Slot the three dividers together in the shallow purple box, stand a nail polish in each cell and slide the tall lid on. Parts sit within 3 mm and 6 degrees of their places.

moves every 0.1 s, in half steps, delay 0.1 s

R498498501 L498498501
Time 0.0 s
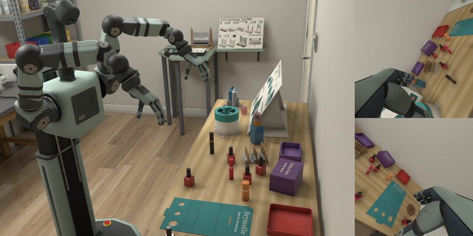C524 R470619514501600500587499450081t513490603i518589604m503590605r489590602e379565521 L512622623500600500413500549080t513510603i518411604m503411605r489410602e428560622

B501503498
B505510492
B511520483
B517530473
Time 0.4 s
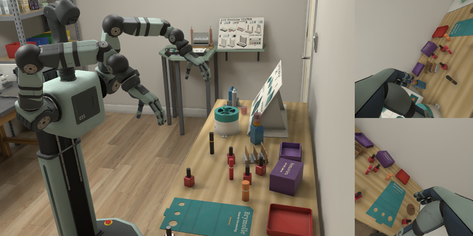C524 R470619514501600500586499448081t513490603i518589604m503590605r489590602e381565523 L515622621501600500414500551080t513510603i518411604m503411605r489410602e432560623

B521538465
B526546459
B529552455
B532556450
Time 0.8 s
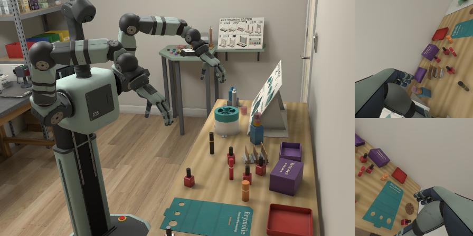C524 R478619513501600500579499439081t513490603i518589604m503590605r489590602e390565532 L535622615500600500420500560080t513510603i518411604m503411605r489410602e452560626

B534558447
B535560446
B534559447
R498500501 L498500501 B533557449
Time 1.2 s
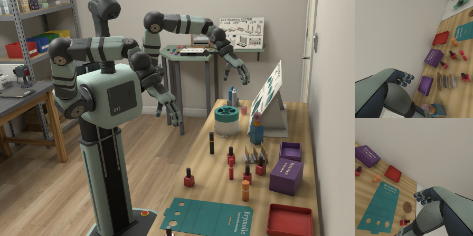C524 R487619511500600500569499427081t513490603i518589604m503590605r489590602e402565543 L559622602500600500430500572080t513510603i518411604m503411605r489410602e478560626

B531553452
B527548457
B523541463
B518533470
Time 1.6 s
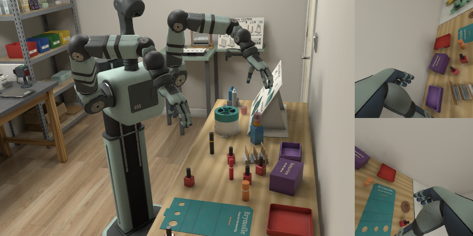C524 R494619508500600500559499419081t513490603i518589604m503590605r489590602e414565551 L577623590500600500440500580080t513510603i518411604m503411605r489410602e500560623

B513524479
B507514488
hold
hold
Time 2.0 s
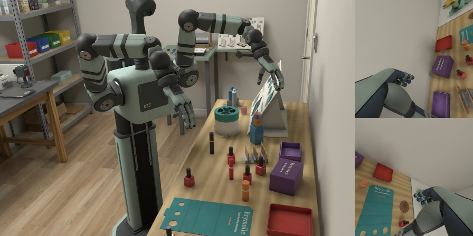C524 R496619507500600500555499417081t513490603i518589604m503590605r489590602e418565553 L583623585500600500444500583080t513510603i518411604m503411605r489410602e507560622

hold
hold
hold
hold
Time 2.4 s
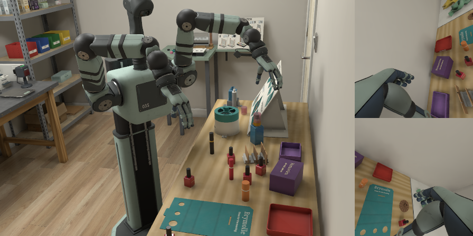C524 R495619507501600500555499417081t513490603i518589604m503590605r489590602e418565553 L582622585500600500444500583080t513510603i518411604m503411605r489410602e507560622

hold
hold
hold
hold
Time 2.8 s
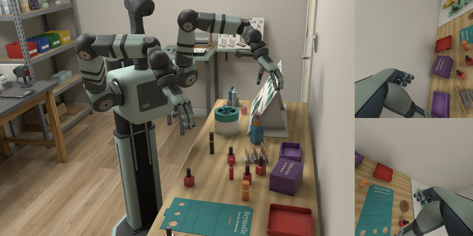C524 R496619507500600500555499417081t513490603i518589604m503590605r489590602e418565553 L582622585500600500444500583080t513510603i518411604m503411605r489410602e507560622

Lr500504501
Li501500500m501500500r500523499
Li502500500r501550481
Lm502500500r502549460
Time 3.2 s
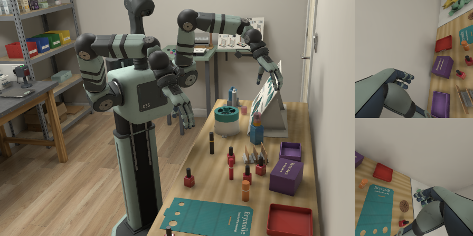C524 R496619507500600500555499417081t513490603i518589604m503590605r489590602e418565553 L582622585500600500444500583080t513510603i519411604m504411605r489438600e507560622

Lr503529457
hold
hold
Lr500499496
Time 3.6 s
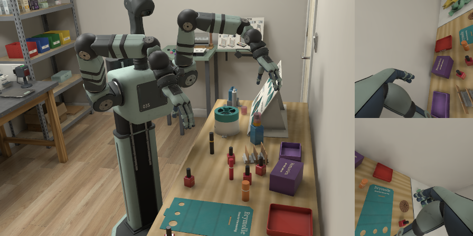C524 R496619507500600500555499417081t513490603i518589604m503590605r489590602e418565553 L582622585500600500444500583080t513511603i520411604m505411605r492467557e507560622

Le503498505
Le506490524
Le509484543
Le511482551
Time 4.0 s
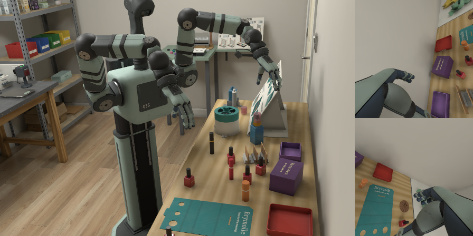C524 R496619507500600500555499417081t513490603i518589604m503590605r489590602e418565553 L582622585500600500444500583080t513511603i520411604m506411605r492466555e507558626

Le514484551
L498500501t500498501i500505501m500502500e513488541
L497512499500494500500t500495501i500508501m500506500
L497526495500486500500t500492501i500510501m500509500
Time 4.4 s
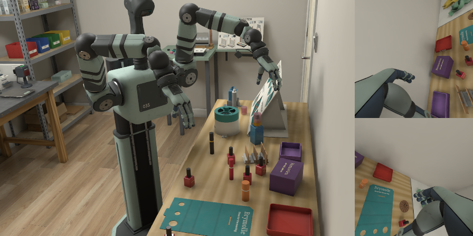C524 R496619507500600500555499417081t513490603i518589604m503590605r489590602e418565553 L582623585500600500442500582080t513508604i520416605m505413605r492466555e509555635

L493546492500476500500t500490501i500510500m500510500
L493560490500468500500t500489500i500510500m500510500
L493568490502464499500t500489500i500511500m500511500
L493570490501464497500t500489500i500511500m500511500
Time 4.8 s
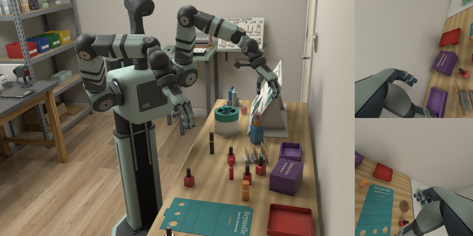C524 R496619507500600500555499417081t513490603i518589604m503590605r489590602e418565553 L581635583499600500427499568055t513495605i520429606m505426605r492466555e506557626

L493572490499464498500t500489500i500511500m500511500
L493572490500464500500t500489500i500511500m500511500
L493572490500464500500t500490500i500506500m500511500e508524459
L493570490500462500500t500490500i500506500m500505500e522520472
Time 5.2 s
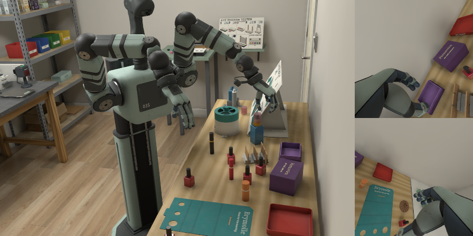C524 R495619507501600500555499417081t513490603i518589604m503590605r489590602e418565553 L580650580500600500412500547029t513483605i520442606m505440605r492466555e505563616

L493570490500462500500t500497500m500505500e529520473
L493570490500464500500t500496500e535526468
L494570489499464498500t500494498i500504499m500504499e538530466
L494570489499464498500t500499500i500500499m500501500e541536462
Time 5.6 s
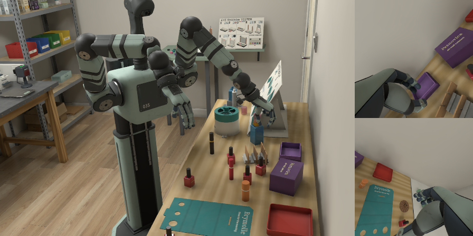C524 R496619507501600500555499417081t513490603i518589604m503590605r489590602e418565553 L579665578500600500402500522018t513476604i520446605m505445605r492466555e511567610

L493572492500470500500t499500500i500499500e534544457
L495568496500478500500t500501500e534544461
L496552497500488500500e531534474
L498532501e527522488
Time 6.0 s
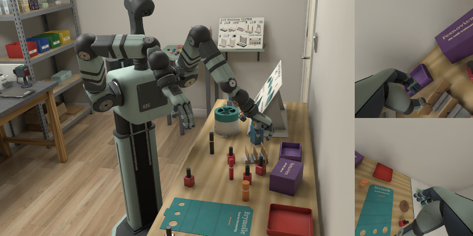C524 R496619506500600500555499417081t513490603i518589604m503590605r489590602e418565553 L578679576500600500400500505018t513476604i520445605m505445605r492466555e518575603

L499514503e515512494
Le507506496
hold
hold
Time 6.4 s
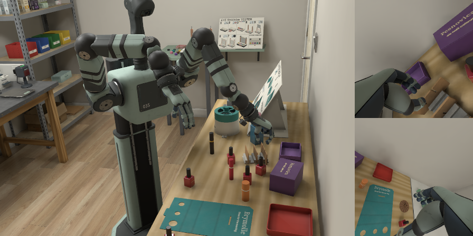C524 R495619507501600500555499417081t513490603i518589604m503590605r489590602e418565553 L578681576500600500400500505018t513476604i520445605m505445605r492466555e520576603

hold
hold
L497498504
hold
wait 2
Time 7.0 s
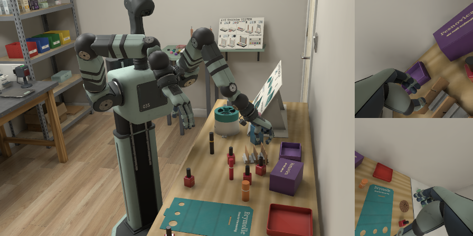C524 R495619507501600500555499417081t513490603i518589604m503590605r489590602e418565553 L578681576500600500400500505018t513476604i520445605m505445605r492466555e520576603

L504508503500498500500
L505518502500496500500
L505532502500494500500
L504538503500494500500
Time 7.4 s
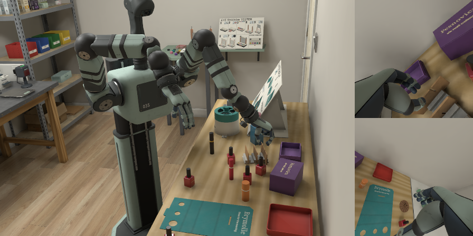C524 R495619507501600500555499417081t513490603i518589604m503590605r489590602e418565553 L579684576500600500400500503018t513476604i520445605m505445605r492466555e522579601

L501534502
L501524502
L499512503
hold
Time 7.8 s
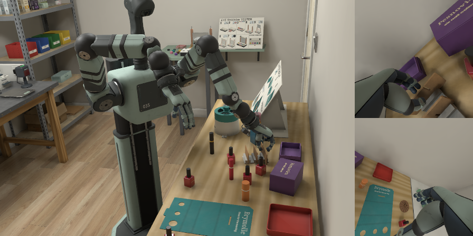C524 R496619507500600500555499417081t513490603i518589604m503590605r489590602e418565553 L579690576500600500400500501018t513476604i520445605m505445605r492466555e524583598

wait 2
L498500501i500502500m500502500
Lt500496501i500505500m500505500
Li500505500m500505500
Lt500496500i500506500m500505500
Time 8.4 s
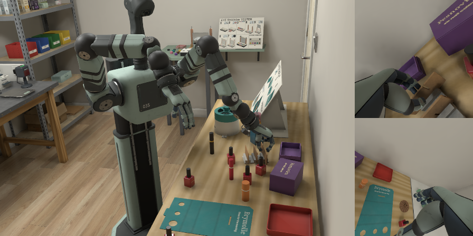C524 R496619507501600500555499417081t513490603i518589604m503590605r489590602e418565553 L579690576500600500400500501013t513474605i520448606m505448605r492466555e524583598

Lt500494500i500506500m500506500
Li500506500m500506500
Lt500495500i500506500m500506500
Lt500494500
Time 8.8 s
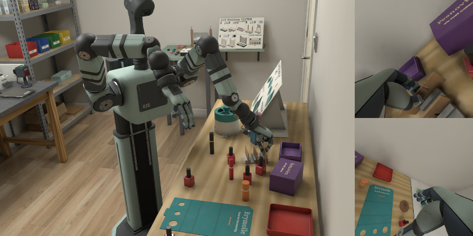C524 R496619507501600500555499417081t513490603i518589604m503590605r489590602e418565553 L579690576500600500400500501001t513469605i520455606m505455606r492466555e524583598

Lt500495498m500502498
Lt501490496i499504498m499503497r500500498
L499498503t501487494i498506497m499505496
L499488503t501488495r500500498
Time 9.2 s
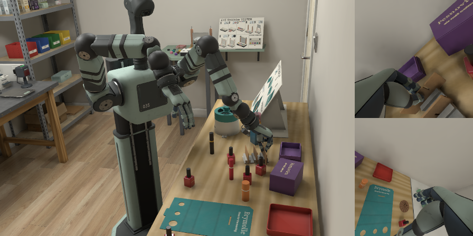C524 R496619507501600500555499417081t513490603i518589604m503590605r489590602e418565553 L579690576500600500400500501000t513467605i520456606m505456605r492466554e524583598

L499472503m500505498r500500498
L498448501r500500498
L500426500r500500498
L503408501
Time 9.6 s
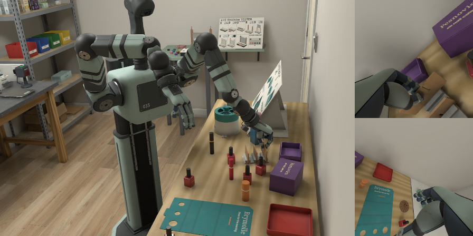C524 R496619507500600500555499417081t513490603i518589604m503590605r489590602e418565553 L579683576500600500400500501000t513467604i520456605m506456605r492466552e520576603

L511404503499504498500r500500498
L539424509500512496500
L571452514500522496500
L595480517499528494500r500499498
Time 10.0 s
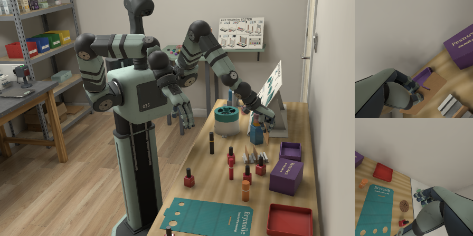C524 R495619507501600500555499417081t513490603i518589604m503590605r489590602e418565553 L584666577502600500400502507000t513467604i520456605m506456605r492466550e520569611

L603496517498530492500
L594518518498528492500
L579536516498524492500r499499499
L547558511499514494500
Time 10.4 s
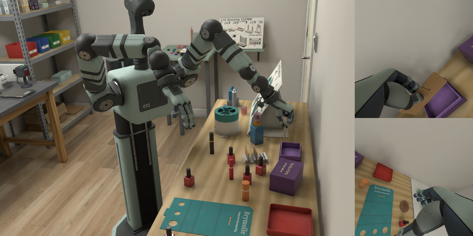C524 R496619507500600500555499417081t513490603i518589604m503590605r489590602e418565553 L605667580506600499404506527000t513467604i520456605m506456605r492465548e535573616

L516570505499506498500
L498558501
L496536502
L496514502
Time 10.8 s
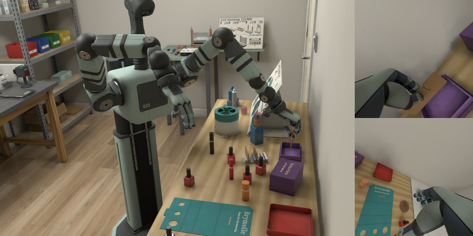C524 R496619507500600500555499417081t513490603i518589604m503590605r489590602e418565553 L609680581507600498405508531000t513467604i520456605m506456605r491464547e542580613

hold
hold
hold
R498500501 L497504499502498499500
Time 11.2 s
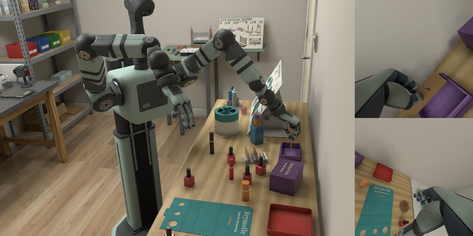C524 R496619507501600500555499417081t513490603i518589604m503590605r489590602e418565553 L609681581507600498405508531000t513467604i520456605m506456605r491464547e542581613

L495510498502494499500
L495516498
L495518498500496500500t502490497m499506497
L496520500
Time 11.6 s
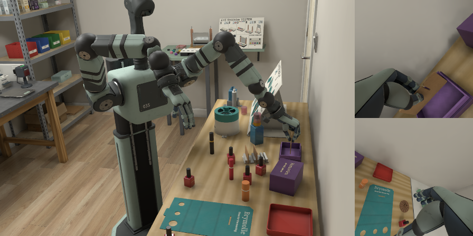C524 R496619507500600500555499417081t513490603i518589604m503590605r489590602e418565553 L608684581508600499404508528000t513467604i520456605m506456605r491464547e542583610

L498522501
L499522503
L499522503
L498518501
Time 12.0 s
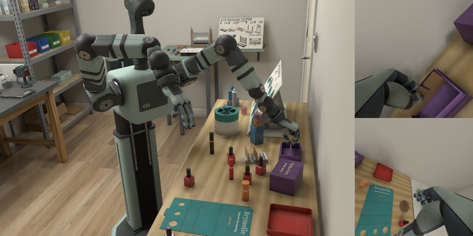C524 R496619507500600500555499417081t513490603i518589604m503590605r489590602e418565553 L608689581508600499404508528000t513467604i520456605m505456605r491464547e544586609

L498512501
L498504501
hold
hold
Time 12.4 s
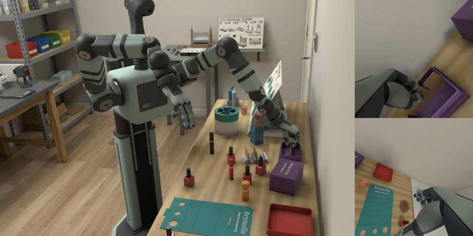C524 R496619507500600500555499417081t513490603i518589604m503590605r489590602e418565553 L608691581508600499404508528000t513467604i520456605m505456605r491464547e544588608

hold
Lt501492497i499504498m500504498
Lt500497499i500501499m500501499
Lt500501500i500499500m500499500
hold
Lt500501500i500499500m500499500
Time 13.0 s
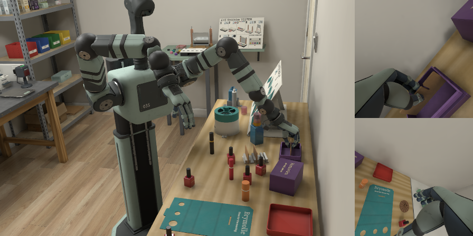C524 R496619507500600500555499417081t513490603i518589604m503590605r489590602e418565553 L608691581508600499404508528001t513469605i520455605m505455605r491464547e544588608

Lt500501500
Lt500503500i500497500m500497500
Lt500506500i500493500m500493500r500501502
Lt500507500i500492500m500492500r500502505
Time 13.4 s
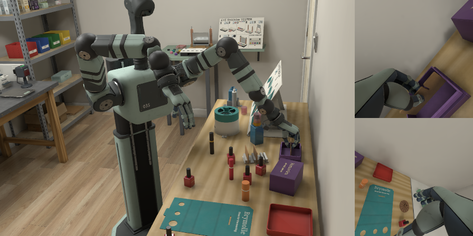C524 R496619507500600500555499417081t513490603i518589604m503590605r489590602e418565553 L608691581508600499404508528005t512471605i520453605m505453605r491464547e544588608

Lt500504500r501502506
hold
Lr500500503
Lr500500502
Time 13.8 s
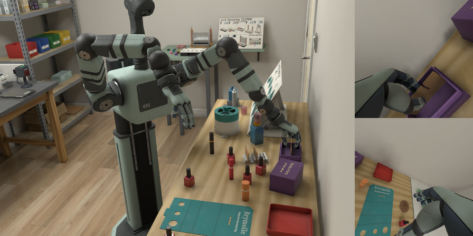C524 R496619507500600500555499417081t513490603i518589604m503590605r489590602e418565553 L608691581508600499404508528017t512476605i520446605m505446605r492466553e544588608

hold
Lr500500501
hold
hold
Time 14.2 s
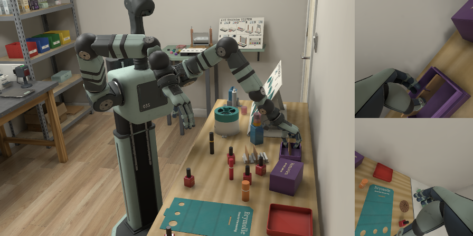C524 R496619507500600500555499417081t513490603i518589604m503590605r489590602e418565553 L608691581508600499404508528017t513476605i520446605m505446605r492466555e544588608

Lt500496500i500503500m500503500
Lt500494500i500505500m500505500
Li500505500m500505500
Lt500495500i500506500m500505500
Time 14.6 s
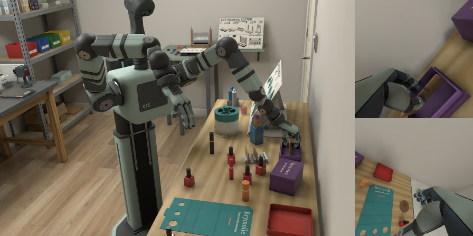C524 R496619507500600500555499417081t513490603i518589604m503590605r489590602e418565553 L608691581508600499404508528010t513472605i520449605m505449605r492466555e544588608

Lt500495500i500506500m500505500
Lt500495500i500506500m500505500
Lt500495500i500505500m500506500
Lt500496498i499502499m500501499
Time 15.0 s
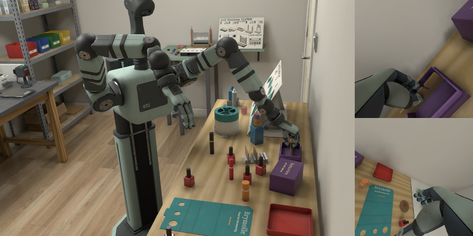C524 R496619507500600500555499417081t513490603i518589604m503590605r489590602e418565553 L608691581508600499404508528001t513468605i521455606m506454606r492466555e544588608

Lt501491496i498504498m499502498r500500498
Lt501487495i498505497m499504497
Li499503497r500500497
L496496502i499502498
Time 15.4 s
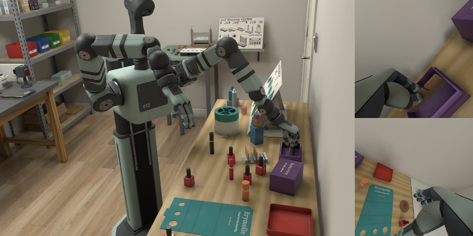C524 R496619507500600500555499417081t513490603i518589604m503590605r489590602e418565553 L608691581508600499404508528000t512467605i519457606m505455605r492466554e544588608

L496494502i499504498r500500498
L498492501t502490496i499505498r500500498
L498492501
Li499506497m500505497r500500498
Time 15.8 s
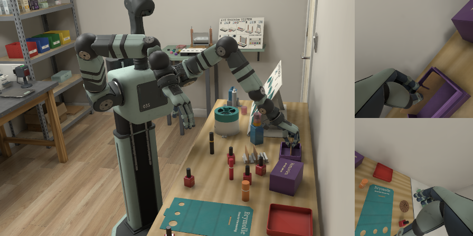C524 R496619507500600500555499417081t513490603i518589604m503590605r489590602e418565553 L608690581508600499404508528000t512466604i520455606m505455605r492466551e544587609

hold
Lr500499498
hold
L498498501501500502500
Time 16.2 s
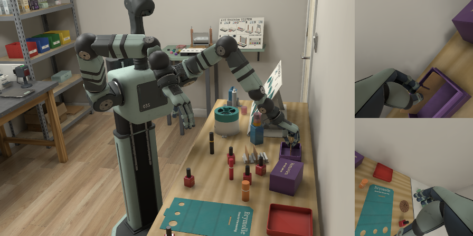C524 R496619507500600500555499417081t513490603i518589604m503590605r489590602e418565553 L608689581508600499404508528000t513466604i520455605m505455605r492465549e544587609

L498498501504500503500r500499498
L498498501504500503500
L498504501
L496506502
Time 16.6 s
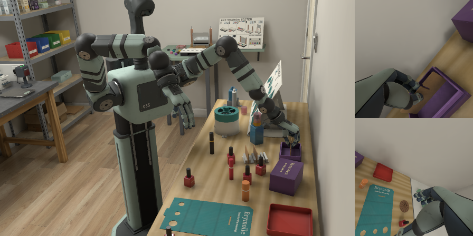C524 R496619507500600500555499417081t513490603i518589604m503590605r489590602e418565553 L608689581506600501404506528000t513466604i520455605m505455605r492464547e544587608

hold
hold
L498498501
hold
Lt501495498i499503499m500503499
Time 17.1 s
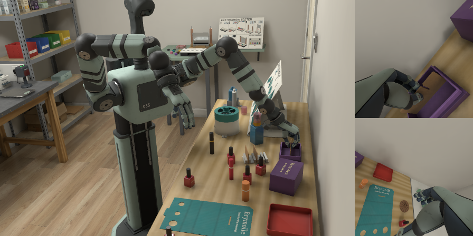C524 R496619507500600500555499417081t513490603i518589604m503590605r489590602e418565553 L608690581506600501404506528000t513466604i520455605m505455605r492464547e544587608

Lt500499500i500501500m500501500
Lt500501500i500499500m500499500
hold
Lt500501500i500499500m500499500
Li500498500m500498500
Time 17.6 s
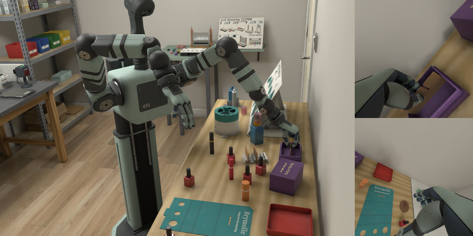C524 R496619507500600500555499417081t513490603i518589604m503590605r489590602e418565553 L608690581506600501404506528002t512468604i520454605m506453605r492464547e544588608

Lt500504500i500496500m500496500
Lt500507500i500493500m500493500r500501504
Li500493500r500502505
Lr500502506
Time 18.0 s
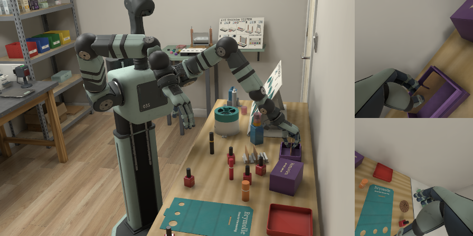C524 R496619507500600500555499417081t513490603i518589604m503590605r489590602e418565553 L608690581506600501404506528012t512473604i520449605m506448605r492465549e544588608

Lt500502500r500501505
hold
hold
Lr500500501
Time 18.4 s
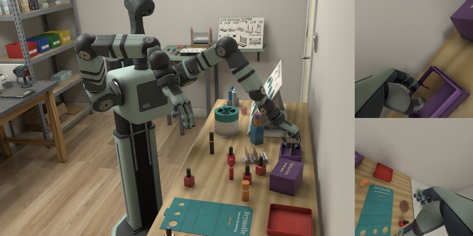C524 R496619507500600500555499417081t513490603i518589604m503590605r489590602e418565553 L608690581506600501404506528017t512475604i520445605m506446605r492467555e544587608

hold
hold
L498486501
L498470501
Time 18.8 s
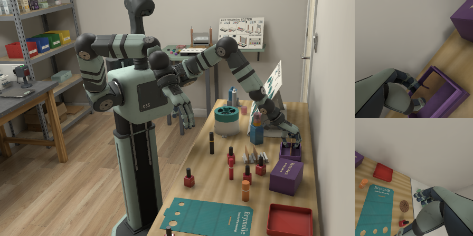C524 R496619507500600500555499417081t513490603i518589604m503590605r489590602e418565553 L608690581506600501404506528017t512476604i520445605m506446605r492467555e544587608

L496442502
L488424502501498502500
L458428502501494502500
L425448504499488503500
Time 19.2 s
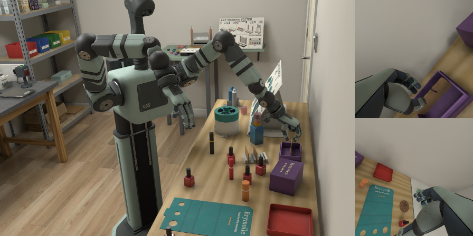C524 R496619507500600500555499417081t513490603i518589604m503590605r489590602e418565553 L607678581505600501404505527017t512476604i520445605m506446605r492467555e537577612

L400472504500484504500
L391490504500480504500
L391500504500480504500
L396504506498482505500
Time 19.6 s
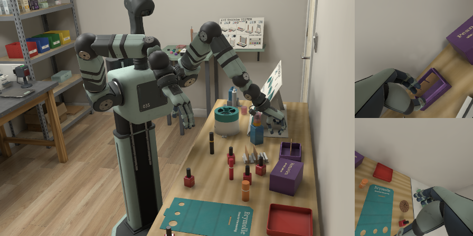C524 R495619507500600500555499417081t513490603i518589604m503590605r489590602e418565553 L586673582503600501401503515017t512476604i520445605m506446605r492467555e523570610

L411518507498484505500
L435534506499488503500
L463540504
L487534500
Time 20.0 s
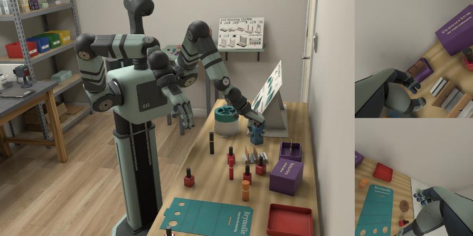C524 R495619507501600500555499417081t513490603i518589604m503590605r489590602e418565553 L570678582501600500400501505017t512476604i520445605m506446605r492467555e516571606

L498520501
hold
hold
hold
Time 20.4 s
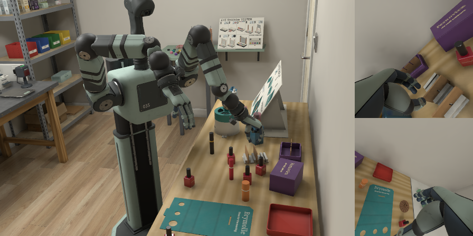C524 R496619507500600500555499417081t513490603i518589604m503590605r489590602e418565553 L569682582500600500400500505017t512476604i520445605m506446605r492467555e516573604

L501506502498496501500
L504516498498494501500
L504528498500494500500
L504534498500496500500
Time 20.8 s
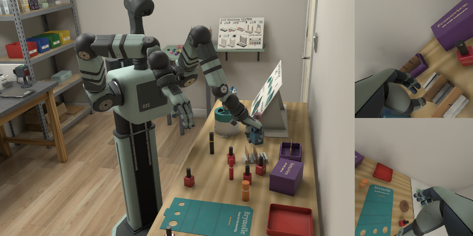C524 R495619507501600500555499417081t513490603i518589604m503590605r489590602e418565553 L570684582500600500400500503017t512476604i520445605m506446605r492467555e518576602

L500530500
L499522503500498500500
hold
hold
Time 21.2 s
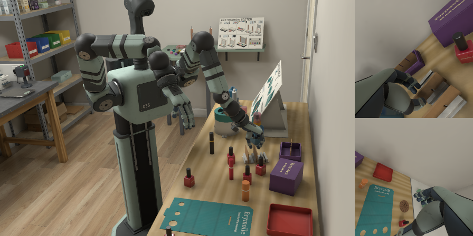C524 R496619507500600500555499417081t513490603i518589604m503590605r489590602e418565553 L570690582500600500400500501017t512476604i520445605m506446605r492467555e520580599

hold
Lt500497500i500503500m500504500
Lt500495500i500505500m500505500
Lm500505500
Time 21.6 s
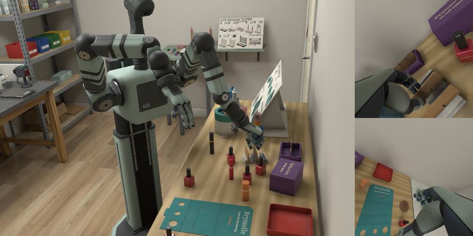C524 R496619507501600500555499417081t513490603i518589604m503590605r489590602e418565553 L570690582500600500400500501012t512473604i520448605m506449605r492467555e519580599

Lt500496500i499505500m500505500
Lt500496500i499505500m500505500
Lt500496500i500505500m500505500
Lt500496500i500506500m500505500
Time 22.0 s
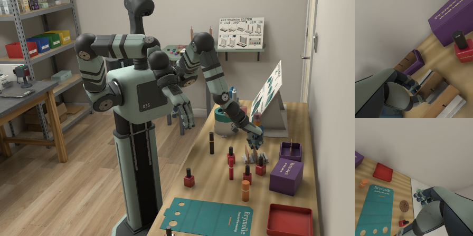C524 R496619507501600500555499417081t513490603i518589604m503590605r489590602e418565553 L570690582500600500400500501002t513469604i520453606m506454606r492467555e519580599

Li500505500m500501500
Lt501496499i499502499m499502499
Lt501491497i499502498m499504497r500499498
Lt501488495i499504497m499506496r500500497
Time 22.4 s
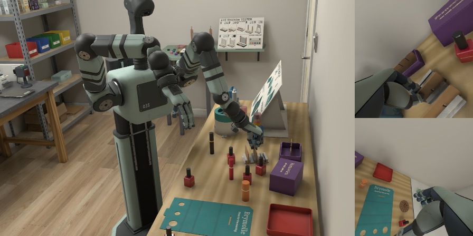C524 R496619507501600500555499417081t513490603i518589604m503590605r489590602e418565553 L570690582500600500400500501000t513468605i520457606m505456606r492466555e519579599

Lm500505497
L499494503r500500498
L499482503t501490496r500500498
L500460500r500500498
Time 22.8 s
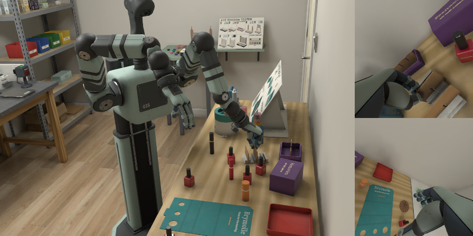C524 R496619507500600500555499417081t513490603i518589604m503590605r489590602e418565553 L570689582500600500400500501000t513467604i520455605m506456605r492466552e519578600

L500434500
L499412503r500500498
L501398502
L518400495
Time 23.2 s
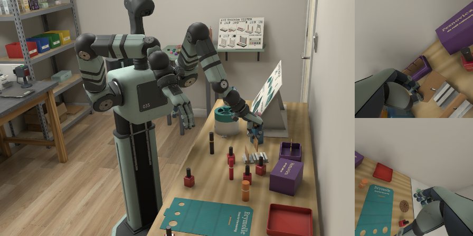C524 R496619507500600500555499417081t513490603i518589604m503590605r489590602e418565553 L570672582500600500400500501000t513467604i520455605m506456605r492466549e513568610

L545412487r500499498
L565430481
L571446480
L558468485
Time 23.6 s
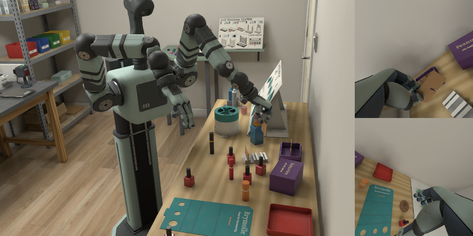C524 R496619507500600500555499417081t513490603i518589604m503590605r489590602e418565553 L582657578499600500400499500000t513467604i520455605m506456605r492465547e515564616

L532496492r500499499
L509510500
hold
L498500501
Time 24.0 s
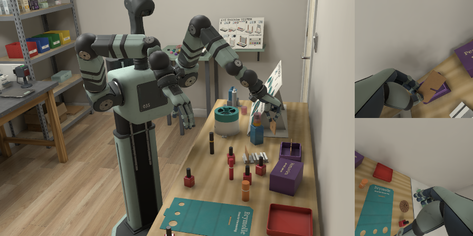C524 R496619507501600500555499417081t513490603i518589604m503590605r489590602e418565553 L586657577499600500400499500000t513467604i520455605m506456605r492464547e518565615

hold
hold
B501501505
B504502519
B508505537
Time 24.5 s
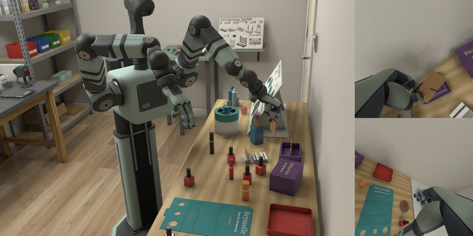C524 R497619507501600500556499417081t513490603i518589604m503590605r489590602e420565552 L587657578500600500400500500000t513467604i520455605m506456605r492464547e519566616

B511507550
B511507552
B509506542
B505503523
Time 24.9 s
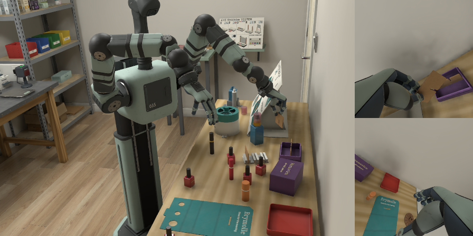C524 R520620513500600500567500426081t513490603i518589604m503590605r489590602e437565548 L599657596499600500401499486000t513467604i520455605m506456605r492464547e526566624

hold
hold
hold
hold
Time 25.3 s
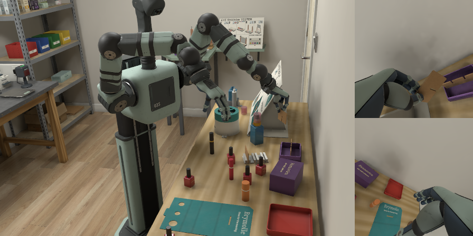C524 R522619515501600500569499427081t513490603i518589604m503590605r489590602e438565547 L599656599500600500401500484000t513467604i520455605m506456605r492464547e526565625

hold
hold
hold
hold
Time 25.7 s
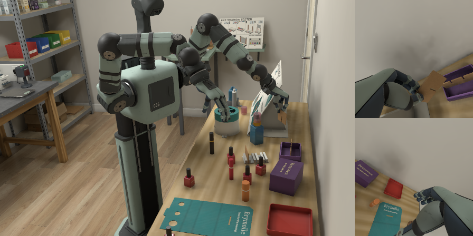C524 R523619515500600500569500427081t513490603i518589604m503590605r489590602e438565547 L600657599499600500401499484000t513467604i520455605m506456605r492464547e527565625

hold
hold
B499498500
B497488499
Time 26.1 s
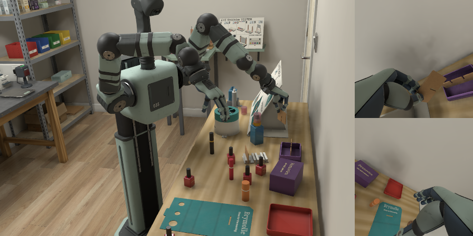C524 R523619515501600500569499427081t513490603i518589604m503590605r489590602e438565547 L600657599500600500401500484000t513467604i520455605m506456605r492464547e526565625

B494475499
B492466499
B492469499
B496482499
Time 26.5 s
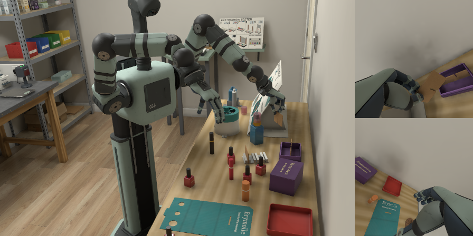C524 R513619509500600500568499427081t513490603i518589604m503590605r489590602e427565541 L591657594500600500401500484000t513467604i520455605m506456605r492464547e516565619

hold
hold
hold
hold
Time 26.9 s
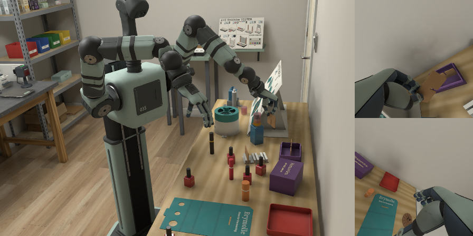C524 R512619508500600500569500427081t513490603i518589604m503590605r489590602e427565541 L589657592499600500401499484000t513467604i520455605m506456605r492464547e516566618

hold
hold
hold
hold
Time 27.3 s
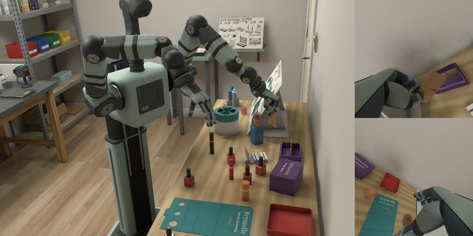C524 R510619507501600500568499427081t513490603i518589604m503590605r489590602e426565541 L588656591500600500401500484000t513467604i520455605m506456605r492464547e515565618

hold
hold
B501503500
B503512500
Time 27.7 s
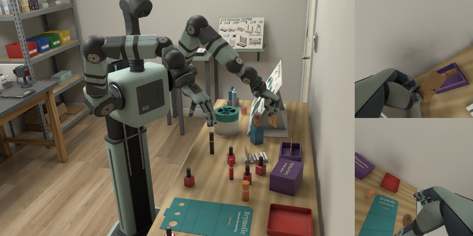C524 R511619508500600500568499427081t513490603i518589604m503590605r489590602e427565541 L589657592500600500401500484000t513467604i520455605m506456605r492464547e515565618

B505525500
B507533501
B506530501
B504516501
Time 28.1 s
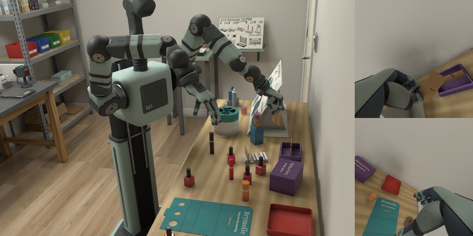C524 R520619513501600500569499427081t513490603i518589604m503590605r489590602e437565547 L597657597500600500401500484000t513467604i520455605m506456605r492464547e526566625

hold
hold
hold
hold
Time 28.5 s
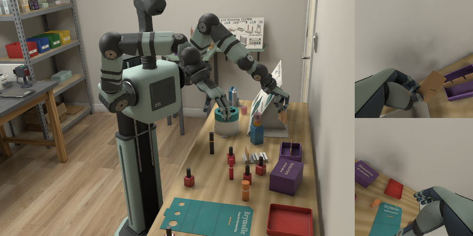C524 R521619514501600500568499427081t513490603i518589604m503590605r489590602e437565547 L599656598500600500401500484000t513467604i520455605m506456605r492464547e525565625

hold
hold
hold
hold
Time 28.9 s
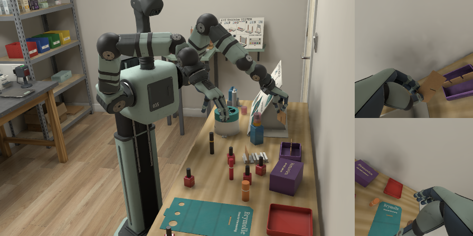C524 R523619515500600500569500427081t513490603i518589604m503590605r489590602e438565547 L600657599499600500401499484000t513467604i520455605m506456605r492464547e526566625

hold
hold
B501499500
B503494501
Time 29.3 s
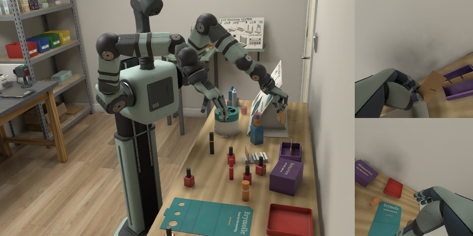C524 R522619514501600500569499427081t513490603i518589604m503590605r489590602e438565547 L599657598500600500401500484000t513467604i520455605m506456605r492464547e526565625

B507486502
B511478502
B516470503
B519463503
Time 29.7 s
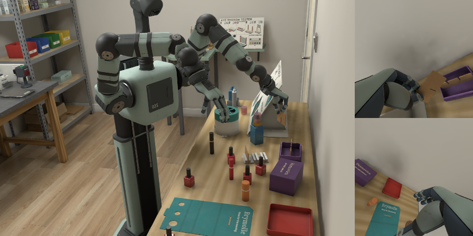C524 R521619509500600499569499428081t513490603i518589604m503590605r489590602e435565538 L598657593499600500401499483000t513467604i520455605m506456605r492464547e523566616

B523457505
B525451505
B528446506
B530442506
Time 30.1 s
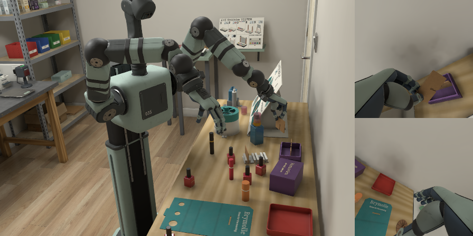C524 R515619489500600500570499428081t513490603i518589604m503590605r489590602e429565517 L591657575500600500402499482000t513467604i520455605m506456605r492464547e516566596

B532439506
B533437506
B534435506
B534435507
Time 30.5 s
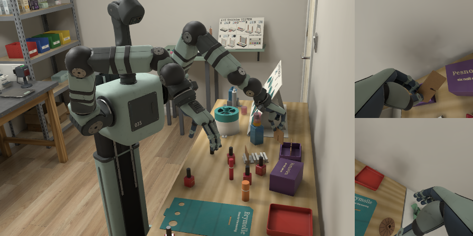C524 R508619463501600500571499430081t513490603i518589604m503590605r489590602e422565488 L583657550500600500402500480000t513467604i520455605m506456605r492464547e507566569

B533436506
B533437506
B531440506
B529444506
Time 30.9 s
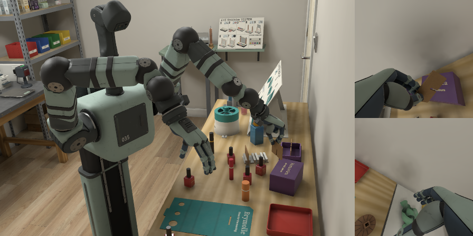C524 R502619435501600500572499431081t513490603i518589604m503590605r489590602e415565460 L574657523500600500402500478000t513467604i520455605m506456605r492464547e499565543

B527448506
B525453505
B522459504
B518465503
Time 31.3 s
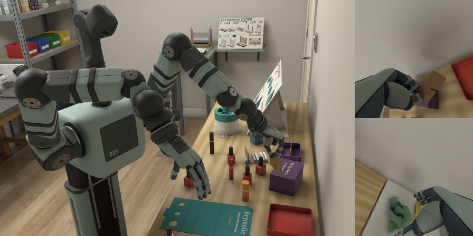C524 R497619413501600500574499432081t513490603i518589604m503590605r489590602e410565438 L568657503500600500403500477000t513467604i520455605m506456605r492464547e493565522

B514473503
B510480502
B506488501
hold
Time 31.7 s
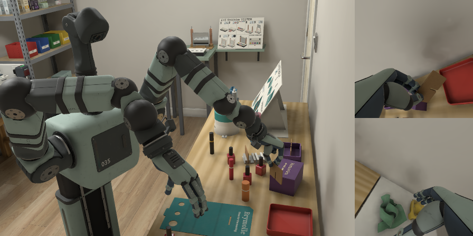C524 R495619402501600500574499433081t513490603i518589604m503590605r489590602e408565428 L565657492500600500403500476000t513467604i520455605m506456605r492464547e490565513

hold
hold
hold
hold
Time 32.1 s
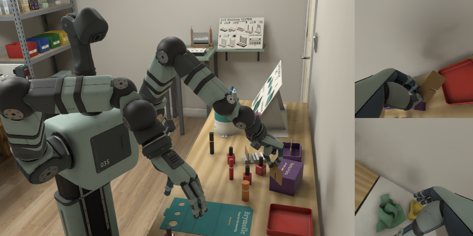C524 R495619403501600500574499433081t513490603i518589604m503590605r489590602e408565428 L565657493500600500403500476000t513467604i520455605m506456605r492464547e490565513

hold
hold
hold
hold
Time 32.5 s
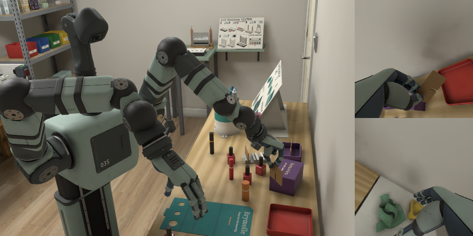C524 R495619402501600500574499433081t513490603i518589604m503590605r489590602e408565428 L565657492500600500403500476000t513467604i520455605m506456605r492464547e490565512

L502500512500496500500
L507502526500492500500
L518504550502486499500
L526504570501480497500
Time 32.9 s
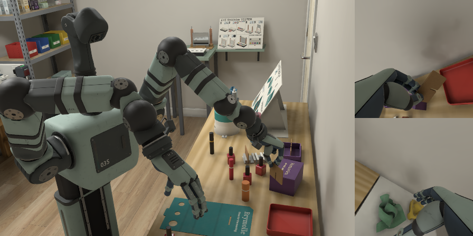C524 R495619402501600500574499433081t513490603i518589604m503590605r489590602e408565428 L567657495500600500404500473000t513467604i520455605m506456605r492464547e492566514

L534506588501474497500
L537506598501470497500
L538506600501470497500
L537506598501470497500
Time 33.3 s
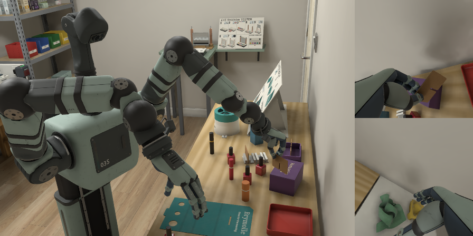C524 R495619402501600500574499433081t513490603i518589604m503590605r489590602e408565428 L574659514501600501411501455000t513467604i520455605m506456605r492464547e498567519

L537506598501470497500
L538506600501470497500
L538506600503470496500
L537506598504470498500
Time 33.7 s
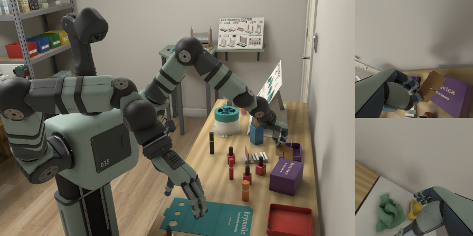C524 R495619402501600500574499433081t513490603i518589604m503590605r489590602e408565428 L582660534502600502423503437000t513467604i520455605m506456605r492464547e506570525

L537508598504470498500
L538506600502470499500
L537506598502470499500
L537506598503470496500
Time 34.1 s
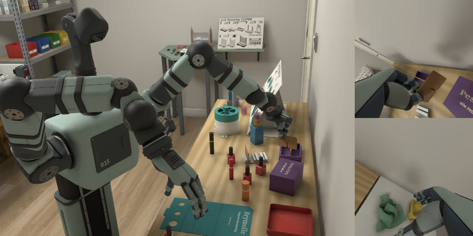C524 R495619402501600500574499433081t513490603i518589604m503590605r489590602e408565428 L590662555502600504438504421000t513467604i520455605m506456605r492464547e516576531

L537506598503470496500
L537506598504470498500
L537506598504470498500
L535512595504472498500
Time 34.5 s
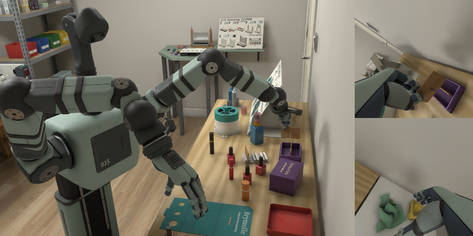C524 R495619402501600500574499433081t513490603i518589604m503590605r489590602e408565428 L598664575502600506457507410000t513467604i520455605m506456605r492464547e525586537

L525532571501478497500
L512552543501486497500
L502550517
L497534504
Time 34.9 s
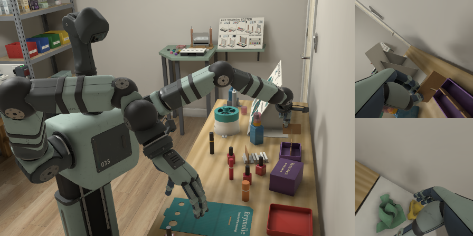C524 R495619402501600500574499433081t513490603i518589604m503590605r489590602e408565428 L603672588502600508470508405000t513467604i520455605m506456605r492464547e531598542

L496514497
L496502497500500500500
hold
L496498502
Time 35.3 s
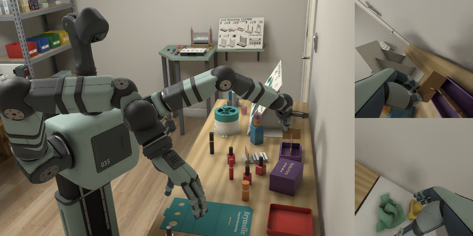C524 R495619402501600500574499433081t513490603i518589604m503590605r489590602e408565428 L604675588502600508470508405000t513467604i520455605m506456605r492464547e532599542

L496500502
L498504496498502505500
L499508494498502508500
L499514494498502508500
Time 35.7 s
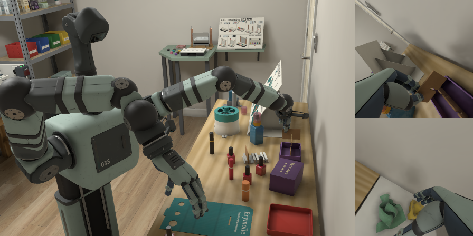C524 R495619402501600500574499433081t513490603i518589604m503590605r489590602e408565428 L604676588500600507469507405000t513467604i520455605m506456605r492464547e532601542

L500518496498502508500
L498522496
L495522498
L496520500
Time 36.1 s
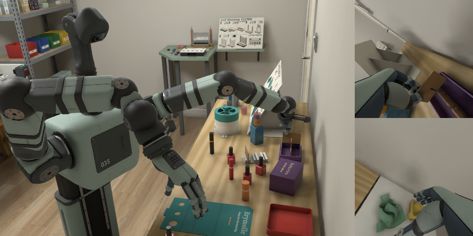C524 R495619402500600500574499433081t513490603i518589604m503590605r489590602e408565428 L604681587495600506468504405000t513467604i520455605m506456605r492464547e534604542

L496520500
L496520500
L496518500
L497520499
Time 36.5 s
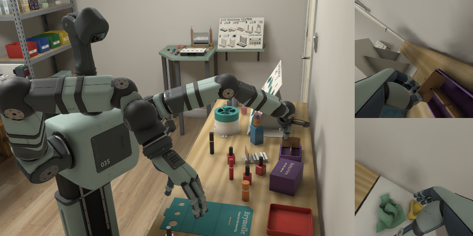C524 R495619402501600500574499433081t513490603i518589604m503590605r489590602e408565428 L604685587496600506468504405000t513467604i520455605m506456605r492464547e535607542

L497522499
L496520500
L496516500
L497508499
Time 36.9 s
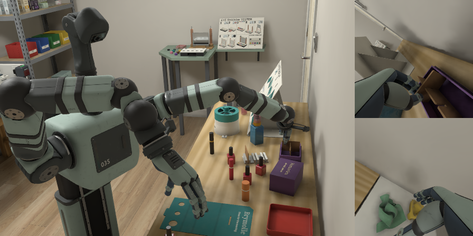C524 R495619402501600500574499433081t513490603i518589604m503590605r489590602e408565428 L604690587496600506468504405000t513467604i520455605m506456605r492464547e535610542

L497502499
hold
hold
hold
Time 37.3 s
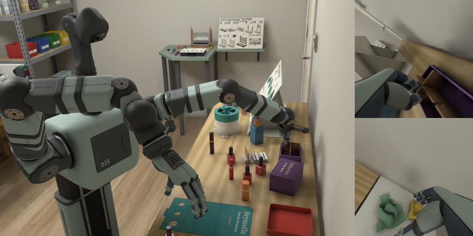C524 R495619402501600500574499433081t513490603i518589604m503590605r489590602e408565428 L604691587496600506468504405000t513467604i520455605m506456605r492464547e535611542

hold
Lt501495498i499503499m499503498
Lt500499500i500501500m500501500
Lt500501500i500499500m500499500
hold
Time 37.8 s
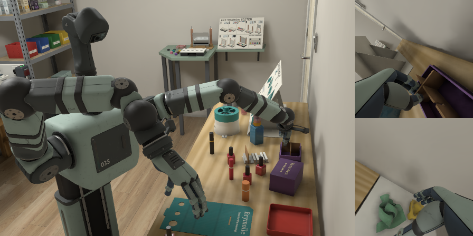C524 R495619402501600500574499433081t513490603i518589604m503590605r489590602e408565428 L604691587496600506468504405001t513469604i520455605m506455605r492464547e535611542

Lt500501500i500499500m500499500
Li500498500m500498500
Lt500504500i500495500m500495500
Lt500508500i500492500m500491500r500501504
Lt500507500i500493500r500501505
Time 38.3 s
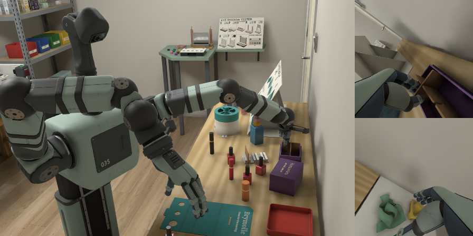C524 R495619402500600500574499433081t513490603i518589604m503590605r489590602e408565428 L604691587496600506468504405010t513472604i520450605m506450605r492465547e535611542

Lt500504500r500500506
Lr500501505
hold
L497492499r500501502
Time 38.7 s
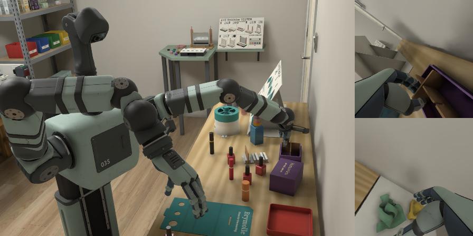C524 R495619402501600500574499433081t513490603i518589604m503590605r489590602e408565428 L604691587496600506468504405018t513476604i520445605m506445605r492466554e535611542

L497480499
L496462500r500500501
L496438500500502500500
L488428499500508500500
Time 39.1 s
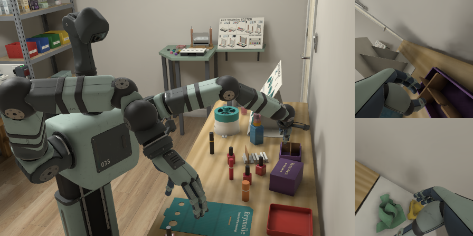C524 R495619402500600500574499433081t513490603i518589604m503590605r489590602e408565428 L604684587496600506467504406018t513476604i520445605m506445605r492466555e534606542

L474432498499520498500
L460452497497530499500
L452472496497536499500
L454488495497536499500
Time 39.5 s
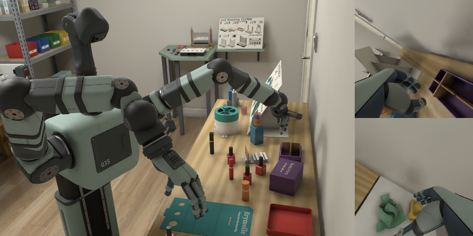C524 R495619402501600500574499433081t513490603i518589604m503590605r489590602e408565428 L597674586497600505450503413018t513476604i520445605m506445605r492466556e527589545

L454496495499536498500
L454498495497536499500e471458513
R497500499 L454498495498538501500e470462516
L454496495498538501500e470466521
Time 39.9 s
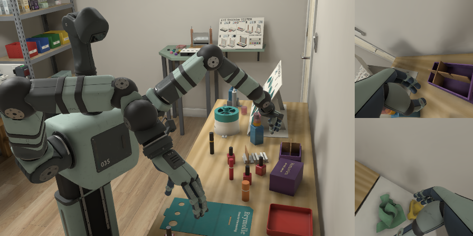C524 R495619402500600500574499433081t513490603i518589604m503590605r489590602e408565428 L588674585499600504429502430018t513476604i520445605m506445605r492466556e520579549

L452498496497536499500
L453496498497536499500
L455498497497536499500
L457498496497536499500e478482514
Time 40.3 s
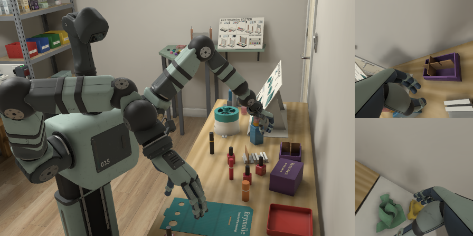C524 R495619402501600500574499433081t513490603i518589604m503590605r489590602e408565428 L579674585500600503413502451018t513476604i520445605m506445605r492466556e513573555

L454498495498536501500e485486501
L454496495498538501500e488490499
L454498495498538501500e491494505
L453498498498536501500e495498507
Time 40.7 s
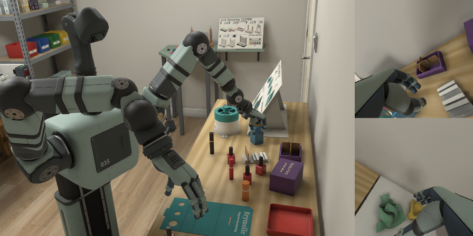C524 R495619402500600500574499433081t513490603i518589604m503590605r489590602e408565428 L570674583500600502403501476018t513476604i520445605m506445605r492466556e510570555

L453498498497538499500e499500510
L458508498497536499500e507508512
L464526497498530501500e521522514
L474538498498520501500e531530511
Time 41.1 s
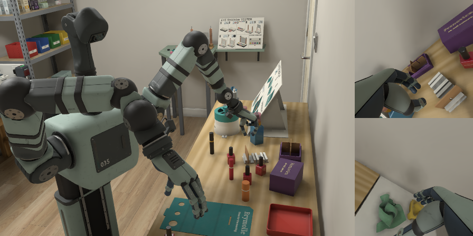C524 R495619402501600500574499433081t513490603i518589604m503590605r489590602e408565428 L562676583501600500400501501018t513476604i520445605m506445605r492466556e512572558

L486536499e531530506
L493526499e523522501
hold
L497500499500500500500
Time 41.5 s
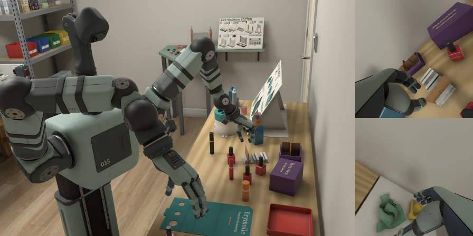C524 R495619402500600500574499433081t513490603i518589604m503590605r489590602e408565428 L560682583500600500400500505018t513476604i520445605m506445605r492466556e516576559

hold
hold
L498498501
L498500501
L497506499500498500500
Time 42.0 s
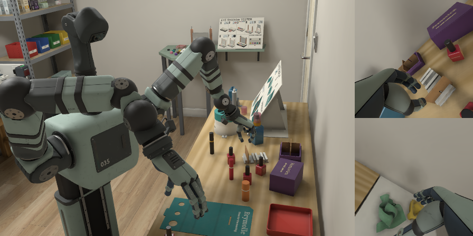C524 R495619402501600500574499433081t513490603i518589604m503590605r489590602e408565428 L560682583500600500400500505018t513476604i520445605m506445605r492466556e516576559

L495514496500496500500
L495526496500496500500
L497536495500496500500
L498534496
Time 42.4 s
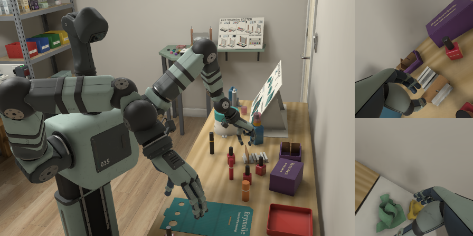C524 R495619402501600500574499433081t513490603i518589604m503590605r489590602e408565428 L560687582500600500400500502018t513476604i520445605m506445605r492466556e519579560

L497524499502498499500
L496512500
hold
L497498499
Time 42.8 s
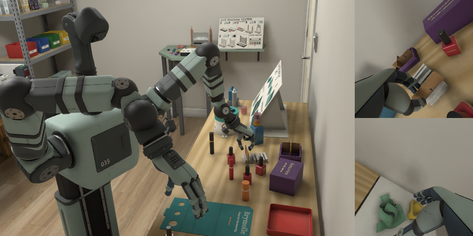C524 R495619402501600500574499433081t513490603i518589604m503590605r489590602e408565428 L560691582500600500400500501018t513476604i520445605m506445605r492466556e520582561

hold
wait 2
Lt500498500i500502500m499503500
Lt500496500i500504500m499505500
Li500504500m500505500
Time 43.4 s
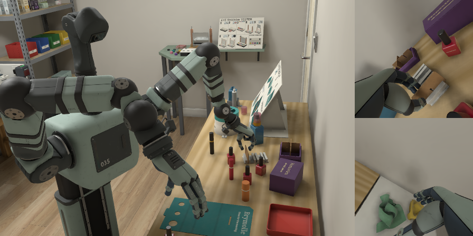C524 R495619402501600500574499433081t513490603i518589604m503590605r489590602e408565428 L560691582500600500400500501016t513476604i520446605m505447605r492466556e520582561

Lt500497500i499504500m500505500
Lt500497500i499505500m500505500
Lt500497500m500505500
Lt500497500i500505500m500505500
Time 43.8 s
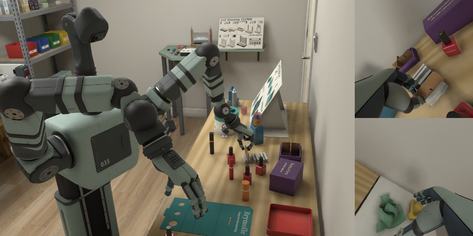C524 R495619402501600500574499433081t513490603i518589604m503590605r489590602e408565428 L560691582500600500400500501006t513471604i520452605m505453605r492466556e520582561

Lt500496500i500505500m500505500
Li500505500
Lt500499500i500501500m500501499
Lt500494498i499502499m500503498r500500499
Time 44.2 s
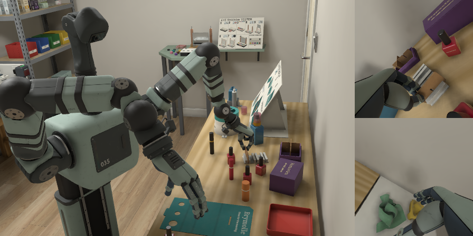C524 R495619402501600500574499433081t513490603i518589604m503590605r489590602e408565428 L560691582500600500400500501001t513470605i520456606m505457606r492466556e520582561

Lt501490496i499503498m499505497r500500497
L498492501t501489496i499504498
L498480501i499506498m499507497
L497458499t501490497r500500498
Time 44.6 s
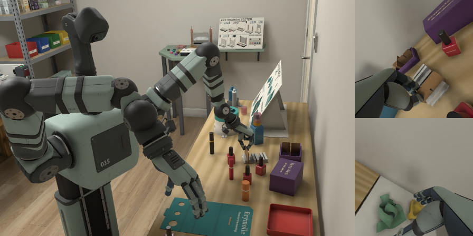C524 R495619402500600500574499433081t513490603i518589604m503590605r489590602e408565428 L560690582500600500400500501000t513468604i520456605m505457605r492466553e520581560

L496430497r500500498
L499410498500496500500r500500498
L508404498500490500500
L520420498500482500500t501489496m500505497r500500498
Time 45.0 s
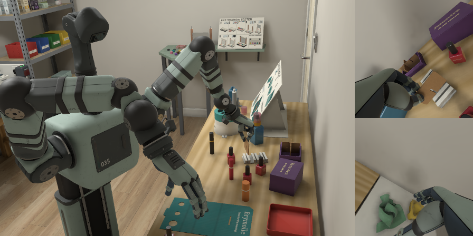C524 R495619402501600500574499433081t513490603i518589604m503590605r489590602e408565428 L561675582500600500400500499000t513469604i520457605m504458605r492466551e512571552

L530446497501470497500
L538472495501464497500
L543486495501462497500r500499498
L543494495501462497500
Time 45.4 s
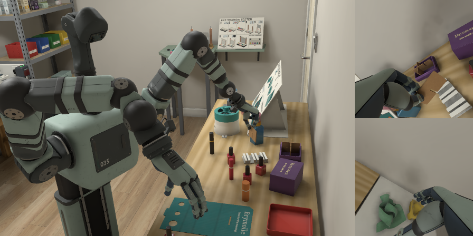C524 R495619402501600500574499433081t513490603i518589604m503590605r489590602e408565428 L568666581501600501402501478000t513468604i520457605m505457605r492466549e510569541

L540498494501460497500
L540498494501460497500
L540498494501460497500r500499499
L540498494501460497500
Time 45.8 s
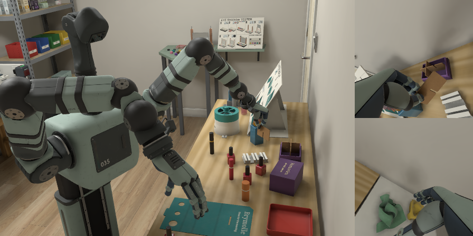C524 R495619402501600500574499433081t513490603i518589604m503590605r489590602e408565428 L577665580502600502413503452000t513468604i520457605m505457605r492465547e514574531

L540500494501460497500
L540500494502462499500
L541498496504462498500
L541498496503462496500
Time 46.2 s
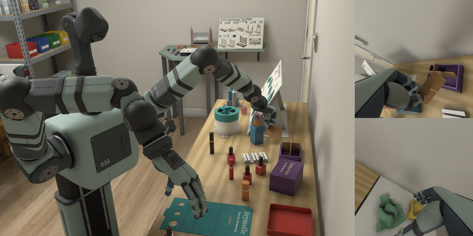C524 R495619402501600500574499433081t513490603i518589604m503590605r489590602e408565428 L586665579502600504430504429000t513468604i520457605m505457605r492464547e518580526

L540498494501460497500
L540500494502460499500
L541502496504462498500
L537514496504466498500
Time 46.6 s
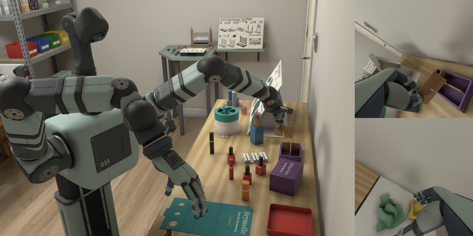C524 R495619402501600500574499433081t513490603i518589604m503590605r489590602e408565428 L595665578502600506453507412000t513468604i520457605m505457605r492464547e523588525

L529536498502472499500
L517550498499482498500
L506546499499492498500
L500528500500498500500
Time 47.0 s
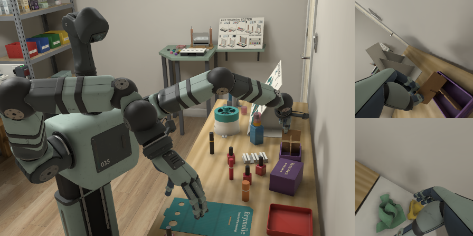C524 R495619402500600500574499433081t513490603i518589604m503590605r489590602e408565428 L601673577502600507469507405000t513468604i520457605m505457605r492464547e529598526

L496510500
hold
hold
hold
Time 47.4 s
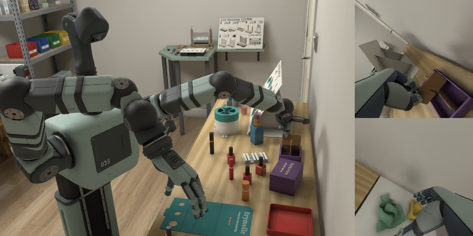C524 R495619402501600500574499433081t513490603i518589604m503590605r489590602e408565428 L601676577502600507469508405000t513468604i520457605m505457605r492464547e529599526

hold
hold
hold
L495496498
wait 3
L499504503499502498500
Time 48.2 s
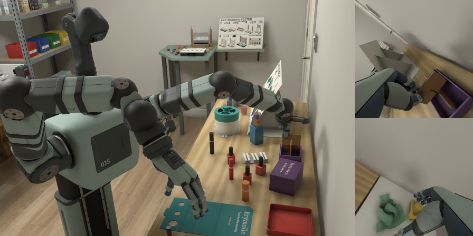C524 R495619402501600500574499433081t513490603i518589604m503590605r489590602e408565428 L601676577502600507469508405000t513468604i520457605m505457605r492464547e529599526

L498512505499504498500
L497516506499504498500
L497518504
L496520500
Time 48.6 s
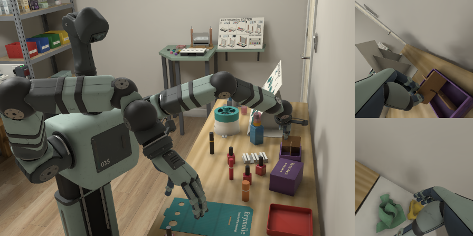C524 R495619402501600500574499433081t513490603i518589604m503590605r489590602e408565428 L601679578503600507467507406000t513468604i520457605m505457605r492464547e530600527

L497522499
L497520499
L496520502
L496518500
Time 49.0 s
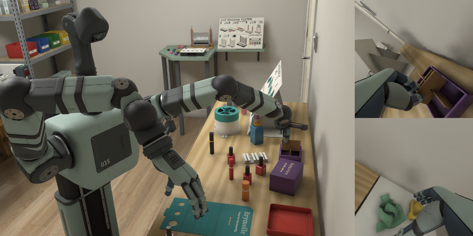C524 R495619402501600500574499433081t513490603i518589604m503590605r489590602e408565428 L601684578503600507467507406000t513468604i520457605m505457605r492464547e531603527

L497516499
L497518499
L496522500
L497520499
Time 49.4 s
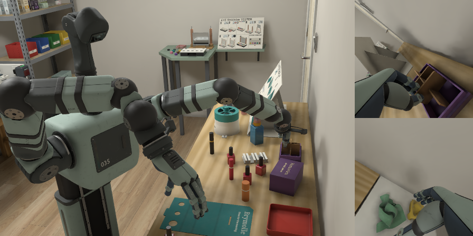C524 R495619402501600500574499433081t513490603i518589604m503590605r489590602e408565428 L601688578503600507467507406000t513468604i520457605m505457605r492464547e532606527

L497516499
L497508499
hold
hold
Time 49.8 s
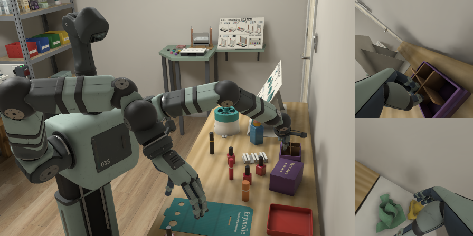C524 R495619402501600500574499433081t513490603i518589604m503590605r489590602e408565428 L601691578503600507467507406000t513468604i520457605m505457605r492464547e533607528

hold
Lt500495499i499503499m500503499
Lt500501500i500501500m500501500
Li500499500m500499500
hold
Lt500500499i500498500m500498500
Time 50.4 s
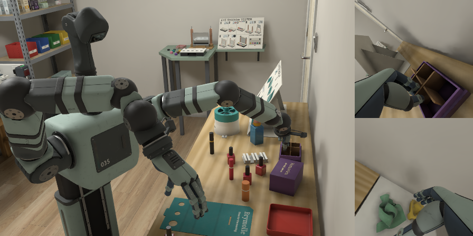C524 R495619402501600500574499433081t513490603i518589604m503590605r489590602e408565428 L601691578503600507467507406001t513470604i520456606m505457606r492464547e533607528

Lt500501500i500498500
L496498502t500505500i500495500m500495500
Lt500508500i500489500m500490499r500501504
Li500491500m500491500r500502505
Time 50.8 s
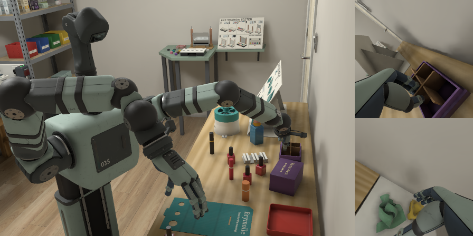C524 R495619402500600500574499433081t513490603i518589604m503590605r489590602e408565428 L601691578503600507467507406007t513473604i520452606m505453606r492464547e533607528

Lt500503500m500494500r500502506
Lt500500501r500501505
hold
L497490499t500499500
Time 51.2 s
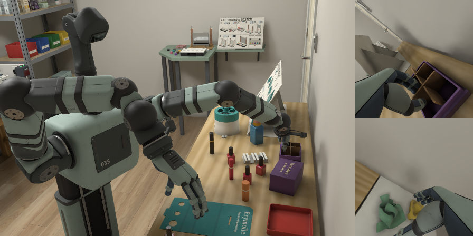C524 R495619402501600500574499433081t513490603i518589604m503590605r489590602e408565428 L601691578503600507467507406019t513477605i520445606m505445605r492467554e533607528

L497478499
L496456497500502500500r500500501e491478491
L496430497500506500500e483460489
L490424494500514500500e477450487
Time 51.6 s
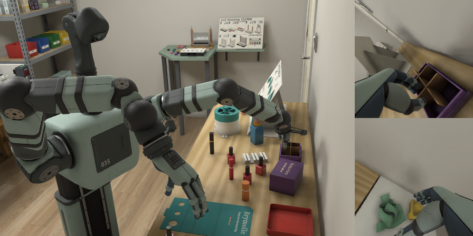C524 R495619402500600500574499433081t513490603i518589604m503590605r489590602e408565428 L601685578503600507466507406019t513476604i520445606m505445605r492467555e530602526

L482440487498526501500
L476462481498536501500
L476478481498540501500
L476490481500540500500
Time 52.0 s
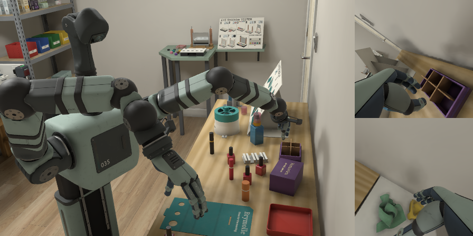C524 R495619402501600500574499433081t513490603i518589604m503590605r489590602e408565428 L598674575504600505448506415019t513476604i520445606m505445605r492467555e525591524

L474496482500540500500
L473498480498538501500
L476496481498538501500
L476496481498540501500
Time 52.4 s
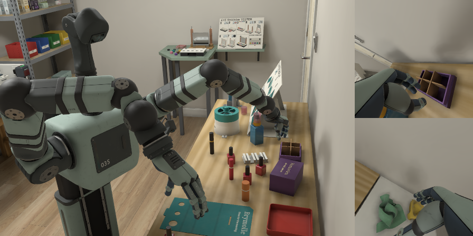C524 R495619402500600500574499433081t513490603i518589604m503590605r489590602e408565428 L593674571504600503426505433019t513476604i520445606m505445605r492467555e521586524

L474498482501540502500
L476498481501540502500
L476498481498540501500
L476498481498540501500
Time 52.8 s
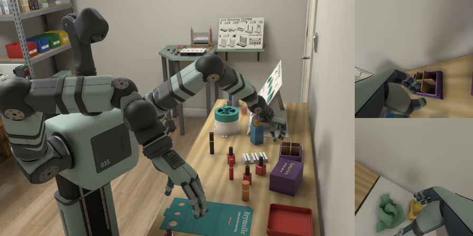C524 R495619402501600500574499433081t513490603i518589604m503590605r489590602e408565428 L589674567504600503410505457019t513476604i520445606m505445605r492467555e519582526

L474498482498538501500
L474498482498538501500e499492514
L476498481500540500500e501494518
L476498481501540502500
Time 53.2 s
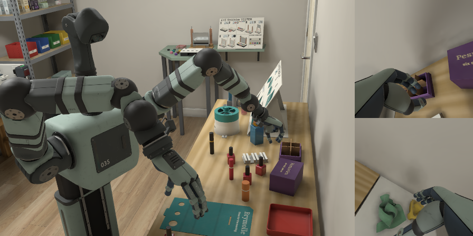C524 R495619402501600500574499433081t513490603i518589604m503590605r489590602e408565428 L584674563504600500401504484019t513476604i520445606m505445605r492467555e518579530

L476498481501540502500
L476498481499540503500
L476498481498540501500
L474496482500540500500
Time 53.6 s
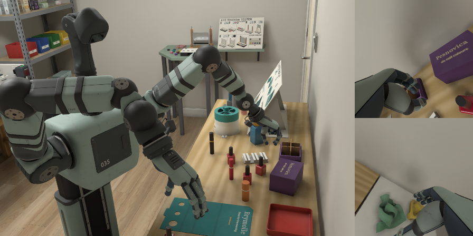C524 R495619402501600500574499433081t513490603i518589604m503590605r489590602e408565428 L580674559502600500401502513019t513476604i520445606m505445605r492467555e518578536

L473498480501540502500
L475498479501540502500
L476498481501540502500
L476498481500540500500
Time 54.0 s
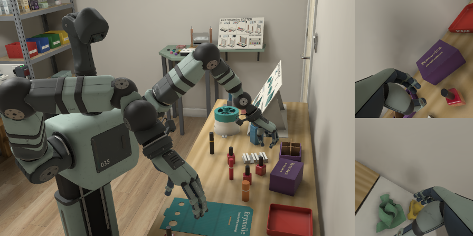C524 R495619402501600500574499433081t513490603i518589604m503590605r489590602e408565428 L575674555501600500409501541019t513476604i520445606m505445605r492467555e518577541

L476498481500540500500
L476498481501538502500
L476498481501538502500
L478506485501532502500
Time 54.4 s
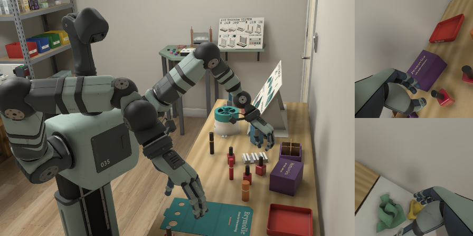C524 R495619402501600500574499433081t513490603i518589604m503590605r489590602e408565428 L570674551500600500424500565019t513476604i520445606m505445605r492467555e519578544

L485516490498520501500
L493518495498510501500
hold
hold
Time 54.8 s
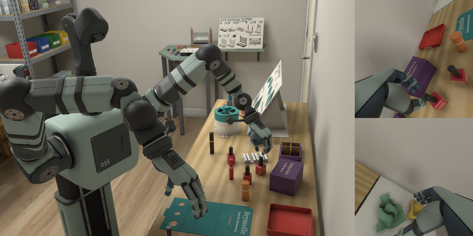C524 R495619402501600500574499433081t513490603i518589604m503590605r489590602e408565428 L568677549500600500433500575019t513476604i520445606m505445605r492467555e521580545

hold
L498506501t500502500i500499500m500498500
L499516503502500499500t500503500i500498500m500497500
L501528502
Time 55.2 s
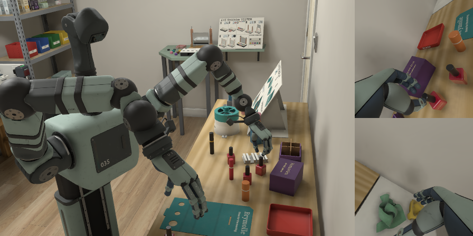C524 R495619402501600500574499433081t513490603i518589604m503590605r489590602e408565428 L568679549500600500433500575021t513478604i520444606m505444605r492467555e522581546

L501534502t500501500
L498530501
L496520500
L497510499
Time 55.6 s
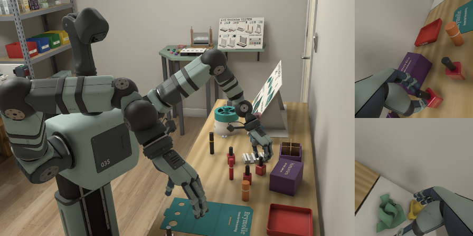C524 R495619402500600500574499433081t513490603i518589604m503590605r489590602e408565428 L569685549500600500433500575024t512479604i520443606m505442605r492467555e525585547

hold
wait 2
Lt500496500i500505500m500504500
Lt500495500i500506500m500505500
Lt500495500i500506500m500505500
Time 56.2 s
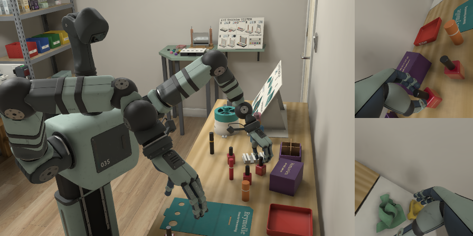C524 R495619402501600500574499433081t513490603i518589604m503590605r489590602e408565428 L569686549500600500433500575020t513477604i520445606m505444605r492467555e525586547

Lt500496500i500507500m500505500
Lt500496500i500507500m500505500
Lt500501500i500502499m500505500
Lm500506500
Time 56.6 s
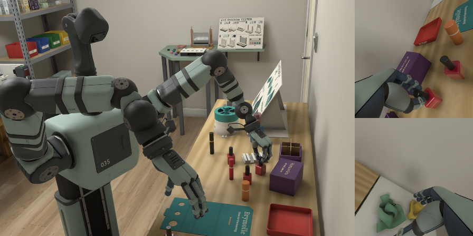C524 R495619402501600500574499433081t513490603i518589604m503590605r489590602e408565428 L569686549500600500433500575011t512474605i521451607m505450606r492467555e525586547

Lt501496499i499505499m500501499
Lt501489497i499507498m500501498r500499499
Lt501486496i498508498m500502498r500500497
L496492500m500504498
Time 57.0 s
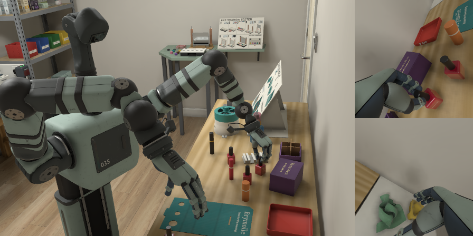C524 R495619402501600500574499433081t513490603i518589604m503590605r489590602e408565428 L569686549500600500433500575009t512474604i521452606m505452605r492466555e525586547

L496480500t502488497r500500498
L497460499i498508497r500500498
L497438499r500500498
L500416500
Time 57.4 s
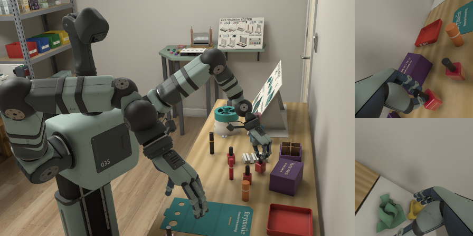C524 R495619402500600500574499433081t513490603i518589604m503590605r489590602e408565428 L569680549500600500433500575009t512473604i520452606m505451605r492466552e522581545

L504402503500498500500t503487496i498509497m500505498r500500498
L523408513500490500500t503485496i498510497r500500498
L548430526500482500500t503484495i498511496m500506497r500499498
L573458538500474500500r500499498
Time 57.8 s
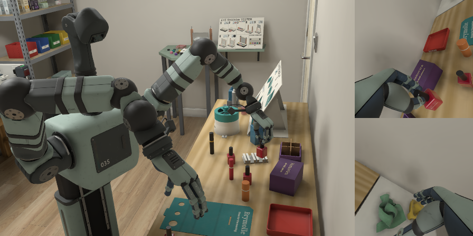C524 R495619402501600500574499433081t513490603i518589604m503590605r489590602e408565428 L572662551500600500430500571008t512473605i520452606m505452605r492466549e515573545

L586482545500470500500
L589496547500468500500r500499499
L590498549500466500500
L588498546499466498500
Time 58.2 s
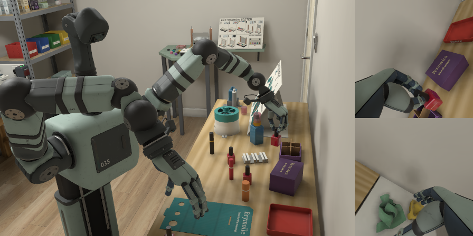C524 R495619402500600500574499433081t513490603i518589604m503590605r489590602e408565428 L590659560499600500416499555008t512473605i520452606m506452605r492465548e520579553

L589498547501466497500
L574516540501472497500
L546542527500482500500
L521552514500492500500
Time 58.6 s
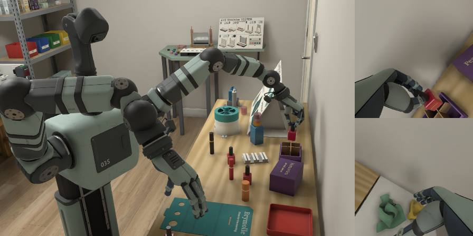C524 R495619402501600500574499433081t513490603i518589604m503590605r489590602e408565428 L607661569499600500406499535008t512473605i520452606m506452605r492465547e526590559

L505542504
L497522499t503489497i498509497m499503499r500499499
L495508498
hold
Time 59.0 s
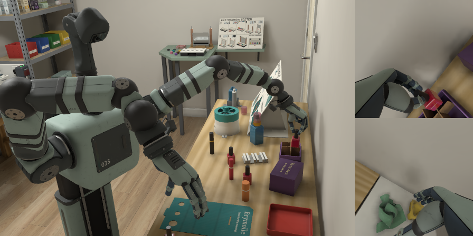C524 R495619402501600500574499433081t513490603i518589604m503590605r489590602e408565428 L609669570499600500406499533009t512473605i521452606m505452605r492464547e528594560

hold
hold
L497502499496496497500
L497508499493492495500
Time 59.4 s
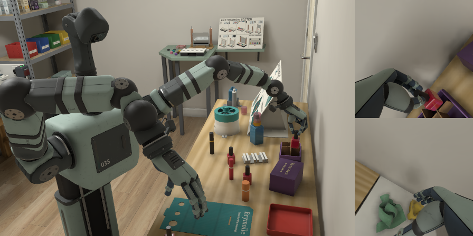C524 R495619402501600500574499433081t513490603i518589604m503590605r489590602e408565428 L609670570499600500406499533009t512473605i521452606m505452605r492464547e528594560

L497516499493492495500t502488496i498510496
L497524499494496497500
L497532499497498499500
L497538499t503487496
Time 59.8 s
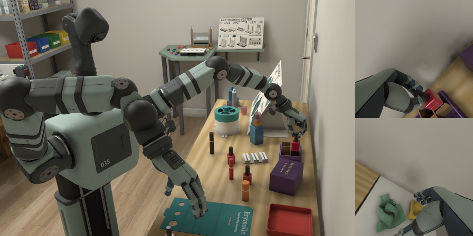C524 R495619402501600500574499433081t513490603i518589604m503590605r489590602e408565428 L609674570502600495404504529008t512473604i521453606m505452605r492464547e529596561

L497542499i497510496m500504498
L497538499t504487496
L496528500t504486496
L496518500
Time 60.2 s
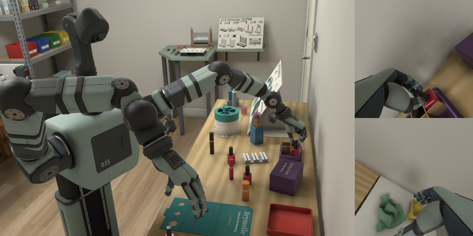C524 R495619402500600500574499433081t513490603i518589604m503590605r489590602e408565428 L610683570502600495404503529008t512473604i521453606m505452605r492464547e531601561

L496508500i497511496
hold
Lt504485495
Li496512495
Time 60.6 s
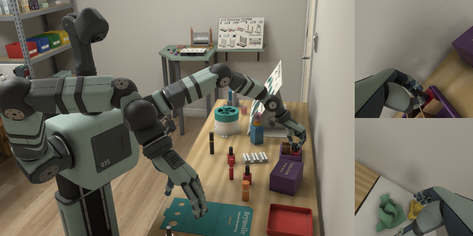C524 R495619402501600500574499433081t513490603i518589604m503590605r489590602e408565428 L609685570502600495404503529007t512473604i522453606m505452605r492464547e531602561

Lt503489497i496509497m500503499
Lt501496499i499503499m500501500
Lt500501500i501500500m500499500
Li501500500
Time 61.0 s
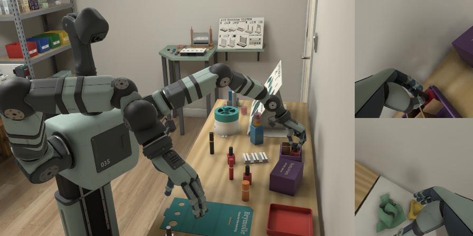C524 R495619402501600500574499433081t513490603i518589604m503590605r489590602e408565428 L609685570502600495404503529010t512474605i523452606m505451605r492464547e531602561

Lt500501500i500499500m500499500
Lt500501500m500499500
Lt500503500i500497499m500496500
Lt501506500i500491499m500493500r500501502
Li498490499m500493500r500502505
Lt501503500i498493500r500502506
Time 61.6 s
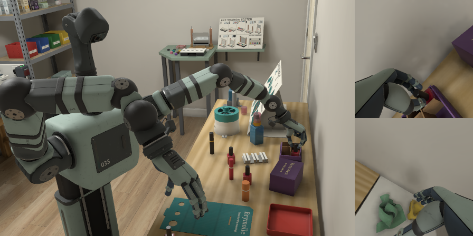C524 R495619402500600500574499433081t513490603i518589604m503590605r489590602e408565428 L609685570502600495404503529020t512479605i523446606m505446605r492464548e531602561

Lt500499500i498498500r500501505
Lt500499500r500500504
L497496499r500500503
L497486499
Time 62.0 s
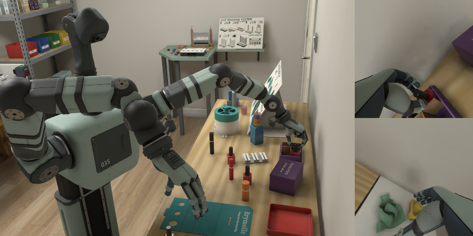C524 R495619402501600500574499433081t513490603i518589604m503590605r489590602e408565428 L609685570502600495404503529024t513479605i520442606m505442605r492466554e531602561

L495472498
L487452493500504500500
L474440485500510500500
L446452468502522499500e484450470
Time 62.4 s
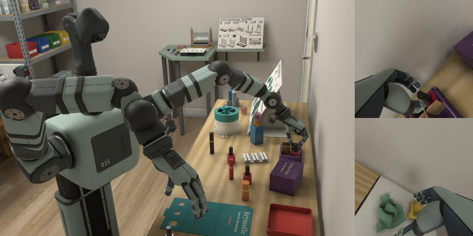C524 R495619402500600500574499433081t513490603i518589604m503590605r489590602e408565428 L608678569502600495405503531024t513479605i520442606m505442605r492466555e529595560

L420478452503530501500
L409494445503536501500
L408498443501536502500
L409498445501536502500
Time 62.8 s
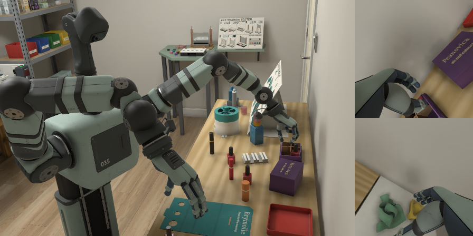C524 R495619402501600500574499433081t513490603i518589604m503590605r489590602e408565428 L593674559501600497414503551024t513479605i520442606m505442605r492466555e525586551

L409498445503536501500
L409498445502538499500
L406498444502538499500
L407498446503536501500
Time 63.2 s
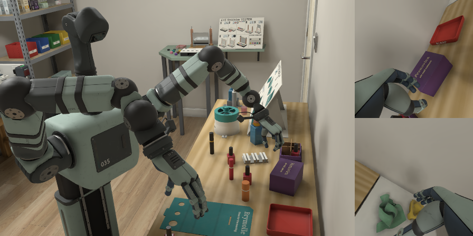C524 R495619402500600500574499433081t513490603i518589604m503590605r489590602e408565428 L574674548500600498430502571024t513479605i520442605m505442605r492466555e521580543

L410500446503536501500
L415500448503534501500
L426502456501530502500
L454510473501518502500
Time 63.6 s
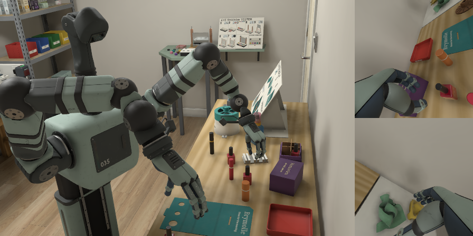C524 R495619402500600500574499433081t513490603i518589604m503590605r489590602e408565428 L556674537500600500450500586024t513479605i520442605m505442605r492466555e517576536

L478518489500508500500
L493516499
hold
hold
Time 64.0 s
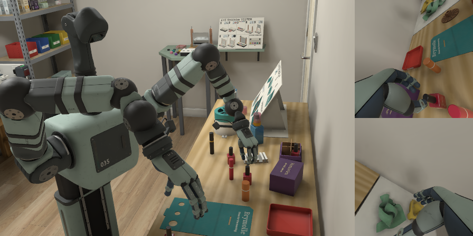C524 R495619402500600500574499433081t513490603i518589604m503590605r489590602e408565428 L552677534500600500455500589024t513479605i520442605m505442605r492466555e518577535

hold
L500506500
L502516499
L503528501
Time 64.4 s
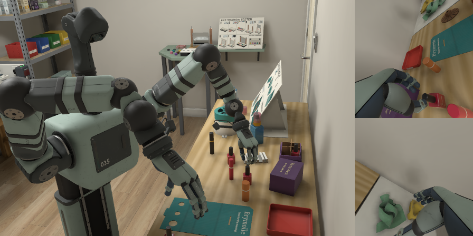C524 R495619402501600500574499433081t513490603i518589604m503590605r489590602e408565428 L552678534500600500455500589024t513479605i520442605m505442605r492466555e519579536

L501532502
L500530500
L497522499
L497510499
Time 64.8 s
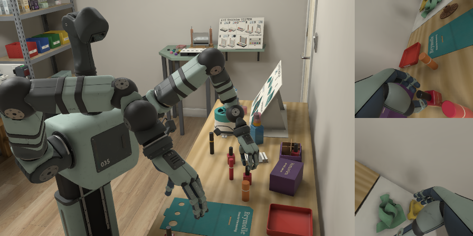C524 R495619402501600500574499433081t513490603i518589604m503590605r489590602e408565428 L553685534500600500455500589024t513479605i520442605m505442605r492466555e523583537

hold
hold
Lt500498500i500503500m501501500
Lt500495500i500506500m501505500
Lt500495500m500505500
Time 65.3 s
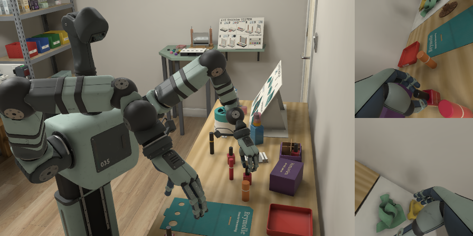C524 R495619402501600500574499433081t513490603i518589604m503590605r489590602e408565428 L553686534500600500455500589022t513478605i520444606m505443605r492466555e523583537

Lt500495500i500506500m500505500
Lt500495500i500506500m500505500
Lt500495500i500506500m500505500
Lt500500499i499501500m500505500
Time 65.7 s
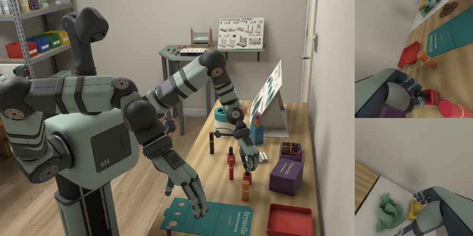C524 R495619402501600500574499433081t513490603i518589604m503590605r489590602e408565428 L553685534500600500455500589011t512474605i521450606m506449605r492466555e523583537

Lt501495498i499504498m500501499
Lt501489497i499506498m500503498r500500498
Lt501485495i499507497m499504497
L496496500r500500497
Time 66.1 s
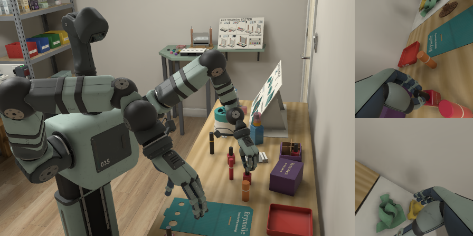C524 R495619402501600500574499433081t513490603i518589604m503590605r489590602e408565428 L553686534500600500455500589009t512473604i521451606m506451605r492466554e523583537

L496484500i498507498e494496489
L497468499t502487496i498508497m500505497r500500498
L499440498r500500498
L501414502i498509497m500506498r500500498
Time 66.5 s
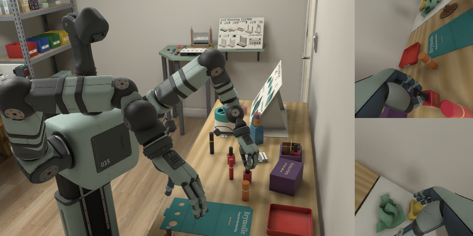C524 R495619402500600500574499433081t513490603i518589604m503590605r489590602e408565428 L553681534500600500455500589008t512472604i521451606m505450605r492466552e520579535

L507398510500494500500t502486496r500500498
L517400518500486500500r500500498
L535426531500474500500r500499498
L549458544500466500500
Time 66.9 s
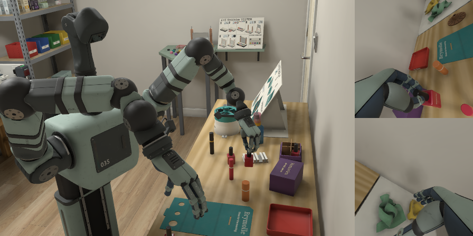C524 R495619402501600500574499433081t513490603i518589604m503590605r489590602e408565428 L556662537500600500449500586008t512471604i521451606m505450605r492466549e509569535

L556482549500462500500
L557494551500460500500m500507497r500499499
L556498549500460500500
L554498550500460500500
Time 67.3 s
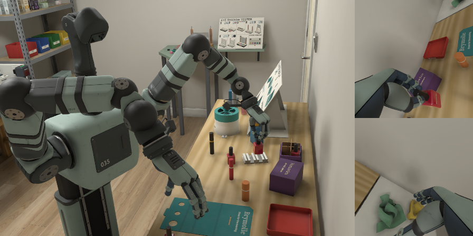C524 R495619402500600500574499433081t513490603i518589604m503590605r489590602e408565428 L568659547499600500427500569008t512471604i521451606m505450605r492464548e511570539

L554498550500460500500
L554498550502460499500
L556498549501460497500
L555498547501460497500e522522504
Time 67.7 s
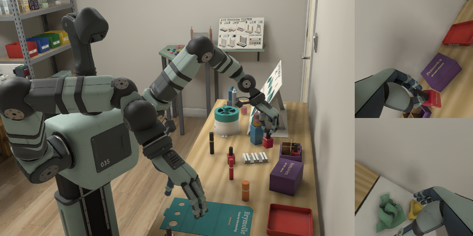C524 R495619402501600500574499433081t513490603i518589604m503590605r489590602e408565428 L580659558499600500411499545008t512472604i521451606m505450605r492464547e515573542

L553498548500462500500
L554498550500462500500
L554498550500460500500
L553498548502460499500
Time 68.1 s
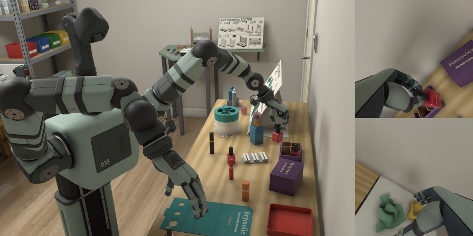C524 R495619402501600500574499433081t513490603i518589604m503590605r489590602e408565428 L592659568499600499402500519008t512472604i521451606m505450605r492464547e519578545

L553496548501460497500
L553496548501460497500
L554498550500462500500
L554500550500462500500
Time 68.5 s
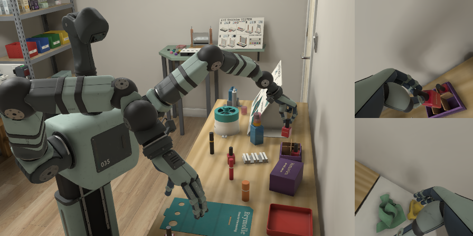C524 R495619402501600500574499433081t513490603i518589604m503590605r489590602e408565428 L604659578500600499401500490008t512472604i521451606m505450605r492464547e524584548

L553500548499462498500
L549504544501464497500
L530514530502476499500
L510522510
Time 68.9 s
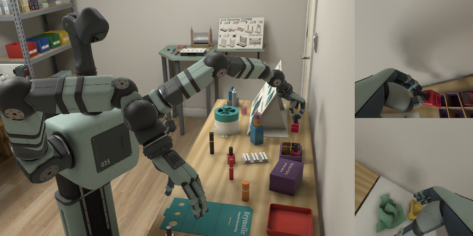C524 R495619402501600500574499433081t513490603i518589604m503590605r489590602e408565428 L615660588500600499407500464008t512472604i521451606m505450605r492464547e528593553

L498516501500498500500
hold
hold
Lt503486495i498509496
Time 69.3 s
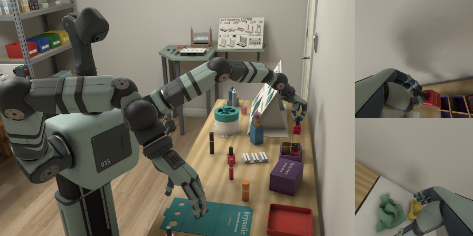C524 R495619402501600500574499433081t513490603i518589604m503590605r489590602e408565428 L616663588500600499407500462008t512472604i521451606m505450605r492464547e529594553

L497500499
L496506500501500497500
L495516498500500496500
L493530499501500493500
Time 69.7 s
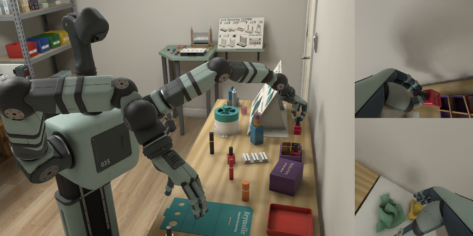C524 R495619402501600500574499433081t513490603i518589604m503590605r489590602e408565428 L615664589501600499407501462008t513472604i521451605m505451605r492464547e529594553

L492542498501498493500
L493542499499498494500
L496536500
L496536500
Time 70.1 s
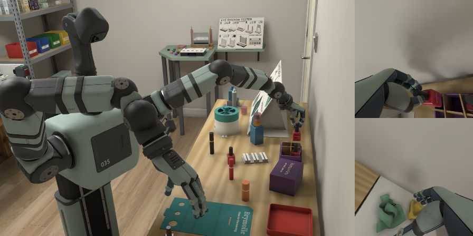C524 R495619402501600500574499433081t513490603i518589604m503590605r489590602e408565428 L615672588505600499408505461008t513472604i521451605m505451605r492464547e531597552

L497538499
L496540500
L496536500
L497526499
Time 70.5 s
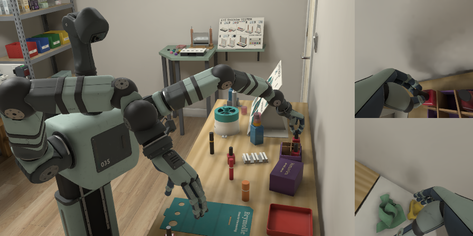C524 R495619402501600500574499433081t513490603i518589604m503590605r489590602e408565428 L615681588505600499408505462008t513472604i521451605m505451605r492464547e533602552

L497516499
hold
L496500500
hold
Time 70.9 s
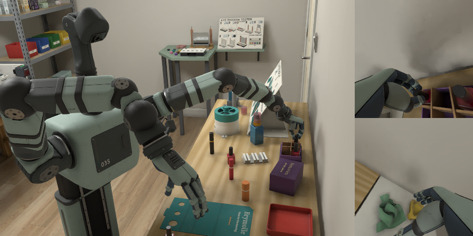C524 R495619402501600500574499433081t513490603i518589604m503590605r489590602e408565428 L615684588505600499408505462008t513472604i521451605m505451605r492464547e533604552

hold
Lt501493498i499505499m500503499
Lt499500500i500501500m500501500
Lt500501500i500499500m500499500
hold
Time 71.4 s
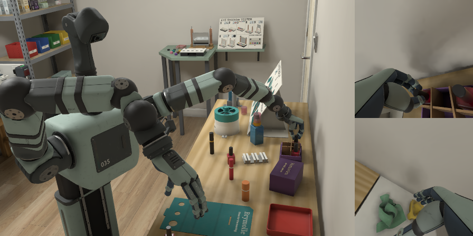C524 R495619402501600500574499433081t513490603i518589604m503590605r489590602e408565428 L615684588505600499408505462010t513473605i521450606m505450605r492464547e533604552

Lt500500499i500499500m500498500
Lt500501500i500499500
Lt500505500i500495500m500495500
L497498499t500506500i499492499m500494500r500501504
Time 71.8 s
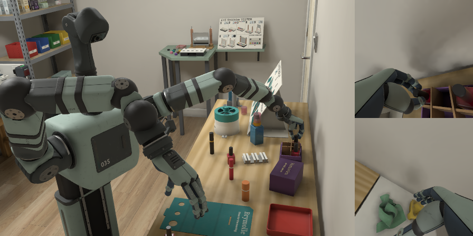C524 R495619402500600500574499433081t513490603i518589604m503590605r489590602e408565428 L615685588505600499408505461015t513475604i521448606m505448605r492464547e533604552

Lt500504500i499494500
Li499497500r500501505
Lr500501504
Lr500501504
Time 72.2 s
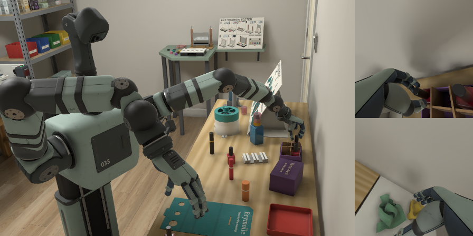C524 R495619402501600500574499433081t513490603i518589604m503590605r489590602e408565428 L615685588505600499408505461024t512479604i520442605m505443605r492466553e533604552

L497490499
L497478499
L490462499500504500500
L480444497500510500500
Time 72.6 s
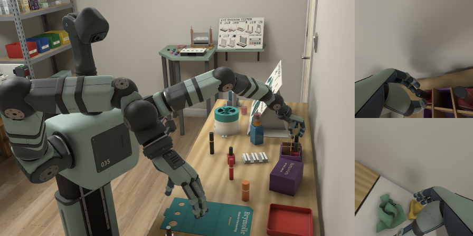C524 R495619402500600500574499433081t513490603i518589604m503590605r489590602e408565428 L615681588505600499407504462024t512479604i520442605m505443605r492466555e532601552

L462446493500520500500e484456491
L446468488500530500500e483460489
L434490488501534502500e485468497
L432498487501538502500
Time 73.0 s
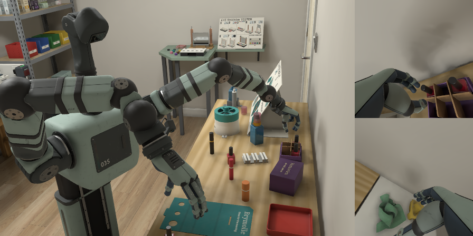C524 R495619402501600500574499433081t513490603i518589604m503590605r489590602e408565428 L605674586505600499402504480024t512479604i520442605m505443605r492466555e529592551

L432498487501538502500
L432498487500538500500
L429496486500538500500
L430496488501538502500
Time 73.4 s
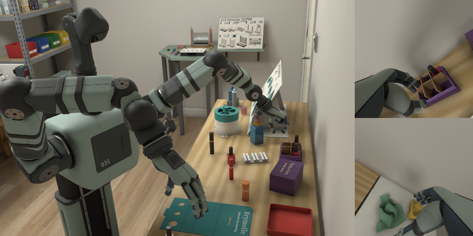C524 R495619402500600500574499433081t513490603i518589604m503590605r489590602e408565428 L591674583504600498400504508024t512479604i520442605m505443605r492466555e525587553

L432498487501538502500
L432500487501538502500
L432498487501538502500
L432498487501538502500
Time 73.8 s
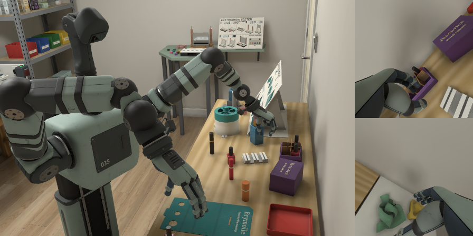C524 R495619402500600500574499433081t513490603i518589604m503590605r489590602e408565428 L577674580502600498406503535024t512479604i520442605m505443605r492466555e523585555

L432498487501538502500
L430498488501538502500e487490523
L432498487501538502500e482484526
L432498487501538502500e478480528
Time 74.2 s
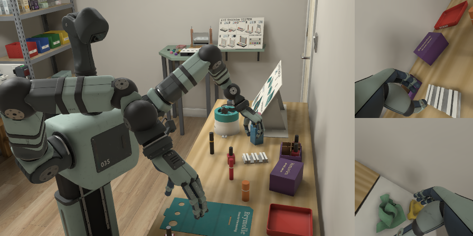C524 R495619402500600500574499433081t513490603i518589604m503590605r489590602e408565428 L563674578501600499419502559024t512479604i520442605m505443605r492466555e521582559

L432498487501538502500e480482522
L430498488502538499500e485486515
L432500487502538499500e483486514
L433500486501538502500e485488510
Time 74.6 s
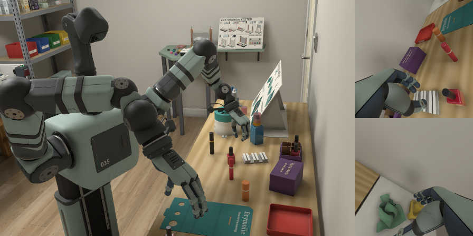C524 R495619402501600500574499433081t513490603i518589604m503590605r489590602e408565428 L549674575501600499438501579024t512479604i520442605m505443605r492466555e517579563

L444506489501532502500
L467514493501518502500
L486518499
hold
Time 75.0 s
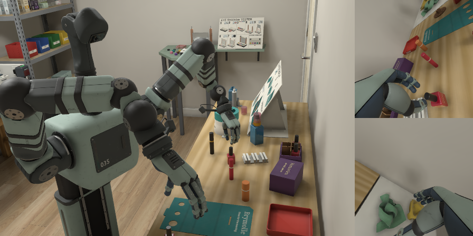C524 R495619402501600500574499433081t513490603i518589604m503590605r489590602e408565428 L542677573500600500450500587024t512479604i520442605m505443605r492466555e517579564

L498502501500500500500
L497498499
hold
L497502499
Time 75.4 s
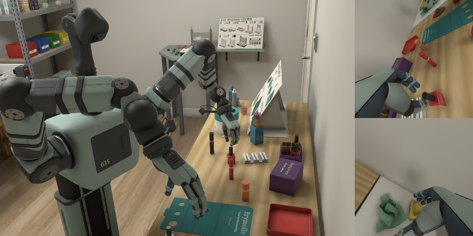C524 R495619402501600500574499433081t513490603i518589604m503590605r489590602e408565428 L542677573499600500451500587024t512479604i520442605m505443605r492466555e517579565

L502512499
L502522499501500497500
L501530497
L498532496
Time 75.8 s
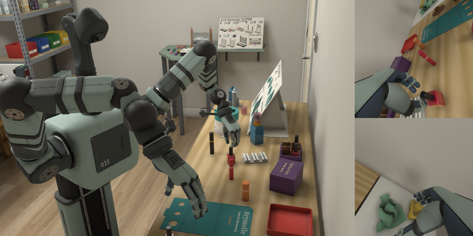C524 R495619402501600500574499433081t513490603i518589604m503590605r489590602e408565428 L542682573500600500451500587024t512479604i520442605m505443605r492466555e519582566

L497526499
L497516499
hold
hold
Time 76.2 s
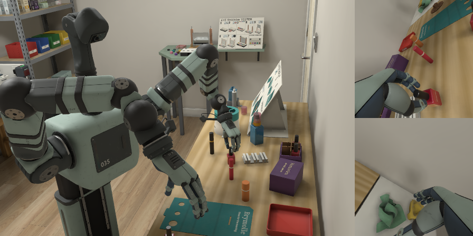C524 R495619402501600500574499433081t513490603i518589604m503590605r489590602e408565428 L543686573500600500451500587024t512479604i520442605m505443605r492466555e520585567

hold
Lt500496500i500504500m500504500
Lt500495500i500505500m500505500
Lt500495500i500506500m500505500
Lt500496500i500506500m500505500
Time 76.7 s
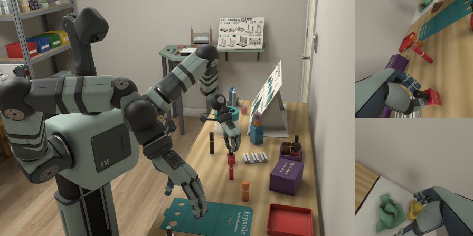C524 R495619402501600500574499433081t513490603i518589604m503590605r489590602e408565428 L543686573500600500451500587015t513475604i520446606m505447605r492466555e520585567

Lt500496500i500506500m500505500
Lt500496500i500506500m500505500
Lt500498499i499502499m500502499
Lt501492497i499503498m500503498r500500499
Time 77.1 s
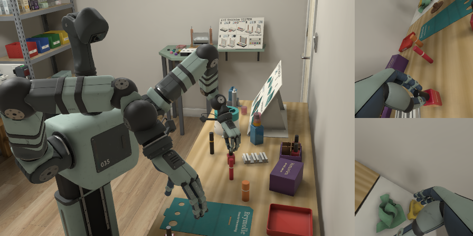C524 R495619402501600500574499433081t513490603i518589604m503590605r489590602e408565428 L543686573500600500451500587010t513474605i520451606m505451606r492466555e520584567

Lt501486495i499505497m500505496r500500497
Lt501485495i499506498m500506497
L498492501i499507498
L497480499r500500498
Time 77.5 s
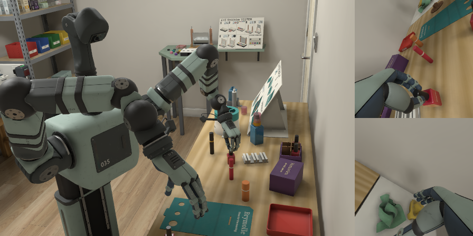C524 R495619402500600500574499433081t513490603i518589604m503590605r489590602e408565428 L543685573500600500451500587009t513472604i520451605m506450605r492466553e520584567

L497456499m499507497r500500498
L497430499r500500498
L501410502500498500500
L509400504500494500500t502487496r500500498
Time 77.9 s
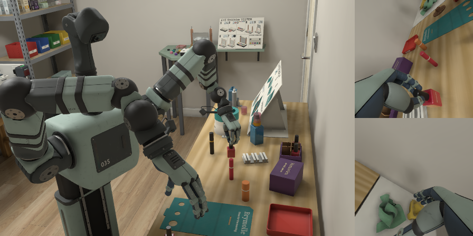C524 R495619402500600500574499433081t513490603i518589604m503590605r489590602e408565428 L543673573501600500450500587008t512472604i521451605m505451605r492466550e515577562

L527410513500484500500
L549436519498474501500
L563464525498466501500r500499498
L569486526500462500500
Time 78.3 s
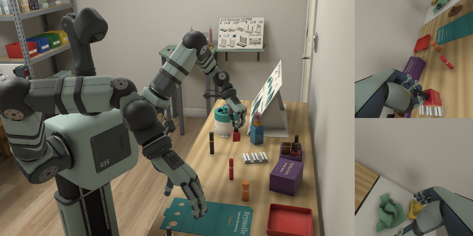C524 R495619402501600500574499433081t513490603i518589604m503590605r489590602e408565428 L552659576500600500436500577008t513472604i521451605m505451605r492466549e510571561

L569494526500462500500
L568498525499462498500
L568498525501462497500i498507497r500499499
L566498521502462499500
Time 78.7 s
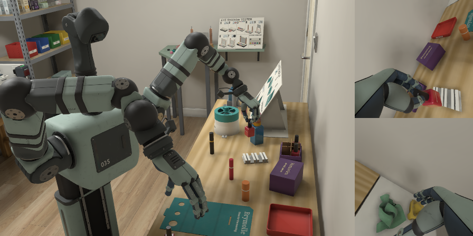C524 R495619402501600500574499433081t513490603i518589604m503590605r489590602e408565428 L567659582500600500418500557008t513472604i521451605m505451605r492465547e512573562

L569498515500462500500
L570498508500462500500
L569498501499462498500
L570496494501462497500
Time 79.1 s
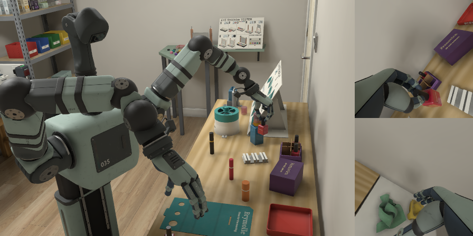C524 R495619402501600500574499433081t513490603i518589604m503590605r489590602e408565428 L582659584500600500405500532008t513472604i520451605m505451605r492464547e515576560

L568498491502462499500
L570498487500462500500
L571498484500462500500
L572498486500462500500
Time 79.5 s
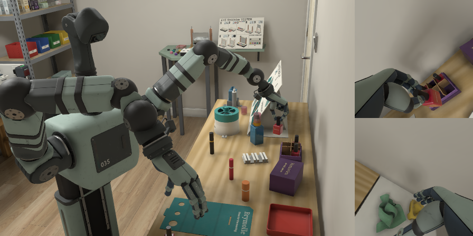C524 R495619402501600500574499433081t513490603i518589604m503590605r489590602e408565428 L598659582499600500400499505008t513472604i520451605m505451605r492464547e520580555

L569500485502462499500
L566504487501464497500
L551510489499472498500
L524520494500484500500
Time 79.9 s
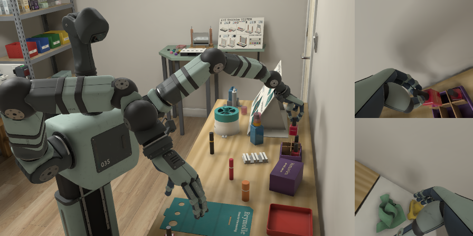C524 R495619402501600500574499433081t513490603i518589604m503590605r489590602e408565428 L612660579500600500402500481008t513472604i520451605m505451605r492464547e525587551

L504518500
L496508500
hold
hold
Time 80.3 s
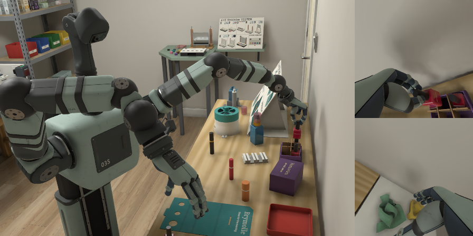C524 R495619402501600500574499433081t513490603i518589604m503590605r489590602e408565428 L612663579499600500402500478008t513472604i520451605m505451605r492464547e527589550

hold
L497506499499500498500
L497518499501500497500
L496534500501498497500
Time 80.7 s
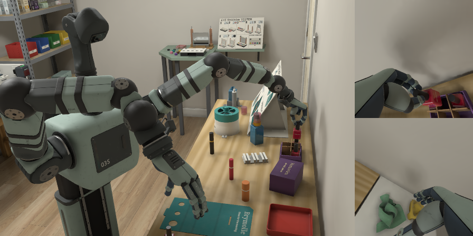C524 R495619402501600500574499433081t513490603i518589604m503590605r489590602e408565428 L612665579500600500402500478008t513472604i520451605m505451605r492464547e527589550

L496542500500496496500
L496542500
L496536500
L497536499502500499500
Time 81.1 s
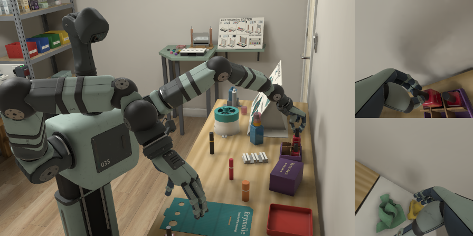C524 R495619402500600500574499433081t513490603i518589604m503590605r489590602e408565428 L612674579502600500403502477008t513472604i520451605m505451605r492464547e529593550

L498538501
L497540499
L496536500
L496528500
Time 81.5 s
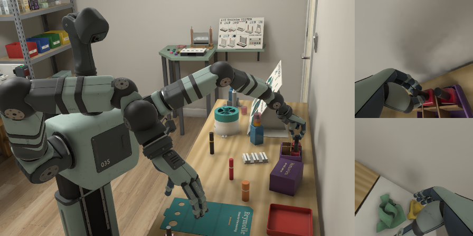C524 R495619402501600500574499433081t513490603i518589604m503590605r489590602e408565428 L612682579502600501403503477008t513472604i520451605m505451605r492464547e531598550

L496516500
L497506499
hold
hold
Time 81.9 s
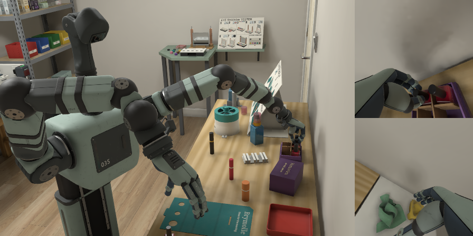C524 R495619402501600500574499433081t513490603i518589604m503590605r489590602e408565428 L612685579502600501403503477008t513472604i520451605m505451605r492464547e532600550

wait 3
Rr500499500
Ri501500500m501500500r500483501
Ri502500500r501456489
Rm502500500r502448464
Rr502465456
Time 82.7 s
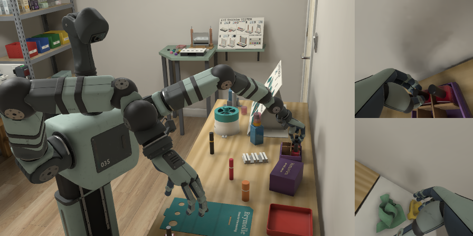C524 R495619402501600500574499433081t513490603i519589604m504590605r490545590e408565428 L612685579502600501403503477008t513472604i520451605m505451605r492464547e532600550

Rr501488467
hold
Rr500500495
R496500502t500502501i500496501m500498500 Lt501490497i498506498m500504498
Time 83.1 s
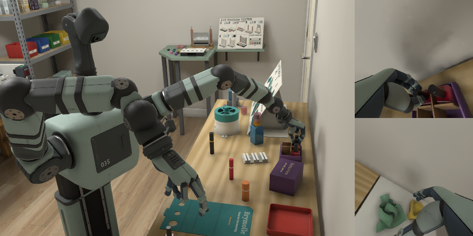C524 R495619402501600500574499433081t513489603i520589604m505590605r491533557e408565428 L612685579502600501403503477008t513472604i520451605m505451605r492464547e532600550

R495508507500494500500t500505501i500492501m500495500 Lt500497499i499502499m500501499
R491516516500486500500t500508501i500490501m500492500 Lt500501500i500499500m500499500
R487530530500476500500t500510501i500490500m500490500
R484540543500468500500t500510500i500490500m500489500 Lt500501500i500499500m500499500
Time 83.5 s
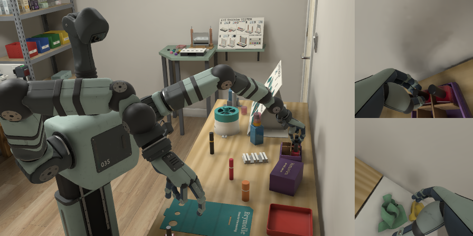C524 R494623406500600499580499440070t513498605i520578606m505581605r491533556e405566426 L612685579502600501403503477011t512473604i520449605m505449605r492464547e532600550

R483548548502464499500t500511500i500489500m500489500 Li500499500m500499500
R483548548502464499500t500511500i500489500m500489500 Lt500503500i500497500m500497500
R483550548500464500500t500511500i500489500m500489500 L498486501t500506500i500493500m500493500r500501503
R483548548500462500500t500511500m500489500 L497472499t500505500r500501504
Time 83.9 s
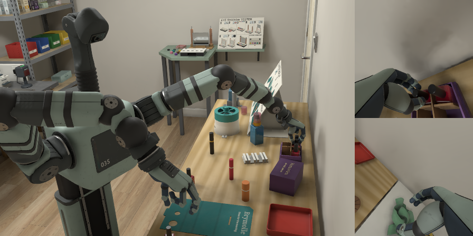C524 R491633415500600499593500462043t513511605i520564606m505567605r491533556e400569420 L612684579502600501403502477018t512476604i520446605m505446605r492465547e532599550

R483548548502462499500t500510500i500495500m500495500 L494448494i500496500r500500505
R481548549502464499500t500503500i500496500m500495500 L489428483r500501505
R480548547500464500500t500503500m500496500 L478420460r500501504
R483550548500462500500t500503499i500497499m500497499 L469424439m501500500r500501503e468442445
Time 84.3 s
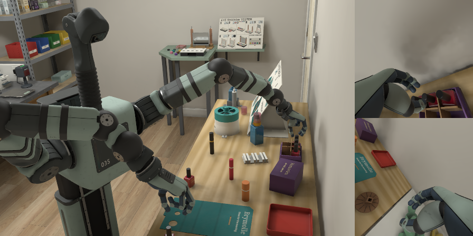C524 R488643426500600500599500488028t513518605i520558606m505560605r491533556e398573415 L611671575503600501403503477024t512479604i520442605m505442605r492466553e528590546

R484550547502462499500t501512497i500494498m500494498r500500498 L466428428
R484550547502464499500t500501500i501500500m500499500r500501500 L466432425r500500501
R483548548500464500500t500504499i500499500m500498500r500500499 L465432426
R481548549500464500500t499496501i500503501m500502501r500500501 L465430426
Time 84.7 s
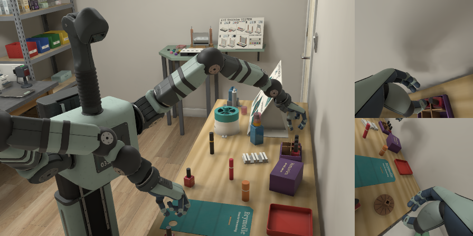C524 R485654436500600500599500515020t513524604i520555605m505556605r491534555e399577411 L604657560503600501403503477025t512479604i520442605m506442605r492466555e518578534

R481548549500464500500e520530478 L465430426
R483548548500462500500 L464430424
R484548547502462499500 L464432424
R484548550502464499500 L465432426
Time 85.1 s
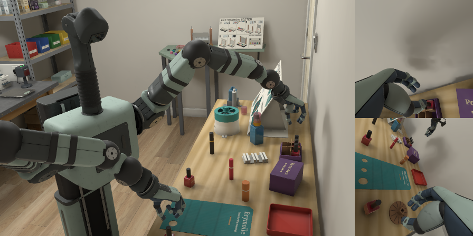C524 R482664446500600500591500541023t513522604i520557605m505558605r491534556e404582408 L597643544503600501403503476025t512479604i520442605m506442605r492466555e506570524

R482548551500464500500 L465430426
R484546547500466500500 L465432426
R489538533500474500500 L465432426
R492528518500486500500 L465432426
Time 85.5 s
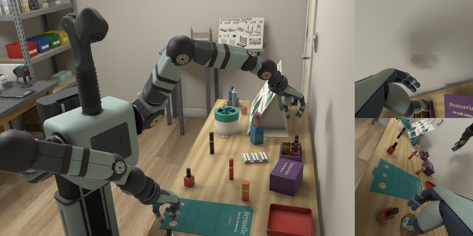C524 R479674455500600500579500561024t512522604i520557605m505558605r491534556e411587406 L590629529503600501403503476025t512479604i520442605m506442605r492466555e494565517

R495514507500494500500 L466430428
L466432428
L468436433
L470444441
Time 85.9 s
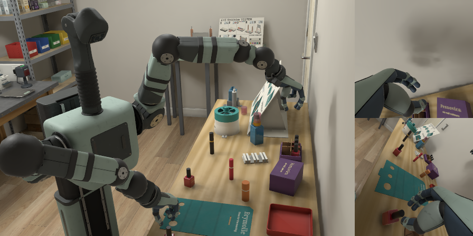C524 R479676456500600500578500563024t512522604i520557605m505558605r491534556e412588406 L584615514503600501403503476025t512479604i520442605m506442605r492466555e485563513

L479460457
L486476474
L493488488
hold
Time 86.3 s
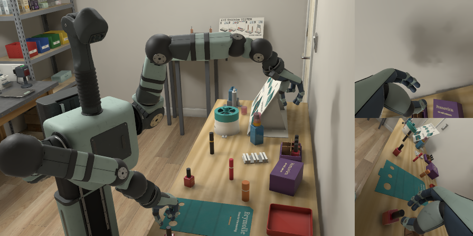C524 R479676455500600500578500563024t512522604i520557605m505558605r491534556e412588406 L581609507503600501403503476025t512479604i520442605m506442605r492466555e482563512

hold
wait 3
L499500503
R496498502
hold
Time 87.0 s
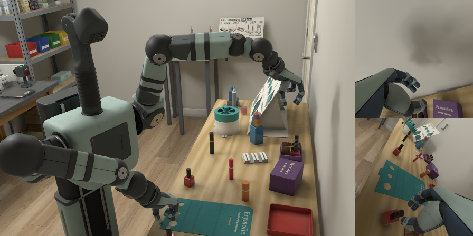C524 R479675455500600500578500563024t512522604i520557605m505558605r491534556e412588406 L581609507503600501403503476025t512479604i520442605m506442605r492466555e482563512

L497498504
hold
R498500501
R501506502
R502512504
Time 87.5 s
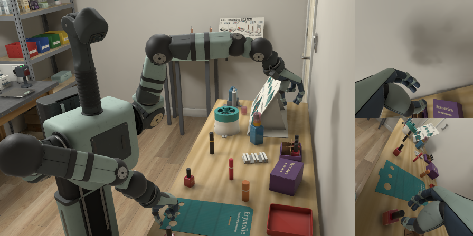C524 R479676456500600500578500563024t512522604i520557605m505558605r491534556e413588406 L581609507503600501403503476025t512479604i520442605m506442605r492466555e482563512

R505522504
R506530503
R504534503
R501530502
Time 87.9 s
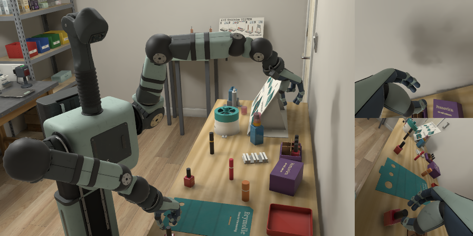C524 R480682456500600500578500563024t512522604i520557605m505558605r491534556e417592406 L581609507503600501403503476025t512479604i520442605m506442605r492466555e482563512

R498524501
R498516501
R498508501
R498502501
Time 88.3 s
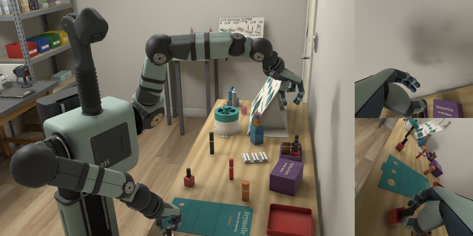C524 R480686456500600500578500563024t512522604i520557605m505558605r491534556e419594405 L581609507503600501403503476025t512479604i520442605m506442605r492466555e482563512

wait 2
Rt500503500i500497500m500497500
Rt500505500i500495500m500495500
Ri500495500
Rt500504500i500495500m500495500
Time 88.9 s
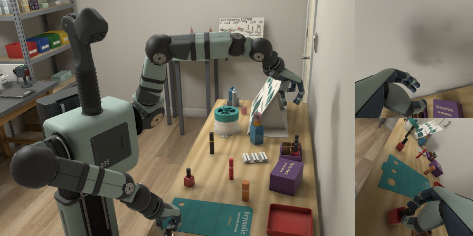C524 R480686456500600500578500563016t513525604i520553605m505554605r491534556e418594405 L581609507503600501403503476025t512479604i520442605m506442605r492466555e482563512

Rt500503500i500495500m500495500
Rt500499500i500494500m500495500
Ri500500499m500495500
Rt501506499i499497499m500499499r500500499
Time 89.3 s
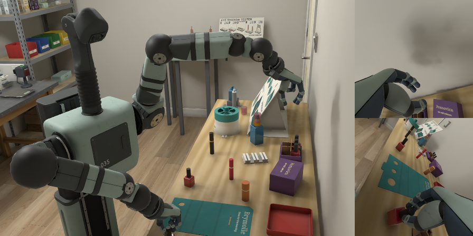C524 R480686456500600500578500563012t512524605i520549606m505549606r491534556e418594405 L581609507503600501403503476025t512479604i520442605m506442605r492466555e482563512

Rt501513496i499496498m500498498r500500498
Rr500500497
R498494501t501510497i499495498m500496498
R498484501i499494498r500500498
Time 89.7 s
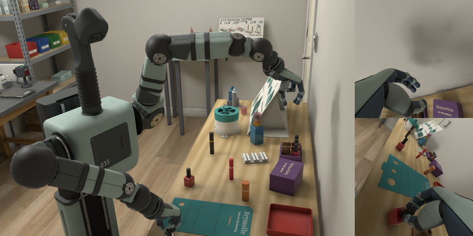C524 R480685456500600500578500563010t512528604i520550605m506550605r491534553e418594405 L581609507503600501403503476025t512479604i520442605m506442605r492466555e482563512

R499464503r500500498
R499442503m499495498r500500498
R498422501e465460510
R498408501t501511497i498493498m499494498r500500498
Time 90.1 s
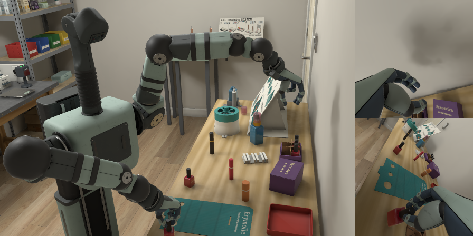C524 R480675456500600500578500563010t512528604i520550605m505549605r491534551e413587407 L581609507503600501403503476025t512479604i520442605m506442605r492466555e482563512

R498402501t502513496i498492497r500501498
R500398500t502514496r500501498
R500400500m500495497r500501498
R498402501
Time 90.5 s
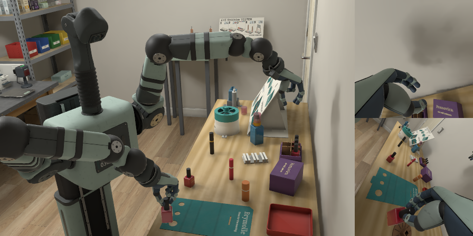C524 R480654456500600500578500563009t513528604i520550605m505549605r491535548e404578411 L581609507503600501403503476025t512479604i520442605m506442605r492466555e482562512

R498406501501500502500r500501499
R498414501
R498432501
R498454501
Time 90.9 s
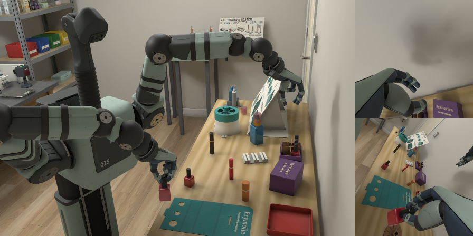C524 R480637456500600500578500563009t513528604i520550605m505549605r491536547e397572416 L581609507503600501403503476025t512479604i520442605m506442605r492466555e482562512

R498476501
hold
hold
hold
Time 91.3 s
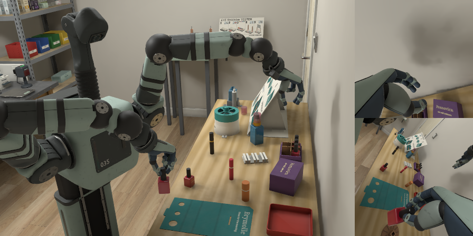C524 R480634456500600500578500563009t513528604i520550605m505549605r491536547e396572416 L581609507503600501403503476025t512479604i520442605m506442605r492466555e482563512

hold
R499498503
B499503501
B498509503
B496516505
Rt501513496 B494522508
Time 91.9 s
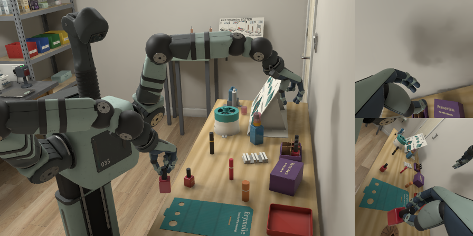C524 R482634459500600501577500564009t513528604i520550605m505549605r491536547e399571419 L582609510503600501403503476025t512479604i520442605m506442605r492466555e483562516

B493528510
B491534512
B490539513
B488545516
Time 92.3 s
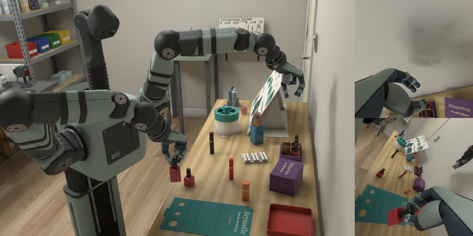C524 R490634474500600501575500566009t512528604i520550605m505549605r491536547e408571431 L589609529503600501404503472025t512479604i520442605m506442605r492466555e490562530

B487549518
B485554519
B484558520
B483562522
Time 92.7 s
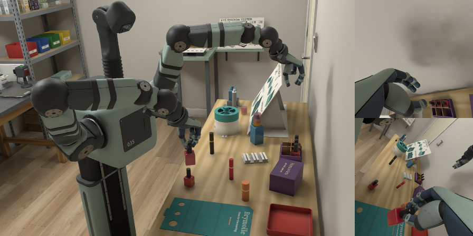C524 R503634498500600501571500570009t512528604i520550605m505549605r491536547e423571451 L598609559503600501406503467025t512479604i520442605m506442605r492466555e499562555

B482565523
B481567524
B481570524
B481570525
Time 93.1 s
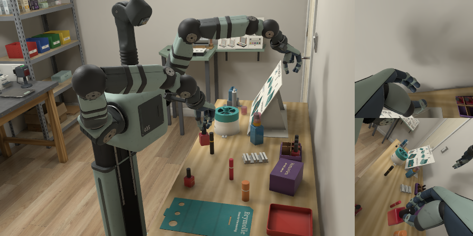C524 R517634531500600500566500575009t512528604i520550605m505549605r491536547e440571478 L608609598503600501408503461025t512479604i520442605m506442605r492466555e509562587

B480571525
B479572526
B480572525
B480571525
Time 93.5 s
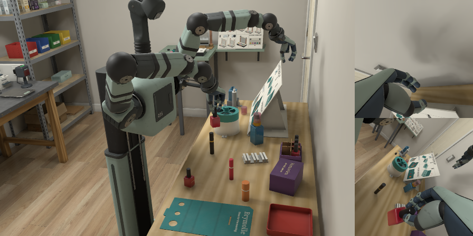C524 R529634566499600500561500580009t512528604i520550605m505549605r491536547e457571508 L615609640503600501411503454025t512479604i520442605m506442605r492466555e517562621

B481569524
B481567524
L496498497 B482565523
B483562522
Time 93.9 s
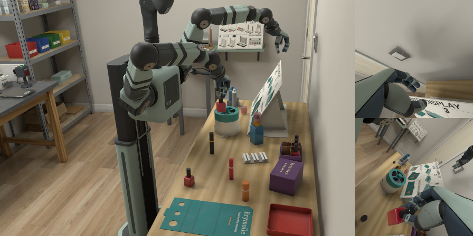C524 R538634601499600500555500584009t512528604i520550605m505549605r491536547e470571537 L619610680502600501415503448025t512479604i520442605m506442605r492466555e522562655

B485559521
B486554519
B487549517
B488544515
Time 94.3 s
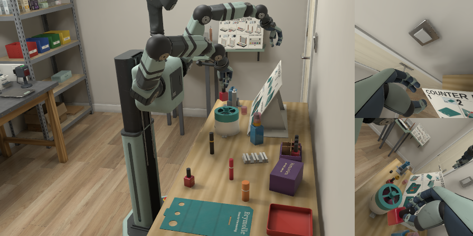C524 R544634629499600500550500587009t512528604i520550605m505549605r491536547e480571562 L620610713502600501418503443025t512479604i520442605m506442605r492466555e525563682

B489539514
B491534512
B493528510
B494522508
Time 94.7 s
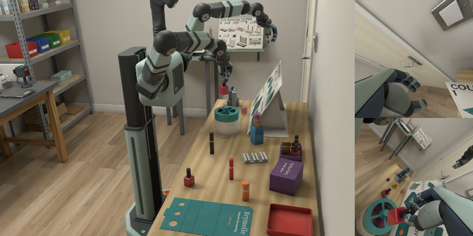C524 R546634647500600500547500588009t512528604i520550605m505549605r491536547e485571578 L619609733502600501420503441025t512479604i520442605m506442605r492466555e526563699

B496515505
B498509503
hold
hold
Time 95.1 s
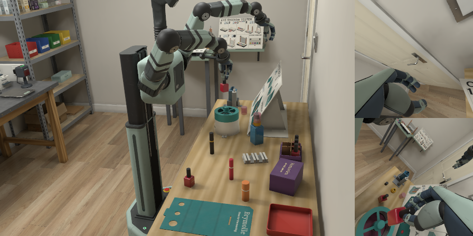C524 R547634653499600500546500589009t512528604i520550605m505549605r491536547e486572582 L619610740502600502420503440025t512479604i520442605m506442605r492466555e526563704

hold
hold
hold
R508498493500504500500
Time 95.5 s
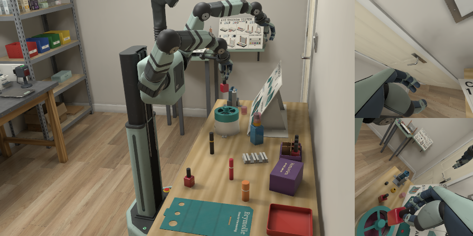C524 R547634652499600500546500589009t512528604i520550605m505549605r491536547e486571582 L619609739502600502420503440025t512479604i520442605m506442605r492466555e526563704

R518500479500508500500
R538500457500514500500t500514495m500495498
R556500440500518500500
R568500429499522498500t501511496i499493498m500496499
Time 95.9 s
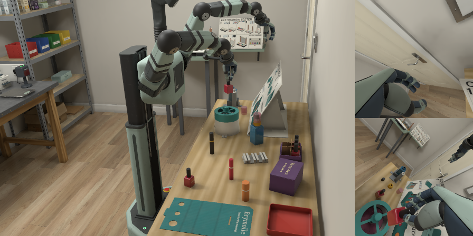C524 R555634644499600500554500584009t511528604i520550605m505549605r491536547e487573581 L619609739502600502420503440025t512479604i520442605m506442605r492466555e526563704

R574502422499526498500t501509497i499494498r500501499
R577500420499528498500
R575498421499526498500t502511497i499493498m500495498
R575498421499526498500t502513496i498492498m500494497
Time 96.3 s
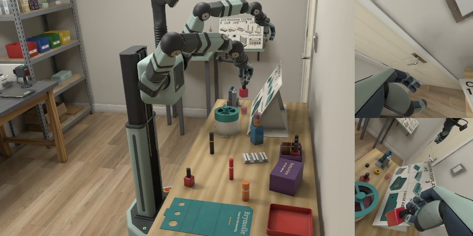C524 R571634628500600500569500573009t511528604i520550605m505550605r491537546e491575581 L619609739502600502420503440025t512479604i520442605m506442605r492466555e526562704

R575500421500526500500
R575506421500526500500t503513495i498492497
R575516421499526498500
R570534428499524498500
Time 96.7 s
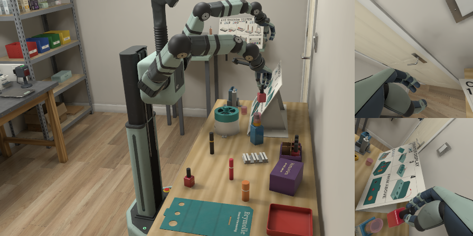C524 R588636611500600501581500559009t511528604i520550606m505549605r491537546e499578583 L619609739502600502420503440025t512479604i520442605m506442605r492466555e526562704

R562552435499524498500
R555570441499520498500
R549580448499518498500
R543578454499516498500
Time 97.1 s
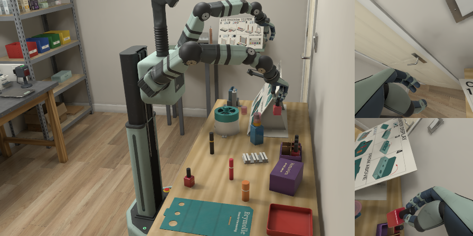C524 R600649598500600500589500546009t511528604i520550605m505549605r491537546e509588584 L619609739502600502420503440025t512479604i520442605m506442605r492466555e526562704

R537572459499514498500
R523554476499508498500
R507538492e518534495
R498516501
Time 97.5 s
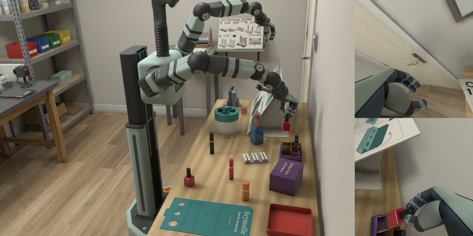C524 R606662592501600500592499540009t511528604i520550605m505549605r491537546e514596583 L619609739502600502420503440025t512479604i520442605m506442605r492466555e526562704

hold
R496498502
hold
R498500501500502500500
R499506498502506499500
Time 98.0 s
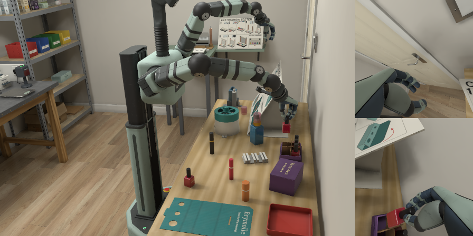C524 R606663592501600500592499540009t511528604i520550605m505549605r491537546e514597583 L619609739502600502420503440025t512479604i520442605m506442605r492466555e526562704

R498516496503510496500
R496532493504514495500
R498544492506518494500
R498544492504514495500
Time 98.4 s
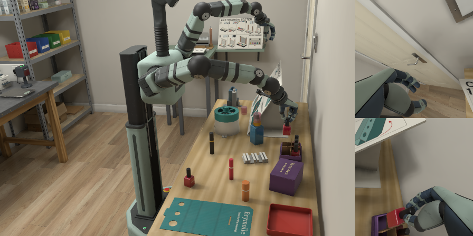C524 R606668591503600502595496532009t511528604i520550605m505549605r491537546e514600580 L619609739502600502420503440025t512479604i520442605m506442605r492466555e526562704

R496538497503508496500
R497536499
R496538502t504513496
R496540502
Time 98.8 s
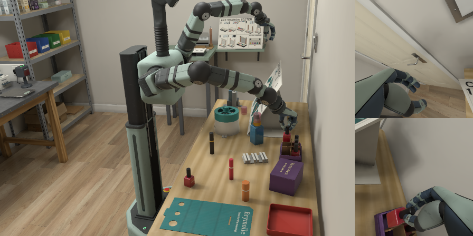C524 R606676590505600504596494527009t512528604i520550605m505549605r491537546e514605578 L619609739502600502420503440025t512479604i520442605m506442605r492466555e526562704

R498538501
R498530501
R499518503
R496508502
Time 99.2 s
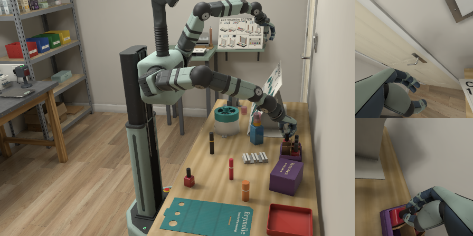C524 R606684590505600504596494527009t513528604i520550606m505549605r491537546e516608578 L619609739502600502420503440025t512479604i520442605m506442605r492466555e526562704

hold
hold
hold
Rt501510497i499493498m500496498
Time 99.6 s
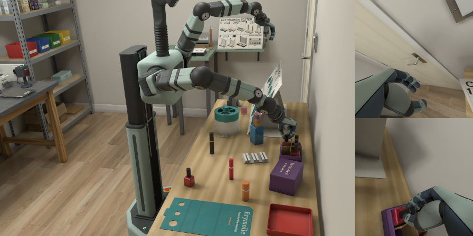C524 R606684590505600504596494527009t513528604i520550606m505549605r491537546e515608578 L619609739502600502420503440025t512479604i520442605m506442605r492466555e526562704

Rt500503499i500498499m500499499
Rt500499500i500501500m500501500
hold
Rt500499500i499501500m500501500
Rm500501500
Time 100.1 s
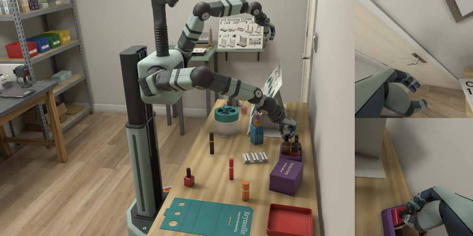C524 R606684590505600504596494527013t513526604i520552606m505551605r491537546e515608578 L619609739502600502420503440025t512479604i520442605m506442605r492466555e526562704

Rt500497500i500503500m500503500
Rt500494500i500507499m500508500r500499502
Rm500507500r500499504
R498498501t500497500i500503500m500504500r500499504
R498496501r500499505
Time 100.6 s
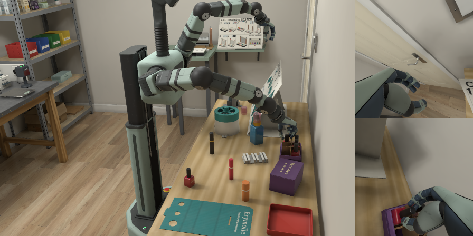C524 R606685590505600504596494527025t512521604i520558605m505558605r491536550e515608578 L619609739502600502420503440025t512479604i520442605m506442605r492466555e526562704

R498486501r500499504
R496470502r500499504
R492444507
R483424514500496500500
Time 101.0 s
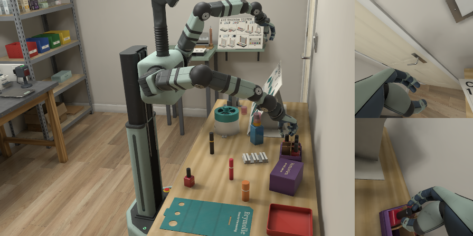C524 R606679590505600504596494527025t512521604i520558605m505558605r491534555e514605578 L619609739502600502420503440025t512479604i520442605m506442605r492466555e526562704

R463416529500492500500
R443422542498488501500e455446488
R434426550499488503500e449450486
R431426553499486503500
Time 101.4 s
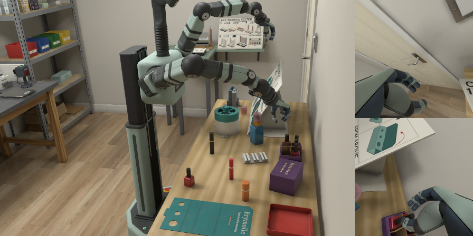C524 R596663598505600504594494534025t512521604i520558605m505558605r491534555e505593576 L619609739502600502420503440025t512479604i520442605m506442605r492466555e526562704

R432432559499484503500
R432440564498484501500
R432456573498484501500
R435472583499482503500
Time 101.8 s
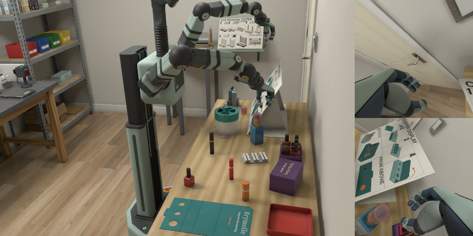C524 R582650611504600503590495544025t512521604i520558605m505558605r491534555e495584575 L619609739502600502420503440025t512479604i520442605m506442605r492466555e526562704

R438484591499480503500
R438494592499480503500
R439498597499480503500e502488512
R440500596498480501500e507488517
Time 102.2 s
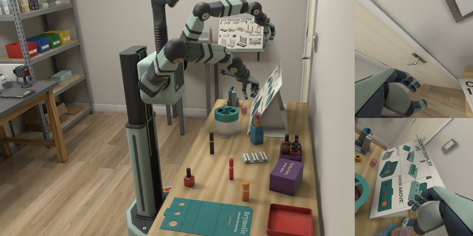C524 R569649630502600502582497557025t512521604i520558605m505558605r491534555e493579578 L619609739502600502420503440025t512479604i520442605m506442605r492466555e526563704

R441500593498480501500
R442502595500480500500
R447512595501482502500
R451524595499482503500
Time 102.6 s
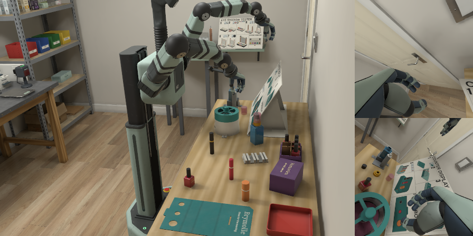C524 R558650650501600502574498567025t512521604i520558605m505558605r491534555e495575584 L619609739502600502420503440025t512479604i520442605m506442605r492466555e526563704

R462542593498482501500
R471556589498484501500
R476566586500486500500
R478568582500486500500
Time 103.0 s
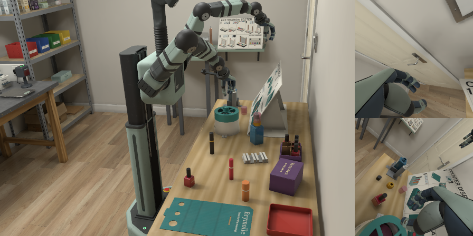C524 R551661668500600500565500576025t512521604i520558605m505558605r491534555e507576596 L619609739502600502420503440025t512479604i520442605m506442605r492466555e526563704

R480566577500486500500
R483558566500488500500
R486544546500492500500e542532541
R493530524e528526519
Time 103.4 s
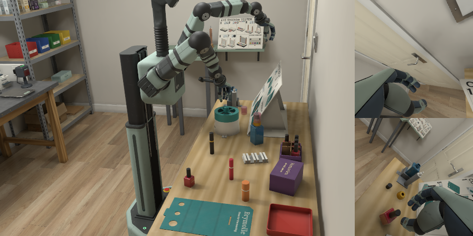C524 R548673682500600500559500581025t512521604i520558605m505558605r491534555e518582609 L619610739502600502420503440025t512479604i520442605m506442605r492466555e526563704

R496514509
hold
hold
hold
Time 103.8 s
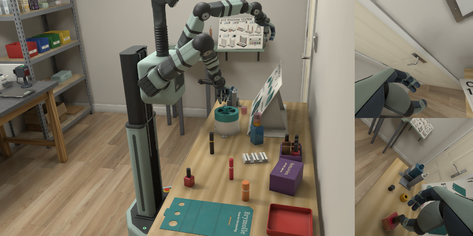C524 R548675684500600500559500581025t512521604i520558605m505558605r491534555e520583610 L619609739502600502420503440025t512479604i520442605m506442605r492466555e526562704

hold
hold
R498500496
hold
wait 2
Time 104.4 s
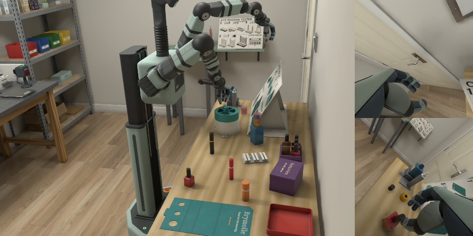C524 R548675683500600500559500581025t512521604i520558605m505558605r491534555e520583609 L619609739502600502420503440025t512479604i520442605m506442605r492466555e526562704

R501504497
R503510496499498498500
R505522493
R507532492
R503534494
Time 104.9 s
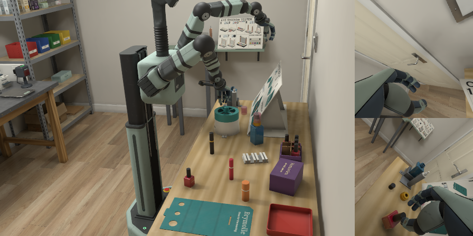C524 R549678682500600499558500581025t512521604i520558605m505558605r491534555e522586609 L619609739502600502420503440025t512479604i520442605m506442605r492466555e526562704

R500530496
R497524499
R497516499
R497508499
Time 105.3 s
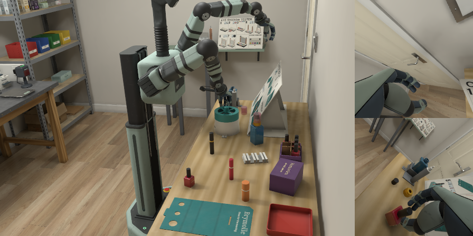C524 R550685682500600499558500581025t512521604i520558605m505558605r491534555e524590610 L619610739502600502420503440025t512479604i520442605m506442605r492466555e526562704

hold
hold
hold
Rt500502500i500496500m500497500
Rt500504500i500495500m500496500
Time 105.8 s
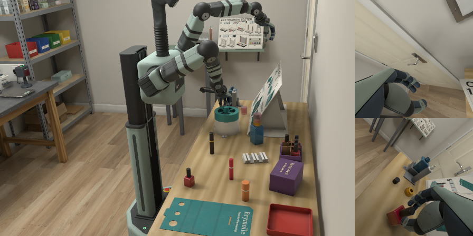C524 R550685682500600499558500581024t512521604i520557606m505557605r491534555e525590610 L619609739502600502420503440025t512479604i520442605m506442605r492466555e526562704

Ri500494500m500496500
Rt500503500i500494500m501496500
Rt500503500i500494499m501496500
Rt500503500i500494499m500495500
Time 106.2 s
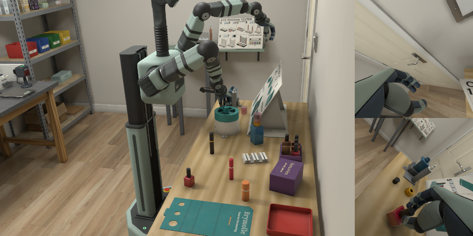C524 R550685682500600499558500581014t513525604i520550606m506552605r491534555e525590610 L619609739502600502420503440025t512479604i520442605m506442605r492466555e526562704

Rt500499500i500499500m500495500
Rm500495500
Rt500502500i499499500m500499500
Rt501509498i499496499m500499499r500500499
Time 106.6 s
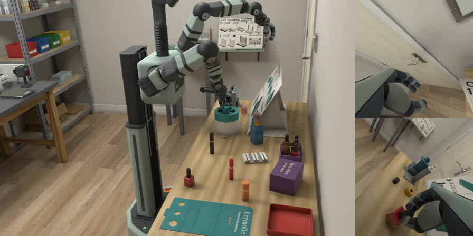C524 R550685682500600499558500581013t512524604i520549606m506548606r491534555e525590610 L619609739502600502420503440025t512479604i520442605m506442605r492466555e526562704

Rt501511497m499499498r500500498
Ri499495498m499497498
R497492499m500495498r500500498
R498478501i499494498m500495498r500500498
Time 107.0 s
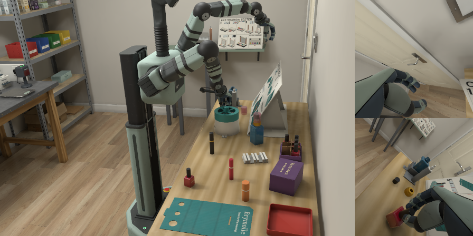C524 R550685681500600499558500581010t513527604i520549605m505549605r492534553e524590610 L619610739502600502420503440025t512479604i520442605m506442605r492466555e526562704

R498456501t501509498r500500498
R497428499r500500498
R498406496t501510497i499494498r500500498
R502392492500502500500t501512497i499493498m500495498r500500498
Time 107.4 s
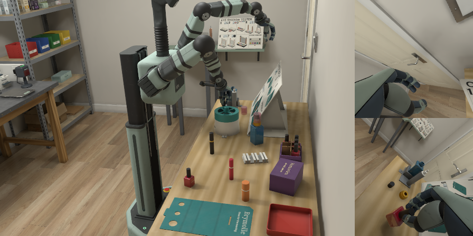C524 R550672681501600500558500581010t512526604i520548605m505549605r492534550e518581608 L619610739502600502420503440025t512479604i520442605m506442605r492466555e526562704

R510390485500504500500t501513496i499493497m500494497r500501498e445454470
R519392476500506500500r500501498
R527398465500510500500i498493497r500501498
R534402457500512500500
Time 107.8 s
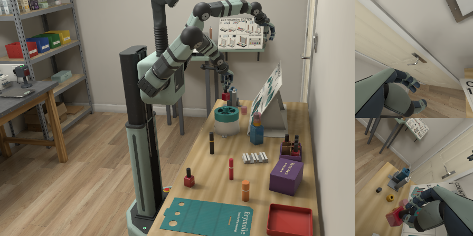C524 R554650677501600500562500579009t512527604i520548605m506549605r491535548e506572602 L619609739502600502420503440025t512479604i520442605m506442605r492466555e526563704

R538404452500512500500
R538406452500514500500
R540412447500514500500
R544420438500516500500
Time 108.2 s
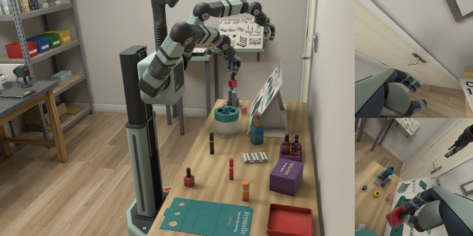C524 R562630667500600500569500572009t512527604i520548605m506549605r491536547e497568598 L619609739502600502420503440025t512479604i520442605m506442605r492466555e526563704

R550438428500520500500
R553460417500522500500
R553480408500524500500
R554492403500524500500
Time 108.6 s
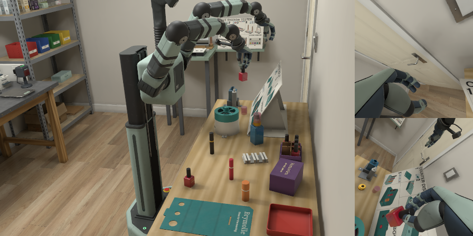C524 R573621650500600500579500561009t512527604i520548605m506549605r491536547e495567596 L619609739502600502420503440025t512479604i520442605m506442605r492466555e526563704

R552498404499524498500
R552500402497524499500e515516485
R546500400497524499500
R542500398500524500500
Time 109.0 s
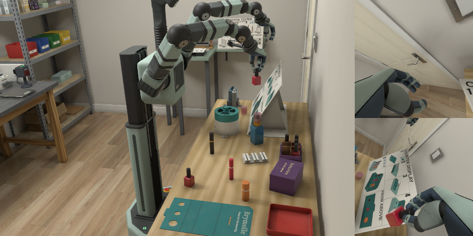C524 R584621629500600500589500546009t512527604i520548605m506549605r491536547e497570593 L619609739502600502420503440025t512479604i520442605m506442605r492466555e526562704

R540498397500526500500
R537498396500526500500
R533504398499524498500
R532514399499524498500
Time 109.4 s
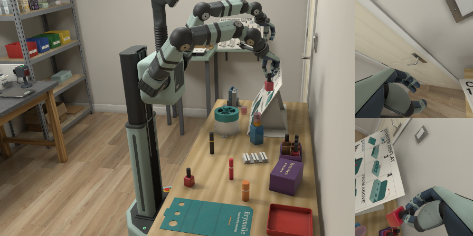C524 R593621608500600500595500530009t512527604i520548605m506549605r491536547e499573591 L619609739502600502420503440025t512479604i520442605m506442605r492466555e526562704

R527532403499522498500
R520554414498520501500
R514574424498518501500
R511586433499516498500
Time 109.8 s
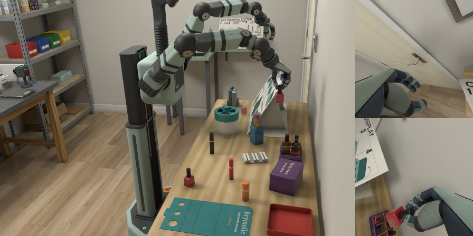C524 R598632589499600500599501515009t512527604i520548605m506549605r491536547e503579586 L619609739502600502420503440025t512479604i520442605m506442605r492466555e526562704

R508590439499512498500
R506592440500512500500
R508590443500512500500
R507584451499512498500
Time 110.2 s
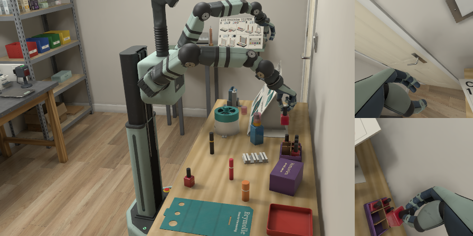C524 R600651576500600500600500506009t512527604i520548605m506549605r491536547e506589580 L619609739502600502420503440025t512479604i520442605m506442605r492466555e526562704

R503568464499510498500e517548482
R500546484
R498526496
hold
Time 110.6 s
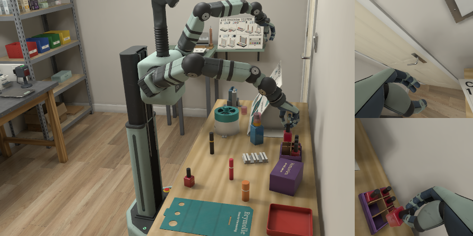C524 R601662571500600500600500502009t512527604i520548605m506549605r491536547e508595577 L619609739502600502420503440025t512479604i520442605m506442605r492466555e526563704

hold
hold
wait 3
R496498505
hold
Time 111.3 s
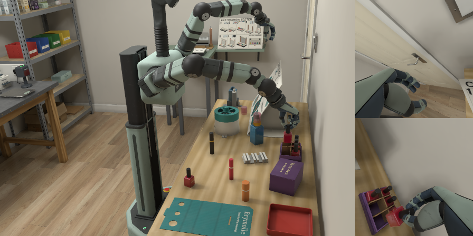C524 R601663571500600500600500502009t512527604i520548605m506549605r491536547e508595577 L619609739502600502420503440025t512479604i520442605m506442605r492466555e526563704

hold
hold
R497506504
R497518504499502503500
R497534506499506503500
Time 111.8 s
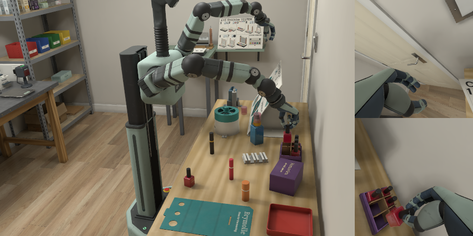C524 R601664571500600500600500502009t512527604i520548605m506549605r491536547e509596577 L619609739502600502420503440025t512479604i520442605m506442605r492466555e526563704

R498542505498506501500
R497542504498504501500
R496536502
R497534504
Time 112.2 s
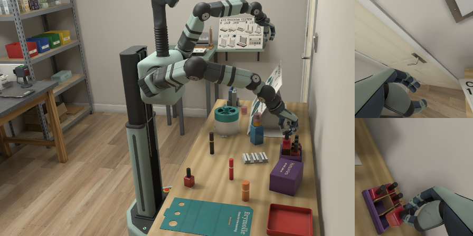C524 R601672572498600499600502498009t512527604i520548605m506549605r491536547e511599577 L619609739502600502420503440025t512479604i520442605m506442605r492466555e526563704

R496538502
R496540502
R498538501
R498530501t502513496r500501500
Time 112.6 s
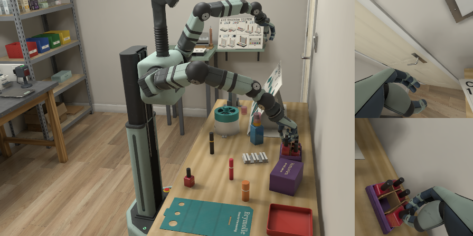C524 R601680572498600499600502498009t512527604i520548605m506549605r491536547e512604577 L619609739502600502420503440025t512479604i520442605m506442605r492466555e526563704

R498518501
hold
R496500502
hold
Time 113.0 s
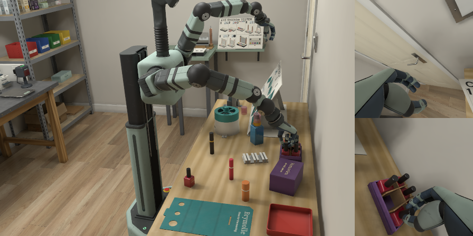C524 R601684572498600499600502498009t512527604i520548605m506549605r491536547e513605576 L619609739502600502420503440025t512479604i520442605m506442605r492466555e526563704

hold
Rt502510497i499495498m499495498
Rt500503499i500498499m500498499
Rt500499500i500501500m500501500
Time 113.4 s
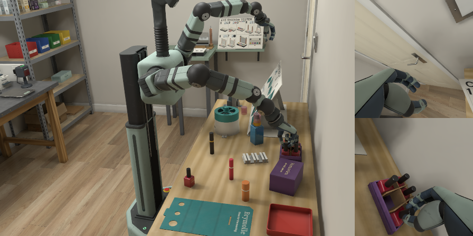C524 R601684572498600499600502498010t513526604i520548605m505549605r491536547e513605576 L619609739502600502420503440025t512479604i520442605m506442605r492466555e526563704

hold
Ri500501500m500501500
Rt500499500i500501500m500501500
Rt500497500i500503500m500503500
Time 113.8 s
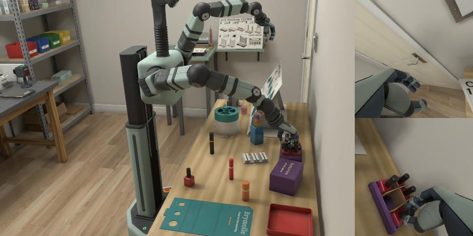C524 R601684572498600499600502498013t512525604i520550605m505550605r491536547e513605576 L619609739502600502420503440025t512479604i520442605m506442605r492466555e526563704

Rt500494500i500508500m500508500r500499502
Rt500496500m500509500r500499504
Rt500498500m500505500r500499504
R498496501t500501500m500501500r500499505
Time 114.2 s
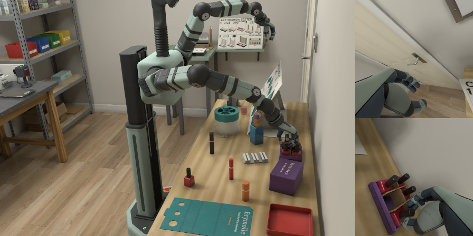C524 R601684572498600499600502498025t512520604i520557605m505558605r492535551e513605576 L619609739502600502420503440025t512479604i520442605m506442605r492466555e526563704

R498486501r500499504
R496470500r500499503
R482450496500502500500r500499502
R462436489500504500500
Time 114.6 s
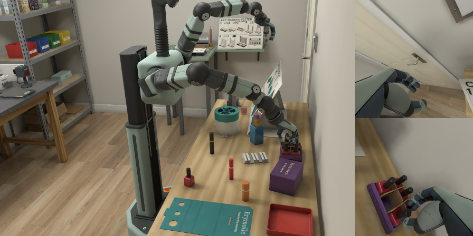C524 R600679572498600499600502498024t512521604i520558605m505558605r492534555e510602576 L619609739502600502420503440025t512479604i520442605m506442605r492466555e526563704

R431446478500506500500
R405466467500510500500e417472452
R393482462500512500500
R393484462500510500500
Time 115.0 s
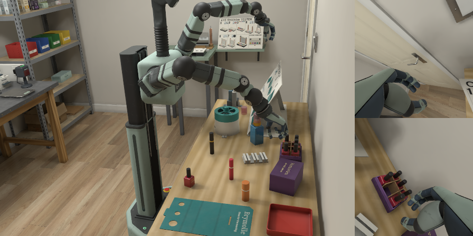C524 R582671565499600499600501491024t512521604i520558605m505558605r492533555e494594567 L619609739502600502420503440025t512479604i520442605m506442605r492466555e526562704

R391484463500510500500
R391484466500510500500
R391484466500510500500
R392486465501510502500
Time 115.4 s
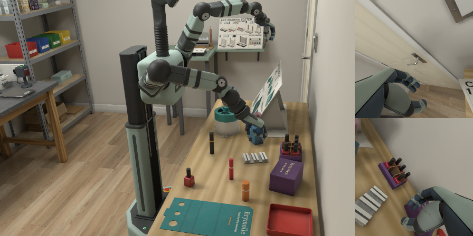C524 R560668558500600499599500484024t512521604i520558605m505558605r492533555e470595559 L619609739502600502420503440025t512479604i520442605m506442605r492466555e526562704

R393492462501512502500e391556475
R394498464500512500500e393600474
R393506467500510500500e404646479
R396510467500510500500e430668492
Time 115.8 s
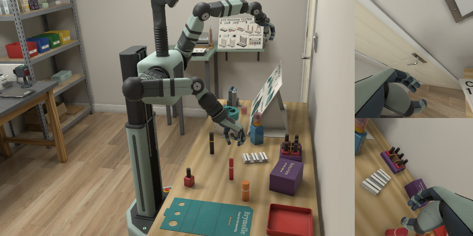C524 R538667550500600499597500477024t512521604i520558605m505558605r492533555e448616554 L619609739502600502420503440025t512479604i520442605m506442605r492466555e526563704

R406512469501510502500e456646508
R417512472499508503500e464592517
R423510476499508503500e452544521
R418508474499508503500e439520526
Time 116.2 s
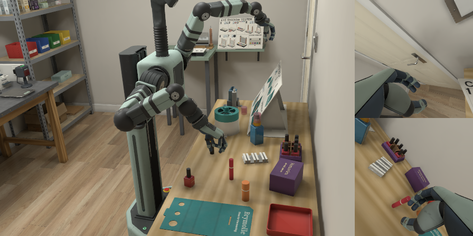C524 R521670544500600500596500471024t512521604i520558605m505558605r492533555e438639557 L619609739502600502420503440025t512479604i520442605m506442605r492466555e527562705

R411508471500510500500e433514532
R408510468500510500500e433514536
R409510470500510500500e437510539
R429510477500508500500e447502533
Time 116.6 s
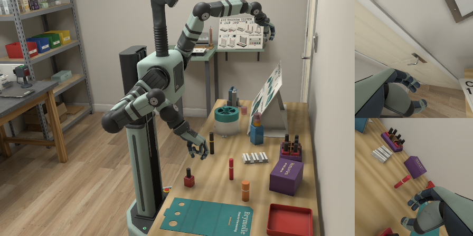C524 R502673537500600500594500465024t512521604i520558605m505558605r492533555e423642565 L619609739502600502420503440025t512479604i520442605m506442605r492466555e527562704

R454512486e465500523
R479510495498502501500e483498511
hold
hold
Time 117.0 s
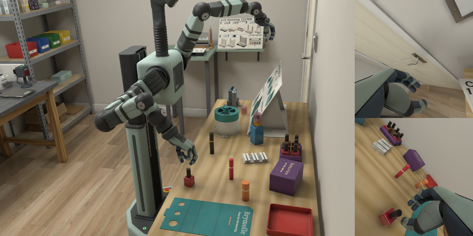C524 R496675535500600500593500463024t512521604i520558605m505558605r492533555e418642568 L619609739502600502420503440025t512479604i520442605m506442605r492466555e527563704

hold
hold
R499504503
R500512504e495494503
R503522505e489488506
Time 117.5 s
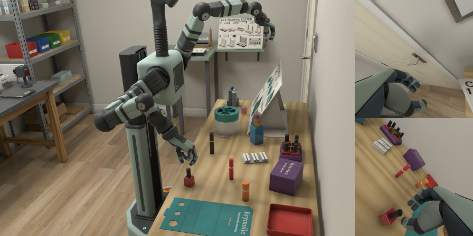C524 R497676535500600500593500462024t512521604i520558605m505558605r492533555e418642569 L619609739502600502420503440025t512479604i520442605m506442605r492466555e527563704

R504530507502500499500e486486508
R501532506e488486507
R498530505e491492505
R499522503
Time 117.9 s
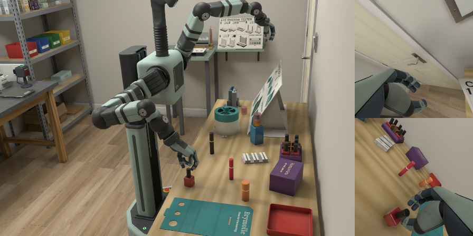C524 R497683536500600501593500463024t512521604i520558605m505558605r492533555e415640570 L619609739502600502420503440025t512479604i520442605m506442605r492466555e527563704

R499516503
hold
hold
R498498501
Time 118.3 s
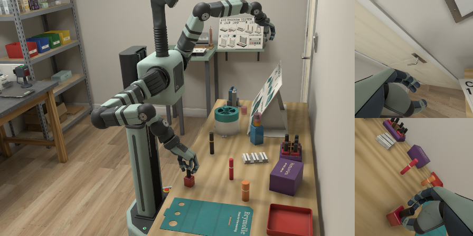C524 R497685536500600501593500462024t512521604i520558605m505558605r492533555e415640571 L619609739502600502420503440025t512479604i520442605m506442605r492466555e527563705

hold
Rt500501500i500498500m500499500
R499498503t500505500i500495500m500496500
Rm500496500
Rt500504500i500495500m500496500
Rt500504500i500495500m500496500
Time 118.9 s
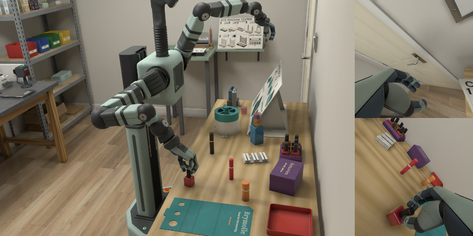C524 R497685536500600501593500462016t512525604i520553605m505554605r492533555e415640571 L619609739502600502420503440025t512479604i520442605m506442605r492466555e527563705

Rt500504500i500495500m500496500
Rt500504500i500498500m500495500
Rt500501500m500499500
Rt501506498i499496499m500498499r500500499
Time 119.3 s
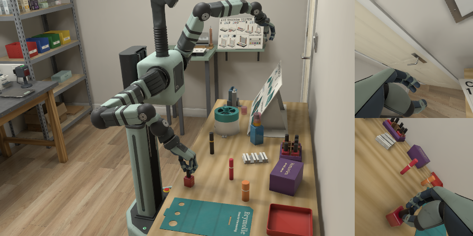C524 R497685536500600501593500462011t512528605i520550606m506551605r492534555e415640571 L619609739502600502420503440025t512479604i520442605m506442605r492466555e527563705

Rt501512496i498493498m500496498r500500498
R499498503t501511497i499494498r500500497
R499486503i499494498m499495498
R499470503r500500498
R499442503t502511497i498494498r500500498e504470491
R499418503m500495498r500500498e508446485
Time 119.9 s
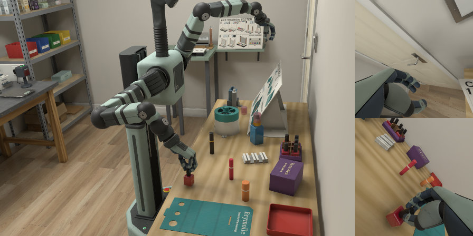C524 R497681536500600501593500462009t512528605i520549606m505550605r492534552e415638570 L619609739502600502420503440025t512479604i520442605m506442605r492466555e527563704

R508402507t502512496i498493498r500500498e513440482
R524400514500498500500t502514495i499492497m500494497r500500498e527440474 Le501502497
R554422525500494500500i499491497r500501498e544446467
R581452536500492500500r500501498e563458461
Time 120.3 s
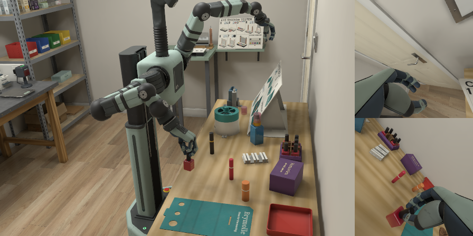C524 R500662538500600500593500463009t512529604i520550606m505550605r492534549e420625565 L619609739503600502420503440025t512479604i520442605m506442605r492466555e527563704

R595478542500492500500t501514495e576478456
R599492544500492500500r500501499
R600496546500492500500
R600498546500492500500
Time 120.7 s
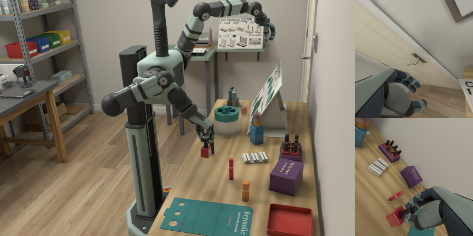C524 R521658546500600501595500469008t512529604i521549606m505550605r492535548e438623556 L619609739502600502420503440025t512479604i520442605m506442605r492466555e527563704

R601498548499490498500
R600498546499490498500
R600498546500492500500e603488492
R600498546500492500500t502511496i498493497m500495498r500501499e602478499
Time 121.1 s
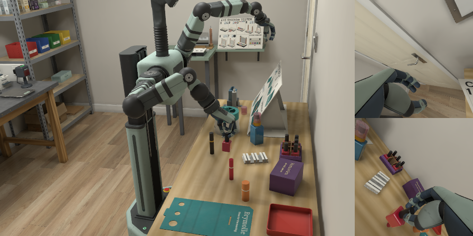C524 R542658555500600501597500476008t512529604i521549606m505550605r492535547e459622552 L619609739502600502420503440025t512479604i520442605m506442605r492466555e527563704

R600496546497492499500t502509497i498494498m500496498e595464508
R600498546497490499500e594462515
R600496546499490498500t502511497
R600498546500492500500i499493497m500495498
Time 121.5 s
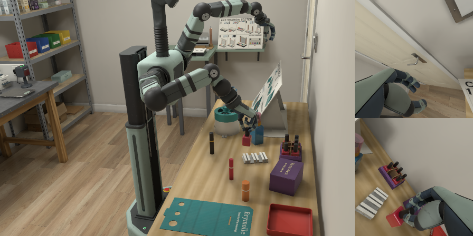C524 R563658564499600500598501482009t512528604i520550606m505550605r492536547e479615555 L619609739502600502420503440025t512479604i520442605m506442605r492466555e526563704

R597500545500492500500t502512496
R600498546499490498500
R600498546499490498500t502514496i498492498
R597498545499492498500m500494498
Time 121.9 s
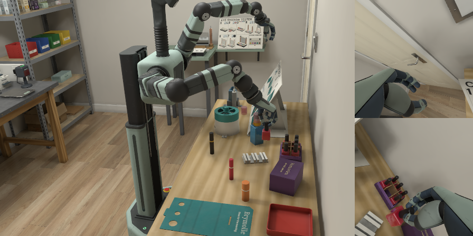C524 R585658573499600500599501488009t512529604i521549605m505550605r492536546e499612563 L619609739502600502420503440025t512479604i520442605m506442605r492466555e526563704

R589502543502492499500t502514495i498491497
R576508536500494500500
R546516523499496498500
R516522509
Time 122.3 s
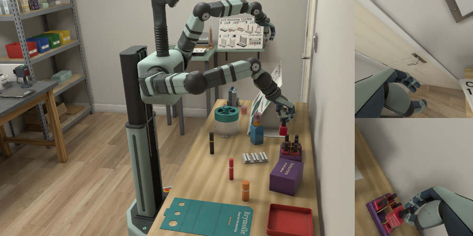C524 R603659581499600501600501494008t512529604i521549606m505550605r492536546e513611575 L619609739502600502420503440025t512479604i520442605m506442605r492466555e526563704

R500514500
R495504498
hold
hold
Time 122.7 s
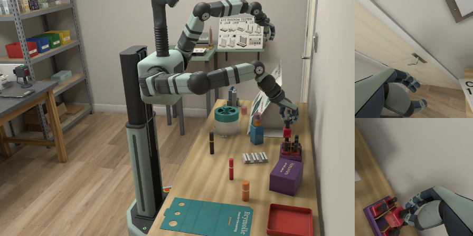C524 R603662581500600500600500494008t512529604i521549606m505550605r492536546e513612574 L619609739502600502420503440025t512479604i520442605m506442605r492466555e526562704

R499508503500502500500
R498518501499506498500
R495534498501510497500e501528493
R494542497500512496500e496536488
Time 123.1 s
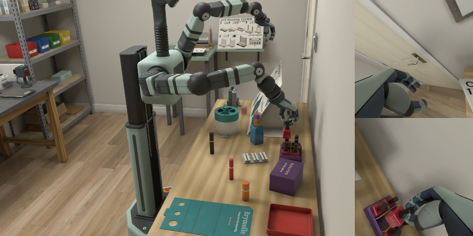C524 R604665581501600500600499491008t512529604i521549606m505550605r492536546e512615573 L619609739502600502420503440025t512479604i520442605m506442605r492466555e526563704

R495542498501510497500
R498536501
R499536503
R496538502
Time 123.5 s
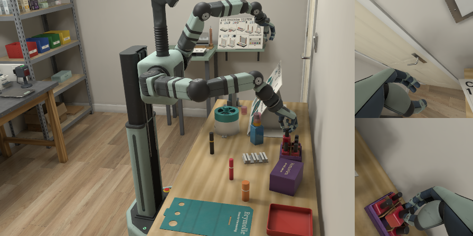C524 R603674581502600501599498485008t512529604i521549606m505550605r492536546e512620572 L619609739502600502420503440025t512479604i520442605m506442605r492466555e526562704

R496540502
R498538501
R498530501
R496518502
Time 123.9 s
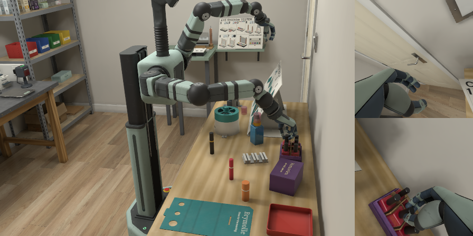C524 R603682581502600501599498486008t512529604i521549606m505550605r492536546e512624571 L619609739502600502420503440025t512479604i520442605m506442605r492466555e526562704

R496506502
hold
hold
hold
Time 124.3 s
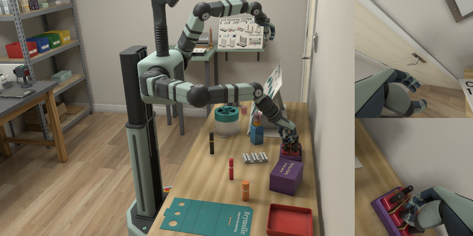C524 R603684581502600501599498486008t512529604i521549606m505550605r492536546e512624571 L619609739502600502420503440025t512479604i520442605m506442605r492466555e526562704

R498500501t501507498i498496499m500497499
Rt499500500i500499500m500499500
Rt500499500i500501500m500501500
hold
Rt500500499i500501500m500501500
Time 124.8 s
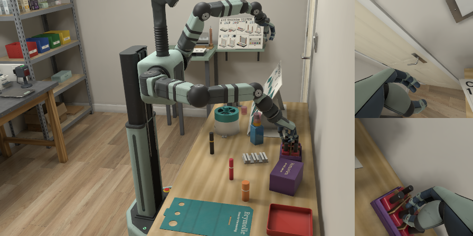C524 R603684581502600501599498486012t512527605i521550606m505551605r492536546e512624571 L619609739502600502420503440025t512479604i520442605m506442605r492466555e526562704

Rt500499500i500501500m500502500
Rt500496500i500506500m500506500
Rt501493500i499509499m500508500r500499504
Rt501495500i499506500m500505500
Rr500499504
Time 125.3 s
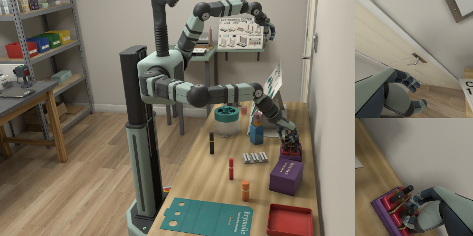C524 R603684581502600501599498486023t512522604i521557605m505557605r492536549e512624571 L619609739502600502420503440025t512479604i520442605m506442605r492466555e526562704

Rm500501500r500499505
hold
R498492501t500501500r500499504
R498480501
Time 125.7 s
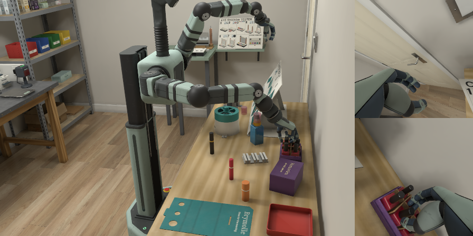C524 R603684581502600501599498486026t513520604i520558606m505559605r492534554e512624571 L619609739502600502420503440025t512479604i520442605m506442605r492466555e526562704

R495462496
R492444486500504500500
R485448460498510501500m500499500
R478470430498516501500e484492488
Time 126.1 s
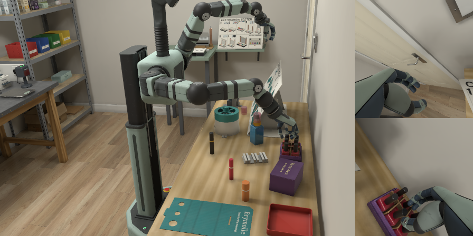C524 R603676579502600501599498484025t513521604i520558606m505559605r492534556e510619570 L619609739502600502420503440025t512479604i520442605m506442605r492466555e526562704

R472490406500522500500
R471498400500524500500
R471498400498524501500
R470498403499522503500
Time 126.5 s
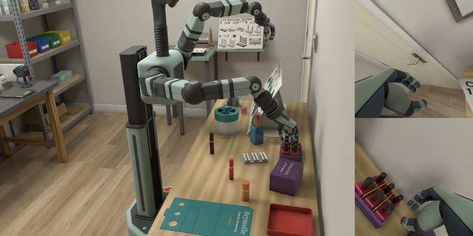C524 R597674559502600500595499469025t513521604i520558606m505558605r492534556e505619567 L619609739502600502420503440025t512479604i520442605m506442605r492466555e526563704

R470498403501522502500
R470496403500522500500
R471500409498522501500
R473506417498520501500
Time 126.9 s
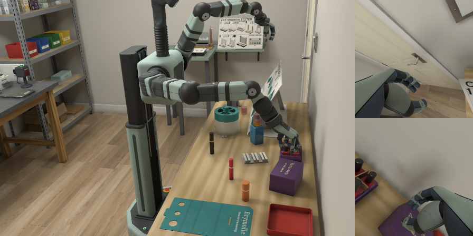C524 R592673539500600500589500454025t513521604i520558606m505558605r492534556e504618566 L619609739502600502420503440025t512479604i520442605m506442605r492466555e526563704

R481514444498514501500
R489520476
R496518497
R497510504
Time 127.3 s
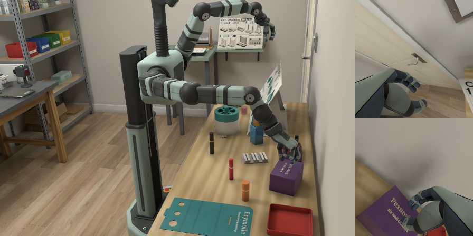C524 R589677528500600500585500447025t513521604i520558606m505558605r492534556e505620566 L619609739502600502420503440025t512479604i520442605m506442605r492466555e526563704

hold
hold
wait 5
Rt500498501i500502500
Rt499486502i500516500m500509501r500500505
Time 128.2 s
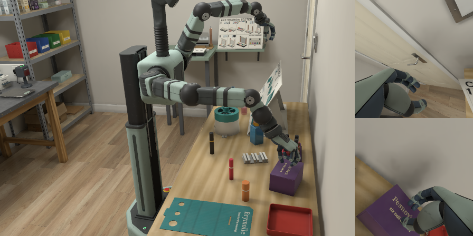C524 R589678529500600500585500447025t513521605i520559606m505558605r492534556e505620566 L619609739502600502420503440025t512479604i520442605m506442605r492466555e526563704

Rt498469498i499532495m500524499r499508525
Rt500457488i498540489m499539493r497540540
Rt499464485i497533486m498540486r499564530
Rt499477486i498521488m498527488r499563508
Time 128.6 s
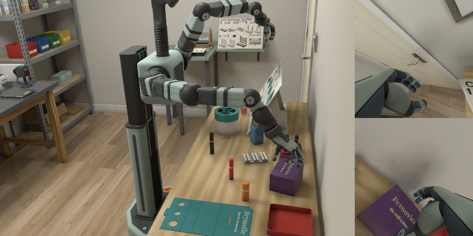C524 R589678529500600500585500447081t512479598i518599597m505596600r490568597e505620566 L619609739502600502420503440025t512479604i520442605m506442605r492466555e526563704

Rt501490492i499511493
Rt502495496m500506496
Rr500509495
R497500504t500503503i500495504m500496504r500498503e506512503
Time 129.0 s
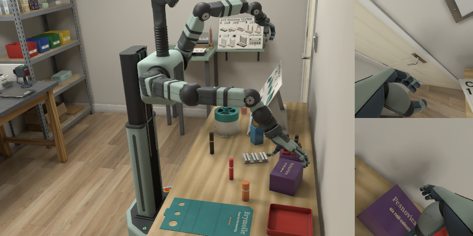C524 R589678529500600500585500447081t513469590i517610590m504610591r489607591e505620566 L619609739502600502420503440025t512479604i520442605m506442605r492466555e526563704

R496506505t500504504i500493505m500495504r500497503
R495518503t500504503i500493505m500495504r500495504
R496526505t500503502i500494504m500495504r500497502
R496532505502500499500t500503502m500496503
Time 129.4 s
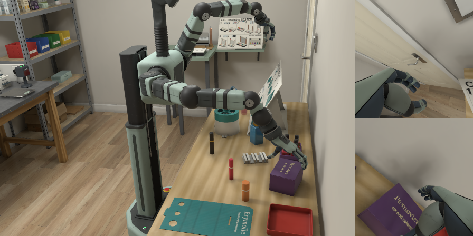C524 R588681529500600500585500447081t513473593i517602596m504604597r490603594e504623565 L619609739502600502420503440025t512479604i520442605m506442605r492466555e526563704

R496532505
R496526502t500503502
R497520504t500501500i500499500m500499500
R497512504t500504502i500496502m500498501
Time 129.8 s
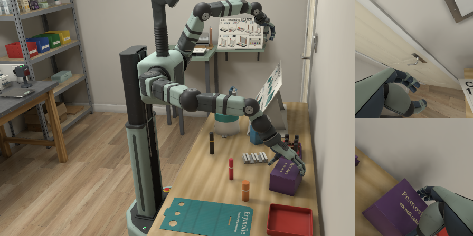C524 R588687529500600501585500447081t513477596i517600597m504601598r490602595e504626565 L619609739502600502420503440025t512479604i520442605m506442605r492466555e526563704

Rt500501501i500501500m499500500
Rm500501500
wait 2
Rt500503502i500496503m500496502r500497502
Rt500505503i500494504m500494504r500495503
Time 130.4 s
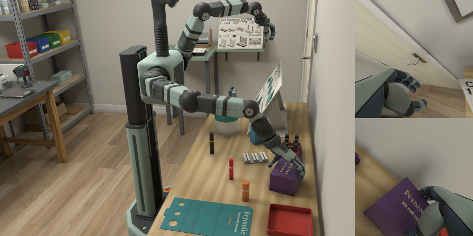C524 R588688529500600500585500447081t513478597i517601597m504601599r490602595e504626565 L619609739502600502420503440025t512479604i520442605m506442605r492466555e526563704

Ri500493504r500495503
Ri500497501m500495503r500496503
Rt500502501m500494503r500496503
Rm500494503r500496503
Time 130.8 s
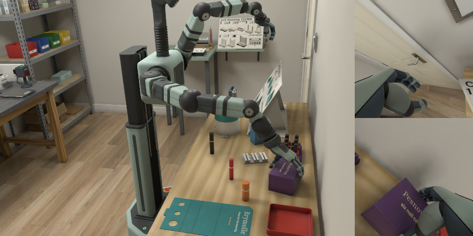C524 R588688529500600500585500447081t513483600i517594601m504594603r490596599e504626565 L619609739502600502420503440025t512479604i520442605m506442605r492466555e526563704

Rt500502501m500495502r500494503
Rt500503502i500501500m500495501r500494502
Rt500505503m500495500r500494501
Rt500504502m500501500r500497500
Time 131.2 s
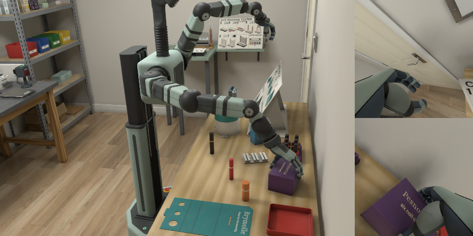C524 R588688529500600500585500447081t513484601i517596601m504589605r490589602e504626565 L619609739502600502420503440025t512479604i520442605m506442605r492466555e526563704

Rt500508502i500496501m500499500r500499500
Rt500514503i500493502m500496501r500498501
Rt499516503i500492503m500493501r500496501
Rm500492501r500495501
R497492504m500492501r500495501
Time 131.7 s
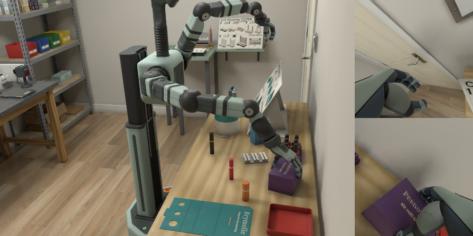C524 R588688529500600501585500447081t513491603i517592602m503589605r490589602e504626565 L619609739502600502420503440025t512479604i520442605m506442605r492466555e526563704

R496482502
R498458501
R499432503r501495501
R500410509
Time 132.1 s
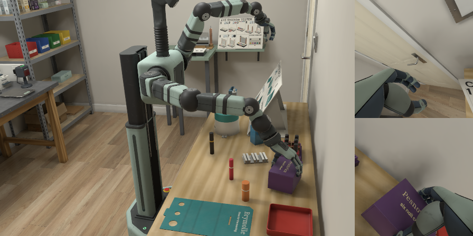C524 R588683529500600501585500447081t513491603i517591602m503588606r489588602e504622565 L619609739502600502420503440025t512479604i520442605m506442605r492466555e526563704

R501400515498498501500
R508408536498494501500
R520434566500490500500
R530460589500488500500
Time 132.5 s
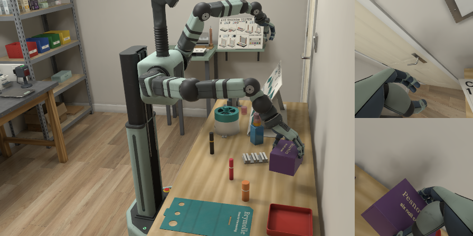C524 R590664534500600500586500449081t513491603i517591602m503588606r490587602e505613567 L619609739502600502420503440025t512479604i520442605m506442605r492466555e526563704

R535482599500488500500t498510502i500496501e524498519
R535494604500488500500
R534500605500486500500
R535498602500486500500
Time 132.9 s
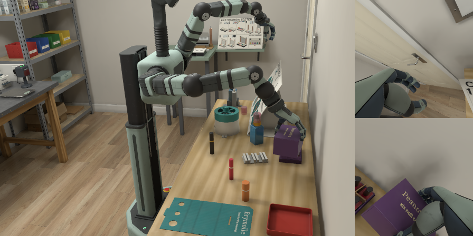C524 R597661554500600500590500457081t513490603i517590602m503588606r490587602e509612571 L619609739502600502420503440025t512479604i520442605m506442605r492466555e526563704

R535498602500486500500
R533498598500488500500
R529498591500488500500e536506537
R522504570500490500500e528510530
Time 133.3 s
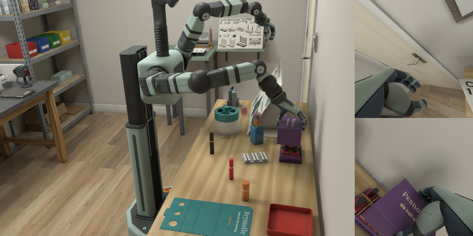C524 R605661574500600500594500466081t513490603i517590602m503588606r490587602e516611578 L619609739502600502420503440025t512479604i520442605m506442605r492466555e526562704

R510518535
R501518511
hold
hold
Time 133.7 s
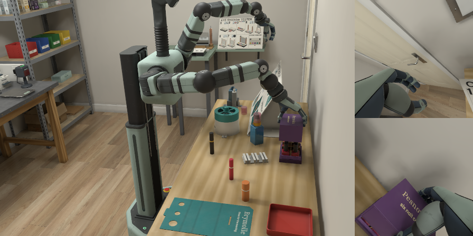C524 R607664581500600500595500469081t513490603i517590602m503588606r490587602e518613579 L619609739502600502420503440025t512479604i520442605m506442605r492466555e526562704

Rt498510502i500498501m501493501r500495501
hold
hold
hold
R497500499
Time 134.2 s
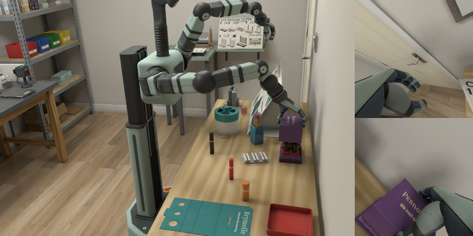C524 R607664581500600500595500469081t512490603i517591602m503587606r489587602e518613579 L619609739502600502420503440025t512479604i520442605m506442605r492466555e526562704

hold
hold
hold
R501504502499498494500
R503510501497498490500
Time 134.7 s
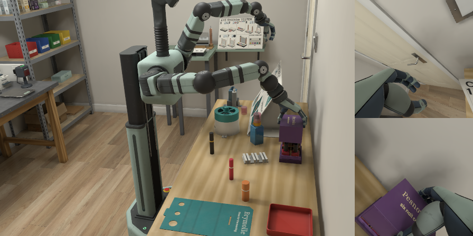C524 R607664581500600500595500469081t512490603i517591602m503587606r489587602e517614579 L619609739502600502420503440025t512479604i520442605m506442605r492466555e526562704

R501526502498498492500
R501536502
R499542503
R497534504
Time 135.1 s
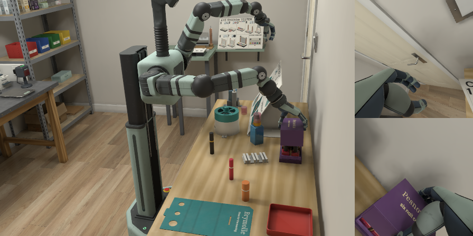C524 R609670581505600499595495470081t512490603i517591602m503587606r489587602e516618577 L619609739502600502420503440025t512479604i520442605m506442605r492466555e526562704

R495528503
R496518502i499498501r501494501
R497508499
hold
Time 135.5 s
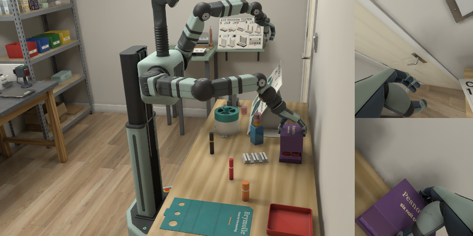C524 R608676581505600499595495470081t512490603i517592602m503587606r490587602e516620576 L619609739502600502420503440025t512479604i520442605m506442605r492466555e526562704

R496500502
hold
hold
hold
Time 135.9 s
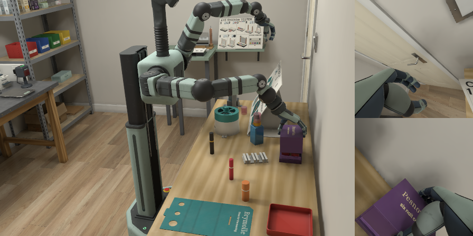C524 R608676581505600499595495470081t512490603i517592602m503587606r490587602e516620576 L619609739502600502420503440025t512479604i520442605m506442605r492466555e526562704

R497500504499502498500
R497504504
hold
R498504501
Rt498509502
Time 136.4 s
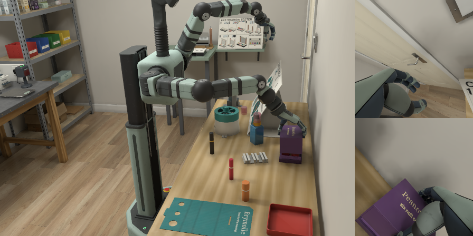C524 R608677581505600498595494470081t512490603i517592602m503587606r490587602e516621576 L619609739502600502420503440025t512479604i520442605m506442605r492466555e526562704

R497502499
R499500498
R498500496
R499500498501500502500
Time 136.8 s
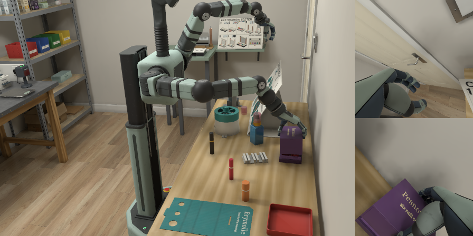C524 R609678581505600498595494470081t512490603i517592603m503587606r490587602e516621576 L619609739502600502420503440025t512479604i520442605m506442605r492466555e526562704

R498500496
R501500497503498501500
R499500498i500498500r500494502
R497502499503500501500
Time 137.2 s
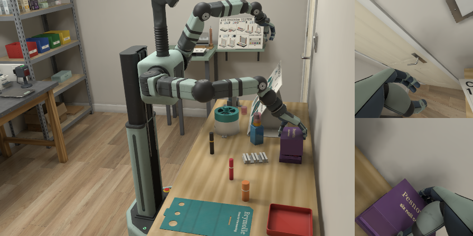C524 R609678580504600500595496470081t512490603i517592603m503587606r490587602e516621576 L619609739502600502420503440025t512479604i520442605m506442605r492466555e526562704

R497502499504502503500
R498502501504500503500r500495501
hold
R498500501
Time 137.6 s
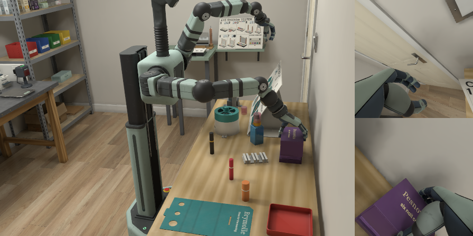C524 R609679580503600502595498470081t512490603i517591602m503587606r489587603e517622577 L619609739502600502420503440025t512479604i520442605m506442605r492466555e526562704

hold
hold
R497504504
R499508503499500503500
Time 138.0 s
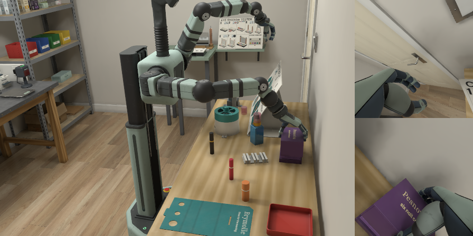C524 R609679580503600502595498470081t512490603i517591602m503587606r489587603e517622577 L619609739502600502420503440025t512479604i520442605m506442605r492466555e526562704

R498512501
R498514501500498504500
hold
R496510502
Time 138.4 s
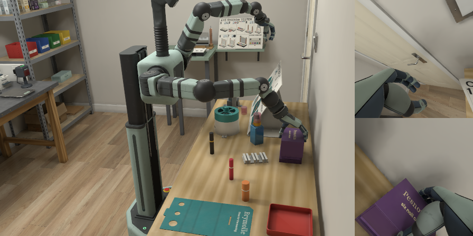C524 R609681580501600502596500471081t512490603i517592602m503588606r489588602e519622579 L619609739502600502420503440025t512479604i520442605m506442605r492466555e526563704

hold
hold
R495498503
R495490503499500498500
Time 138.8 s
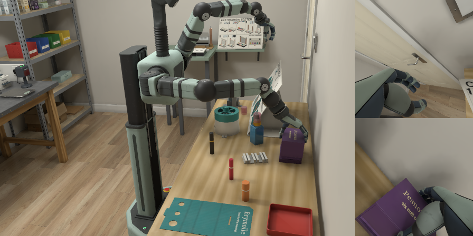C524 R609681580500600502596500471081t512490603i517592602m503588606r489588602e519622579 L619609739502600502420503440025t512479604i520442605m506442605r492466555e526563704

R490486507493500492500
R485484510489498488500
R484488509492498489500
hold
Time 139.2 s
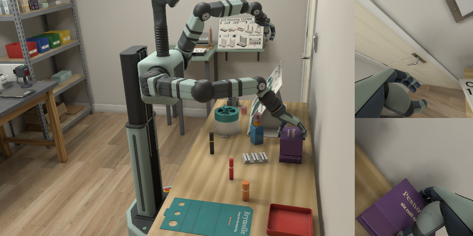C524 R607678581507600496596493472081t512490603i517592602m503588606r489588603e515621574 L619609739502600502420503440025t512479604i520442605m506442605r492466555e526562704

hold
R501498502
hold
R499498503499500503500
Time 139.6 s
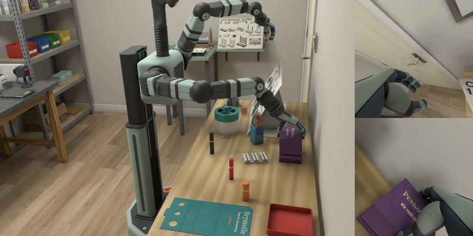C524 R608678581507600496596492472081t512490603i517592602m503588606r489588603e515621574 L619609739502600502420503440025t512479604i520442605m506442605r492466555e526563704

R499498503500500504500
R499500503
R499502503t500509502m501491501r501494501
R496504502
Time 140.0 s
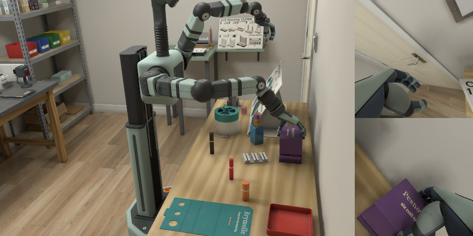C524 R608679582505600497596494472081t512490603i517591602m503588606r489588603e516621576 L619609739502600502420503440025t512479604i520442605m506442605r492466555e526562704

R496504500e505512502
R497502499
R499502498
R501500497500500500500
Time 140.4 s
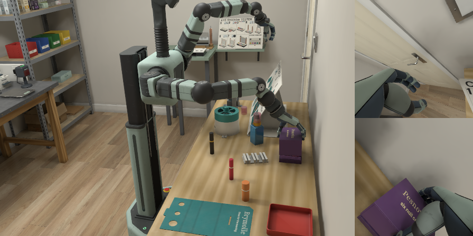C524 R608680581505600497596494472081t513490603i517591602m504587606r490587603e516622576 L619609739502600502420503440025t512479604i520442605m506442605r492466555e526563704

R498502496501500502500
R498500496
R500500496t497509502m500492501
R501500497503502501500
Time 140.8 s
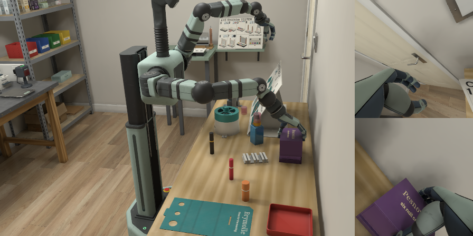C524 R608680580504600497596495472081t513490603i517591602m504587606r490587603e516622576 L619609739502600502420503440025t512479604i520442605m506442605r492466555e526563704

R500502500504502503500
R498502501504500503500
R498502501
hold
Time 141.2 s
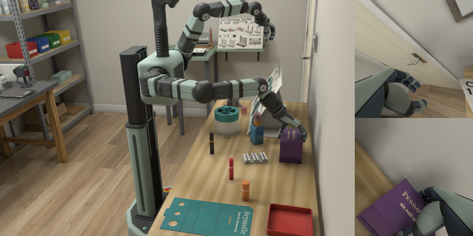C524 R609681580502600499596498471081t512490603i517591602m503587606r490587603e517623577 L619609739502600502420503440025t512479604i520442605m506442605r492466555e526563704

R498500501
hold
hold
R498502501502500499500
R498508501504500500500
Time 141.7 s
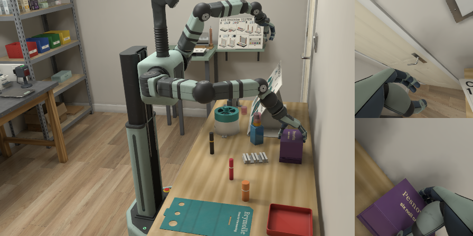C524 R609681580502600500596498471081t512490603i517591602m503588606r490587602e517623577 L619609739502600502420503440025t512479604i520442605m506442605r492466555e526563704

R497510499
R497510499503500501500
R497504499502500499500
hold
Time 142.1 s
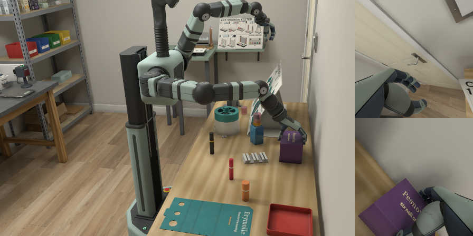C524 R608683580502600503596499471081t512490603i517591602m503588606r490588602e517624577 L619609739502600502420503440025t512479604i520442605m506442605r492466555e526563704

hold
R498502501
Rt499507501i500499500m501493500r500495501
Rt500502500i500499500m500498500r500498500
Rt500499500i500501500m500501500r500501500
Ri500501500
Rt500499500i500501499r500501500
Ri500501499m500501499r500501500
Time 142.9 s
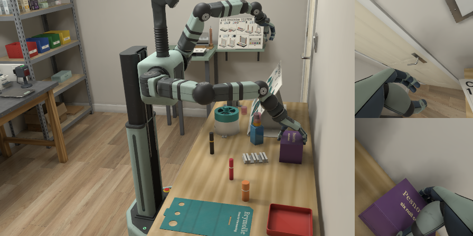C524 R608683580502600502596499471081t513486602i517593601m503590606r489590602e517624577 L619609739502600502420503440025t512479604i520442605m506442605r492466555e526563704

Rt500499500i500503498m500503498r500503499
Rt500496498i500508495m500508495r500507496
Rt500490494i500512492m500510493r500508495
Rt499489492i500512492m500509494r500508495
Rt498494496i501507496m500505497r500506496
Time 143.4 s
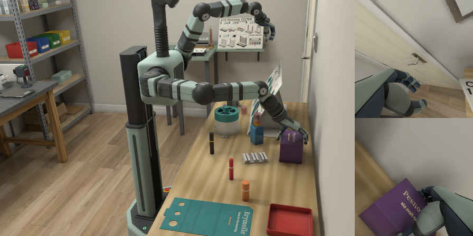C524 R609684580502600502596499471081t513479598i517603595m503599600r489597598e517624577 L619609739502600502420503440025t512479604i520442605m506442605r492466555e526563704

Rt500500499i501502499
Ri500499501
Ri500498502
Ri500498502
R498488501i500497502
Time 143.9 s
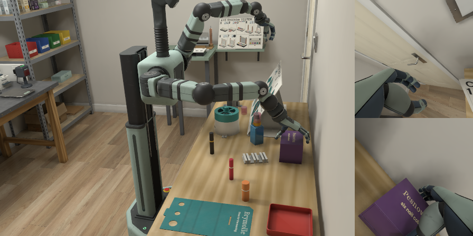C524 R609684580502600502596499471081t513477596i518606594m503602598r489602595e517624577 L619609739502600502420503440025t512479604i520442605m506442605r492466555e526563704

R496476502i500497502
R496454505i500497502
R489438508i500497502
R468432522
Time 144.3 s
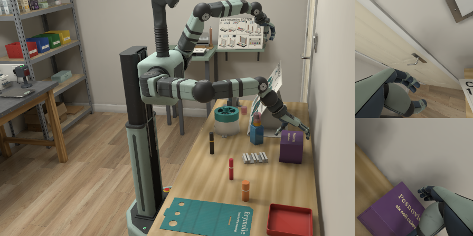C524 R608675581503600503596498471081t513477596i518602596m503602598r489602595e516620576 L619609739502600502420503440025t512479604i520442605m506442605r492466555e526563704

R448438535
R441448539e473484476
R445458537
R461472528
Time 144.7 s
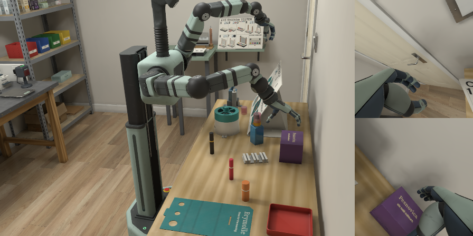C524 R597664588503600502596498471081t513477596i518601597m503602598r489602595e510615571 L619609739502600502420503440025t512479604i520442605m506442605r492466555e526562704

R476484518
R487490509
hold
hold
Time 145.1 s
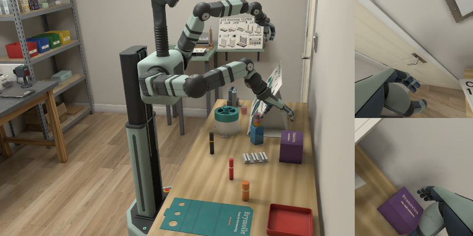C524 R594662590503600502596498471081t513477596i518601597m503602598r489602595e509614570 L619609739502600502420503440025t512479604i520442605m506442605r492466555e526563704

R498500501
hold
hold
hold
R499500503
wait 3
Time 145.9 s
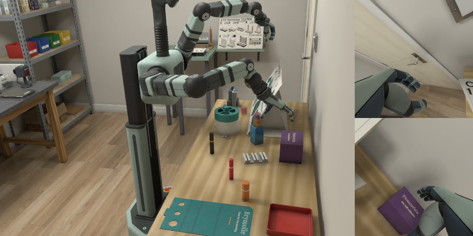C524 R594663590502600502596498471081t513477596i518601597m503602598r489602595e509614570 L619609739502600502420503440025t512479604i520442605m506442605r492466555e526563704

hold
hold
hold
hold
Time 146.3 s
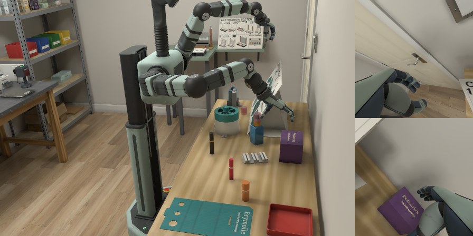C524 R594663590502600502596498471081t513477596i518601597m503602598r489602595e509614570 L619609739502600502420503440025t512479604i520442605m506442605r492466555e526563704

hold
hold
hold
hold
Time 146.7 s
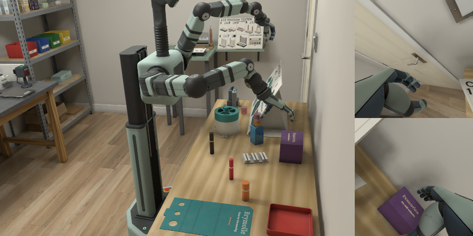C524 R594663590502600502596498471081t513477596i518601597m503602598r489602595e509614570 L619609739502600502420503440025t512479604i520442605m506442605r492466555e526563704

done
